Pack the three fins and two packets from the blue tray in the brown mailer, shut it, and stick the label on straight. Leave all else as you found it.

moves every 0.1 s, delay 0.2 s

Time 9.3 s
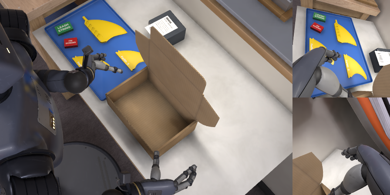C564 R529746321541536584591493458096t515488623i521606624m504606625r487607622l472604602e420751253 L477764418576557532557466425096t515512623i521394624m504394625r487393622l472396602e383755401

hold
B498500506
B494500520
B489500538
R498499501 B486499552
L497499501 B484499558
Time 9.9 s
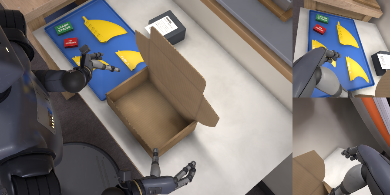C564 R529746325538536585592493462096t515488623i521606624m504606625r487607622l472604602e421751252 L472765420574557535560466428096t515512623i521394624m504394625r487393622l472396602e380755399

B484499555
L500500500 B487499544
L501500499 B492500529
hold
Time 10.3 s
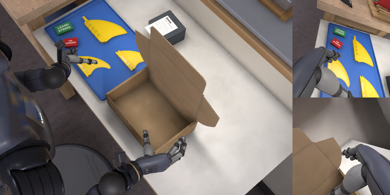C564 R521746342523536590597492478096t515488623i521606624m504606625r487607622l472604602e428751252 L449764426568557547571466439096t515512623i521394624m504394625r487393622l472396602e363755390

R502501500 L503501500
hold
hold
R499499499
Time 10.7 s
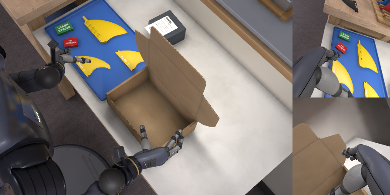C564 R520746345520536591598493481096t515488623i521606624m504606625r487607622l472604602e430751252 L446765427566557550574466441096t515512623i521394624m504394625r487393622l472396602e358755387

hold
hold
hold
Lm500502500
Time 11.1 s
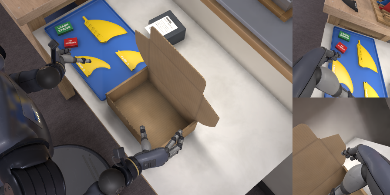C564 R520746345520536591598493481096t515488623i521606624m504606625r487607622l472604602e430751252 L446764426566556550573466441096t515512623i521394624m504394625r487393622l472396602e359755387

Li498500500m500519499r500511501l500502501
Li496500500m500544485r500542494l502524507
Li495500500m502556462r502564467l506554496
Lm502543456r503552448l507562468
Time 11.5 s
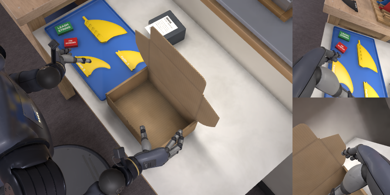C564 R520746345520536591598493481096t515488623i521606624m504606625r487607622l472604602e430751252 L446764426566557550573466441096t515512623i520394624m504405625r487400622l472397603e359755387

Li498500500m502519468r502524454l504539454
Lr501504475l502513462
Lm500501494l500499483
Lm500500495r500500498
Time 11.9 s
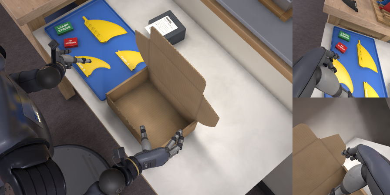C564 R520746345520536591598493481096t515488623i521606624m504606625r487607622l472604602e430751252 L446764426566557550574466441071t515512623i516396624m506456580r490460572l478462570e359755387

Rm500498500 Lr500500498
Ri498500500m500481499r500489501l500498501 Ll501500499
Ri496500500m500456485r500458494l502476507
Ri495500500m502444462r502436467l506446496
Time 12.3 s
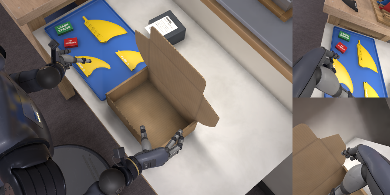C564 R520746345520536591598493481096t515488623i521606624m504605625r487607622l472604602e430751252 L446764426566557550574466441072t515512623i516395624m506456575r490460567l478461561e359755387

Rm502457456r503448447l507438468
Ri498500500m502481468r502477454l504461454
Rr501496475l502487462
Rm500499494r500500493l500501483
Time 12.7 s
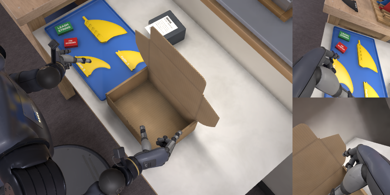C564 R520746345520536591598493481072t515488623i516604624m506545586r490540581l478542588e430751252 L446764426566557550573466441072t515512623i516395624m506456574r490460566l479461560e359755387

Rt500501500i499499500m500500495r500499497l501500495 Lt500499500i500501500
R507490500501497496500t500509501i499491501r500500498l501500498 L500502503505505501500t500491501i499509501
R517475501502492491500t500512501i500489501 L499505507513512502500t500489501i499511501
R523467502503489488500t500515501i500485501l500500499 L499507508517516502500t500486500i500515497
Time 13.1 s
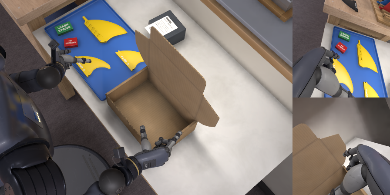C564 R520746345520536591598492482070t515489623i515604624m506544575r490540567l479539561e430751252 L446764427566556550573466440070t515511623i516396624m506456574r490460566l479461560e359755387

R526466502503488487500t500513500i500487500 L500507508518517502500t500488494i500514490
R526472502503488487500t500513500i500487500 L500507510519517503500t500487487i501515483
R525477502503488487500t500514500i500488500 L500507511519518503500t501488484i501511486
R527481503504487485500t500506500i500496500 L501507511517518503500t501489487i502510492
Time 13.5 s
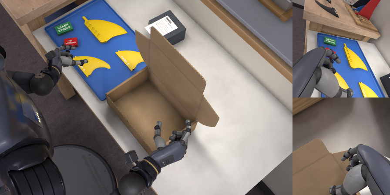C564 R530731346510529595597474498044t515506624i515586625m506544574r490540566l479539560e452747241 L446767430576546546557488418043t515494622i515416619m506456574r490460566l479461560e348748399

R531483504504485483500t501517498i502484498m500500498r500501498l500501498 L502507513516519503500t501490495i500502500
R534486503504485482500t500502500i500496500m501500500r500501500l501500500 L506507515515520504500t500493497i501504498m500500499r500500499l500500499
R536488503505485482500t500502500 L509507517514520505500t500496499i500504500m501500500r500499500e500476541
R535489503505484482500t500506499i500493499m500499500r500499500l501500500e549470514 L511507520513521505500t500498499m501500500e504475542
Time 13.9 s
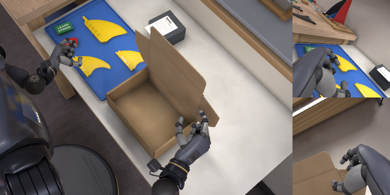C564 R543723347495523597586451516023t516520624i516573625m506544573r490540565l478539559e478731231 L447770435586539533530514406025t517481607i516426609m506456574r490460566l479461560e341738414

R535489502504484482500t500499500i500501500m499500500r500500501l500500501 L513507521511522505500t500499500m500500501e507474540
R534491503504484482500 L516506522510522506500t500499500i500501500
R534491504505484482500t499496501i499506501 L519506523509522507500i500502499m499500500
R525493503503488486500 L521507524507523508500t501493498i502509497m500500498r500500498l500500499
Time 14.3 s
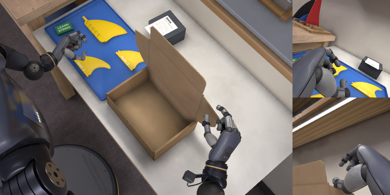C564 R558718348478521595564429530019t516522624i516570625m506543574r490540566l479539560e501717236 L453773443590541512497533406019t517477606i517430608m507456574r490459566l479461559e342727432

R511497502l500500499 L523507526506523509500t500499500i500499500m500500499r500501500l500500501
R501499500500499499500 L522506527506523510500i499498501l500500501
L520506527506522511500m500500501r500500501
R500499499 L516507528506520513500
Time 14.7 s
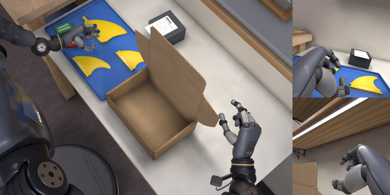C564 R566717349468522592547419535025t515519624i515575625m506544574r490541566l479539560e511718249 L463777453584553486460541418014t517474606i518433607m506456573r490460565l479461559e349717446

L512507529506518515500
L506507529506514516500
L498505527507509516500
L493504525507506515500
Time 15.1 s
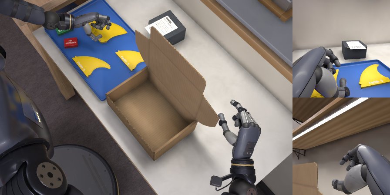C564 R566716349468522592547419535025t515519624i515575625m506544574r490541566l479539559e511718249 L469781465564570469431536438017t516476606i517431608m506456574r490460566l478461560e357711455

L490503523507503515500
L487502521506500514500
L485503519506499513500
L483503518507499513500
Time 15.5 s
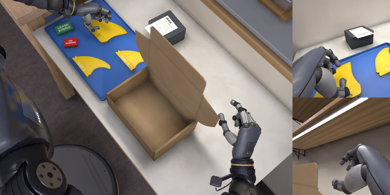C564 R566716349468522592547419535025t515519624i515575625m506544574r490541566l479539559e511718249 L464783476543586473419524446017t516476606i517431608m506456574r490460566l478461560e363701461

L477503522509496516500
L470504526510494519500
L467505526511494521500
L468505527511494521500
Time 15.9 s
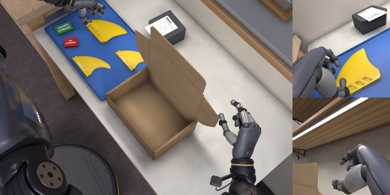C564 R566716349468522592547419535025t515519624i515575625m506544574r490541566l479539559e511718249 L454785487523596486418512444017t516476606i517431608m506456574r490460566l478461560e364693464

L479503517507496514500
L493501506
hold
hold
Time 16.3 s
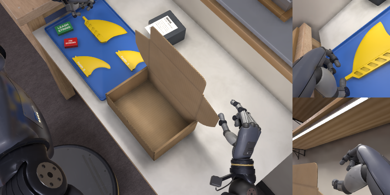C564 R566716349468522592547419535025t515519624i515575625m506544574r490541566l479539559e511718249 L442787496500600499421500439017t516476606i517431608m506456574r490460566l478461560e363689463

hold
hold
L500512500
L499522499e510507503
L499521499
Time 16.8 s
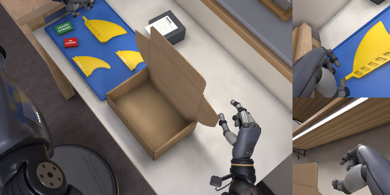C564 R566716349468522592547419535025t515519624i515575625m506544574r490541566l479539559e511718249 L443788496500600500420500439017t516476606i517431608m506456574r490460566l478461560e363690463

L500515500
L500513499
L500510500
L500506499
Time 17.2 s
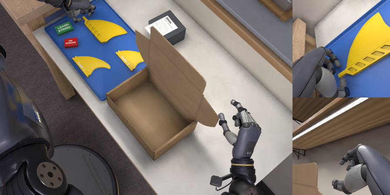C564 R566716349468522592547419535025t515519624i515575625m506544574r490541566l479539559e511718249 L442797496500600499420499439017t516476606i517431608m506456574r490460566l478461560e367693464

hold
hold
Lt501496500i501504500
Lt501495500i501505500
hold
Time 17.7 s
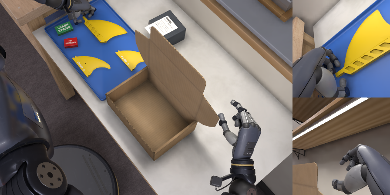C564 R566716349468522592547419535025t515519624i515575625m506544574r490541566l479539559e511718249 L442799496500600500420500439017t516476606i517431608m506456574r490460566l478461560e368695464

Li500505500
L500500501i500504501
Lt500498500i500504501
Lt500497500i500505500
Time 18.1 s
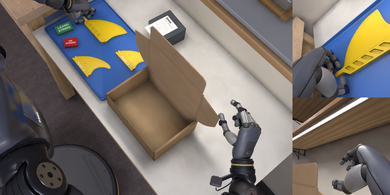C564 R566716349468522592547419535025t515519624i515575625m506544574r490541566l479539559e511718249 L442799496500600499420500439010t517471606i518436607m506456574r490460566l478461560e368695464

Lt500496500i501505500
Lt500496500i501505500
Lt500497500i500505500
Lt500497500i500505500
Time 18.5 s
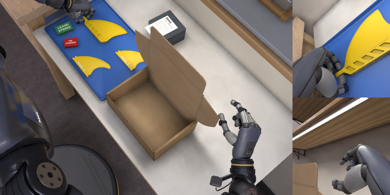C564 R566716349468522592547419535025t515519624i515575625m506544574r490541566l479539559e511718249 L442799496500600499420500439004t517468607i518441608m506457574r490460566l478461560e368695464

Lt500499499i500503499
Lt501491494i502509494m500500498r500500498l500500498
Lt502484489i503515489m500500497r500500497l501500497
Lt503482489i504516488m500500497
Lt503481489i504518488m500500497r500500497l501499497
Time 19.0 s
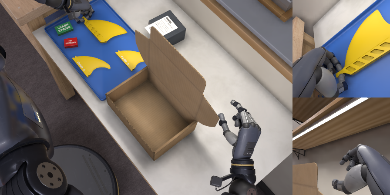C564 R566716349468522592547419535025t515519624i515575625m506544574r490541566l479539559e511718249 L442799496500600499420500439000t517466606i519445607m506457573r490460565l478461559e368695464

Lt502480489m500500497r500500497
Lt502480488m500500497l500500498
Lm500500497r500500497l500500498
hold
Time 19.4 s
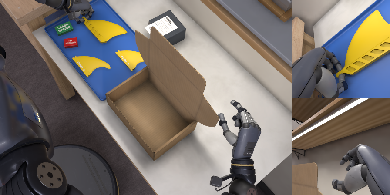C564 R566716349468522592547419535025t515519624i515575625m506544574r490541566l479539559e511718249 L442799496500600499420500439000t517465606i519445608m506456569r490460561l479460556e368695464

L500497500i504518487m500500497r500499497l500499498
L500493500
L500490500m500500497r500499498l500499498
L500488499
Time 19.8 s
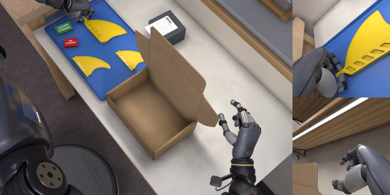C564 R566716349468522592547419535025t515519624i515575625m506544574r490541566l479539559e511718249 L442798496500600499420500439000t517465607i519445608m506456566r490459559l479460553e368695464

L502477497
L504464495m500499499r499499499l500499499
L506459492
L506459491500500500500
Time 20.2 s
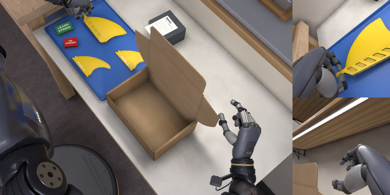C564 R566716349468522592547419535025t515519624i515575625m506544574r490541566l479539559e511718249 L443789495500600500421500439000t517465607i519445608m506456564r490459557l478459552e365691464

L507459491r500499499
L508458490
L509456489
L510454487
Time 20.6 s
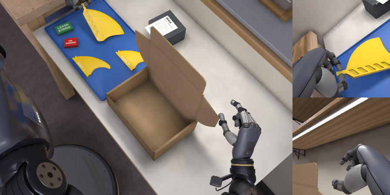C564 R566716349468522592547419535025t515519624i515575625m506544574r490541566l479539559e511718249 L446771492500600500421500439000t517465607i519445608m506455563r490458556l478458551e358684462

L512453485
L511456486
L506474492
L502492497
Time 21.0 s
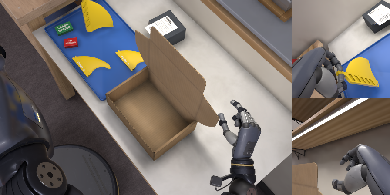C564 R566716349468522592547419535025t515519624i515575625m506544574r490541566l479539559e511718249 L450750485500600500421500439000t516465607i519446608m506455563r490457556l478458551e354681460

hold
L500500501
L501498497500501500500
L508493479500506500500
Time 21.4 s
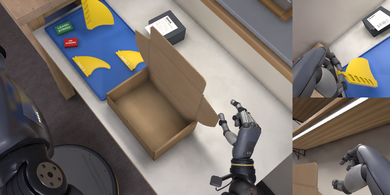C564 R566716349468522592547419535025t515519624i515575625m506544574r490541566l479539559e511718249 L451746484500600500421500439000t516465607i519446608m506455563r490457556l478458551e354680459

L515488461500512500500
L518485453500514500500
L518485451500514500500
L518485452500515500500
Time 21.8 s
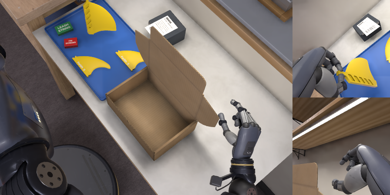C564 R566716349468522592547419535025t515519624i515575625m506544574r490541566l479539559e511718249 L456743473499600500414500449000t516465607i519446608m506455563r490457556l478458551e354681460

L518485453499515500500
L518485453499514500500
Re500500500 L517485452499514500500e526503510
L518485452500514499500
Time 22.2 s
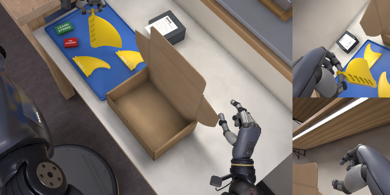C564 R566716349468522592547419535025t515519624i515575625m506544574r490541566l479539559e511718249 L463736451499600500405499470000t516465607i519446608m506455563r490457556l478458551e361683463

L518485453500514499500
L518486453499513500500
L520487453499511500500
L522489453499507500500e556502505
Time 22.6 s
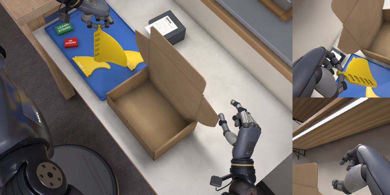C564 R566716349468522592547419535025t515519624i515575625m506544574r490541566l479539559e511718249 L471730430500600500400500491000t516465607i519446608m506455563r490457556l478458551e374685468

L524490454500503500500t505481488e561500502
L526492455500498500500e568501495
L528495456499494500500e571501487
L530497457500489500500e575502479
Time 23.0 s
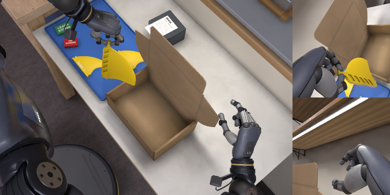C564 R566716349468522592547419535025t515519624i515575625m506544574r490541566l479539559e511718249 L481725409500600500400500499000t516465607i519446608m506455563r490457556l478458551e399686470

L532499458500485500500e574500472
L532500460500483499500e568499465
L532500462500482499500e561498460
L530501462500482500500e555498456
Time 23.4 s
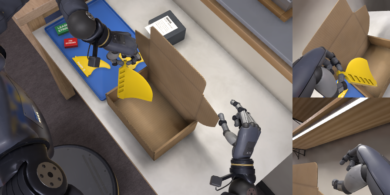C564 R566716349468522592547419535025t515519624i515575625m506544574r490541566l479539559e511718249 L495724390499600500402499481000t517465607i519446608m506455563r490457556l478458551e432686460

L530501462500482500500e549490453
L531503462500482499500e543477452
L530508464500483499500e535479451
L522522473500487499500e524499462
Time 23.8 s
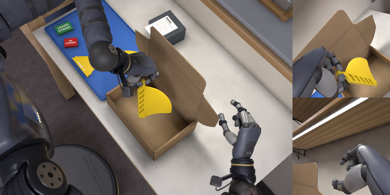C564 R566716349468522592547419535025t515519624i515575625m506544574r490541566l479539559e511718249 L509725374499600500411499454000t517465607i519446608m506455563r490457556l478458551e457684441

L513539483500492500500e514518474
L506548493499496500500e506527486
L500549501e499527498
L492542510e493522509
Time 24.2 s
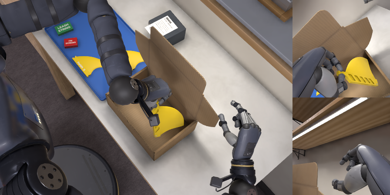C564 R566716349468521592547419535025t515519624i515575625m506544574r490541566l479539559e511718249 L518738363499600500420500439000t517465607i519446608m506455563r490457556l478458551e468683424

L485533518e489517516
L480524524e484516523
L477519528e480514528
L477519529e479512527
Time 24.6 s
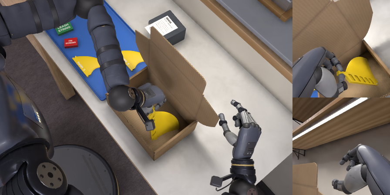C564 R566716349468522592547419535025t515519624i515575625m506544574r490541566l479539559e511717249 L514755368500600500421500439000t517465607i519446608m506455563r490457556l478458551e466693426

L479521527e479511524
L481525524e480511520
L483529522e482511516
L486533518e485514511
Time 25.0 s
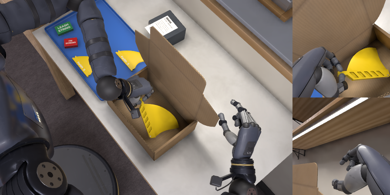C564 R566716349468522592547419535025t515519624i515575625m506544574r490541566l479539559e511718249 L505763379500600499421500439000t518465607i519446608m506455563r490457556l478458551e456698438

L490536513e488517505
L495539507e493519499
L498539502e496520494
L500533499e498519492
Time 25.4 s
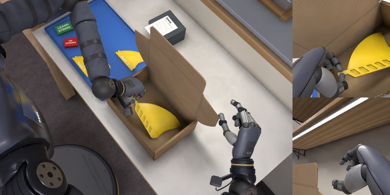C564 R566716349468522592547419535025t515519624i515575625m506544574r490541566l479539559e511718249 L499780388500600499421499439000t518465607i519446608m506455563r490457556l478458551e450705443

L501527498e500515492
L502522497
L502518497t502485491i503514490
L501510499t501495498i501505497
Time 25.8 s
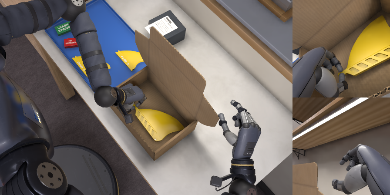C564 R566716349468522592547419535025t515519624i515575625m506544574r490541566l479539559e511718249 L499794387500600499421499439000t518465607i519446608m506455563r490457556l478458551e448713440

L500503499t500501500i500499500
Lt500502501i500498500
Lt500504501i499497500
Lt500506502i499496500
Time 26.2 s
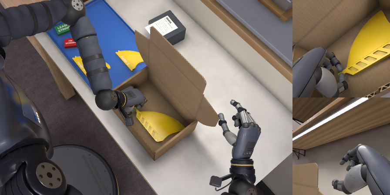C564 R565716349468522592547419535025t515519624i515575625m506544574r490541566l479539559e511718249 L499798387500600499421500439000t518465606i519445608m506455563r490457556l478458551e448716438

Lt499512500i498485499m500501505r500500503l501502503
Lt499509499i499487499m500502507r500501504l500501503
Lt499505499i499491500m500502508r500502507l500501504
Lm500500506r500501504l500501502
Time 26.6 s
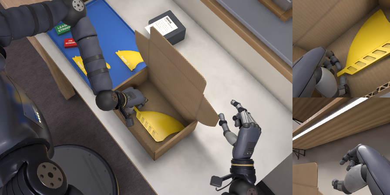C564 R566716349468522592547419535025t515519624i515575625m506544574r490541566l479539559e511718249 L499798387500600499421499439014t518474607i518435608m506456565r490458557l478459552e449716438

Lt500499500m500499504r500500504l501502504
Lm500499503r500500502
Lr500500502l501501504
Lr500500502l500500502
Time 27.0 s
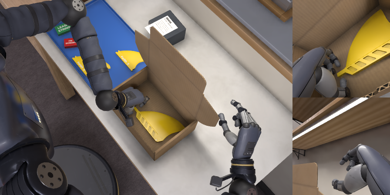C564 R566716349468522592547419535025t515519624i515575625m506544574r490541566l479539559e511718249 L499798387500600500421499439018t517476606i517430608m506457573r490459563l478461557e449716438

Lr500500502
L500496500
L500477500r500501501
L500458501e504476510
L499450501e505470511
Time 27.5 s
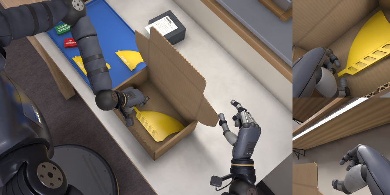C564 R566716349468522592547419535025t515519624i515575625m506544574r490541566l479539559e511718249 L499796386500600499421499439018t517476606i517430608m506457574r490459566l478461559e449716438

L498449502501499500500t499504500i499496500e502473511
L492456510501496497500t499509501i499491500e494480514
L484466520501492493500e485485520
L477480527500488491500t499506501e478494521
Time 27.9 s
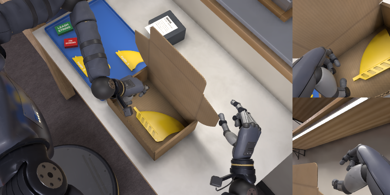C564 R566716349468522592547419535025t515519624i515575625m506544574r490541566l479539559e511718249 L499774388501600500421501438020t517478606i517428608m506457574r490460566l478461559e450704443

L474492531500486490500e474502519
L473500532501486490500e471508518
L472504533500485491500e468508518
L471509535498484492500e464507518
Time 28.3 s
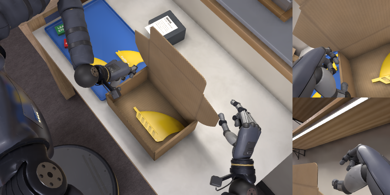C564 R566716349468522592547419535025t515519624i515575625m506544574r490541566l479539559e511718249 L489767400515599502435512425031t516485607i516421608m506457574r490460566l478461559e441701452

L471513536497484493500e461506517
L471518537495485495500e457505515
L471522537494485496500e455503514
L472525536493485498500e456501511
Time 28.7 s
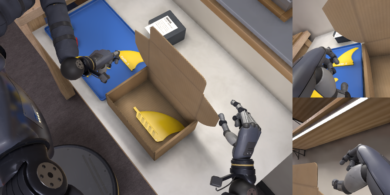C564 R566716349468522592547419535025t515519624i515575625m506544574r490541566l479539559e511718249 L477771416526596503457515411032t516485608i516421608m506457574r490460566l478461559e425704460

L473527535492485499500e458498509
L473527535492486498500e459497506
L474525532493487498500e461498504
L484515520495492499500e476499501
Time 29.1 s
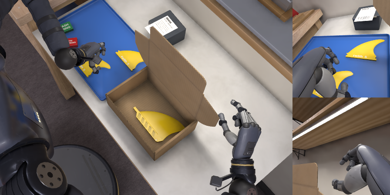C564 R566716349468522592547419535025t515519624i515575625m506544574r490541566l479539559e511718249 L465782432529596499479505402032t516485608i516421608m506457574r490460566l478461559e405705466

L495505506e492500500
hold
L501499499
L501501500
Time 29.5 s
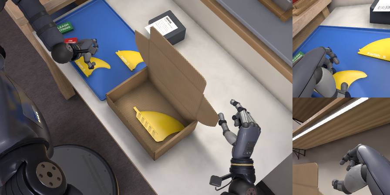C564 R566716349468522592547419535025t515519624i515575625m506544574r490541566l479539559e511718249 L459788439531595496488499401032t516485608i516421608m506457574r490460566l478461559e394704467

L503511500500499500500
L506520499
L507519499
L506514499
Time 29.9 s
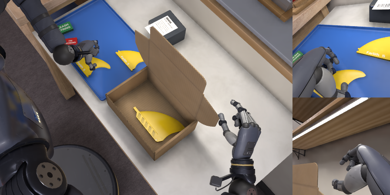C564 R566716349468522592547419535025t515519624i515575625m506544574r490541566l479539559e511718249 L460791439531595496489500401032t516485608i516421608m506457574r490460566l478461559e395705466

L503511499e502511495
L502509500e499511495
L501506500
hold
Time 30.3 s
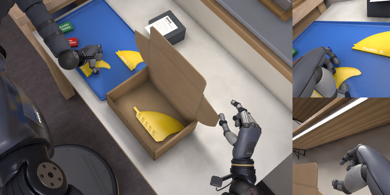C564 R566716349468522592547419535025t515519624i515575625m506544574r490541566l479539559e511718249 L462798438531595496489500401032t516485608i516421608m506457574r490460566l478461559e398710464

hold
Lt500497499i500504499
Lt501495499i501505500
hold
Lt501495500i501505500
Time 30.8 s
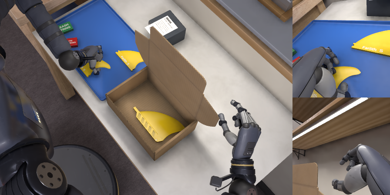C564 R566716349468522592547419535025t515519624i515575625m506544574r490541566l479539559e511718249 L463798438531595496489499401031t516485607i516422608m506457574r490460566l478461559e398712464

Lt500496500i500505500
Li500505500
Lt500498500i500505500
Li500505500
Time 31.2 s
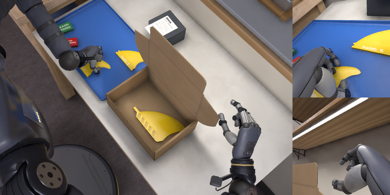C564 R566716349468522592547419535025t515519624i515575625m506544574r490541566l479539559e511718249 L463799438531595496489500401021t517479606i517428608m506457574r490460566l478461559e398712464

Lt500502500i500501500
Lt500499499i501503499m500500498r500500498l501500499
Lt500496498i501505497m500500497r500500497l501500497
Lm500500497
Lt500493498i501507497m500500497r500500497l501500497
Lt500496499i501506499m500500497r500500497l501500497
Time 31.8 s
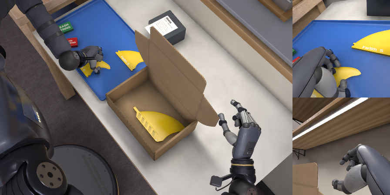C564 R566716349468522592547419535025t515519624i515575625m506544574r490541566l479539559e511718249 L463799438531595496489500401019t517478607i517432608m506456573r490460565l479461558e398712464

Lt500498499i501504499m500500497
Lm500500497r500500497l500499498
Lm500500497r500499498
hold
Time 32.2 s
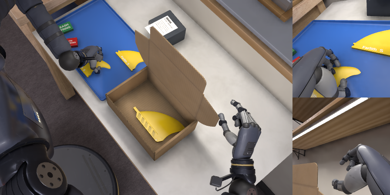C564 R566716349468522592547419535025t515519624i515575625m506544574r490541566l479539559e511718249 L463798438531595496489500401018t517477607i517431608m506456569r490460561l480461555e398712464

L500497500
L500493500
L500490500
L500488500
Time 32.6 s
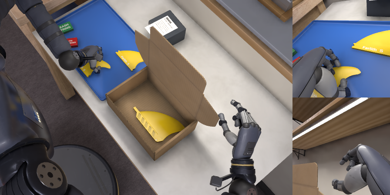C564 R566716349468522592547419535025t515519624i515575625m506544574r490541566l479539559e511718249 L463798438531595496489500401018t518477607i518431608m506456566r490460559l479460553e398712464

L500479500
L500467500
L500461500e493481506
L500464500
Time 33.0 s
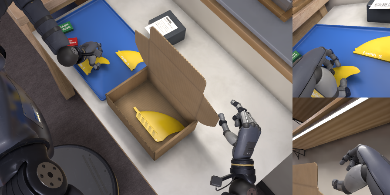C564 R566716349468522592547419535025t515519624i515575625m506544574r490541566l479539559e511718249 L463790438531595496489500401018t518477607i518431608m506456566r490459559l479460553e396709465

L500478500t499498499i500505498r499499500
L500493500t499497499i500506498m500499500r499499499l500499500
hold
Lr500499499
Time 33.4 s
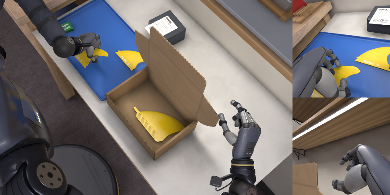C564 R566716349468522592547419535025t515519624i515575625m506544574r490541566l479539559e511718249 L463777438531595496489500401018t518477607i517431608m506456566r490459559l479460553e393702467

L502498497501501501500
L514490484503504502500
L527482470505507503500m500500501r500500501
L532479463507509504500e556508491
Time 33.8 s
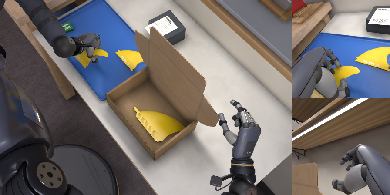C564 R566716349468522592547419535025t515519624i515575625m506544574r490541566l479539559e511718249 L464776437530595497488501401019t517477607i517431608m506456566r490458559l479459553e393702467

L533479462507510504500e558504487
L533482462505510504500e554503484
L533485462503510503500e549503481
L534488462501511501500e544502479
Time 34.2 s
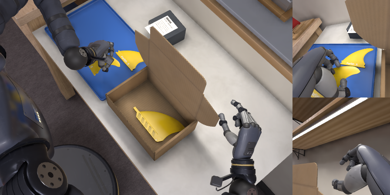C564 R566716349468522592547419535025t515519624i515575625m506544574r490541566l479539559e511717249 L478767421525597502473509404019t517477607i517431608m506456567r490458560l479459554e415706463

L534492461499512500500e538501479
L534496461498512500500e534500479
L534498462497511500500e530501479
L534500462496512499500m500500499r500500499e526502479
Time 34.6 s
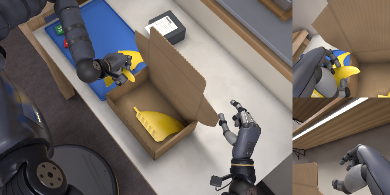C564 R566716349468522592547419535025t515519624i515575625m506544574r490541566l479539559e511718249 L493763403523597499457509410019t517477607i517431608m506456567r490458560l479459554e435707454

L534501461495512498500e523502479
L534501461495512498500e522501479
L534503462495512499500e520502478
L534506463495511499500m500500501e518503478
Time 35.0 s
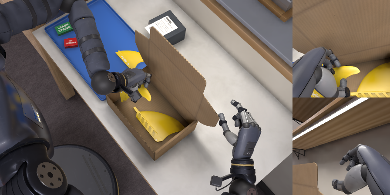C564 R566716349468522592547419535025t515519624i515575625m506544574r490541566l479539559e511718249 L508763386523597489442505419019t517477607i517431608m506456566r490458559l479459553e448707444

L531512466495511499500r500500501e515506478
L521528476496508499500e508513482
L510542488498504499500
L503547497
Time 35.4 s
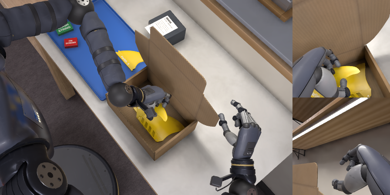C564 R566716349468522592547419535025t515519624i515575625m506544574r490541566l479539559e511717249 L522768369521596479429500430019t517477607i517431608m506456567r490459559l479459553e456709433

L500545501e494522490
L499534501e496515493
L499522501e497510495
L499518501e497509496
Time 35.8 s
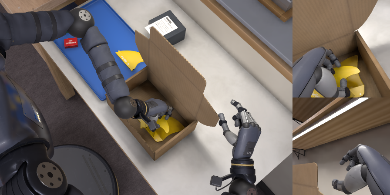C564 R566716349468522592547419535025t515519624i515575625m506544574r490541566l479539559e511718249 L524787367521595478427500431019t517477607i517431608m506456567r490459560l479459554e455718428

L499516500t500498499i501504499e497507496
L499510500t500499500i500501500
Lt500501500i500499500
Lt500503500i500498500
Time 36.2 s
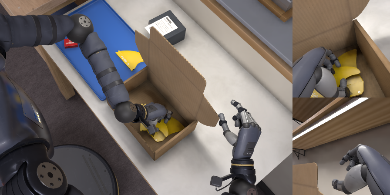C564 R566716349468522592547419535025t515519624i515575625m506544574r490541566l479539559e511718249 L523795367521595478427500431019t517477607i517431608m506456567r490459560l479459554e454722425

Lt499504500i499496499
Lt499505500i499495500
Lt498508503i498490502m500501503r500500502l500500502
Lt499506502m500501505r500501504l500500503
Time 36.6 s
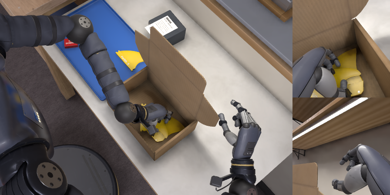C564 R566716349468522592547419535025t515519624i515575625m506544574r490541566l479539559e511717249 L524795367521595478428500431023t517480607i517429608m506456567r490459560l479459554e454722425

Lm500500505r500501505
Lm500500504r500501503
Lr500500502l500500502
Lm500500502r500500502
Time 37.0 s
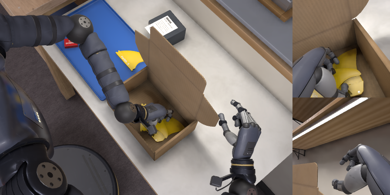C564 R566716349468522592547419535025t515519624i515575625m506544574r490541566l479539559e511717249 L524795367521595478428500431034t515487609i515420610m506456572r490460564l478459556e454722425

hold
Ll500501501
Ll501502502
L499496500
L500477500
L500457501e505480512
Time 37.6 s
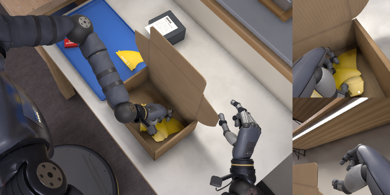C564 R566716349468522592547419535025t515519624i515575625m506544574r490541566l479539559e511717249 L524795367521595478428500431034t515487609i515420610m506456574r490460566l479461559e454722425

L498449502500501499500e506474515
L496451504501503499500t501497498i501503497e503474517
L491463509503509497500t500496499i500503499m500500499r500500499l500500499e495478522
L487478516504514494500t500497498i500502498m500501500e486482528
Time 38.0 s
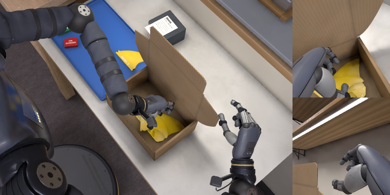C564 R566716349468522592547419535025t515519624i515575625m506544574r490541566l479539559e511718249 L523776368522595478427501432034t516487609i515420610m506456574r490460566l479461560e456715430

L484490519504516493500t500498500i500502500
L484496519505516493500t500501500i500499500m500500501
L484499518505516493500t500499500i500501500m500500499
L484500518505516494500t500496499i500504499m500500497r500500498l500499498e474490526
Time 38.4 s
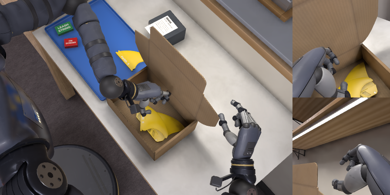C564 R566716349468522592547419535025t515519624i515575625m506544574r490541566l479539559e511718249 L517767375526594479415512449028t516483608i516423608m506457574r490460566l479461559e450707442

L484500518505516493500t500494499i501506498r500500497l501500497e473489524
L484499519504516493500t501494498i501506497m500500497l501500497e470490523
L483500519504515493500t500503500i499496500m500500502r500500502l500500502e468491522
L483500519505515493500r500500502l500500502
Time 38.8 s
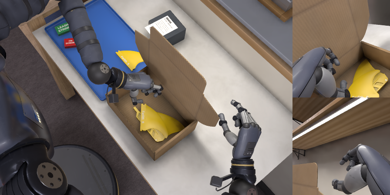C564 R566716349468522592547419535025t515519624i515575625m506544574r490541566l479539559e511718249 L511767383531593479407525472023t516479607i517427607m506457572r490460563l479461557e439703453

L484499518505516493500i499495501
L484499518504516493500r500500501l500500501
L484499519504516493500t500501500
L484500519505516493500l500500501
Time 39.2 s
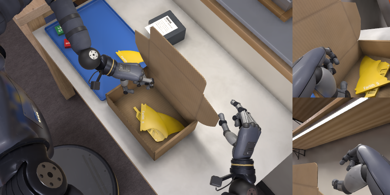C564 R566716349468522592547419535025t515519624i515575625m506544574r490541566l479539559e511717249 L504767391536591478407536497028t516483607i516423607m506457574r490460565l479461558e424699462

L484500519505516493500
L485499518504516493500
L485499518504516494500
L485500518505516494500
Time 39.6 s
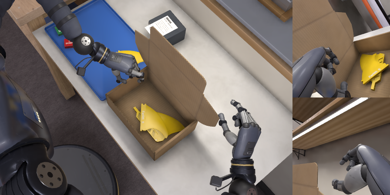C564 R566716349468522592547419535025t515519624i515575625m506544574r490541566l479539559e511718249 L497766400540588476414545523029t516483607i516423607m506457574r490460566l479461559e408698467

L486501518505515494500
L487503519505514495500
L488503520506515495500
L490502521506516495500
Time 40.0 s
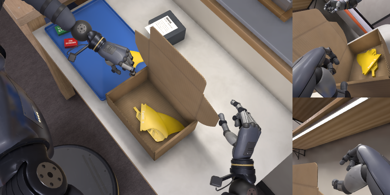C564 R566716349468522592547419535025t515519624i515575625m506544574r490541566l479539559e511718249 L490767408542587473426550546029t516484607i516423607m506457574r490460566l479461559e390704466

L492503521506516496500
L493504522507516496500
L494505522508516496500
L495506522509515497500
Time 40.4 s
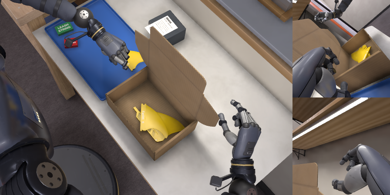C564 R566716349468522592547419535025t515519624i515575625m506544574r490541566l479539559e511717249 L486768418541587472443548567029t516484607i516423607m506457574r490460566l479461559e382711463

L497507523509515499500
L499508523510515500500
L501510523511514500500
L503511523512514500500
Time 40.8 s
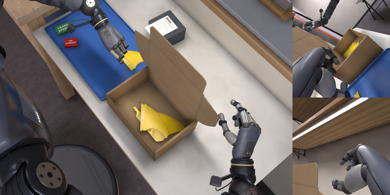C564 R566716349468522592547419535025t515519624i515575625m506544574r490541566l479539559e511717249 L484771428538589474463540584029t516484607i516423607m506457574r490460566l479461559e385711464

L504512524512514501500
L505513524512513501500
L506513524513512501500
L507513523513513501500
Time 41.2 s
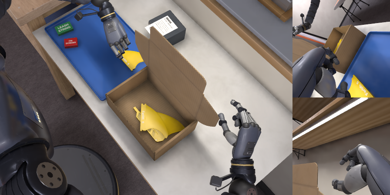C564 R566716349468522592547419535025t515519624i515575625m506544574r490541566l479539559e511717249 L485777439533593483483524596029t516484607i516423607m506457574r490460566l479461559e394711464

L514514518512513500500
L524516511510512500500
L535516498507510500500
L542513488505507500500
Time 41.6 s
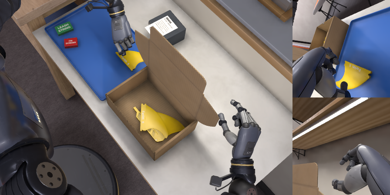C564 R566716349468522592547419535025t515519624i515575625m506544574r490541566l479539559e511717249 L490783448531595494502506600029t516484607i516423607m506457574r490460566l479461559e405712463

L530508488503504500500
L511502495
L501499500
hold
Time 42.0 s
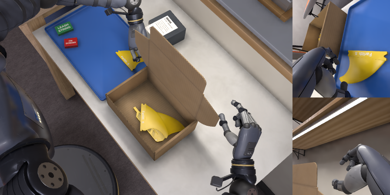C564 R566717349468522592547419535025t515519624i515575625m506544574r490541566l479539559e511717249 L504788445530595496512500599029t516484607i516423607m506457574r490460566l479461559e424715456

L500501500
L503510500
L505519500
L505520501
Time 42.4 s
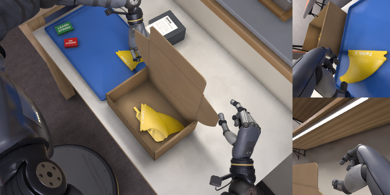C564 R566716349468522592547419535025t515519624i515575625m506544574r490541566l479539559e511717249 L504788445530595497512500599029t516484607i516423607m506457574r490460566l479461559e424715456

L504515501
L503511500
L503510499
L502507499
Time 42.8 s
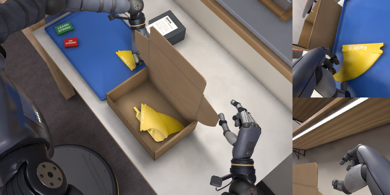C564 R566716349468522592547419535025t515519624i515575625m506544574r490541566l479539559e511717249 L506796445530595496512500599029t516484607i516423607m506457574r490460566l479461559e429719451

hold
hold
Lt501494500i501504501
hold
Li501505501
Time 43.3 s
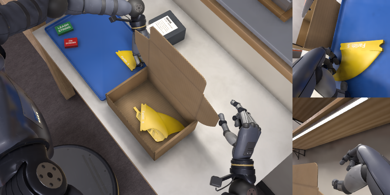C564 R566716349468522592547419535025t515519624i515575625m506544574r490541566l479539559e511717249 L507798445530595497512500599029t516484607i516423607m506457574r490460566l479461559e432720449

Li500505500
Li500505500
Lt500499499i500505500
Lt499503499i500501500
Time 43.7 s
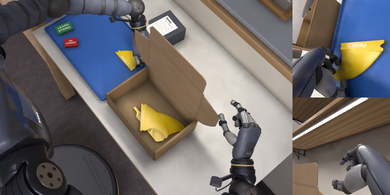C564 R566716349468522592547419535025t515519624i515575625m506544574r490541566l479539559e511718249 L507798445530595496512500599021t517478607i517428607m506457574r490460566l479461559e432720449

Lt499500499i500502499m500500499r500500499l500500499
Lt500498499i501502499m500500497r500500497l500500497
Li500503500
Lt500496499i500504500m500500497r500500497
Lt500497499m500500497r500500497l500499498
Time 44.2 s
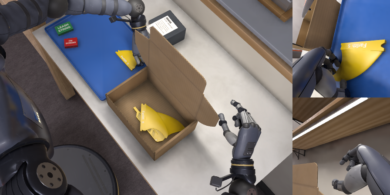C564 R566716349468522592547419535025t515519624i515575625m506544574r490541566l479539559e511718249 L507798445530595496512500599020t516479606i517431606m506457573r491460565l479461558e432720449

L500501501
Lm500499498r499499498l500499498
hold
L500500501
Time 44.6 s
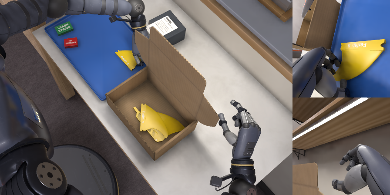C564 R566716349468522592547419535025t515519624i515575625m506544574r490541566l479539559e511717249 L507798445530595496512500599019t516478607i517430607m506457569r491460561l478460555e432720449

L500496501
L500492500m500500499r500499499
L500489500l501500499
L500484501t500499499i500503499
L500472505
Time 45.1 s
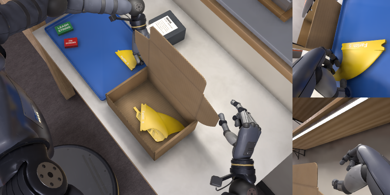C564 R566716349468522592547419535025t515519624i515575625m506544574r490541566l479539559e511718249 L507797445530595497512500599019t517477607i517430608m506456568r490459560l478459554e431719450

L501463507
L501459508
L501465507
L500482503t500498499i500504498
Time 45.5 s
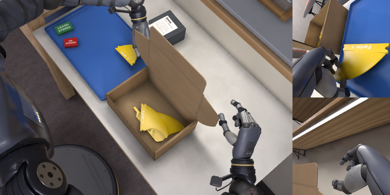C564 R566716349468522592547419535025t515519624i515575625m506544574r490541566l479539559e511717249 L507785447530595497512500599019t517477606i517430608m506456567r490459559l479459554e428714455

Li501504498m500500499
Lr500499499
L500500500
L492497503
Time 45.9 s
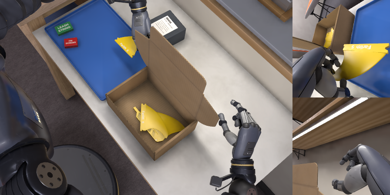C564 R566716349468522592547419535025t515519624i515575625m506544574r490541566l479539559e511718249 L508776449530595497512500599019t517477606i517430608m506456567r490459559l479459554e426710457

L473492511
L457488510m500500501r500501501
L454485496500499501500
L461484478502497502500
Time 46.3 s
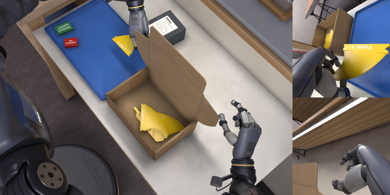C564 R566716349468521592547419535025t515519624i515575625m506544574r490541566l479539559e511718249 L503775451530595497512500599019t517477607i517430608m506456566r490458559l479459553e421709460

L470485462503496502500
L477487453503496502500
L482487450502496503500
L488488449501495502500l500500501
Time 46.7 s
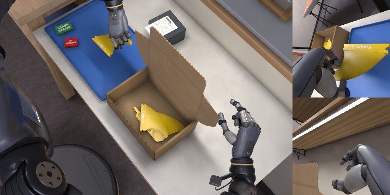C564 R566716349468522592547419535025t515519624i515575625m506544574r490541566l479539559e511718249 L485768443529596501507497600019t517477607i517430608m506456567r490459559l479459553e401704466

L499490448501494501500i500504499
L512492450500494501500t500499499i500503499
L526495454499494500500
L535499460499494499500
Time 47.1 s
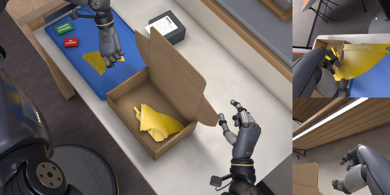C564 R566716349468522592547419535025t515519624i515575625m506544574r490541566l479539559e511718249 L480763421526596507500493600019t517477607i517430608m506456567r490459560l478460554e398702467

L541501465498494498500
L543501468497494498500t500498499i500504499m500500499r500499499l500500499
L544501470498493498500
L544502470498494497500i501505499
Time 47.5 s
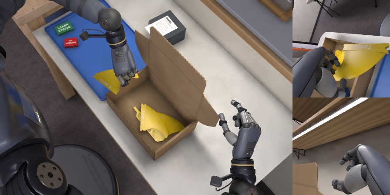C564 R566716349468522592547419535025t515519624i515575625m506544574r490541566l479539559e511717249 L494762402526596508490495599019t517477606i517430608m506456567r490459560l478459554e415707463

L544504470498494497500
L539513474498495498500
L527530482499496498500m500500501
L514543491
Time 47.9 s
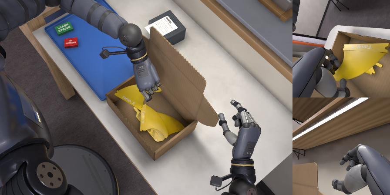C564 R566716349468522592547419535025t515519624i515575625m506544574r490541566l479539559e511717249 L514763388528596507481498598019t517477606i517430608m506456566r490458559l478459553e433712453

L504544497r500500501l501500501e502518488
L500537500e498514492
L499528501
L499520501
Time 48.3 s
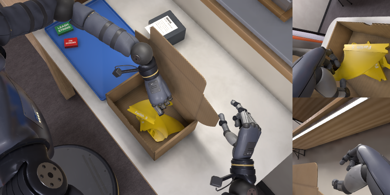C564 R566716349468522592547419535025t515519624i515575625m506544574r490541566l479539559e511718249 L522779383529595507477500597019t517477607i517430608m506456567r490458559l478460554e439720444

L499517500t500499499i500503498m500500499r500500499l500500499
L500514500i500502499
L499508500t500499500i500501500m500500501r499500500l501500500
Lt500501500i500499500m500500501r500500501l500500501
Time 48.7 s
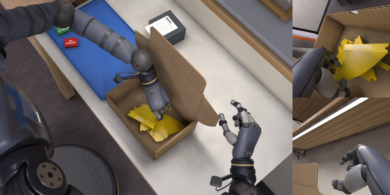C564 R566716349468522592547419535025t515519624i515575625m506544574r490541566l479539559e511718249 L522790383530595507477500597019t517477607i517430608m506456567r490458560l479460554e438724442

Lt500503500i500497500
Lt500505500i500495500
Lt499507501i499493500m500500501r500500501
Lt498508504i498492502m500500504r500500502l500500502
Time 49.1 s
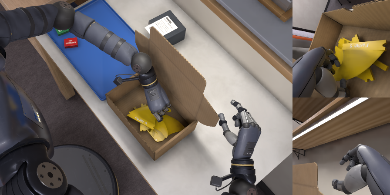C564 R566716349468522592547419535025t515519624i515575625m506544574r490541566l479539559e511718249 L522792383530595507477500597021t517478607i517429608m506456567r490458560l478460554e438725441

Lt499505502m500501505
Lm500500505r500500502
Lm500500503r500500502l500500502
hold
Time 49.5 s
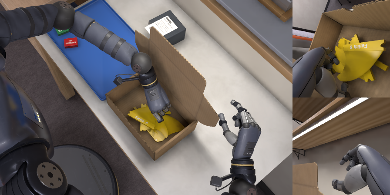C564 R566716349468522592547419535025t515519624i515575625m506544574r490541566l479539559e511718249 L522792383530595507477500597033t515487609i515420610m506456571r490458562l478460556e438725441

Lm500500501r500500502
Ll500500501
L500500500r500501501
hold
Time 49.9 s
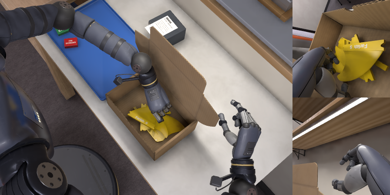C564 R566716349468522592547419535025t515519624i515575625m506544574r490541566l479539559e511718249 L522792383530595507477500597034t516487609i515420610m506456574r490458564l478460558e438725441

Lr500502502l501501501
L500500500
hold
L500499500
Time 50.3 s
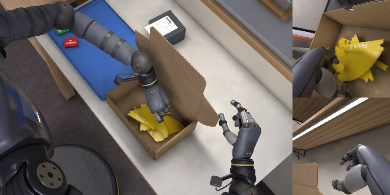C564 R566716349468522592547419535025t515519624i515575625m506544574r490541566l479539559e511718249 L522792383530595507477500597034t516487609i515420610m506456574r490459565l478460559e438725441

L500483500
L500461501
L492452508498500498500
L482455518495501497500
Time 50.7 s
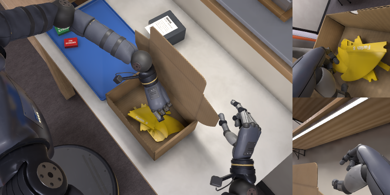C564 R566716349468522592547419535025t515519624i515575625m506544574r490541566l479539559e511718249 L522786383530595507477500597034t516487609i515420610m506456574r490460566l479461559e438724442

L471466530492502495500
L463478539490502493500
L458485543490503492500
L457486544490503492500
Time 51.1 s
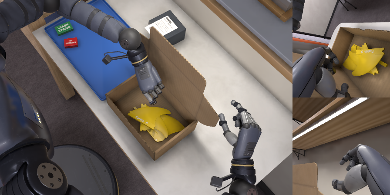C564 R566716349468521592547419535025t515519624i515575625m506544574r490541566l479539559e511718249 L513769392536593499479510597034t516487609i515420610m506456574r490460566l479461559e428717453

L458488543489502492500
L458490543489501492500
L458493545491498492500
L458497545491495492500
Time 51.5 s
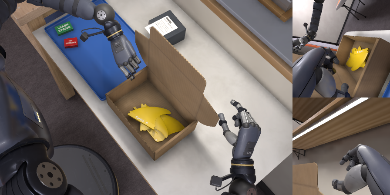C564 R566716349468522592547419535025t515519624i515575625m506544574r490541566l479539559e511718249 L495762411547586483485527595034t516487609i515420610m506456574r490460566l479461559e399715462

L458504544492491493500
L459510544494487494500
L462516542495483495500
L467521537497479496500
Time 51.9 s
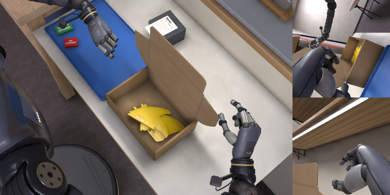C564 R566716349468522592547419535025t515519624i515575625m506544574r490541566l479539559e511718249 L477761430559578478479541589034t516487609i515420610m506456574r490460566l479461559e374710462

L472524531498477498500
L475524526499477500500
L477522524499477502500
L478519522499477503500
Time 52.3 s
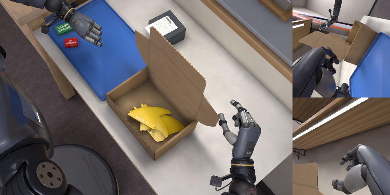C564 R566716349468522592547419535025t515519624i515575625m506544574r490541566l479539559e511718249 L463770447567574495455546576034t516487609i515420610m506456574r490460566l479461559e359701459

L479515520499477504500e490484498
L479512519499478505500
L480510517498479506500
L481508515498479507500
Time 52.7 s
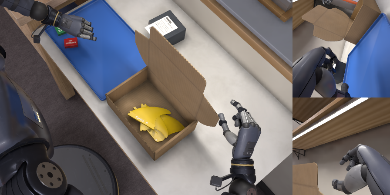C564 R566716349468522592547419535025t515519624i515575625m506544574r490541566l479539559e511718249 L453778457561578516429544555034t516487609i515420610m506456574r490460566l479461559e353695458

L483506514498480508500
L484504512497482508500
L485503512497483508500
L484502513497481509500
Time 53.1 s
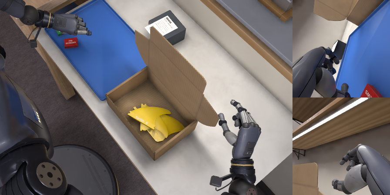C564 R566716349468522592547419535025t515519624i515575625m506544574r490541566l479539559e511718249 L444781464545584529412537529034t516487609i515420610m506456574r490460566l479461559e354687459

L482501514497480510500
L480501514497479511500e521478507
L481501514497479511500e523478507
L481500514496479511500
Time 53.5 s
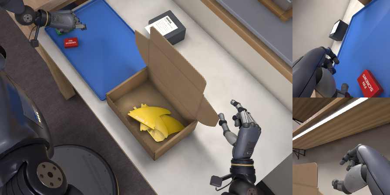C564 R566716349468522592547419535025t515519624i515575625m506544574r490541566l479539559e511718249 L437782469527590534404527505034t516487609i515420610m506456574r490460566l479461559e362676464

L481500514496479511500
L481501514496479511500
L483500513497481510500
L490500508498488506500
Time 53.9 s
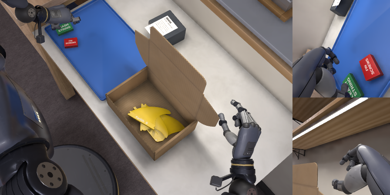C564 R566716349468522592547419535025t515519624i515575625m506544574r490541566l479539559e511717249 L427783476497594533405508469034t516487609i515420610m506456574r490460566l479461559e372667466

L497500502
hold
hold
hold
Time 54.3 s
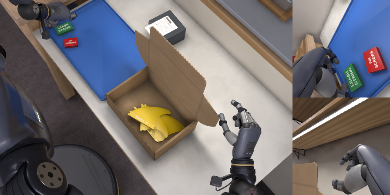C564 R566716349468522592547419535025t515519624i515575625m506544574r490541566l479539559e511717249 L423783479485595529411500455034t516487609i515420610m506456574r490460566l479461559e379663467

Lt500501504i499497505
Lt502508511i499489512
Lt500516514i500481513
Lt497522510i501483508
Lt499517504i501487502
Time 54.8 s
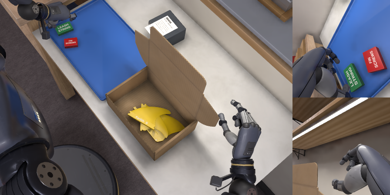C564 R566716349468522592547419535025t515519624i515575625m506544574r490541566l479539559e511717249 L423783479485595529411500455042t517491616i514411619m506456574r490460566l479461559e379663467

Lt500509500
Lt501504499
hold
L500502501t499495501i500504501
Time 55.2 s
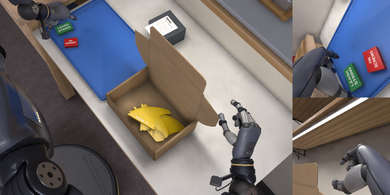C564 R566716349468522592547419535025t515519624i515575625m506544574r490541566l479539559e511717249 L422783479485595529410500455071t515511623i515394624m506456574r490460566l479461559e379663467

L498511503
L497520505t500494501i500504501
L497519505i500503501
L497514505
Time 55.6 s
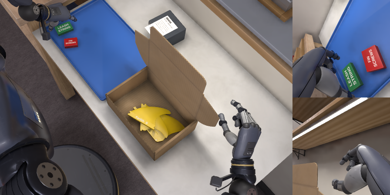C564 R566716349468522592547419535025t515519624i515575625m506544574r490541566l479539559e511717249 L422786480485595529411500455065t515507624i515398625m506456574r490460566l479461559e378665467

L498511504
L498509502
L499505501
hold
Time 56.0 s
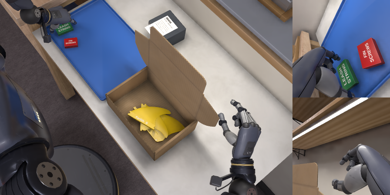C564 R566716349468522592547419535025t515519624i515575625m506544574r490541566l479539559e511717249 L421793482485595529411500455062t515505624i515401626m506456574r490460566l479461559e376672468

hold
L500500500t500494500i500503500
Lt500487500i500511500
Lt500487500i500511500
Lt500487500i500510499
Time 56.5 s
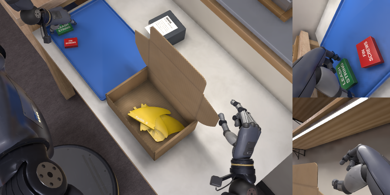C564 R566716349468522592547419535025t515519624i515575625m506544574r490541566l479539559e511717249 L421793482485595529410500455060t515504624i515402626m506456574r490460566l479461559e375674468

Lt500494500i500510499
Lt500496500i500502500r500500499
Lt500492500i500506501m500500498r500499498l500500498
Lt500487500i501509501m500500497r500500497
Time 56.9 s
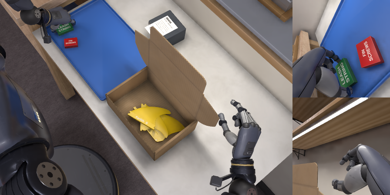C564 R566716349468522592547419535025t515519624i515575625m506544574r490541566l479539559e511717249 L421793482485595529410500455044t515493624i515412625m506456574r490460566l479461559e375674468

Li501511501m500500497r500500497l501500497
Li501512500m500500497r500500497
Li501513500m500500497r500500497l501499498
Lm500500497r500500497l500500498
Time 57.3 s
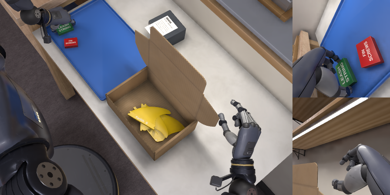C564 R566716349468522592547419535025t515519624i515575625m506544574r490541566l479539559e511717249 L421793482485595529411500455042t515491624i515411626m506456571r490460564l479461557e375674468

Lt501488499i501512500m500500497r500500497l500500498
hold
L500495500m500500497r500500497l500499498
L500488500
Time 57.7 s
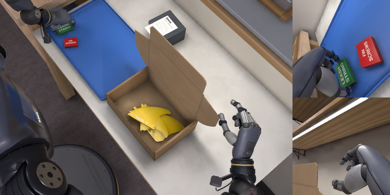C564 R566716349468522592547419535025t515519624i515575625m506544574r490541566l479539559e511717249 L421793482485595529410500455042t515491624i515412626m506456567r491460560l479460554e375674468

L501476499m500500497r499499498l500499498
L501465499
L500458500
L499460501i500512500m500499499r500499499l500499499
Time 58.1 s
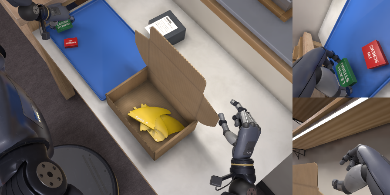C564 R566716349468522592547419535025t515519624i515575625m506544574r490541566l479539559e511717249 L421786482486595529410500456042t515491624i515412626m506456564r490460557l479459552e376668467

L499475501
hold
Lr500498499
hold
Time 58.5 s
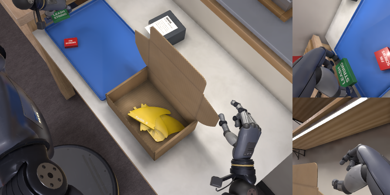C564 R566716349468521592547419535025t515519624i515575625m506544574r490541566l479539559e511717249 L421772482486595529410500455043t515491624i515412626m506455563r490459556l478458551e380651463

L500500500
hold
L501499499
L501499499
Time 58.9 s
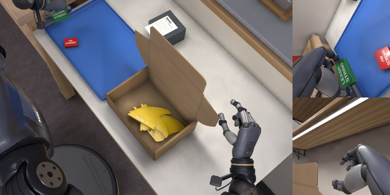C564 R566716349468522592547419535025t515519624i515575625m506544574r490541566l479539559e511717249 L421772482485595529411500455043t515491624i515412626m506455563r490457556l478458551e380651463

hold
hold
L508498493500497500500e517497501
L515496486500494500500e554490500
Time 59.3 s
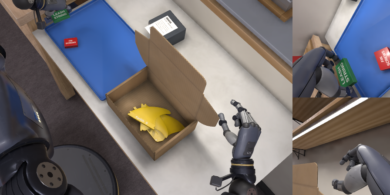C564 R566716349468522592547419535025t515519624i515575625m506544574r490541566l479539559e511717249 L421772482485595529410500455043t515491624i515412626m506455563r490457556l478458551e380651463

L518496483501494501500e591486494
L519498482500495500500e604492483
L514500486e571499483
Le528501491
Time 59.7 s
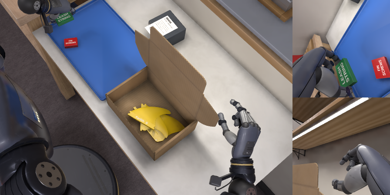C564 R566716349468522592547419535025t515519624i515575625m506544574r490541566l479539559e511717249 L427771476483594528414500449043t515491624i515412626m506455563r490457556l478458551e402647462

hold
hold
hold
hold
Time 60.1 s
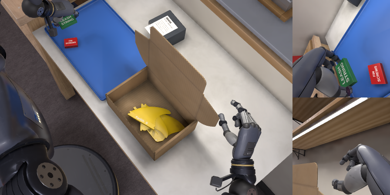C564 R565716349468522592547419535025t515519624i515575625m506544574r490541566l479539559e511718249 L429771473483595527415500447043t515491624i515412626m506455563r490457556l478458551e421647457

L502499499
hold
L500500498498501499500
L504499493492504497500e475493505
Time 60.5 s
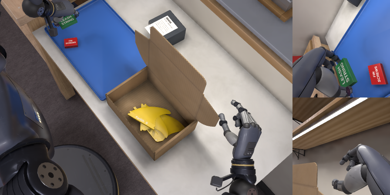C564 R566716349468522592547419535025t515519624i515575625m506544574r490541566l479539559e511718249 L430771473483595528415500448043t515491624i515412626m506455563r490457556l478458551e421647457

L508498488486506496500e460490507
L508498485484508496500e463491505
L508498484484508496500
L509499484484508496500
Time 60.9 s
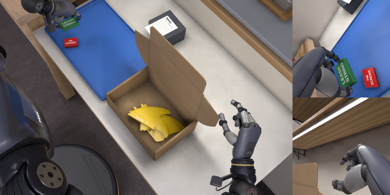C564 R566716349468522592547419535025t515519624i515575625m506544574r490541566l479539559e511718249 L432770469489598514411496454043t515491624i515412626m506455563r490457556l478458551e412644459

L509499485484508495500
L509499486484508495500
L509499485484508496500
L509499485485507496500
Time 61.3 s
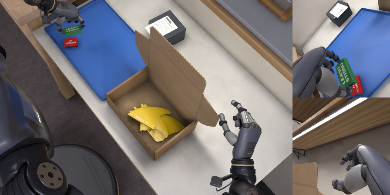C564 R566716349468522592547419535025t515519624i515575625m506544574r490541566l479539559e511718249 L436770461495599491406493467043t515491624i515412626m506455563r490457556l478458551e393644462

L512499484485508496500
L517499481485510496500
L522499478486510496500
L527498478489510497500e482574492
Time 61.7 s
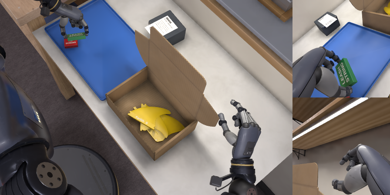C564 R566716349468522592547419535025t515519624i515575625m506544574r490541566l479539559e511718249 L441769453499595469402492480043t515491624i515412626m506455563r490457556l478458551e364663462

L531498480493509497500e491585487
L538496478499507498500
L542494474506504500500
L542489469512501502500
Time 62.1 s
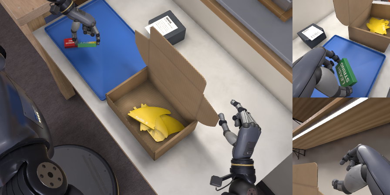C564 R566716349468522592547419535025t515519624i515575625m506544574r490541566l479539559e511718249 L454768444498590456400495496043t515491624i515412626m506455563r490457556l478458551e355696459

L538486465515498502500
L534485464516495502500
L531486464517493502500
L530490464517493501500
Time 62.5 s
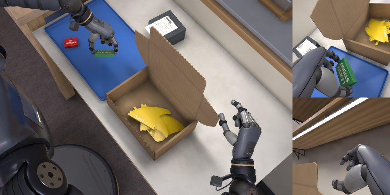C564 R566716349468522592547419535025t515519624i515575625m506544574r490541566l479539559e511718249 L472764430495596473400493495043t515491624i515412626m506455563r490457556l478458551e369717457

L531495465517493501500
L533501467517493501500
L535506467518494501500
L536512468518495501500
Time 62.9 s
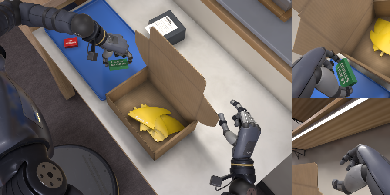C564 R566716349468522592547419535025t515519624i515575625m506544574r490541566l479539559e511718249 L485760415494600498402494483043t515491624i515412626m506455563r490457556l478458551e393733451

L536516469517495501500
L531525474515495501500
L524535480511497500500
L513543488506499500500
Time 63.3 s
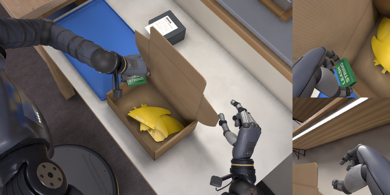C564 R566716349468522592547419535025t515519624i515575625m506544574r490541566l479539559e511718249 L501766402492597523404498474043t515491624i515412626m506455563r490457556l478458551e420742437

L503546496
L499537501e491506496
L499525501500500499500e494502499
L500518501
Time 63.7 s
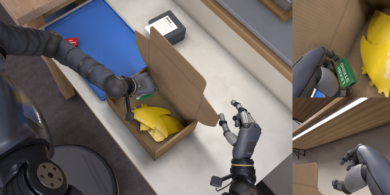C564 R566716349468522592547419535025t515519624i515575625m506544574r490541566l479539559e511718249 L506785397490595531404499471043t515491624i515412626m506455563r490457556l478458551e425746427

L500517500t501490500i500510500
L499511500t500496500i500504500
Lt500501500i500499500
Lt500502500i500498500
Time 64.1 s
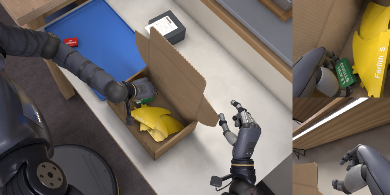C564 R566716349468522592547419535025t515519624i515575625m506544574r490541566l479539559e511717249 L506793398491595531404500471043t515491624i515412626m506455563r490457556l478458551e423747426

L500500500t500503500i500497500
Lt500504500i500496500
Lt500509500i500493500m500501504r500501504l500502502
Li501496500m500502507l501503503
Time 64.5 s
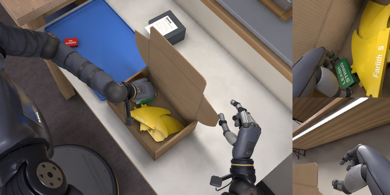C564 R566716349468522592547419535025t515519624i515575625m506544574r490541566l479539559e511718249 L506793398491595531404500471047t515494624i514409626m506455563r490457556l478458551e423748426

Lm500501509r500502507l501502505
hold
Lm500499504r500500504l500500502
Lm500500502r500500502l500500502
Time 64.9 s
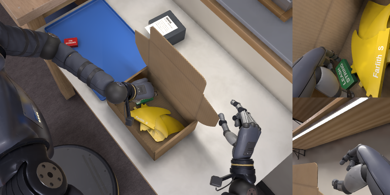C564 R566716349468522592547419535025t515519624i515575625m506544574r490541566l479539559e511718249 L506793398491595531404500471057t515502624i515404626m506457571r490459561l479461555e423748426

Lm500500502r500500502
Ll500500502
Lr500500502l500500502
Lr500501501
hold
hold
L499500501
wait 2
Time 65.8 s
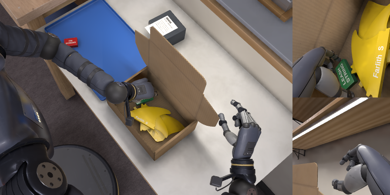C564 R566716349468522592547419535025t515519624i515575625m506544574r490541566l479539559e511717249 L506793398491595531404500471057t515503624i515404626m506457574r490460566l478461559e423748426

L500477500
L500454500
L500446501e514488508
L497448502500500500500t500496500i500504500e513488510
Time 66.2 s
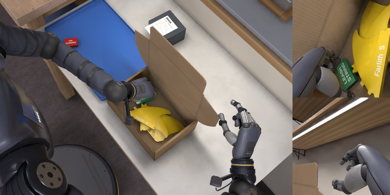C564 R566716349468522592547419535025t515519624i515575625m506544574r490541566l479539559e511718249 L506789398491595531404500471057t515503624i515404626m506457574r490460566l478461559e423747427

L488456510497501496500i500503501e494491518
L477466519494502491500t500491501i500508501m500500497r500499498l501500499e470494528
L468480526492503487500t500499500i500501500m499500500r499500500l501500500
L462493529491504486500t500496501i500504500m500500499r500500499
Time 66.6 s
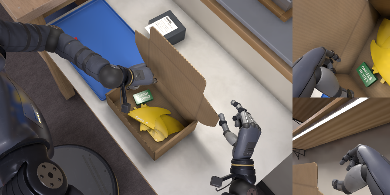C564 R566716349468521592547419535025t515519624i515575625m506544574r490541566l479539559e511718249 L504767400494596529404503472053t515500624i515407626m506456574r490460566l478461559e425743432

L459500531492504487500t500502499i500496499m500500502r500500501l500500501
L459503533494503490500t500496500i500502500m501500500l499500500
L459507532497503495500t500503499i500497499m500500501l500500501e430459526
L459510532500503499500i500499500e441453522
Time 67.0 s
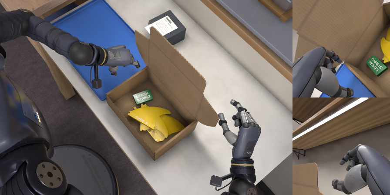C564 R566716349468522592547419535025t515519624i515575625m506544574r490541566l479539559e511718249 L489762412515597517405519476048t515496625i515410626m506457573r490460565l479461559e396738447

L460513532502502502500t499503500e452452516
L461515532503501504500
L462516531504501506500
L462517531505501508500
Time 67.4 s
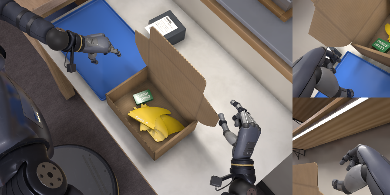C564 R566716349468522592547419535025t515519624i515575625m506544574r490541566l479539559e511718249 L471766426519597515405522480051t515498624i515408626m506457574r490460566l479461560e369718457

L462517531506501508500
L462517531506501508500
L462516531505501507500
L462516531505501507500
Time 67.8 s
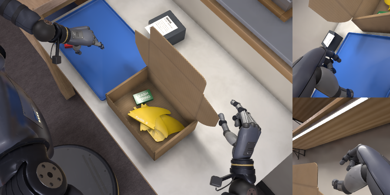C564 R566716349468522592547419535025t515519624i515575625m506544574r490541566l479539559e511717249 L453773440509597522402513483051t515498625i515408626m506457574r490460566l479461560e358698460

L461517530505501508500
L464516528505501507500
L478509517503501504500
L493503506
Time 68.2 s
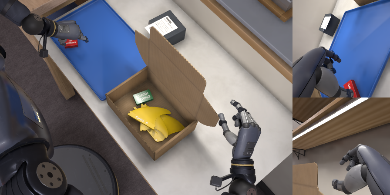C564 R566716349468522592547419535025t515519624i515575625m506544574r490541566l479539559e511718249 L436780454499596529401504485051t515498625i515408626m506457574r490460566l479461560e355683460

hold
hold
hold
hold
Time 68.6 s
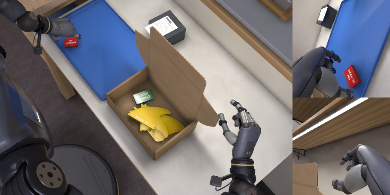C564 R566716349468522592547419535025t515519624i515575625m506544574r490541566l479539559e511718249 L430783459496595532401501486051t515498625i515408626m506457574r490460566l479461560e355679460

L500511503
L499521506
L498520506
L499514505
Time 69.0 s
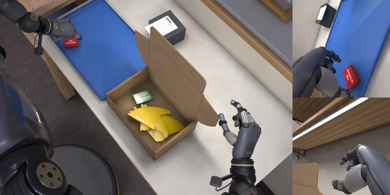C564 R566716349468522592547419535025t515519624i515575625m506544574r490541566l479539559e511717249 L430786460496595532401500486051t515498625i515408626m506457574r490460566l479461560e355681460

L500511504
L500509503
L500505502
L499502501
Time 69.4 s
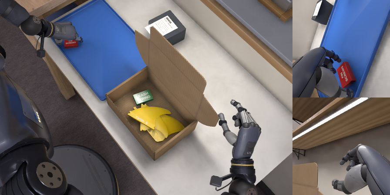C564 R566716349468522592547419535025t515519624i515575625m506544574r490541566l479539559e511717249 L430793462496595532401501486051t515498625i515408626m506457574r490460566l479461560e355688460

hold
Lt500497500i499502500
Lt500489500i499510500
Li500510500
Lt500490500i500509500
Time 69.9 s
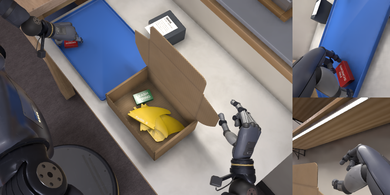C564 R566716349468522592547419535025t515519624i515575625m506544574r490541566l479539559e511717249 L430794463496595532401501486051t515498625i515408626m506457574r490460566l479461560e355689460

Lt500491500i500510500
Lt500491500i500511500
Lt501501500i501501500
Lt501496499i501504499m500500498r500500499l500500498
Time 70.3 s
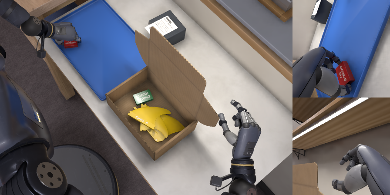C564 R566716349468522592547419535025t515519624i515575625m506544574r490541566l479539559e511717249 L430794463496595532401501486034t515486625i515419626m506457574r490460566l479461560e355689460

Lt501491498i501508498m500500497r500500497
Lt501489499i501509499m500500497l501500497
Lt500487499i501512499m500500497r500500497
Lm500500497r500500497l501499497
Li501513498m500500497
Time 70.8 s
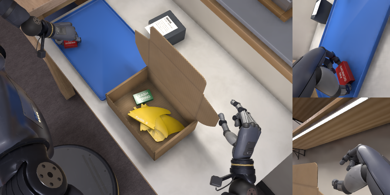C564 R566716349468522592547419535025t515519624i515575625m506544574r490541566l479539559e511718249 L430794463496595532401500486032t515486624i515420625m506456571r490460563l479461557e355689460

Lm500500497r500500497l500500498
Lm500500497r500500497l500500498
L500499500
L500494500m500500497r500499497l500499498
L500487500
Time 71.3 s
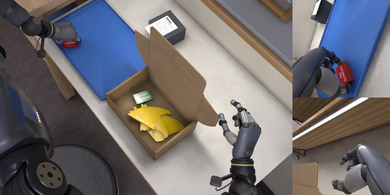C564 R566716349468522592547419535025t515519624i515575625m506544574r490541566l479539559e511717249 L430794463496595532401501486032t515486625i515421625m506456567r490460560l479460554e355689460

L500476500
L500465500m500499498r499499499l500499499
L500459500
L500460500
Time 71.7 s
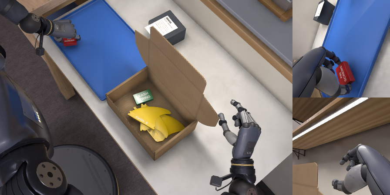C564 R566716349468522592547419535025t515519624i515575625m506544574r490541566l479539559e511717249 L430788463496595532401501486032t515486625i515421625m506456564r491459557l479459552e355683460

L500476500r500498499
L500492500
hold
hold
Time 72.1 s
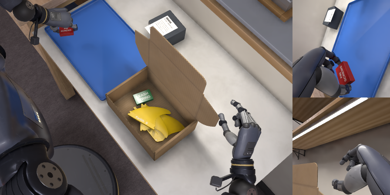C564 R566716349468521592547419535025t515519624i515575625m506544574r490541566l479539559e511718249 L430772462496595532401500486032t515486625i515421625m506455563r490458556l478458552e356667459

hold
hold
L518497486500499500500
L535494471500498500500
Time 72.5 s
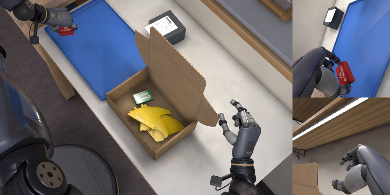C564 R566716349468522592547419535025t515519624i515575625m506544574r490541566l479539559e511718249 L430772463496595532401501486032t515486625i515421625m506455563r490457556l478458551e356666459

L539493466500497501500
L538493466
L538492466500498500500e515578494
L539492466501497500500e528579491
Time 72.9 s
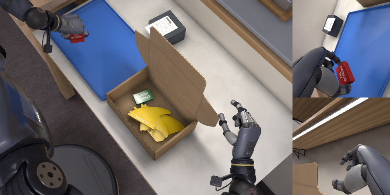C564 R566716349468522592547419535025t515519624i515575625m506544574r490541566l479539559e511717249 L444770451494595531402500482032t515486625i515421625m506455563r490457556l478458551e356683461

L540493467501497500500
L540493466500498500500
L540493466500498500500
L539493466500497500500
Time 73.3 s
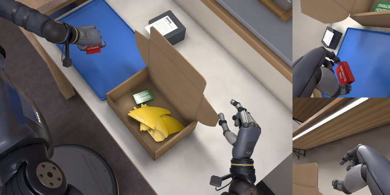C564 R566716349468522592547419535025t515519624i515575625m506544574r490541566l479539559e511717249 L461766436493595532402500479032t515486625i515421625m506455563r490457556l478458551e367717456

L539494466500497499500
L539496466500497499500e558526476
L539498466500498500500
L540498466500498500500
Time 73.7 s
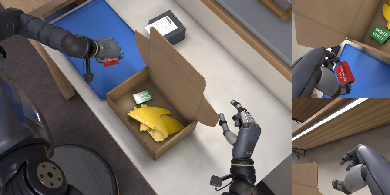C564 R566716349468522592547419535025t515519624i515575625m506544574r490541566l479539559e511718249 L478764421492595531403500475032t515486625i515421625m506455563r490457556l478458551e392739446

L539500466500497500500
L538505467500497500500
L532517471
L525529478500499499500
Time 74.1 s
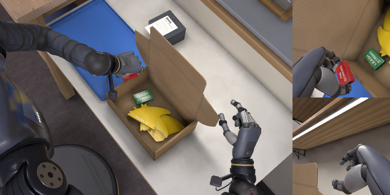C564 R566716349468522592547419535025t515519624i515575625m506544574r490541566l479539559e511718249 L496764405490595531404500471032t515486625i515421625m506455563r490457556l478458551e417745433

L513539489e500506488
L503543497t502488498i501511499l500500499e490506495
L499535501e489506498
L499524501
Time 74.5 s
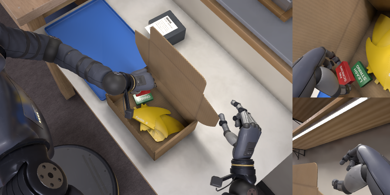C564 R566716349468522592547419535025t515519624i515575625m506544574r490541566l479539559e511718249 L505777397490594531405500469032t515486625i515421625m506455563r490457556l478458551e425748423

L500517500
L499515500t500491499i500509499
L499510500t500497500i500503500
Lt500501500i500499500
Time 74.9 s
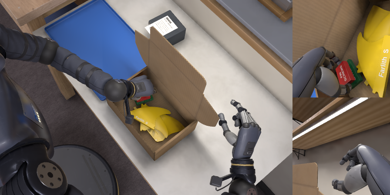C564 R566716349468522592547419535025t515519624i515575625m506544574r490541566l479539559e511718249 L505788397490595531405500469032t516485624i515421625m506455563r490456556l478458551e421750422

Lt500502500i500498500
Lt500503500i500497500
Lt500504500i500496500
Lt499508500i500492500m500501505r500502503l501502502
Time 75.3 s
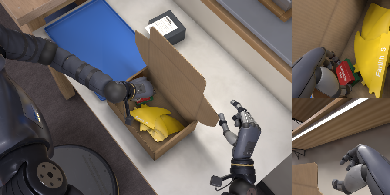C564 R566716349468522592547419535025t515519624i515575625m506544574r490541566l479539559e511718249 L505790397490595531405500469036t516488624i515419625m506455563r490456556l478459551e420751422

Li500494500m500502507r500501503l501502505
Lt500504500m500501509r500502507l500501504
Lt500501500m500500506r500501503l500501506
Lm500499504r500503504
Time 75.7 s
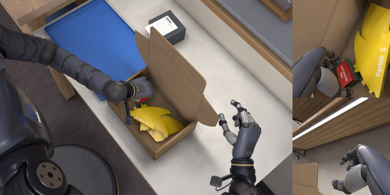C564 R566716349468522592547419535025t515519624i515575625m506544574r490541566l479539559e511718249 L505790397490595531405500469046t515495624i515412625m506457568r490458558l479460554e420751422

Lr500502503l501500504
Lm500500502r500501503l501500502
Lm500500501
Lr500499501
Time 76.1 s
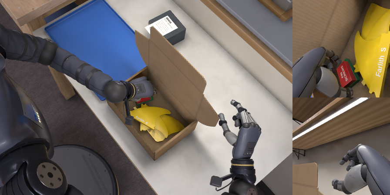C564 R566716349468522592547419535025t515519624i515575625m506544574r490541566l479539559e511718249 L505790397490595531405500469046t515495624i515411625m506456573r490461564l479461559e420751422

Lr500499501
hold
Re499497502 Lr500500501e500495499
R500501500e499494503 L500501500e499490499
Re499492504 Le498488498
Re499492505 Le497487497
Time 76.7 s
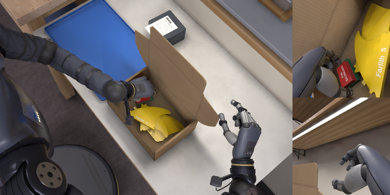C564 R566716349468522592547419535025t515519624i515575625m506544574r490541566l479539559e511717249 L505789397490595531405500469046t515495624i515411625m506456574r490460566l479461559e420750422

Re498490505 Le497485496
Re499489506 Le497484496
Re499488506 Le498483496
Re499488507 Le498483496
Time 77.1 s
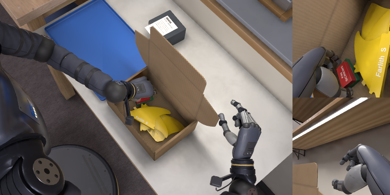C564 R566716349468521592547419535025t515519624i515575625m506544574r490541566l479539559e511713251 L505790397490595531405500469046t515495624i515411625m506456574r490460566l479461559e419744421

Re499489507 Le498484496
R499500500e499490507 Le499485496
Re499491506 L499499500e499486496
R500499500e499492505 Le499489497
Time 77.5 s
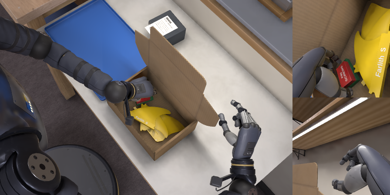C564 R566716349468521592547419535025t515519624i515575625m506544574r490541566l479539559e510708254 L505790397490595531405500469046t515495624i515411625m506456574r490460566l479461559e418737419

Re500495504
hold
hold
hold
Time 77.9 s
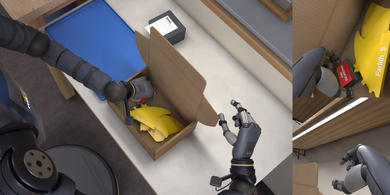C564 R566716349468522592547419535025t515519624i515575625m506544574r490541566l479539559e510705256 L505790397490595531405500469046t515495624i515411625m506456574r490460566l479461559e418732418

hold
R491499512 L499485498499499499500t500494500i500505500
R483500523500499500500 L498473495497499497500t500497500i500502500
R481500526 L495477489495499493500t500490500i500510500m500500499r500500499l500500499
R483500524 L492485482492498490500t500498500i500503500m500500501r499500500l500499500
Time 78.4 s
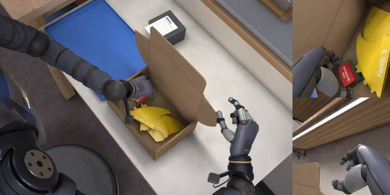C564 R563716353467521592547419535025t515519624i515575625m506544574r490541566l479539559e509705256 L505785396492595529405501469043t515493624i515414625m506456574r490460566l479461559e418732418

R482500523 L491490478491498488500t500496500i500504500m500500501l500500501
R481500523 L491492478491498487500t500497500i500503500m500500501r500500501l500500501e479503499
R481500524 L491493478491498488500t500497500
R482500523501500499500t500504500i500496500 L490495480491499489500t500499500
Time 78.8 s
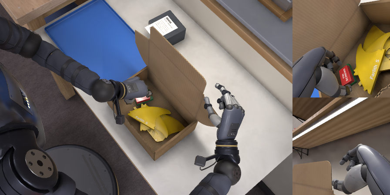C564 R555717364467522592546419536025t515519624i515575625m506544574r490541566l479539559e508708258 L502779388506598518407512465035t515488624i515419626m506456575r490460566l479461560e411733418

R489501513504500495500t501509499i501492499r500500499 L490499485494499493500t501484498i502517498m500500497r500499498l500500498
R496500503507500490500t500503500i500497500 L491501490t500499500i500501500m500500499r500499500l501500500
R499501498509500488500t501510498i501490498m500500499 L495502494t500501500
R499501498510500487500t501518495i502482495m501500497r500500497l501500497 Lr500500501
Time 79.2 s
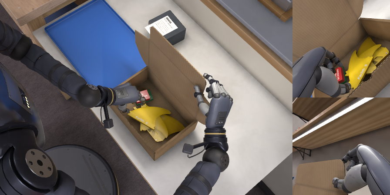C564 R549717371468520593542415532017t515524624i516570625m506543574r490541566l479539559e506712262 L498777380519598508410521462021t515479624i516429625m506456573r490460565l478461559e402735417

R498501499509501488500t500503500i500497500m500500501r500499500l501500500 Lm500500501
R497501498508502489500t500509498i501491498m500500499r500500499l500500499 Lt500504500
R495501498508502490500t499515495i502485495m500500497r500500497l500501498
R495501498508503489500m500500497r500500497l501500497 Lt500504500
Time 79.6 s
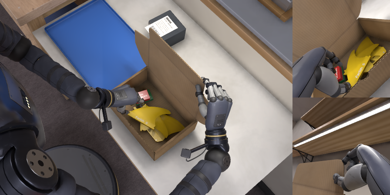C564 R549717370472512595525405519008t519531623i516565624m506543573r490540565l479539558e505715268 L498778379519598507410520462028t515482624i515423626m506457574r490459566l479461560e401735416

R494502496508505488500t498515495i503484495m500500497r500500497l501501497
R492504495509506487500t497517494i503483494m500500497r500500497l500501498
R492505495509506488500t497524490i505476490l500500498
R492505496508506490500t496524489i504475489m500500497r500500497l500500498 L500500500t500503500
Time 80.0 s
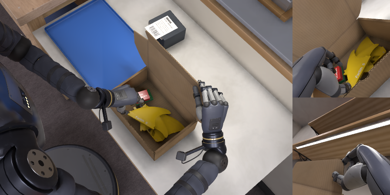C564 R547717369479505598509401507003t523534622i516561623m506543569r490540562l479540555e503718270 L498778379519598508410520462029t515484624i515423626m506457574r490459566l479461560e402735416

R493506497507506491500t495526488i505473488m500500497r500501497l500501498
R493507497507506493500m500500497l500501498
R493508498506507494500i505475488m500501498 Lt501504501
R493508498505507495500t495522489i505475488m500501498r499501499l500501499
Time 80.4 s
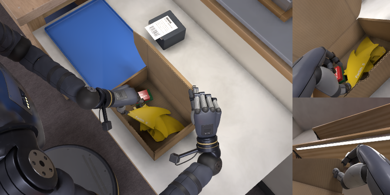C564 R544719366488497599495400496000t525542620i517556622m506543565r490541558l479541552e499722271 L498778379519598508410520462029t515484624i515423626m506457574r490459566l479461560e402735416

R494509498503507498500
R493511498502507500500 Lt501502500
R494512498500507502500t495521490i505474487m500501500r500501499
R494513499497506505500i506473486 Lt501501499
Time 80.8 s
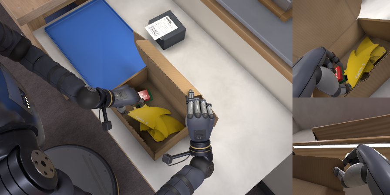C564 R541722364498492600489401492000t525545620i517555622m506544563r490542557l478542551e494725270 L498778379519598508410520462031t515486625i515423626m506457574r490459566l479461560e402735416

R496514499494506509500
R497515500492506511500t496516492i506470484r500501499
R498516502492505509500
R499515502494504507500
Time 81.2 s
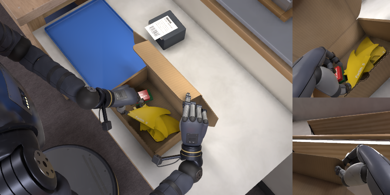C564 R540726363508497600497400497000t523548619i516557624m507545563r490542556l478542551e488727266 L498778379519598508410520462029t515484624i515423626m506457574r490459566l479461560e402735416

R500504502493500509500
R501492502491496512500t500514492i505476488
R502487503491494513500t500506497i501492497
R503487503491494513500t501501499i500502500
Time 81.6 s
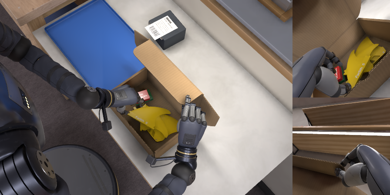C564 R540728363510508599510401507000t521545621i516557624m507545563r490543556l478542551e485727261 L498778379519598508410520462030t515484624i515423626m506457574r490459566l479461560e402735416

R504487504492494513500t500499500i500503501
R505488505493493513500t500497500i500504500
R507489505492493514500t499496500i500504500
R507490504492493515500t497489502i499506500m500499505r500498504l501498502 Lt500501501
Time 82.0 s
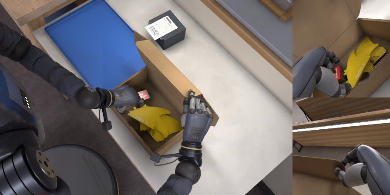C564 R541723365498521598527406521000t522545620i516560625m507545563r490543556l478542551e490720253 L498778379519598508410520462030t515485624i515423626m506457574r490459566l479461560e402735416

R504494502495496509500t495488503i499505501m500500505r500499504l500499503
R501497500499499503500t495489503i499502501m500499504r500498507l501498506
Rt496493502m500498505
Rt498496501m500498505r500500504l500500503
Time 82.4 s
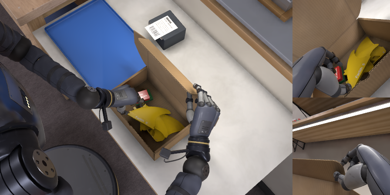C564 R543720366486528595540414531007t518534623i515566625m507545567r490542559l478540553e498713251 L498778379519598508410520462031t515485625i515423626m506457574r490459566l479461560e402735416

R501500498r500500502l500500502 L500496501t499500500i500499500
R508500486r500500502l500500502 L500479507501503501500
R515500474499499499500t499495500i500504500m500501502 L499461514503507502500
R516497476497495494500t499487500i500512500r500500502 L493460520504511503500e502484534
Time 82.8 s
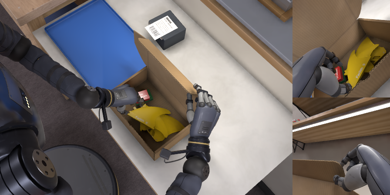C564 R543720365486527595540414531010t516529624i515566625m507542572r490541564l478540558e498713250 L497776379519598508410520462031t515485625i515422626m506457574r490459566l479461560e402735416

R514495484496491489500r500499501 L486467524505515505500
R511493492495489487500 L483471526506517506500
R507493498494488487500 L483472526506517506500
R505493499494488487500 L483472525505516506500
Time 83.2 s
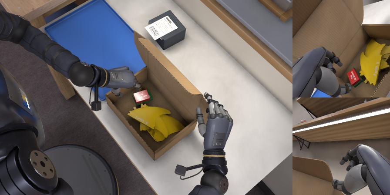C564 R550718355481534592527412538027t515517624i515577625m507543574r490540566l478540559e502706247 L493759389515598511403517482031t515485625i515422626m506456574r490459566l479461560e402729430

R505493499494488487500 L484472524505516505500
R505493500494488486500 L484471524506517505500
R505494501494488486500 L483472525506517506500
R504495502494488487500 L483472525505516506500
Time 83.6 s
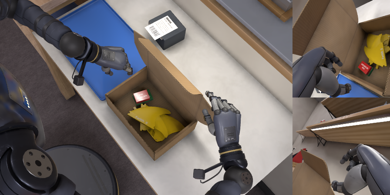C564 R552716355472547584501413549030t514516624i515578625m507543574r490540566l478540559e510699252 L486747400511598517401509508031t515485625i515422626m506456574r490459566l479461560e398716446

R504496502494488487500 L485473524505516505500
R504497502494489486500 L488476522505517505500
R504498502494488486500 L490479521504518504500
R504501501494487485500 L494481519502518503500
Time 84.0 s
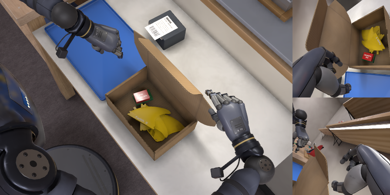C564 R554714355469560574474420554030t515516624i515578625m507543574r490540566l478540559e517694259 L479735411508597524406500534031t515485625i515422626m506456574r490459566l479461560e392700459

R504503502494486484500 L498484518502518503500
R504505502492485483500 L503488517501521502500
R505507502492484482500 L507491517500523500500
R505510502492484481500 L512494516499524499500
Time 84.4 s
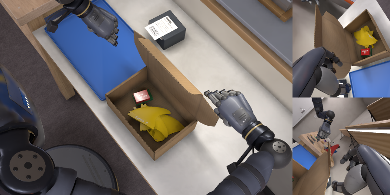C564 R555716355471574561445435553030t515516624i515578625m507543574r490540566l478540559e523689267 L477727420511596525420494559031t515485625i515422626m506456574r490459566l479461560e386686465

R504513503492484481500 L517497514497525499500
R504514502492484481500 L522501511496526498500
R504515502492484481500 L525504509495526497500
R504516502491484482500 L526505508495525497500
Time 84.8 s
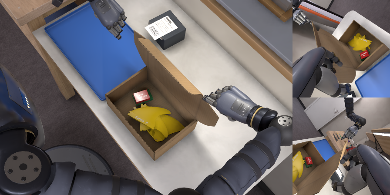C564 R558721355482587545418461542030t515516624i515578625m507543574r490540566l478540559e528683278 L484724426520596517447497584031t515485625i515422626m506456574r490459566l479461560e388683466

R503515502492485483500 L526506508495525496500
R502508501495490489500 L527506508495525496500e539508493
L525506507495523497500
R500500499 L515503504497514498500
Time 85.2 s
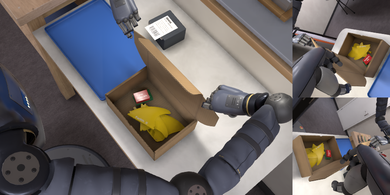C564 R560728356497595532404489524030t515516624i515578625m507543574r490540566l478540559e530679285 L495727429528596499483507598031t515485625i515422626m506456574r490459566l479461560e402688464

L505501501
hold
L498499500501500500500
hold
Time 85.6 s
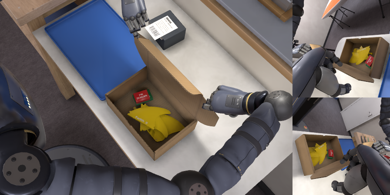C564 R561728355498595531403490523030t515516624i515578625m507543574r490540566l478540559e530678286 L501728430530595490500511599031t514485625i515422626m506456574r490459566l479461560e413690461

R500502501 L501502500
R500511503 L504511499
R499520506 L505521498
R498524509 L506524498
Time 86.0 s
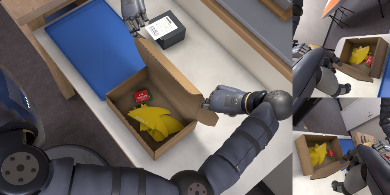C564 R560729356498595531403490523030t515516624i515578625m507543574r490540566l478540559e530678286 L501729430530595490500510599031t514485625i515422626m506456574r490459566l479461560e413690461

R499523508500501500500t500505500i500496500 L506523498500499500500t501495500i500505500
R498514504501508500500i500495500 L503514498499492499500t501494500
R498504499501515500500t500505500i500495500 L499504497499486499500i500505500
R496500496501517501500t501500500i500499500 L496499497499483499500t500496499i500503499
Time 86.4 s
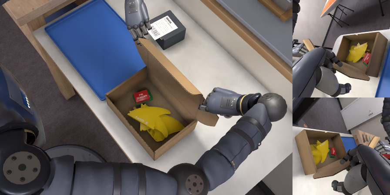C564 R560739359498595531404490525027t515518624i515576625m507543574r490540566l478540559e529682291 L504739430530595491498511599028t515483625i515424626m506457574r490459566l479461560e415694459

R496500496502517501500t501505499i501495499r500500499 L496500496499482499500t500491498i501509498m500500498r500500498l500500498
R494500496504517501500t501511498i501488498m500500497r500500497l501500498 L494501496499482497500t500498499i500502500m499500500r500501500l500500499
R492501495505518501500t501513498i501487498 L493502494499483495500t500494499i500506500m500500499r500500499l500500499e471497505
R490502493505518500500t501516497i501485496m500500497r500500497l501500497 L491502492499483495500t501488498i501511498m500500497r500500497l500500498
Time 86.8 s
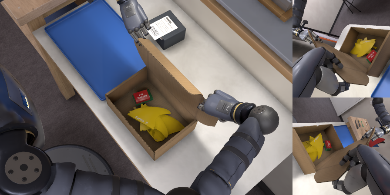C564 R558739358505594533413488549020t515522624i516571625m507543574r490540565l478540559e527685279 L503739428533594497472512595017t515476624i516431624m506457573r490459565l479461559e407695460

R489502493505517500500t502517496i502484495m500500497r500500497 L491502490498482495500t502483496i502517495
R488503495506517500500t503516496i502484495m500500497l500500498 L492503489498483495500t503481495i503519494m500500497r500500497l501500497
R488503497506517500500t504514496m500500497r500500497l500500498 L494503489498483495500t503484495i502515495m500500497r500500497
R488503498506517501500t504513496i501488496m500500497l500500498 L496503488498483495500m500500497l501499498
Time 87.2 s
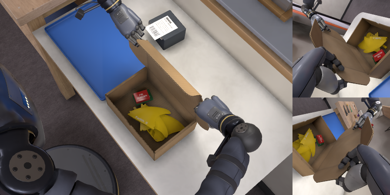C564 R554740355514592537429483569003t513533622i517559623m507543569r490540562l479540556e523687263 L499740425540592505449517584004t513467622i517439623m506457570r490460563l479461557e395694462

R488503499506517502500t504513496i501488496m500500497r500501497l500501498 L497503488497483494500t504487497i500510497m500500497r500500497l500500498
R488504501507515502500t505513496m500500497l500501498 L498503487497485494500t505487497i501510497m500500497l500500498
R487504502507513501500t505514496i502488496r500501498l500501498 L499503487497487494500t505487496m500500497r500499497l500500498
R488504503508509500500t506515496m500501498r500501498l500501498 L501504488498491493500t505486495i501511496m500500497l500499498
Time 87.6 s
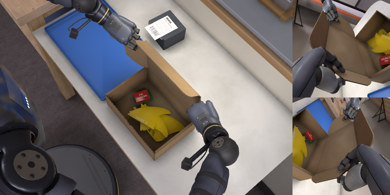C564 R549741355522589541449475582000t511536621i517555622m507543566r490540559l479540553e517687251 L497741420545588512432525569000t512463622i517445622m506457567r490460560l479461554e387697460

R488504504508505499500 L502504488500495492500t505485495m500499498
R489505505507501498500t506515495i502490496r499501499 L503504488501497492500r499499498l500499499
R489505507507499497500i502489496m500501499r499502499 L504505489501499493500t505485495i502510496m500499499l500499499
R490505509507499497500 L506505490502500493500i502511496m500499499r499499499
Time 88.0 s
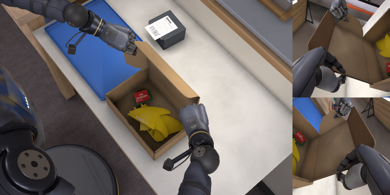C564 R544742356528583548459466584000t512539622i517552622m507544563r490541557l478541551e512688244 L498741415553583516428535560000t512461622i517448622m506456564r490459557l479460552e382706454

R492506509506500497500i502488495 L507505491502500494500i502512495r500498499l500499499
R495505506t504513496i502487495 L506505495501500497500t503488496
R498505503502499498500t503512496i502487494 L503505498501500499500i502513494
R493509497505499495500i501486494 L496509496505500495500
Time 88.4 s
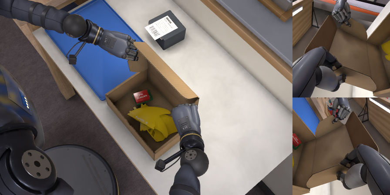C564 R540742359532577555457460581000t514541621i518553623m507545562r490543556l478542551e509693243 L499742410561577517432541561000t513459621i517447623m506455562r490457556l478458551e381713448

R486515492508499490500 L488514491508500490500
R484518489510498487500 L485517488510500488500
R485518489510499487500 L486518489511500487500
R488519490510499487500 L488519491511500488500
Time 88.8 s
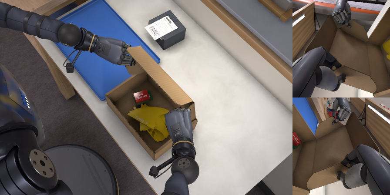C564 R536745357539568562452458577000t513541621i517553623m507545562r490543556l478542551e502698240 L496744407570568523437543564000t513459622i517447623m506455562r490457556l478458551e375718442

R490520491509499488500 L490520492510500489500
R491520492508499489500 L491520493509500490500
R492518494508499490500 L492518494509500491500
R493518495508500490500 L493518495508500491500t502488496i503514494
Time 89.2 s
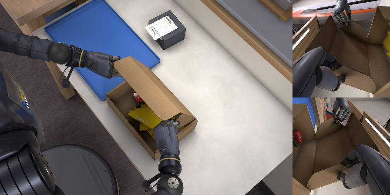C564 R530751352549550571443457570000t513541621i517553623m507545562r490543556l478542551e484712237 L490750402581550531446544571000t513459622i517447623m506455562r490457556l478458551e363725425

R494517496508500490500 L495517496507500491500
R496512498 L497512498505500495500
Lt501486495i501515494
hold
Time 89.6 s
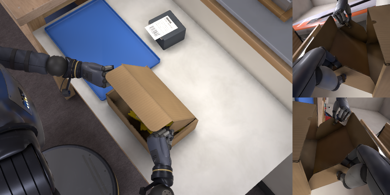C564 R527757349555535576437458565000t513541621i517553623m507545562r490543556l478542551e470722241 L487756400587534535452543576000t513459622i519448623m506455562r490457556l478458551e358729411

hold
Rt502509497i502489495
Rt501503499i501496498
R500502500t500499500i500501500
Rt501498500i500502500
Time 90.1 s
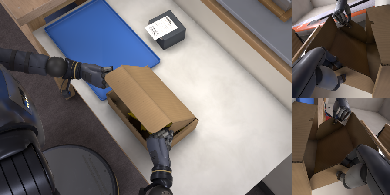C564 R527757349555535576437458565000t513541622i517553623m507545562r490543556l478542551e469723242 L487756400587534535452543577000t513460622i520448624m506455562r490457556l478458551e357729410

R501501501t500497500i499503500
Rt501496500i499504500
hold
hold
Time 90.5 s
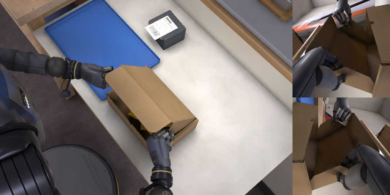C564 R527757349555534576437458565000t512537622i516556623m507545562r490543556l478542551e469723242 L487756400587534535452543577000t513459622i520448624m506455562r490457556l478458551e357729410

Rt502500500i500501500
hold
R500500499
Rt502501500 Lt503486495i499514493
hold
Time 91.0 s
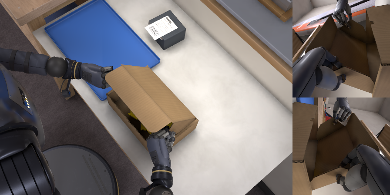C564 R527757349555534576437458565003t512534622i516559624m507545562r490543556l478542551e469723242 L487756400587534535452543577000t513459622i520448624m506455562r490457556l478458551e357729410

Rt502502499
R498501497
R487502487t502503499
R475503477
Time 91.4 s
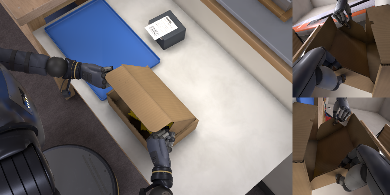C564 R527757349555534576437458565003t513534622i516559624m507545562r490543556l478542551e469723242 L487756400587534535452543577000t511460622i517448624m506455562r490457556l478458551e357729410

R469503473
R472501472t501496501i499506501m500500502r500499502l500499501
R496494469501501501500t500483503i499517502m500497504r501497503l500499504
R519485467501501503500t500480503i499518502m499500506r500498506l500499503
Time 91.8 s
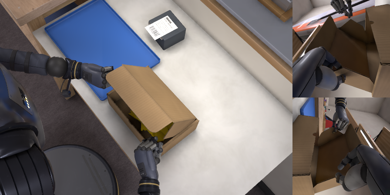C564 R516759339555534576437458565001t514536621i516559624m507545562r490543556l478542551e460719235 L487756400587534536452543577000t511460622i517448624m506455562r490457556l478458551e357729410

R525469476502503507500t500484502i499514501m499499508r500499504l501499505
R521455488503506510500i500506500r500500503
R517448494503508512500t501496500i500503500m500500505r500500502l500500503
R515448496503508514500m500500503r500500502l500500502
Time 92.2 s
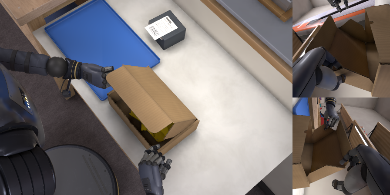C564 R522748327555537575443451566029t514517624i515577626m506544570r490540561l478540556e459711227 L487757400587534536452542577000t511460622i517448624m506455562r490457556l478458551e357729410

R512454501502507515500r500500502
R508461507501507516500r500500502
R502471513499507517500r500500502l501500501
R497480517497507517500r500500502
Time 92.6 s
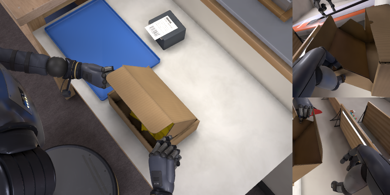C564 R528727326554547570463439570032t515514624i515579626m506543574r490540564l478540558e463698219 L487757400587534536452542577000t511459622i517448624m506455562r490457556l478458551e358729410

R494488521496506517500
R491493524495505517500l500499501
R490497524495504515500
R490500523495504514500
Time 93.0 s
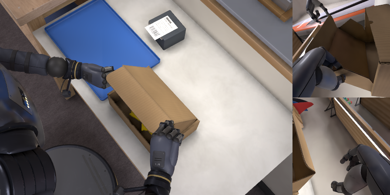C564 R526720334545564562487436576032t515514624i515579626m506543574r490540566l479540559e474688216 L487757400587534536452542577000t511459622i517448624m506455562r490457556l478458551e358729410

R490502522495504514500
R491503520496503513500e526499515 Lt506486495i503514493
R491504520496502512500e520509516
R489505523495503514500e520518521 Lt506484494i501516492
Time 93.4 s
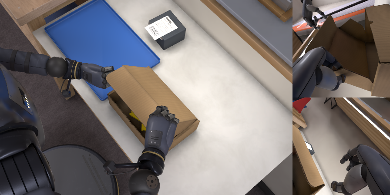C564 R520720344533577554506441581032t515514624i515579626m506543574r490540566l479539560e489682221 L487757400587534536452542577000t511459622i517448624m506455562r490457556l478458551e357729410

R486506527494503516500e521524527
R485506530493503517500e520529531
R486506530493503517500 L501500500
R485507529494504517500 Lt510489497i502511496
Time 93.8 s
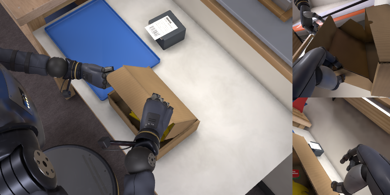C564 R514723355517587546522451584032t515514624i515579626m506543574r490540566l479539560e498689230 L487757400587534536452542577000t510459622i518449623m506455562r490457556l478458551e358729410

R485509528494504517500 Lt510495499i501505498
R489512519495502512500 Lt510496499i501504498
R494516507498501505500 Lt509493498i501506497
R497512500 Lt507495499i500505498
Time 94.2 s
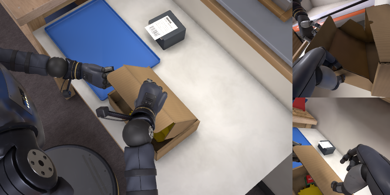C564 R507727367495593537537467587032t515514624i515579626m506543574r490540566l479539560e505703247 L487757400587534536452542577000t510460623i517448624m506455562r490457556l478458551e358729410

R499504499500500500500 Lt506493498i501507497
hold
Lt506494498i501505498
hold
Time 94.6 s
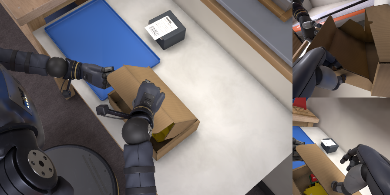C564 R506731368493593536538469587031t515515624i515579626m506543574r490540566l479539560e504706249 L487757400587534536452542577000t512461623i517448623m506455562r490457556l478458551e358729410

Li500505498
R501502499 Lt503497499i500503499
R504504498501501500500 L500500500t500499500i500501500
R505505498501501499500 L499500500t500501500i500499500
Rt499499500 Lt500502500i500498500
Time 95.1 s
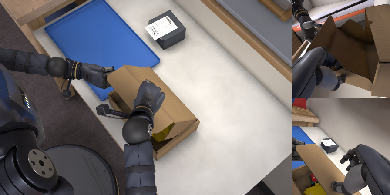C564 R506731368493593536538469587032t516515624i515579626m506543574r490540566l479539560e504706249 L487757400587534536452542577000t512461623i517448624m506455562r490457556l478458551e358729410

R501502500 L499500501t501504500i500496500
Rt498499500 Lt501507500i499493500m500500502r500501501l500501501
Lt502507501i499490501r500501502
R500500500 L499500500t502506501i498492501m500501507r500502506l501502505
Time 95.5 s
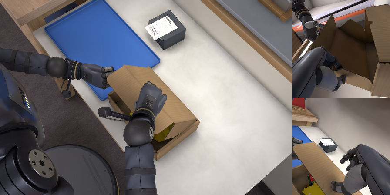C564 R507733367495593537539468586032t516515624i515579626m506543574r490540566l479539560e503706248 L487757400587534536452542577000t512463623i517445624m506455562r490457556l478458551e357729410

L494500496t502504501m500503506r500501504l501501504
L481501487m500501507r500502507l501502504
Rt498499500 L470503479m500499504r500501505l500501505
L466503475t501501500m500499504
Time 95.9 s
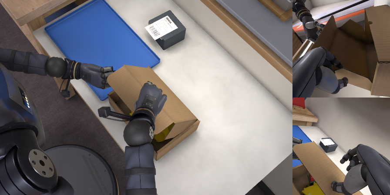C564 R507733367494593537539468586032t515515624i515579626m506543574r490540566l479539560e503706248 L486757399587534536452542577009t514470624i516435625m506456568r490459560l478460555e356728409

R498503499 L468502486t501508500i500493500r500500502
R495509496 L472498513501500502500t501516500i500484500
R492516494501500499500 L481497533503501507500t500518500i499482500
R490518494t500498501 L498496536504501512500i500487500m500500501
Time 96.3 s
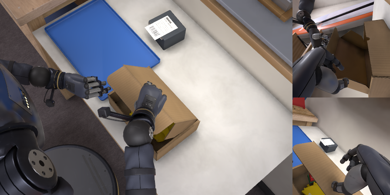C564 R507733367495593537538468586031t514515624i515579626m506543574r490540566l479539560e503706248 L472758391587534536452542577013t515473624i515434625m507456573r490460565l478461559e344723400

R491518494501500499500 L513496532505501515500
R493519494501500499500 L523496527506501517500
R493520494501500499500t501498500 L528496525505501518500
R494519494501500499500t501498500 L531496525504500518500e549485559
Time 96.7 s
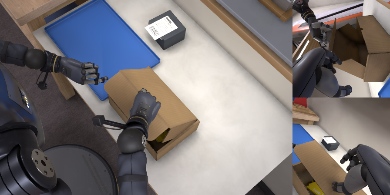C564 R503740364496592538538466586032t513514625i515579626m506543574r490540566l479539560e498708244 L469757406581546537447529580039t515490624i515416625m507456574r490460566l478461560e344715420

R495516496 L532496525504499518500e551489545
R497509498 L535496522503500518500e555491536
L539496519502500518500
Rt500500499 L543498513500500518500
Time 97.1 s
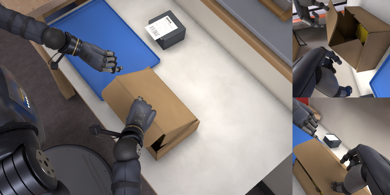C564 R500748362497592539538465586033t515513625i515579626m506543574r490540566l479539560e492710241 L482756417566563541442508581040t515491624i515416625m507456575r490460566l478461560e365710445

L546500506497501518500
L549503497494501517500
L549506488492501515500
Rt500501500 L547508479490501513500
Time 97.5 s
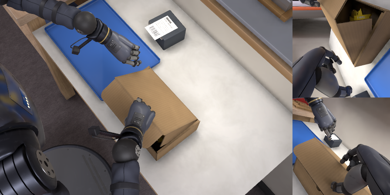C564 R500749362497592539538465586033t515513624i515579626m506543574r490540566l479539560e492710241 L500757423546579541443491581040t515491624i515416625m507456575r490460566l478461560e392708453

L544510474489501511500
Rt500502500 L542512471488501509500
L541513470488500508500
L539516471488500509500
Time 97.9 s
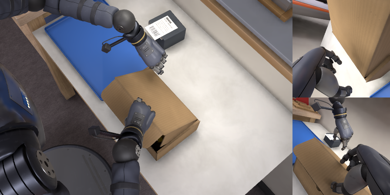C564 R500749362497592539538465586033t515513624i515579626m506543574r490540566l479539560e492710241 L520761414529592528446491584040t515491624i515416625m507456575r490460566l478461560e421710446

L532520475490500507500
Rt499502500 L517526484494500504500e524500474
L503528492
L495520496
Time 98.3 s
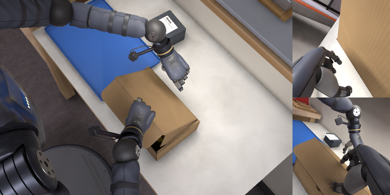C564 R500749362497592539538465586033t516513624i515579626m506543574r490540566l479539560e492710241 L536768400516598511447499585040t515491624i515416625m507456575r490460566l478461560e441710431

L492510497
L496503499
L499501500499500500500
hold
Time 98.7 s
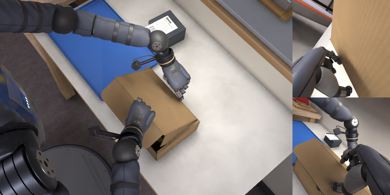C564 R500749362497592539538465586032t515514624i515579626m506543574r490540566l479539560e492710241 L536777397515598509447500585040t515491624i515416625m507456575r490460566l478461560e443712427

Rt499502501 L499501500
R501502501501500499500
R502507501501499498500
R503510502501499498500 Li500501501
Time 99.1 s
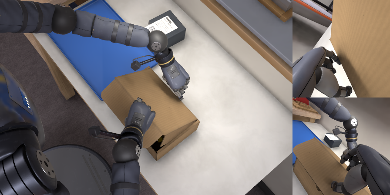C564 R500749362497592539538465586032t515514624i515579626m506543574r490540566l479539560e492710241 L535777397515599508447501585040t515491624i515416625m507456575r490460566l478461560e442712427

R504511503502500498500
R505511503502500498500
R506511504502500497500t498502499 Li501501500
R506510505502500497500t497502499
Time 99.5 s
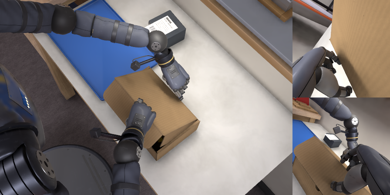C564 R501752362499591541536462585033t516513625i515580626m506543574r490540566l479539560e491712242 L535777397515599508447501585040t515491624i514415626m507456575r490460566l478461560e442712427

R507508506502500498500t498507498i500493499m500500499r500500499l500500499
R508507506501500498500t499510499i501492499m500500498r500500498l500500498 Li502501500
R509507506m500500497r500500497l501500497
R510507507m500500497
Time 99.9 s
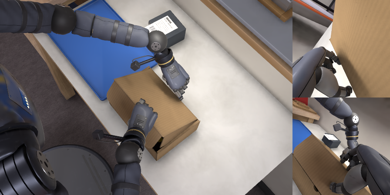C564 R503755364502590544535458584036t517510625i515580625m506543574r490540566l479539560e489714243 L535777397515599508447501585040t515491624i514416626m507456575r490460566l478461560e442712427

R510505507i500495500r500501498l501501498
R508504506t497510499i500496500m500500498r500501498
R506503504m500500497r500501498l500501498
Rt497508499i500499500r500500497l500500498
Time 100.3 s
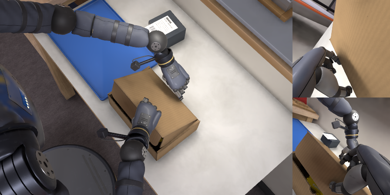C564 R506757367503590544535458584032t518512624i516575625m506544570r490540563l479539557e491715246 L535777397515599508447501585040t515491624i515416625m507456575r490460566l478461560e442712427

Rt497506500i500501500m500500497r500501498l500500498
Rt497505500i500502500m500500499
R501503501t497504500i500503500m500500501r500500501l500500501
R500506501501498499500t497503500m500500503 Li502501500
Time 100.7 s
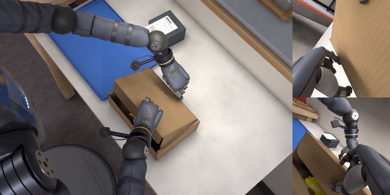C564 R508758367503590544534458584031t518513624i515574625m506544567r490541560l479540555e491715247 L535777397515599508447501585040t515491624i515416625m507456575r490460566l478461560e442712427

R499510500503497499500m500500503r500499502l500500502
R498512499505497498500m500500503r500500502l500500502
R497514497505498498500r500500502
R495514496504502499500t497506499i500498500
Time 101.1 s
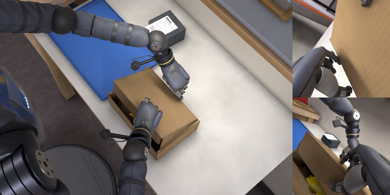C564 R507760367503589546532456584033t518512625i515577625m506544569r490541561l479540556e491715246 L535777397515599508447501585040t515491624i515416625m507456575r490460566l478461560e442712427

R494513495500505500500t497507499i500496500m500500499r499500499l500500499
R494510497494506502500t498508500i500494500m500500498 Li501500500
R496508500489506504500t499509500i501491500m500500497r500500497l500501498
R498506502486505506500r500501498
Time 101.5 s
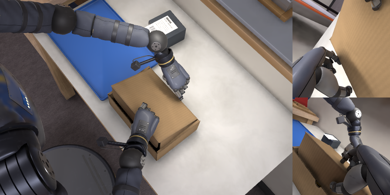C564 R505765365505587550533452581034t517512624i515580625m506544571r490541563l478540557e483719245 L536777397515599508447501585040t515491624i515416625m507456575r490460566l478461560e442712427

R499505503484503507500t499508499i501492499m500500498
R499506502484501507500r500501499l501500499
R499506501484499507500t498507499m500501498r500500498l501500498
R500506501483498508500t498505500i500495500r500500499
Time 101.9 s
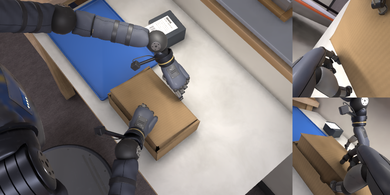C564 R503768365500595532543471586030t517515625i515577625m506544568r490541560l478541555e485721249 L535777397515599508447501585040t515491624i515416625m507456575r490460566l478461560e442712427

R500507501483498508500t498503500i500497500m501500500l501500500 L501496501
R501507501484499507500t498502500m500499502r500500502l500499501e520498524 L503487507i500501501
R501505502487499506500t499498500i500502500m500499503l500499502 L501477514
R501503501490499505500t499495500i500505500m500500506r500500504l500499504 L492471522i499500500
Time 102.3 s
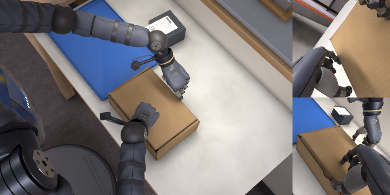C564 R503771365489599508543498590026t516518624i515575625m506544566r490541559l479541553e494720259 L536777397515599508447501585040t515491624i516416625m507456575r490460566l478461560e442712427

R501494499493499503500t500496500i500506500m500500506r500500504 L482469526
R505472494497500501500l500500503 L476470528
R508462491i500501500r500500502 L479476524
R504478493l500500502 L489488512
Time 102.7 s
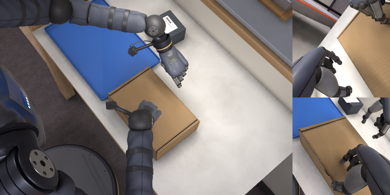C564 R503771364481598492541515590031t515515624i515579625m506543572r490541563l479539557e500719266 L532765406515598509447501585039t515491624i515416626m507456575r490460566l478461560e437709436

Rr500499501
R501500500r500499501
Rr500499501
hold
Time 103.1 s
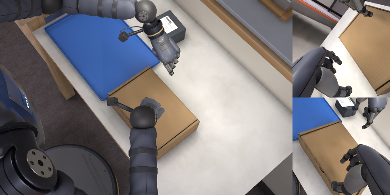C564 R505761362481598492542516590032t515515624i515580625m506543574r490541565l478539559e503716263 L526758412515598508447501585040t515491624i515416625m507456575r490460566l478461560e432707442

hold
R499500501
hold
hold
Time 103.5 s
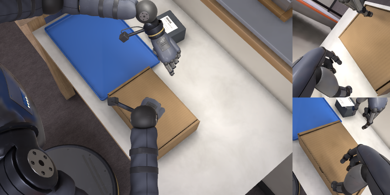C564 R505761362481598491542516590032t515515624i515580625m506543574r490540566l478539560e503716263 L527759412515599508447501585040t515491624i515416625m507456575r490460566l478461560e432707442

hold
hold
Lt500501500i500497500m500500502
Lt500507501i503491501m499497518
Lt500515501i505485501m498481539
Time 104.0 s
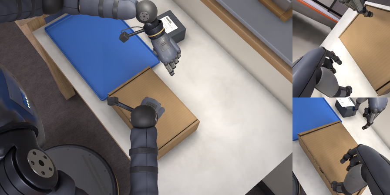C564 R505761362481598492542516590032t515515624i515580625m506543574r490540566l478539560e503716264 L527759412515599508447501585040t515491624i515416625m507456575r490460566l478461560e432707442

Lt500519499i506486500m499449546
Lt500514498i506488498m500446533
Lm502460513
Lm502479501
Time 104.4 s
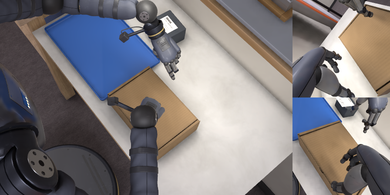C564 R505761362481598492542516590032t515515624i515580625m506543574r490540566l478539560e503716264 L527759412515599508447501585079t515507624i520400626m504426621r490460566l478461560e432707442

hold
hold
Rt510505501i500507500m500500504r500500501 Lm500498499
Rt537524496i502528496m499505524r500498510l500500502
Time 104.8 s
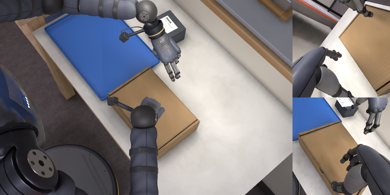C564 R505761362481598492542516590032t515515624i515580625m506543574r490540566l478539560e503716264 L527759412515599508447501585096t515512623i523395624m507395626r490460566l478461560e432707442

Rt552546481i506547486m497543550r497519544l499502521
Rt543564463i509549478m497596534r494568551l490532543
Rt508568454i509534479m495603503r493601523l481575529
Rt489549465i506516487m503570477r495584493l483579504
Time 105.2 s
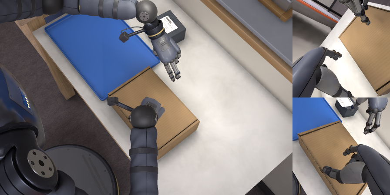C564 R505761362481598492542516590030t560544616i518616618m503562615r489543595l478538572e503716264 L527759412515599508447501585096t515512623i523395624m507394625r490460566l478461560e432707442

Rt492521483i503507493m502516489l489546490
Rt495505497i502501499m503496503r500511491l499511493
Rt496494509i502492507m501457521r501487509l500497503
Rt488487515i503481515m501409502r504433516l504469512
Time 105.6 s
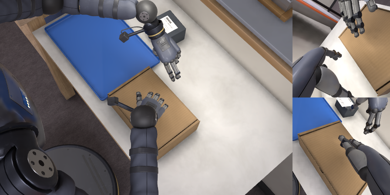C564 R505761362481598492542516590028t562601575i526641600m504647608r483639604l461616592e503716264 L527759412515599508447501585096t515512623i523395624m507394625r490460566l478461560e432707442

Rt480482516i502477517m501403463r507400483l513430497
Rt476485511i502482512m501436439r506417448l516427465
Rt483490504m501480452r504462440l507453453
Rt491496501i500492504m500498480r501495466l505489464
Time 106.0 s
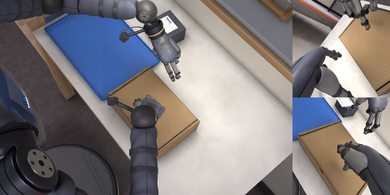C564 R505761362481598492542516590000t546586592i529621616m505547598r488555608l473565601e503716264 L527759412515599508447501585096t515512623i523395624m507394625r490460566l478461560e432707442

Rt498497500m500500494
R501500499t500498501l502501495 L500500501t500498501i500503501m500503500
R513496494502494502500t500498500 L500502509498495497500t500490501i500511501m500511500
R529491488505487504500 L500504519496489494500t500488501i500512501m500513500
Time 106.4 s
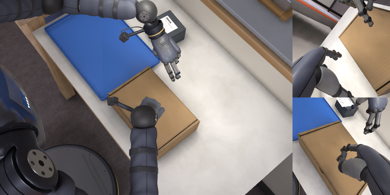C564 R505761362481598492542516590000t533580594i529611621m505540565r490537559l477537556e503716264 L527759412515599508447501585096t515512623i523395624m507394625r490460566l478461560e432707442

R539488485507484505500 L499506524495486492500t500487501i500511500m500513500e478506508
R541488485508483506500 L499506525494485492500i500509499m500512500
R540489485508483505500 L499506525494485492500i500510500m500512500
R538491485509484503500 L500506525495486492500t500498498i500511500m500512500
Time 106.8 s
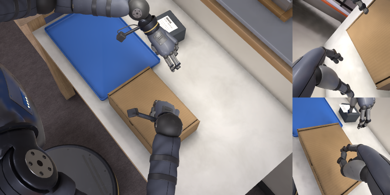C564 R518757357477597495523510597000t533578594i529610622m505540564r490537559l478537554e507708258 L527760420523597505434511575075t515498627i523408626m507408625r490460566l478461560e425709444

R536495485510484501500 L499506524495486492500t500493499i500512500m500512500
R534499486511484499500 L498506523494485492500t500490500i500512500m500512500
R530504488511486496500 L497506522494485492500t500489500i500511500m500510500
R526509488512488493500 L496506522495486492500t500489500i500505500m500505500
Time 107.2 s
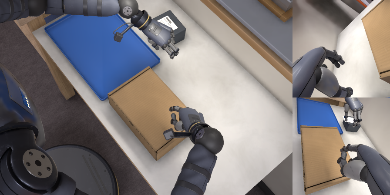C564 R535754350474596503498497600000t533578594i529610622m505540564r490537559l478537554e511703257 L527763431533594503422526557054t515492624i523422626m507423625r490460566l478461560e417713445

R522513489513489491500 L495506521495486492500t500490500i500504500m500503500
R519516490513490490500 L494506520495485492500t500500499m500501500
R517518491513491489500 L493506518494485492500t501495499i500505499m500505499r500500499l501500499
R516517492513492489500 L492506517494486492500t500495500i500501500m500501500r500500501l501500500
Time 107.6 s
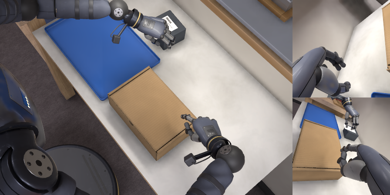C564 R546758346482597517479479595000t533578594i529610622m505540564r490537559l478537554e510705259 L526765441544590503415540535034t515480625i523431626m506431625r490460566l478461560e409717444

R510512494509495493500 L491506517495486492500t500495500
L489507516495485492500t500499500r500500501
L488507514495485492500t500499500
L487506513495486492500
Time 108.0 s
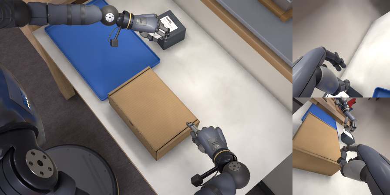C564 R552765343492595531467468589000t533578594i529610622m505540564r490537559l478537554e508710261 L523768449554584507416553512028t515476624i523432625m507432625r490460566l479461559e401721440

R500500500 L487506513494486492500
R501500500 L486506513494485492500
L486507512495485492500
L486507511495486492500e490506490
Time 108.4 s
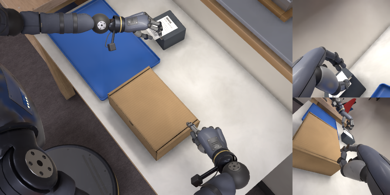C564 R552764343492595531467468589000t533578594i529610622m505540564r490537559l478537554e508710261 L517770455561578512423563488028t515475624i523432626m507432625r490460566l479461560e394726435

L486506512495486492500e492504493
L486507512494486492500e494506489
L491504507496490495500e497505491
L496502503e499502496
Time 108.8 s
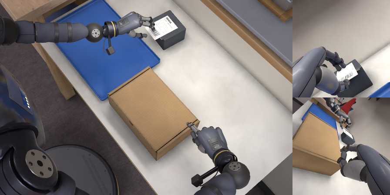C564 R552764343492595531467468589000t533578594i529610622m505540564r490537559l478537554e508710261 L511773461567571520436569467028t515475624i523432626m507432625r490460566l479461560e390730428

L500500501
L500500500500500500500
hold
hold
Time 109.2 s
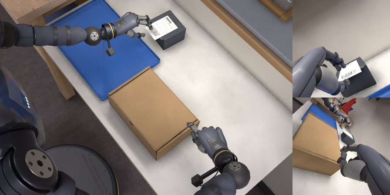C564 R552764343492595531467468589000t533578594i529610622m505540564r490537559l478537554e508710261 L509774463568570523441571461028t515475624i523432626m507432625r490460566l479461560e389731426

L506506501
L511512503
L513510505
L511507505
L509503505
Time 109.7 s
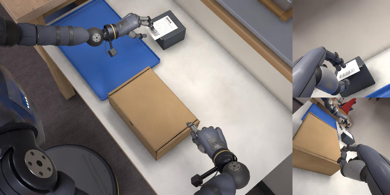C564 R552764343492595531467468589000t533578594i529610622m505540564r490537559l478537554e508710261 L512776463568570523441571461028t515475624i523432626m507432625r490460566l479461560e392730428

L507500505t500496500i500505500m500504500
L504499503m500505500
L501498500t500496500i500506500
L499497499t500496500i500506500m500505500
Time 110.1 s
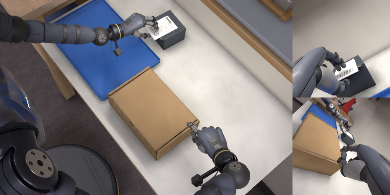C564 R552764343492595531467468589000t533578594i529610622m505540564r490537559l478537554e508710261 L516778465568570523441571461027t515474624i523433626m507433625r490460566l479461560e398729430

L498496499t500496500i500506500m500505500
L499495499i500506500m500505500
L499495499t500496500i500506500m500505500
L499496499t500496500i500506500m500505500
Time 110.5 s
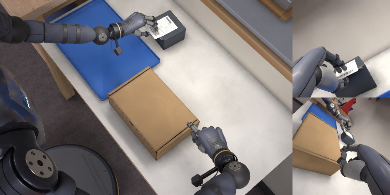C564 R552764343492595531467468589000t533578594i529610622m505540564r490537559l478537554e508710261 L516777465568570523440570461014t515469624i523441626m507439625r490460566l479461560e397729429

L499497499t500496500i500506499m500505500
L499498500t500496500m500505500
Lt499496500m500504500
Lt499495500i501500500
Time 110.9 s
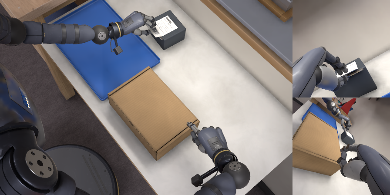C564 R552764343492595531467468589000t533578594i529610622m505540564r490537559l478537554e508710261 L516775465568570522440570461003t516465624i524448626m507445625r490460566l479461560e396730428

Lt500498499i500501500
L500498500t501494498i499503499m499503498r500500498l500499499
L502493501t501491496i498506498m499505497r500500497l500500497
L503487502t501490497l501500497
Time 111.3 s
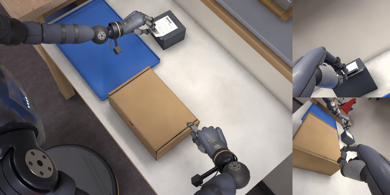C564 R552764343492595531467468589000t533578594i529610622m505540564r490537559l478537554e508710261 L515775465568570523441570461000t515462625i524449625m507448626r490460566l479461560e396730428

L503484502t501490497i498506498m500505498r500500497l501500497
L503484502m500505498r500500497l501499497e501506489
L503481502r500500497e501505489
L503476502501500499500i499507497r500500497l500500498e496496508
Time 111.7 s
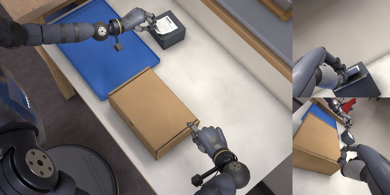C564 R552764343492595531467468589000t533578594i529610622m505540564r490537559l478537554e508710261 L517770466568570522440570461000t515461624i524450625m506449625r490460563l479461557e396732425

L501473500r500500497l500500498e489484530
L497472500e486479535
L491468495501500499500
L486465491501500497500t502489496i498505498r499499498l500499499
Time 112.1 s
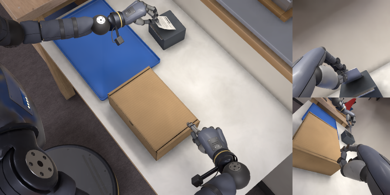C564 R552765343492595531467468589000t533578594i529610622m505540564r490537559l478537554e508710261 L518760466569569523441571462000t515461624i524451625m507449625r491460560l479460554e394729429

L489477492501501497500
L496492497
L500499500500500500500r500499499l500499499
hold
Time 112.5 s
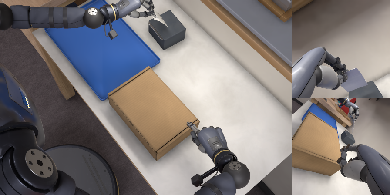C564 R552764343492595531467468589000t533578594i529610622m505540564r490537559l478537554e508710261 L513747464571567524443574463000t515461624i524451625m507449625r490459557l479459552e386723438

hold
L500501476500499499500r500498499
L500502452
L500502443501498499500e499518474
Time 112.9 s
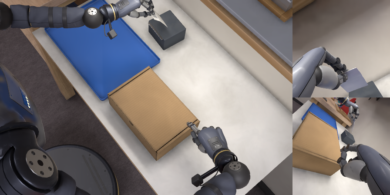C564 R552765343492595531467468589000t533578594i529610622m505540564r490537559l478537554e508710261 L513747464571567524443574463000t515461624i524451625m507449625r490459557l478458551e386723438

L501502444502498499500e501520469
L501503445501498499500
L501503446500498498500
L501502446501499498500
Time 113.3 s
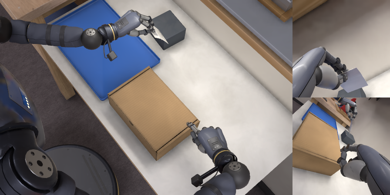C564 R552764343492595531467468589000t533578594i529610622m505540564r490537559l478537554e508710261 L513748441571565527445575463000t515461624i524451625m507449625r490457556l478458551e386730428

L501502445501499499500
L500502445501498499500
L500502445
L501503445501499499500
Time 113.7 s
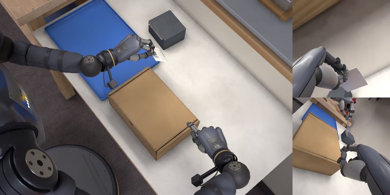C564 R552764343492595531467468589000t533578594i529610622m505540564r490537559l478537554e508710261 L514749417572563529448577462000t515461624i524451625m507449625r490457556l478458551e388736413

R498501501 L501503446501498499500
R491504507 L500505447500498499500
R484507514 L499508452500499499500
R481509517 L495516467
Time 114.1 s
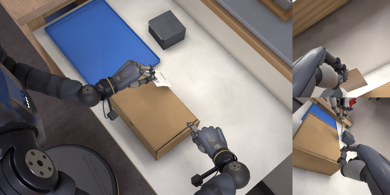C564 R552765344492595531467468589000t533578594i529610622m505540564r490537559l478537554e508710261 L514750392572562533450578462000t515461624i524451625m507449625r490457556l478458551e391740396

R480509518 L492524483
R479509518 L490528491500500500500
R480508517 L489528492e499500502
R481508516 L490528492t503490497i497506497m499506497
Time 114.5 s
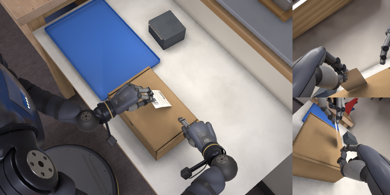C564 R544768350492595531467468589000t533578594i529610622m505540564r490537559l478537554e505713262 L512756377572561534451579462000t515461624i524451625m507449625r490457556l478458551e392741387

R482509515 L493527494
R489505510 L496517497
hold
R500500500 L500500500500500500500
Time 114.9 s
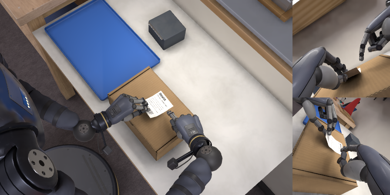C564 R536772358492595531467468589000t533578594i529610622m505540564r490537559l478537554e502716264 L507769374572561534452579462000t515461624i523451625m506450625r490457556l478458551e392741387

hold
hold
hold
hold
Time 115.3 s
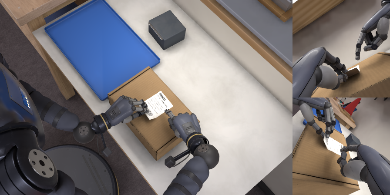C564 R535773358492595531467468589000t533578594i529610622m505540564r490537559l478537554e502717264 L507770374572560534452579462000t515461624i522451625m506450625r490457556l478458551e392741387

R501500500
hold
hold
hold
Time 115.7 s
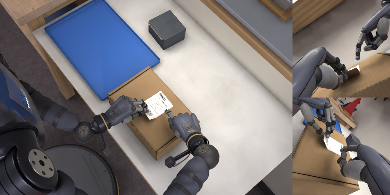C564 R535773358492595531467468589000t533578594i529610622m505540564r490537559l478537554e502717264 L507770374572561534452579462000t515461624i522451625m506450625r490457556l478458551e392741387

R488504508e499501500 Lt501495498i500503499m500503498
R478508516 Lt499500500i500501500m500501500
R476511517 Lt500502500i500498500m500498500
R480512514 Lt500503500i500497500m500497500
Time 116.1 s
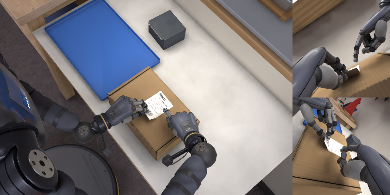C564 R532774361492595531467468589000t533578594i529610622m505540564r490537559l478537554e502717264 L507770374572561534452579462000t515462624i523451625m506450625r490457556l478458551e392741387

R489514508 L501499501t500504500i500495500m500495500
R497514503 L501498501t500506500i500491500m500491500r500501502l500501501
R500509500 L502497501t500506500r500503503l501503503
R500505499i499499500 L502497501t500505500i501494501r500502506l501502505
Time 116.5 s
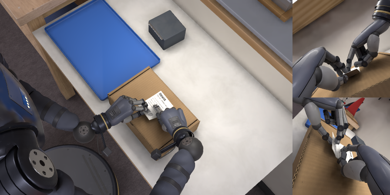C564 R525779366492595531467468589000t533578594i529611621m505540564r490537559l478537554e499720267 L507770374572561534452579462004t515466624i523447625m506446625r490457556l478458551e392741387

Ri499496501 Li501497501r500501504
Ri499496501 Lr500500503l500500502
Ri499495502 Lt501500500r500500502l500500502
R500503500 Lr500500502
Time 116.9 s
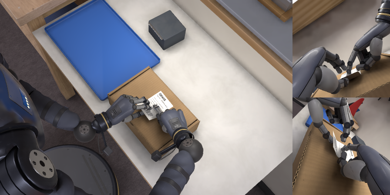C564 R525780366492594532467467588000t533578594i529613620m505540564r490537559l478537554e499721268 L508769374572561534452579462017t514472624i524440626m506439625r490459561l479461556e392741387

L499499500t501499500r500500502
Ri499494502 L496497498t501498500r500500502l500500502
Ri499494503 L493495495r500500502
Ri498493503 L491493492t501496499r500500502
L489491491
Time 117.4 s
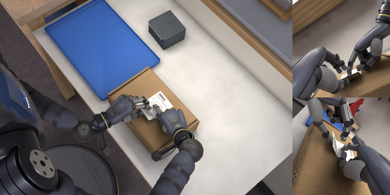C564 R525780366491594532467467588000t533578594i530613620m505540564r490537559l478537554e499721268 L507768374572561534452579462018t515473625i524440626m506439625r490459564l478461558e392741387

Ri497491503 L486487489t502495499l501500501
Ri497490504 L485485488t502495499
Ri498490503 L490490492
Ri498491503
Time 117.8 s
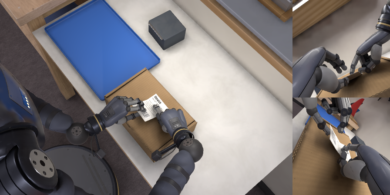C564 R525780366491594532467467588000t533578594i529612620m505540564r490537559l478537554e499721268 L502764370572561534452579462015t515470624i524440626m506439625r490459566l479461559e388741385

Ri498491503 Lt500498499
hold
R501503499 L499499502t500504500i500495500m500495500
R501495499i498491503 L488495515498500504500t499515500i500486500m500486500e484498512
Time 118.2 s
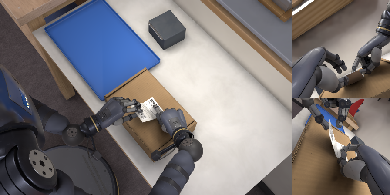C564 R525780366491594532467467588000t533578594i529610621m505540564r490537559l478537554e499721268 L501762369572561534452579462014t516468624i524440626m506439625r490459566l479461560e385740384

R502487500 L476490529495501507500t499526499i500479500m500479500e469495521
R508487506499499499500 L471488535494501508500t499536497i500474499m500476500e463492524
R513492511500498499500i501502500 L471488536494501508500t500541495i500473500m500474500
R510502508500498500500i502507498 L472488536495500508500t502535492i500475498m500475500
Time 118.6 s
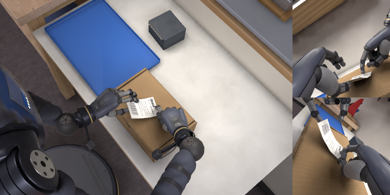C564 R526777366492595531466468588000t533578594i527602624m505540564r490537559l478537554e500720267 L494760377568567530446573459048t516486624i524423626m506423625r490459566l479461560e378739389

R504510503i502507498 L473488535495500508500t503522493
R501512500 L472489534495500508500t501510496i500493499
R499511499 L474489532495501507500t501502500m500497500
R499507500 L484493520497500504500t500497501
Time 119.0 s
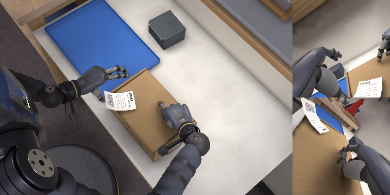C564 R530778369491595531464468588000t533578594i529608622m505540564r490537559l478537554e502720272 L481755393559577523437562454096t518526617i524395624m506395625r490459566l479461560e363734400

Ri500499500 L495498507t498496501
Lt497493503
R500502499 Lt499490504
R499495500
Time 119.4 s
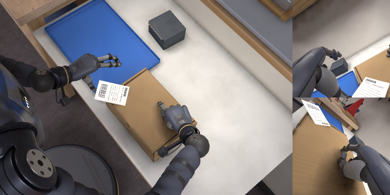C564 R529780369491594532465467587000t533578594i529611621m505540564r490537559l478537554e501721273 L475753400555581520434557452096t517522619i524394624m506394626r490459566l479461560e357729409

R497489499i500497501 Lt499496502
R487487490
R475491479i500500501
R468497472i500501500e488493461
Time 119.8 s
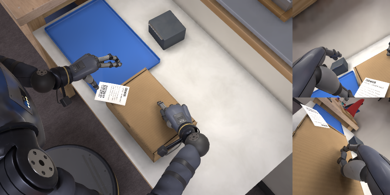C564 R528777369491595531465468588000t533578594i529609621m505540564r490537559l478537554e501720272 L475753400555581520434557451096t516512623i524394624m506394626r490459566l479461560e357729409

R468501472
R480507483
R493511496
R500513501
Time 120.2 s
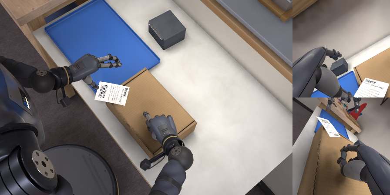C564 R515776357492595531464468588000t533578594i529610621m505540564r490537559l478537554e496718256 L475753399555581521434557452096t515512623i524394624m506394626r490459566l479461560e357729409

R501512501
R500507500
hold
Ri500497501
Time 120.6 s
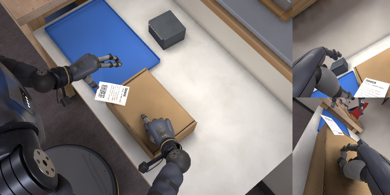C564 R515781357491594532465467588000t533578594i529612621m505540564r490537559l478537554e494720256 L475753400555581520434557452096t515512623i524394624m506394626r490459566l479461560e357729409

hold
Ri500496502
hold
Ri499496502
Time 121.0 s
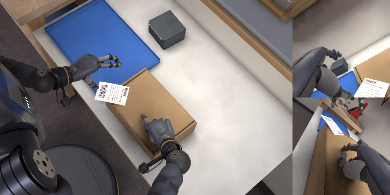C564 R515781357491594532465467587000t533578594i529612620m505540564r490537559l478537554e494720257 L475753399555581520434557452096t515512623i524394624m506394626r490459566l479461560e357729409

R500497500
R500487500i500496501
R507476496497501495500
R519469489496502489500i500500499
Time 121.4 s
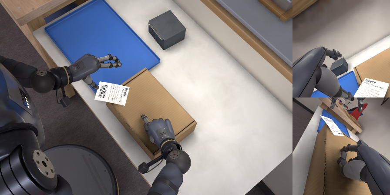C564 R515779357491594532465467588000t533578594i528609622m505540564r490537559l478537554e494720256 L475753399555581520434557452096t515512623i524394624m506394626r490459566l479461560e357729409

R527466484496502485500i500502499
R529465483496502483500
R529466484495502483500
R529466484495503483500
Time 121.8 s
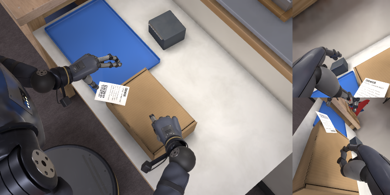C564 R524766352509596526462479590000t533578594i529609621m505540564r490537559l478537554e498711249 L475753399555581520434557452096t515512623i524394624m506394626r490459566l479461560e357729409

R522474488496502487500
R510488494
R502498499500500499500
hold
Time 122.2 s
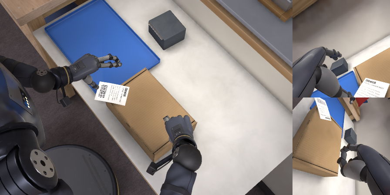C564 R535753345530593520462493592000t533578594i529609621m505540564r490537559l478537554e502702243 L475753399555581520434557452096t515512623i524394624m506394626r490459566l479461560e357729409

hold
hold
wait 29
L490506496500505499500t500496501i500504501m500502500
L479512492501509497500t500485502i500513501m500510500
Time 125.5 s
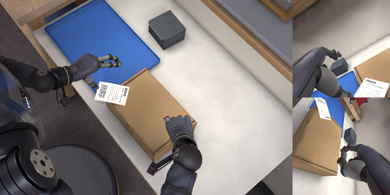C564 R536753345530593520462492592000t533578594i529609621m505540564r490537559l478537554e502701242 L475753399555581520434557452096t515512623i524394624m506394626r490459566l479461560e357729409

L476514492501509495500t500483502i500515501m500512500
L477514493501509495500t500486501i500512500m500511500
L480513494501510496500t500490500i500511500m500511500
L484512495501510497500t500490500i500512500m500512500
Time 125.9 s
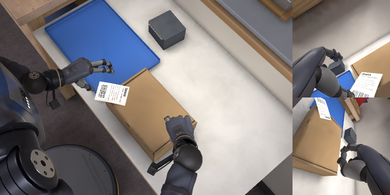C564 R536753345530593520462492592000t533578594i529609621m505540564r490537559l478537554e502701242 L468757397560578516432560459082t515501625i524406626m506402626r490459566l479461560e349723413

L486511496501510498500t500488500i500512500m500512500
L487510497500510498500t500490500i500512500m500512500
L490508499500510497500t500491500i500512500m500512500
L494507501501510498500t500491500i500506500m500512500
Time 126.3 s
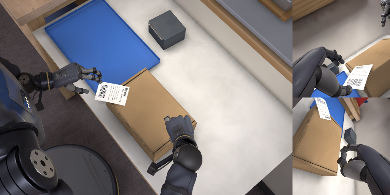C564 R536753345530593520462492592000t533578594i529609621m505540564r490537559l478537554e502701242 L461762394566575507429564471055t515488625i524420626m506416626r490459566l479461560e344716420

L497506503500510498500t500497500i500504500m500506500
R500502500500500501500 L498505504500510498500t500496500m500505500
R497513503502499507500 L499505504500510499500t500497499i500503499m500502499
R494524507504499513500 L501504504500510499500t500492498i500505499m500504499r500500498l500500498
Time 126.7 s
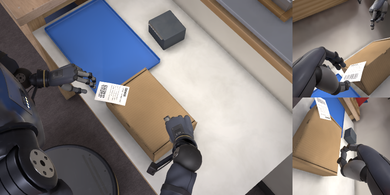C564 R536753345530593520462492592000t533578594i529609621m505540564r490537559l478537554e502701242 L457765394569573497428567482033t515477625i524430626m506429626r490459566l479461560e346711429

R494529508504499515500 L502504504500510499500t500498500i500501500m500501500r500501500l499500500
R494530508504498516500 L503504506500510499500i500499500l500500501
R494531508505498516500 L503504506500510499500r500500501l500500501
R494530508505498515500 L503503506500510499500t500501500
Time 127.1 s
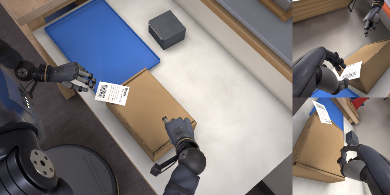C564 R533762348515596525463482591000t533578594i529609621m505540564r490537559l478537554e501707247 L458767395569571487428569494024t515472624i524434625m506433625r490460565l479461559e350708437

R495525505503499510500 L503503506501510499500
R498519503501500505500 L504503506501510499500
R500515501 L504503506500511499500
R500513500 L503503505500510499500
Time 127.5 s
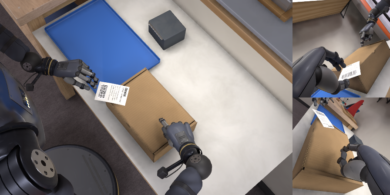C564 R530775351493595531466468588000t533578594i529609621m505540564r490537559l478537554e499715256 L459769397567570477429570505027t515474625i524432625m506432625r490460566l479461560e356705444

R500508500 L502501503500506499500
hold
L500500500
Ri500499501
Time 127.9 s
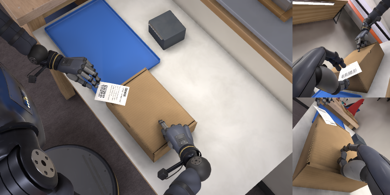C564 R530780352492595532466467588000t533578594i529610621m505540564r490537559l478537554e498718259 L460770399564569468431571515027t515474624i524432625m506432625r490460566l479461560e362702449

hold
hold
L505506497
L511511495
Ri500498501 L513510495
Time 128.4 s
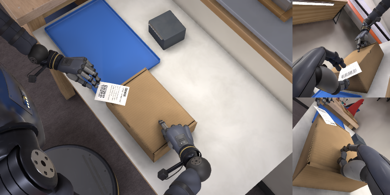C564 R530780352492594532466467588000t533578594i529611621m505540564r490537559l478537554e498718259 L460770399564569468431571515027t515474624i524432625m506432625r490460566l479461560e362702449

L511507496
L510503497
L509501498t500495500i500502501m500504500
Ri500499500 L505499499i500503501m500505500
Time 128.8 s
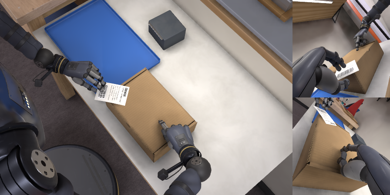C564 R530780352492594532466467588000t533578594i529610621m505540564r490537559l478537554e498718259 L465774397564569468431571515027t515474624i524432625m506432625r490460566l479461560e365708447

L501498500t500495500i500504500m500505500
L499497500t500495500i500506500m500505500
Ri500498501 L498496500t500496500i500506500m500505500
L498495500t500496500i500505500m500505500
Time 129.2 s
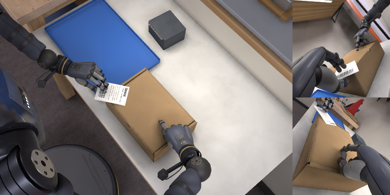C564 R530780352492594532466467588000t533578594i529610621m505540564r490537559l478537554e498718259 L468774396564569468431571515019t515470624i524435626m506436625r490460566l479461560e366709446

L499496500t500496500i500506500m500506500
L499496500t500495500i500506500m500505500
L499496500t500495500i500506500m500506500
Lt500495500i500506500m500505500
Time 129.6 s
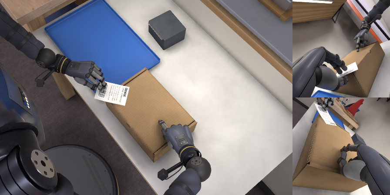C564 R530780352492594532466467588000t533578594i529610621m505540564r490537559l478537554e498718259 L467772396564569468431571515008t515465624i524441626m506442626r490460566l479461560e365708447

Lt500495500
Ri500498500 Lt500498499i499503499m500502499
Lt500493497i498504497m500503497r500500499l500500498
L500499501t501489495i498505497m499505496r500500497l501500497
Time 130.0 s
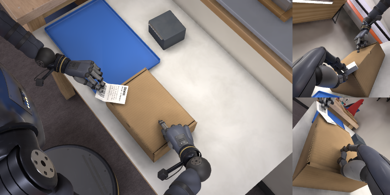C564 R530780352492594532466467588000t533578594i529610621m505540564r490537559l478537554e498718259 L467771396564569468431571515000t515461625i524447627m506447626r490460566l479461560e365707447

Ri499497501 L502493500t501488496m499505497
L504487499r500500497l501499497
L504484499t501490497i499506498r500500497
Ri500496501 L504483499l500500498
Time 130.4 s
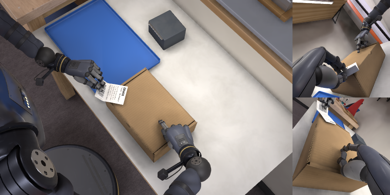C564 R530780352492594532466467588000t533578594i529610621m505540564r490537559l478537554e498718259 L467770396564569468431571515000t515460624i523448625m506448625r490460564l479461557e364707447

L504481499r500500497l500500498
Ri500496502 L503478500l500500498
Ri500495502 L501474501i499505498r500500497l500499498e494487506
Ri500496502 L497471500500500499500e492484507
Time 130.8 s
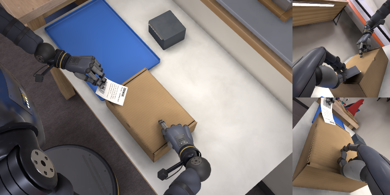C564 R530780352492594532466467588000t533578594i529610621m505540564r490537559l478537554e498718259 L469762396564569468431571515000t515459624i524448625m506448625r491460561l479460555e363705448

Ri500497501 L490466502499500497500
L484465504499500496500r499499498l500499498
L488478502
hold
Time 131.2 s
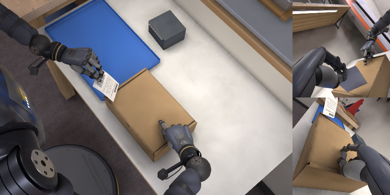C564 R530780352491594532466467588000t533578594i529609621m505540564r490537559l478537554e498718259 L467749396566568468432572515000t515459624i524448625m506448625r491460558l479460553e359697451

Ri500498501 Lr500498499
hold
hold
hold
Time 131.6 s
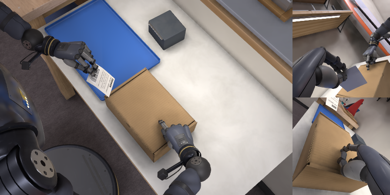C564 R530780352492594532466467588000t533578594i529609621m505540564r490537559l478537554e498718259 L464743397567567467434574515000t515459624i524448625m506448625r490459556l478459551e356692453

R500493500 L513502494500493499500
R502485501 L527504488500485498500
R508485506i499500500 L530505484500482499500e489563440
R513489512i500502499 L529504485501482499500e496558435
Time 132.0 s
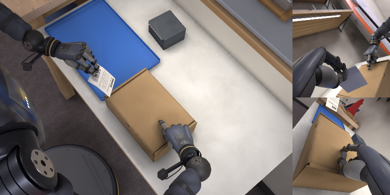C564 R530779352492595531466468588000t533578594i529608622m505540564r490537559l478537554e498717258 L467743396569566470434574512000t515459624i524448625m506448625r490458556l478459551e356696450

R516491516 L530504486501483498500e508548441
R516493516 L531506486501483499500
R510496511 L531506485501483499500
R503499503 L531505485501483499500
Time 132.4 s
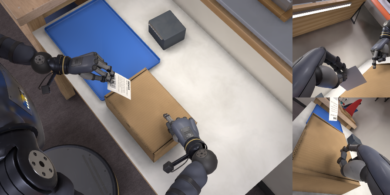C564 R535773356492595531466468588000t533578594i528609621m505540564r490537559l478537554e502716262 L480745390576564490435576494000t515459624i524448625m506448625r490458556l478459551e355721424

L530504484501483499500
L530504484501483499500
L531505485501483499500
L531506486501483499500
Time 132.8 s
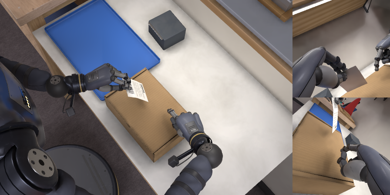C564 R537772359492595531466468589000t533578594i529610621m505540564r490537559l478537554e504716265 L494748385577563510440577478000t515459624i524448625m506448625r490458556l478459551e367735403

L527509486501484499500
L521513486501487499500
L508519488500493499500
L496523491500498499500
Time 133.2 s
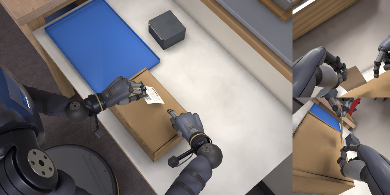C564 R537772359492595531466468589000t533578594i529610621m505540564r490537559l478537554e503716265 L507751379572562531449578464000t515459624i524448625m506448625r490458556l478459551e383740382

L490525494
L489526493
L491527493
L494525494
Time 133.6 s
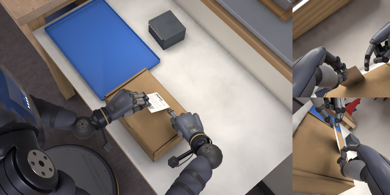C564 R537772359492595531466468588000t533578594i529610621m505540564r490537559l478537554e503716265 L508760374571560536452579462000t515459624i524448625m506448625r490458556l478459551e387740379

L497515497
hold
L499500500
hold
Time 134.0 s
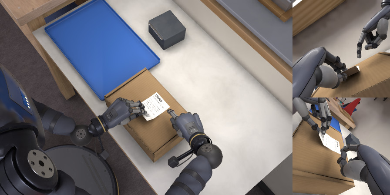C564 R537772359492595531466468588000t533578594i529610621m505540564r490537559l478537554e503716265 L505770372571560536452579462000t515459624i524448625m506448625r490458556l478459551e388740379

R498500502
R491503515
R483507527e500506515
R484510526e500506515
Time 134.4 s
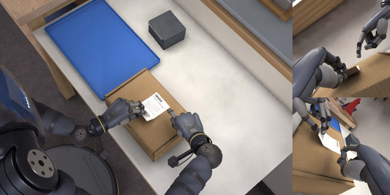C564 R537772359492595531466468588000t533578594i529610621m505540564r490537559l478537554e503716265 L505770372571561536452579462000t515459624i524448625m506448625r490458556l478459551e388740379

R489512518
R495514508
R499514502
R500509500
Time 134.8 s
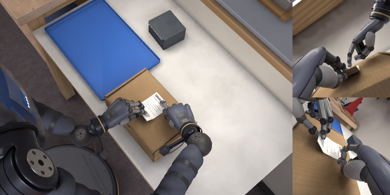C564 R531777369492595531466468588000t533578594i529610621m505540564r490537559l478537554e503719272 L505770372571561536452579462000t515459624i524448625m506448625r490458556l478459551e388740379

R500503500
R500495500
R498488498
R489488488i500498501
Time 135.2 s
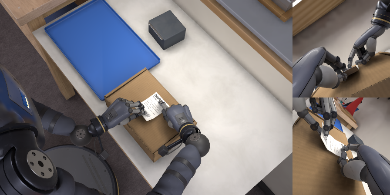C564 R530780370492594532466467588000t533578594i529612620m505540564r490537559l478537554e502720274 L504770372571561536452579462000t515459624i524448625m506448625r490458556l478459551e388740379

R480493479i500500501 Lt501493497i499504498m500504498
R484502484 Lt500498499i500501499m500501499
R494509495 Lt500501500i500499500m500499500
R500513501 Lt500502500i500497500m500498500
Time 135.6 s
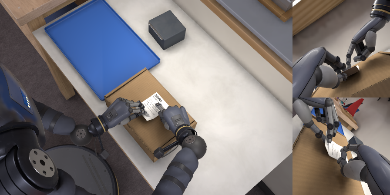C564 R526776365492595531466468589000t533578594i529610622m505540564r490537559l478537554e500719265 L505770372571561536452579462000t515459624i524448625m506448625r490458556l478459551e387740379

R501512501i500500499 L501500501t500503500i500496500m500496500
R500507500i500501499 L501498501t500504500i500495500m500495500
R499504499 L501497500t500512500i500487501m500487501r500500503l500500503
Ri499495502 L501496500t501522499i500482501m500481501r500501504l500501503
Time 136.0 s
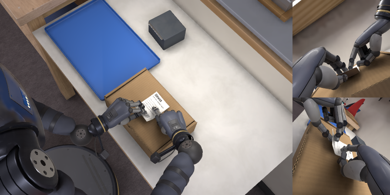C564 R525780364492594532466467588000t533578594i530613621m505540564r490537559l478537554e499720265 L505770372571561536452579462002t515463624i524446625m506446625r490458556l478459551e388740379

L501496501t502527498i500480500m500480500r500502507l501502506
Ri499493502 L501497501t503523498i500486500r500501504l500501504e501500502
Ri499493502 L500498500t503518498r500500504l500500503e501500502
Ri498493502 L500499499t502515498r500500502l500500502
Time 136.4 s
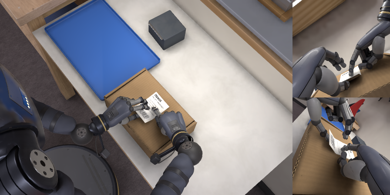C564 R524780364491594532466467588000t533578594i530614620m505540564r490537559l478537554e498721266 L506769373571560536452579462038t514481624i524428626m506427626r490459560l478460554e388740379

Ri498494502 L500500499t502513499m500499500r500500502
L500500499r500500502
Ri498494503 L500499499t502509500r500500502l500500501
L501499499t502507500
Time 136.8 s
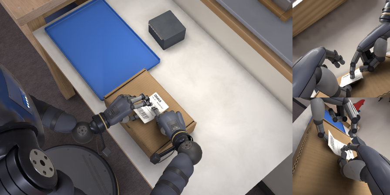C564 R524780364491594532466467588000t533578594i530612620m505540564r490537559l478537554e498721266 L506767374571560536452579462054t515490622i524421626m506421625r490459564l478460558e388740380

L501499499t502504500r500501501
Ri498492503 L501499500t502501500
L502499501t502499500l501501501
Ri498491503 L502498501t502496500
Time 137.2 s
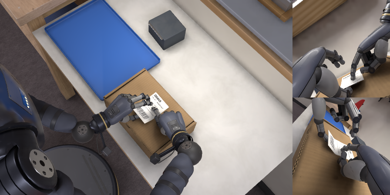C564 R524780364491594532466467588000t533578594i529612620m505540564r490537559l478537554e498721266 L507766374571560536452579462058t515494623i524421626m506421625r490459566l478460559e388740380

L502498501t500493501
L502498501t498493502
Ri498491503 L502498502
hold
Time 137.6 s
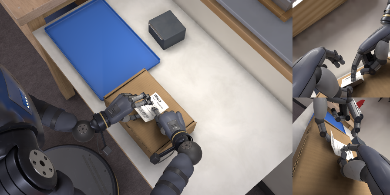C564 R524780364491594532466467588000t533578594i529611621m505540564r490537559l478537554e498721266 L507766374571561536452579462055t517491623i524421626m506421625r490460566l479461560e388740380

Ri497490504
hold
hold
L499500499
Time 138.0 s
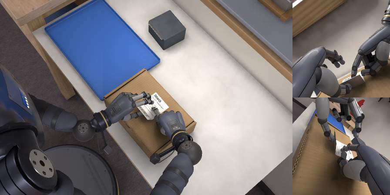C564 R524780364491594532466467588000t533578594i529611621m505540564r490537559l478537554e498721266 L507765374571561536452579462050t515486624i524421626m506421625r490460566l479461560e388740380

R502504499498500499500i498491503 L498499498
L497498497
L497498497
L498500498
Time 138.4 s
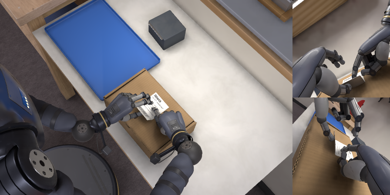C564 R524780364491594532466467588000t533578594i529611621m505540564r490537559l478537554e498721266 L507765374571561536452579462050t515486625i524421626m506421625r490460566l479461560e388740379

hold
hold
hold
Ri498492502
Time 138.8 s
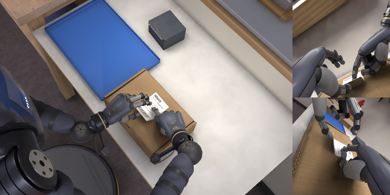C564 R524780364491594532466467588000t533578594i529611621m505540564r490537559l478537554e498721266 L506764373571561536452579462050t515486625i524421626m506421625r490460566l479461560e387740379

hold
Ri498491502
L502500501
hold
Ri499490503
hold
Ri499489504 L500500499
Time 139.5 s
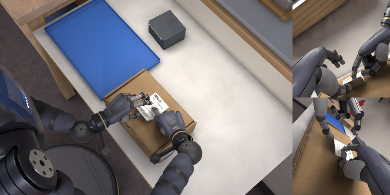C564 R524780364491594532466467588000t533578594i529611621m505540564r490537559l478537554e498721266 L506764373571561536452579462050t515486625i524421626m506421625r490460566l479461560e387740379

Ri498489504 L497499497
L495498495
L493497494
L492496493
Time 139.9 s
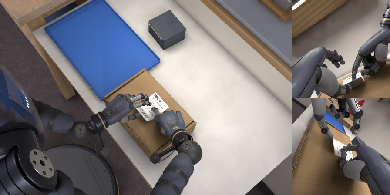C564 R524780364491594532466467588000t533578594i529610621m505540564r490537559l478537554e498721266 L505764372571561536452579462050t515486625i524421626m506421625r490460566l479461560e387740379

L490493492
L490492491e491499497
L494494494e495499499
Le499500500
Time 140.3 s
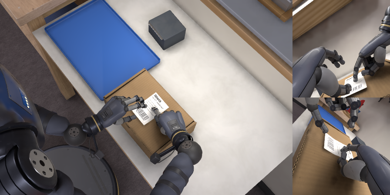C564 R524780364491594532466467588000t533578594i529610621m505540564r490537559l478537554e498721266 L501761369571561536452579462050t515486625i524421626m506421625r490460566l479461560e383739377

hold
hold
R502495499 L489496515497500504500t500504500i500495500m500495500
R504487501 L476492530495500507500t500513500i500487500m500487500
R510487513499499499500 L471491535494501508500t500520500i500479500m500479500e463492516
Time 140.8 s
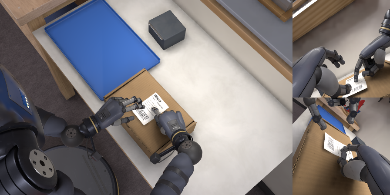C564 R524780364491594532466467588000t533578594i529610621m505540564r490537559l478537554e498721266 L500760368571561536452579462050t515486625i524421626m506421625r490460566l479461560e382739377

R515492524500498500500i501503499 L471490536494501507500t500522498i499479499m500478500e468492525
R511502519i501508497 L472490536495501507500e471491528
R504510507i502509497 L473491536495500508500i500494499e472489526
R501512500i501506498 L473491534494500508500
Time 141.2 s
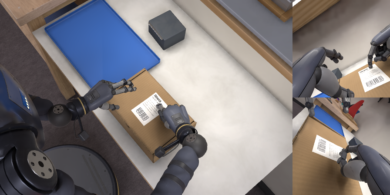C564 R528775369491594532464467588000t533578594i527600624m505540564r490537559l478537554e502719271 L488757382564571529443569456089t515505625i524400626m506401626r490460566l479461560e367736384

R500511498500500499500 L474491530495501507500
R499507499i500501500 L484494519497500504500
hold
Ri500497501 L501501501500500501500
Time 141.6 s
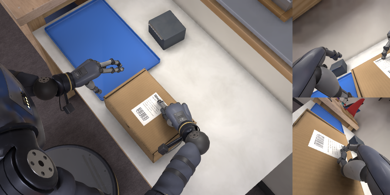C564 R529780371491594532464467587000t533578594i529612620m505540564r490537559l478537554e502721274 L476753397555580522435558452096t515512623i524396625m506394625r490460566l479461560e355731397

R500502500
R500496500i500496502
R497489498
R487487489i500496502e500493478
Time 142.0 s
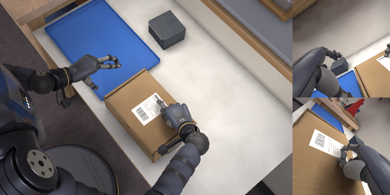C564 R529780371491594532464467587000t533578594i529613620m505540564r490537559l478537554e501721274 L475753399554581521434557451096t515512623i524396625m506394625r490460566l479461560e354730399

R475491479i500499500
R468497472i500501499
R468502472
R480507484 L499500500
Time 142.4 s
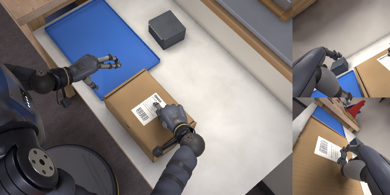C564 R524776366492595531464468588000t533578594i529608622m505540564r490537559l478537554e501719266 L475753399554581521434557451096t515512623i524396625m506394625r490460566l479461560e354730399

R494511496
R500512501
R500512501
R500507499
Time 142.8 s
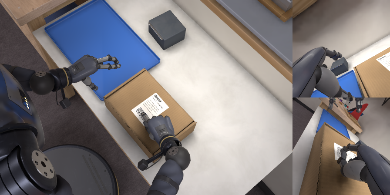C564 R515778358492595531464468588000t533578594i529609621m505540564r490537559l478537554e495719257 L474753398554581521434557451096t515512623i524396625m506394625r490460566l479461560e354730399

hold
hold
R500503501
Ri500496502
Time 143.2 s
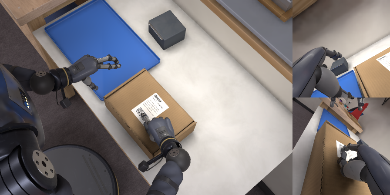C564 R515781358491594532464467587000t533578594i529612620m505540564r490537559l478537554e495720258 L474753398554581521434557451096t515512623i524396625m506394625r490460566l479461560e354730399

hold
Ri500495502
Ri500495502
R500500501i500494502
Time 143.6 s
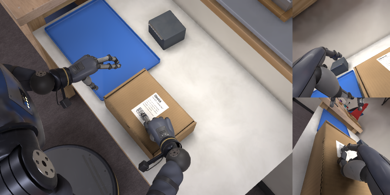C564 R515781358491594532464467587000t533578594i529612620m505540564r490537559l478537554e494720258 L474753399554581521434557451096t515512623i524396625m506394625r490460566l479461560e354730399

R500491500
R503480497498500497500i500495502
R514470489497501491500i500499501
R523466482496502486500i500503499
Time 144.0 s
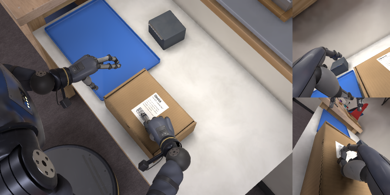C564 R515779359491594532464467587000t533578594i529608622m505540564r490537559l478537554e495719257 L475753399554581521434557451096t515512623i524396625m506394625r490460566l479461560e354730399

R526465479495502484500
R527466479495502483500
R527466480495503483500
R523471482496502485500
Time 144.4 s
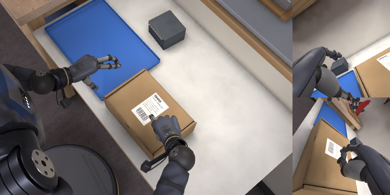C564 R524765351510596526461480590000t533578594i529609622m505540564r490537559l478537554e500709248 L475753399554581521434557451096t515512623i524396625m506394625r490460566l479461560e354730399

R513484490498501492500e505484491
hold
hold
hold
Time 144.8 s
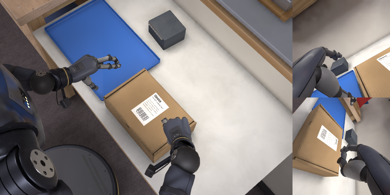C564 R534753344530593520461493592000t533578594i529610621m505540564r490537559l478537554e502699241 L474753399554581521434557451096t515512623i524396625m506394625r490460566l479461560e354730399

R500500500
hold
hold
hold
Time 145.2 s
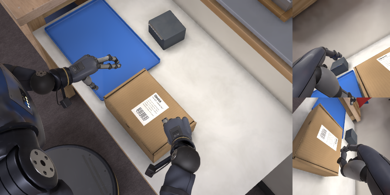C564 R534753344530593520461493592000t533578594i529610621m505540564r490537559l478537554e502699241 L475753399554581521434557451096t515512623i524396625m506394625r490460566l479461560e354730399

hold
hold
hold
hold
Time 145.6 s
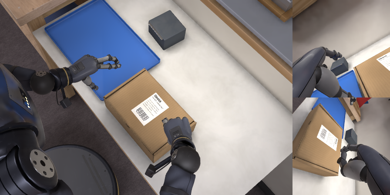C564 R534753344530593520461493592000t533578594i529610621m505540564r490537559l478537554e502699241 L475753399554581521434557451096t515512623i524396625m506394625r490460566l479461560e354730399

hold
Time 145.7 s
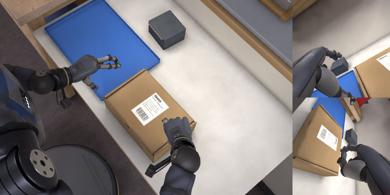C564 R534753344530593520461493592000t533578594i529610621m505540564r490537559l478537554e502699241 L475753399554581521434557451096t515512623i524396625m506394625r490460566l479461560e354730399

hold
hold
hold
hold
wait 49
done
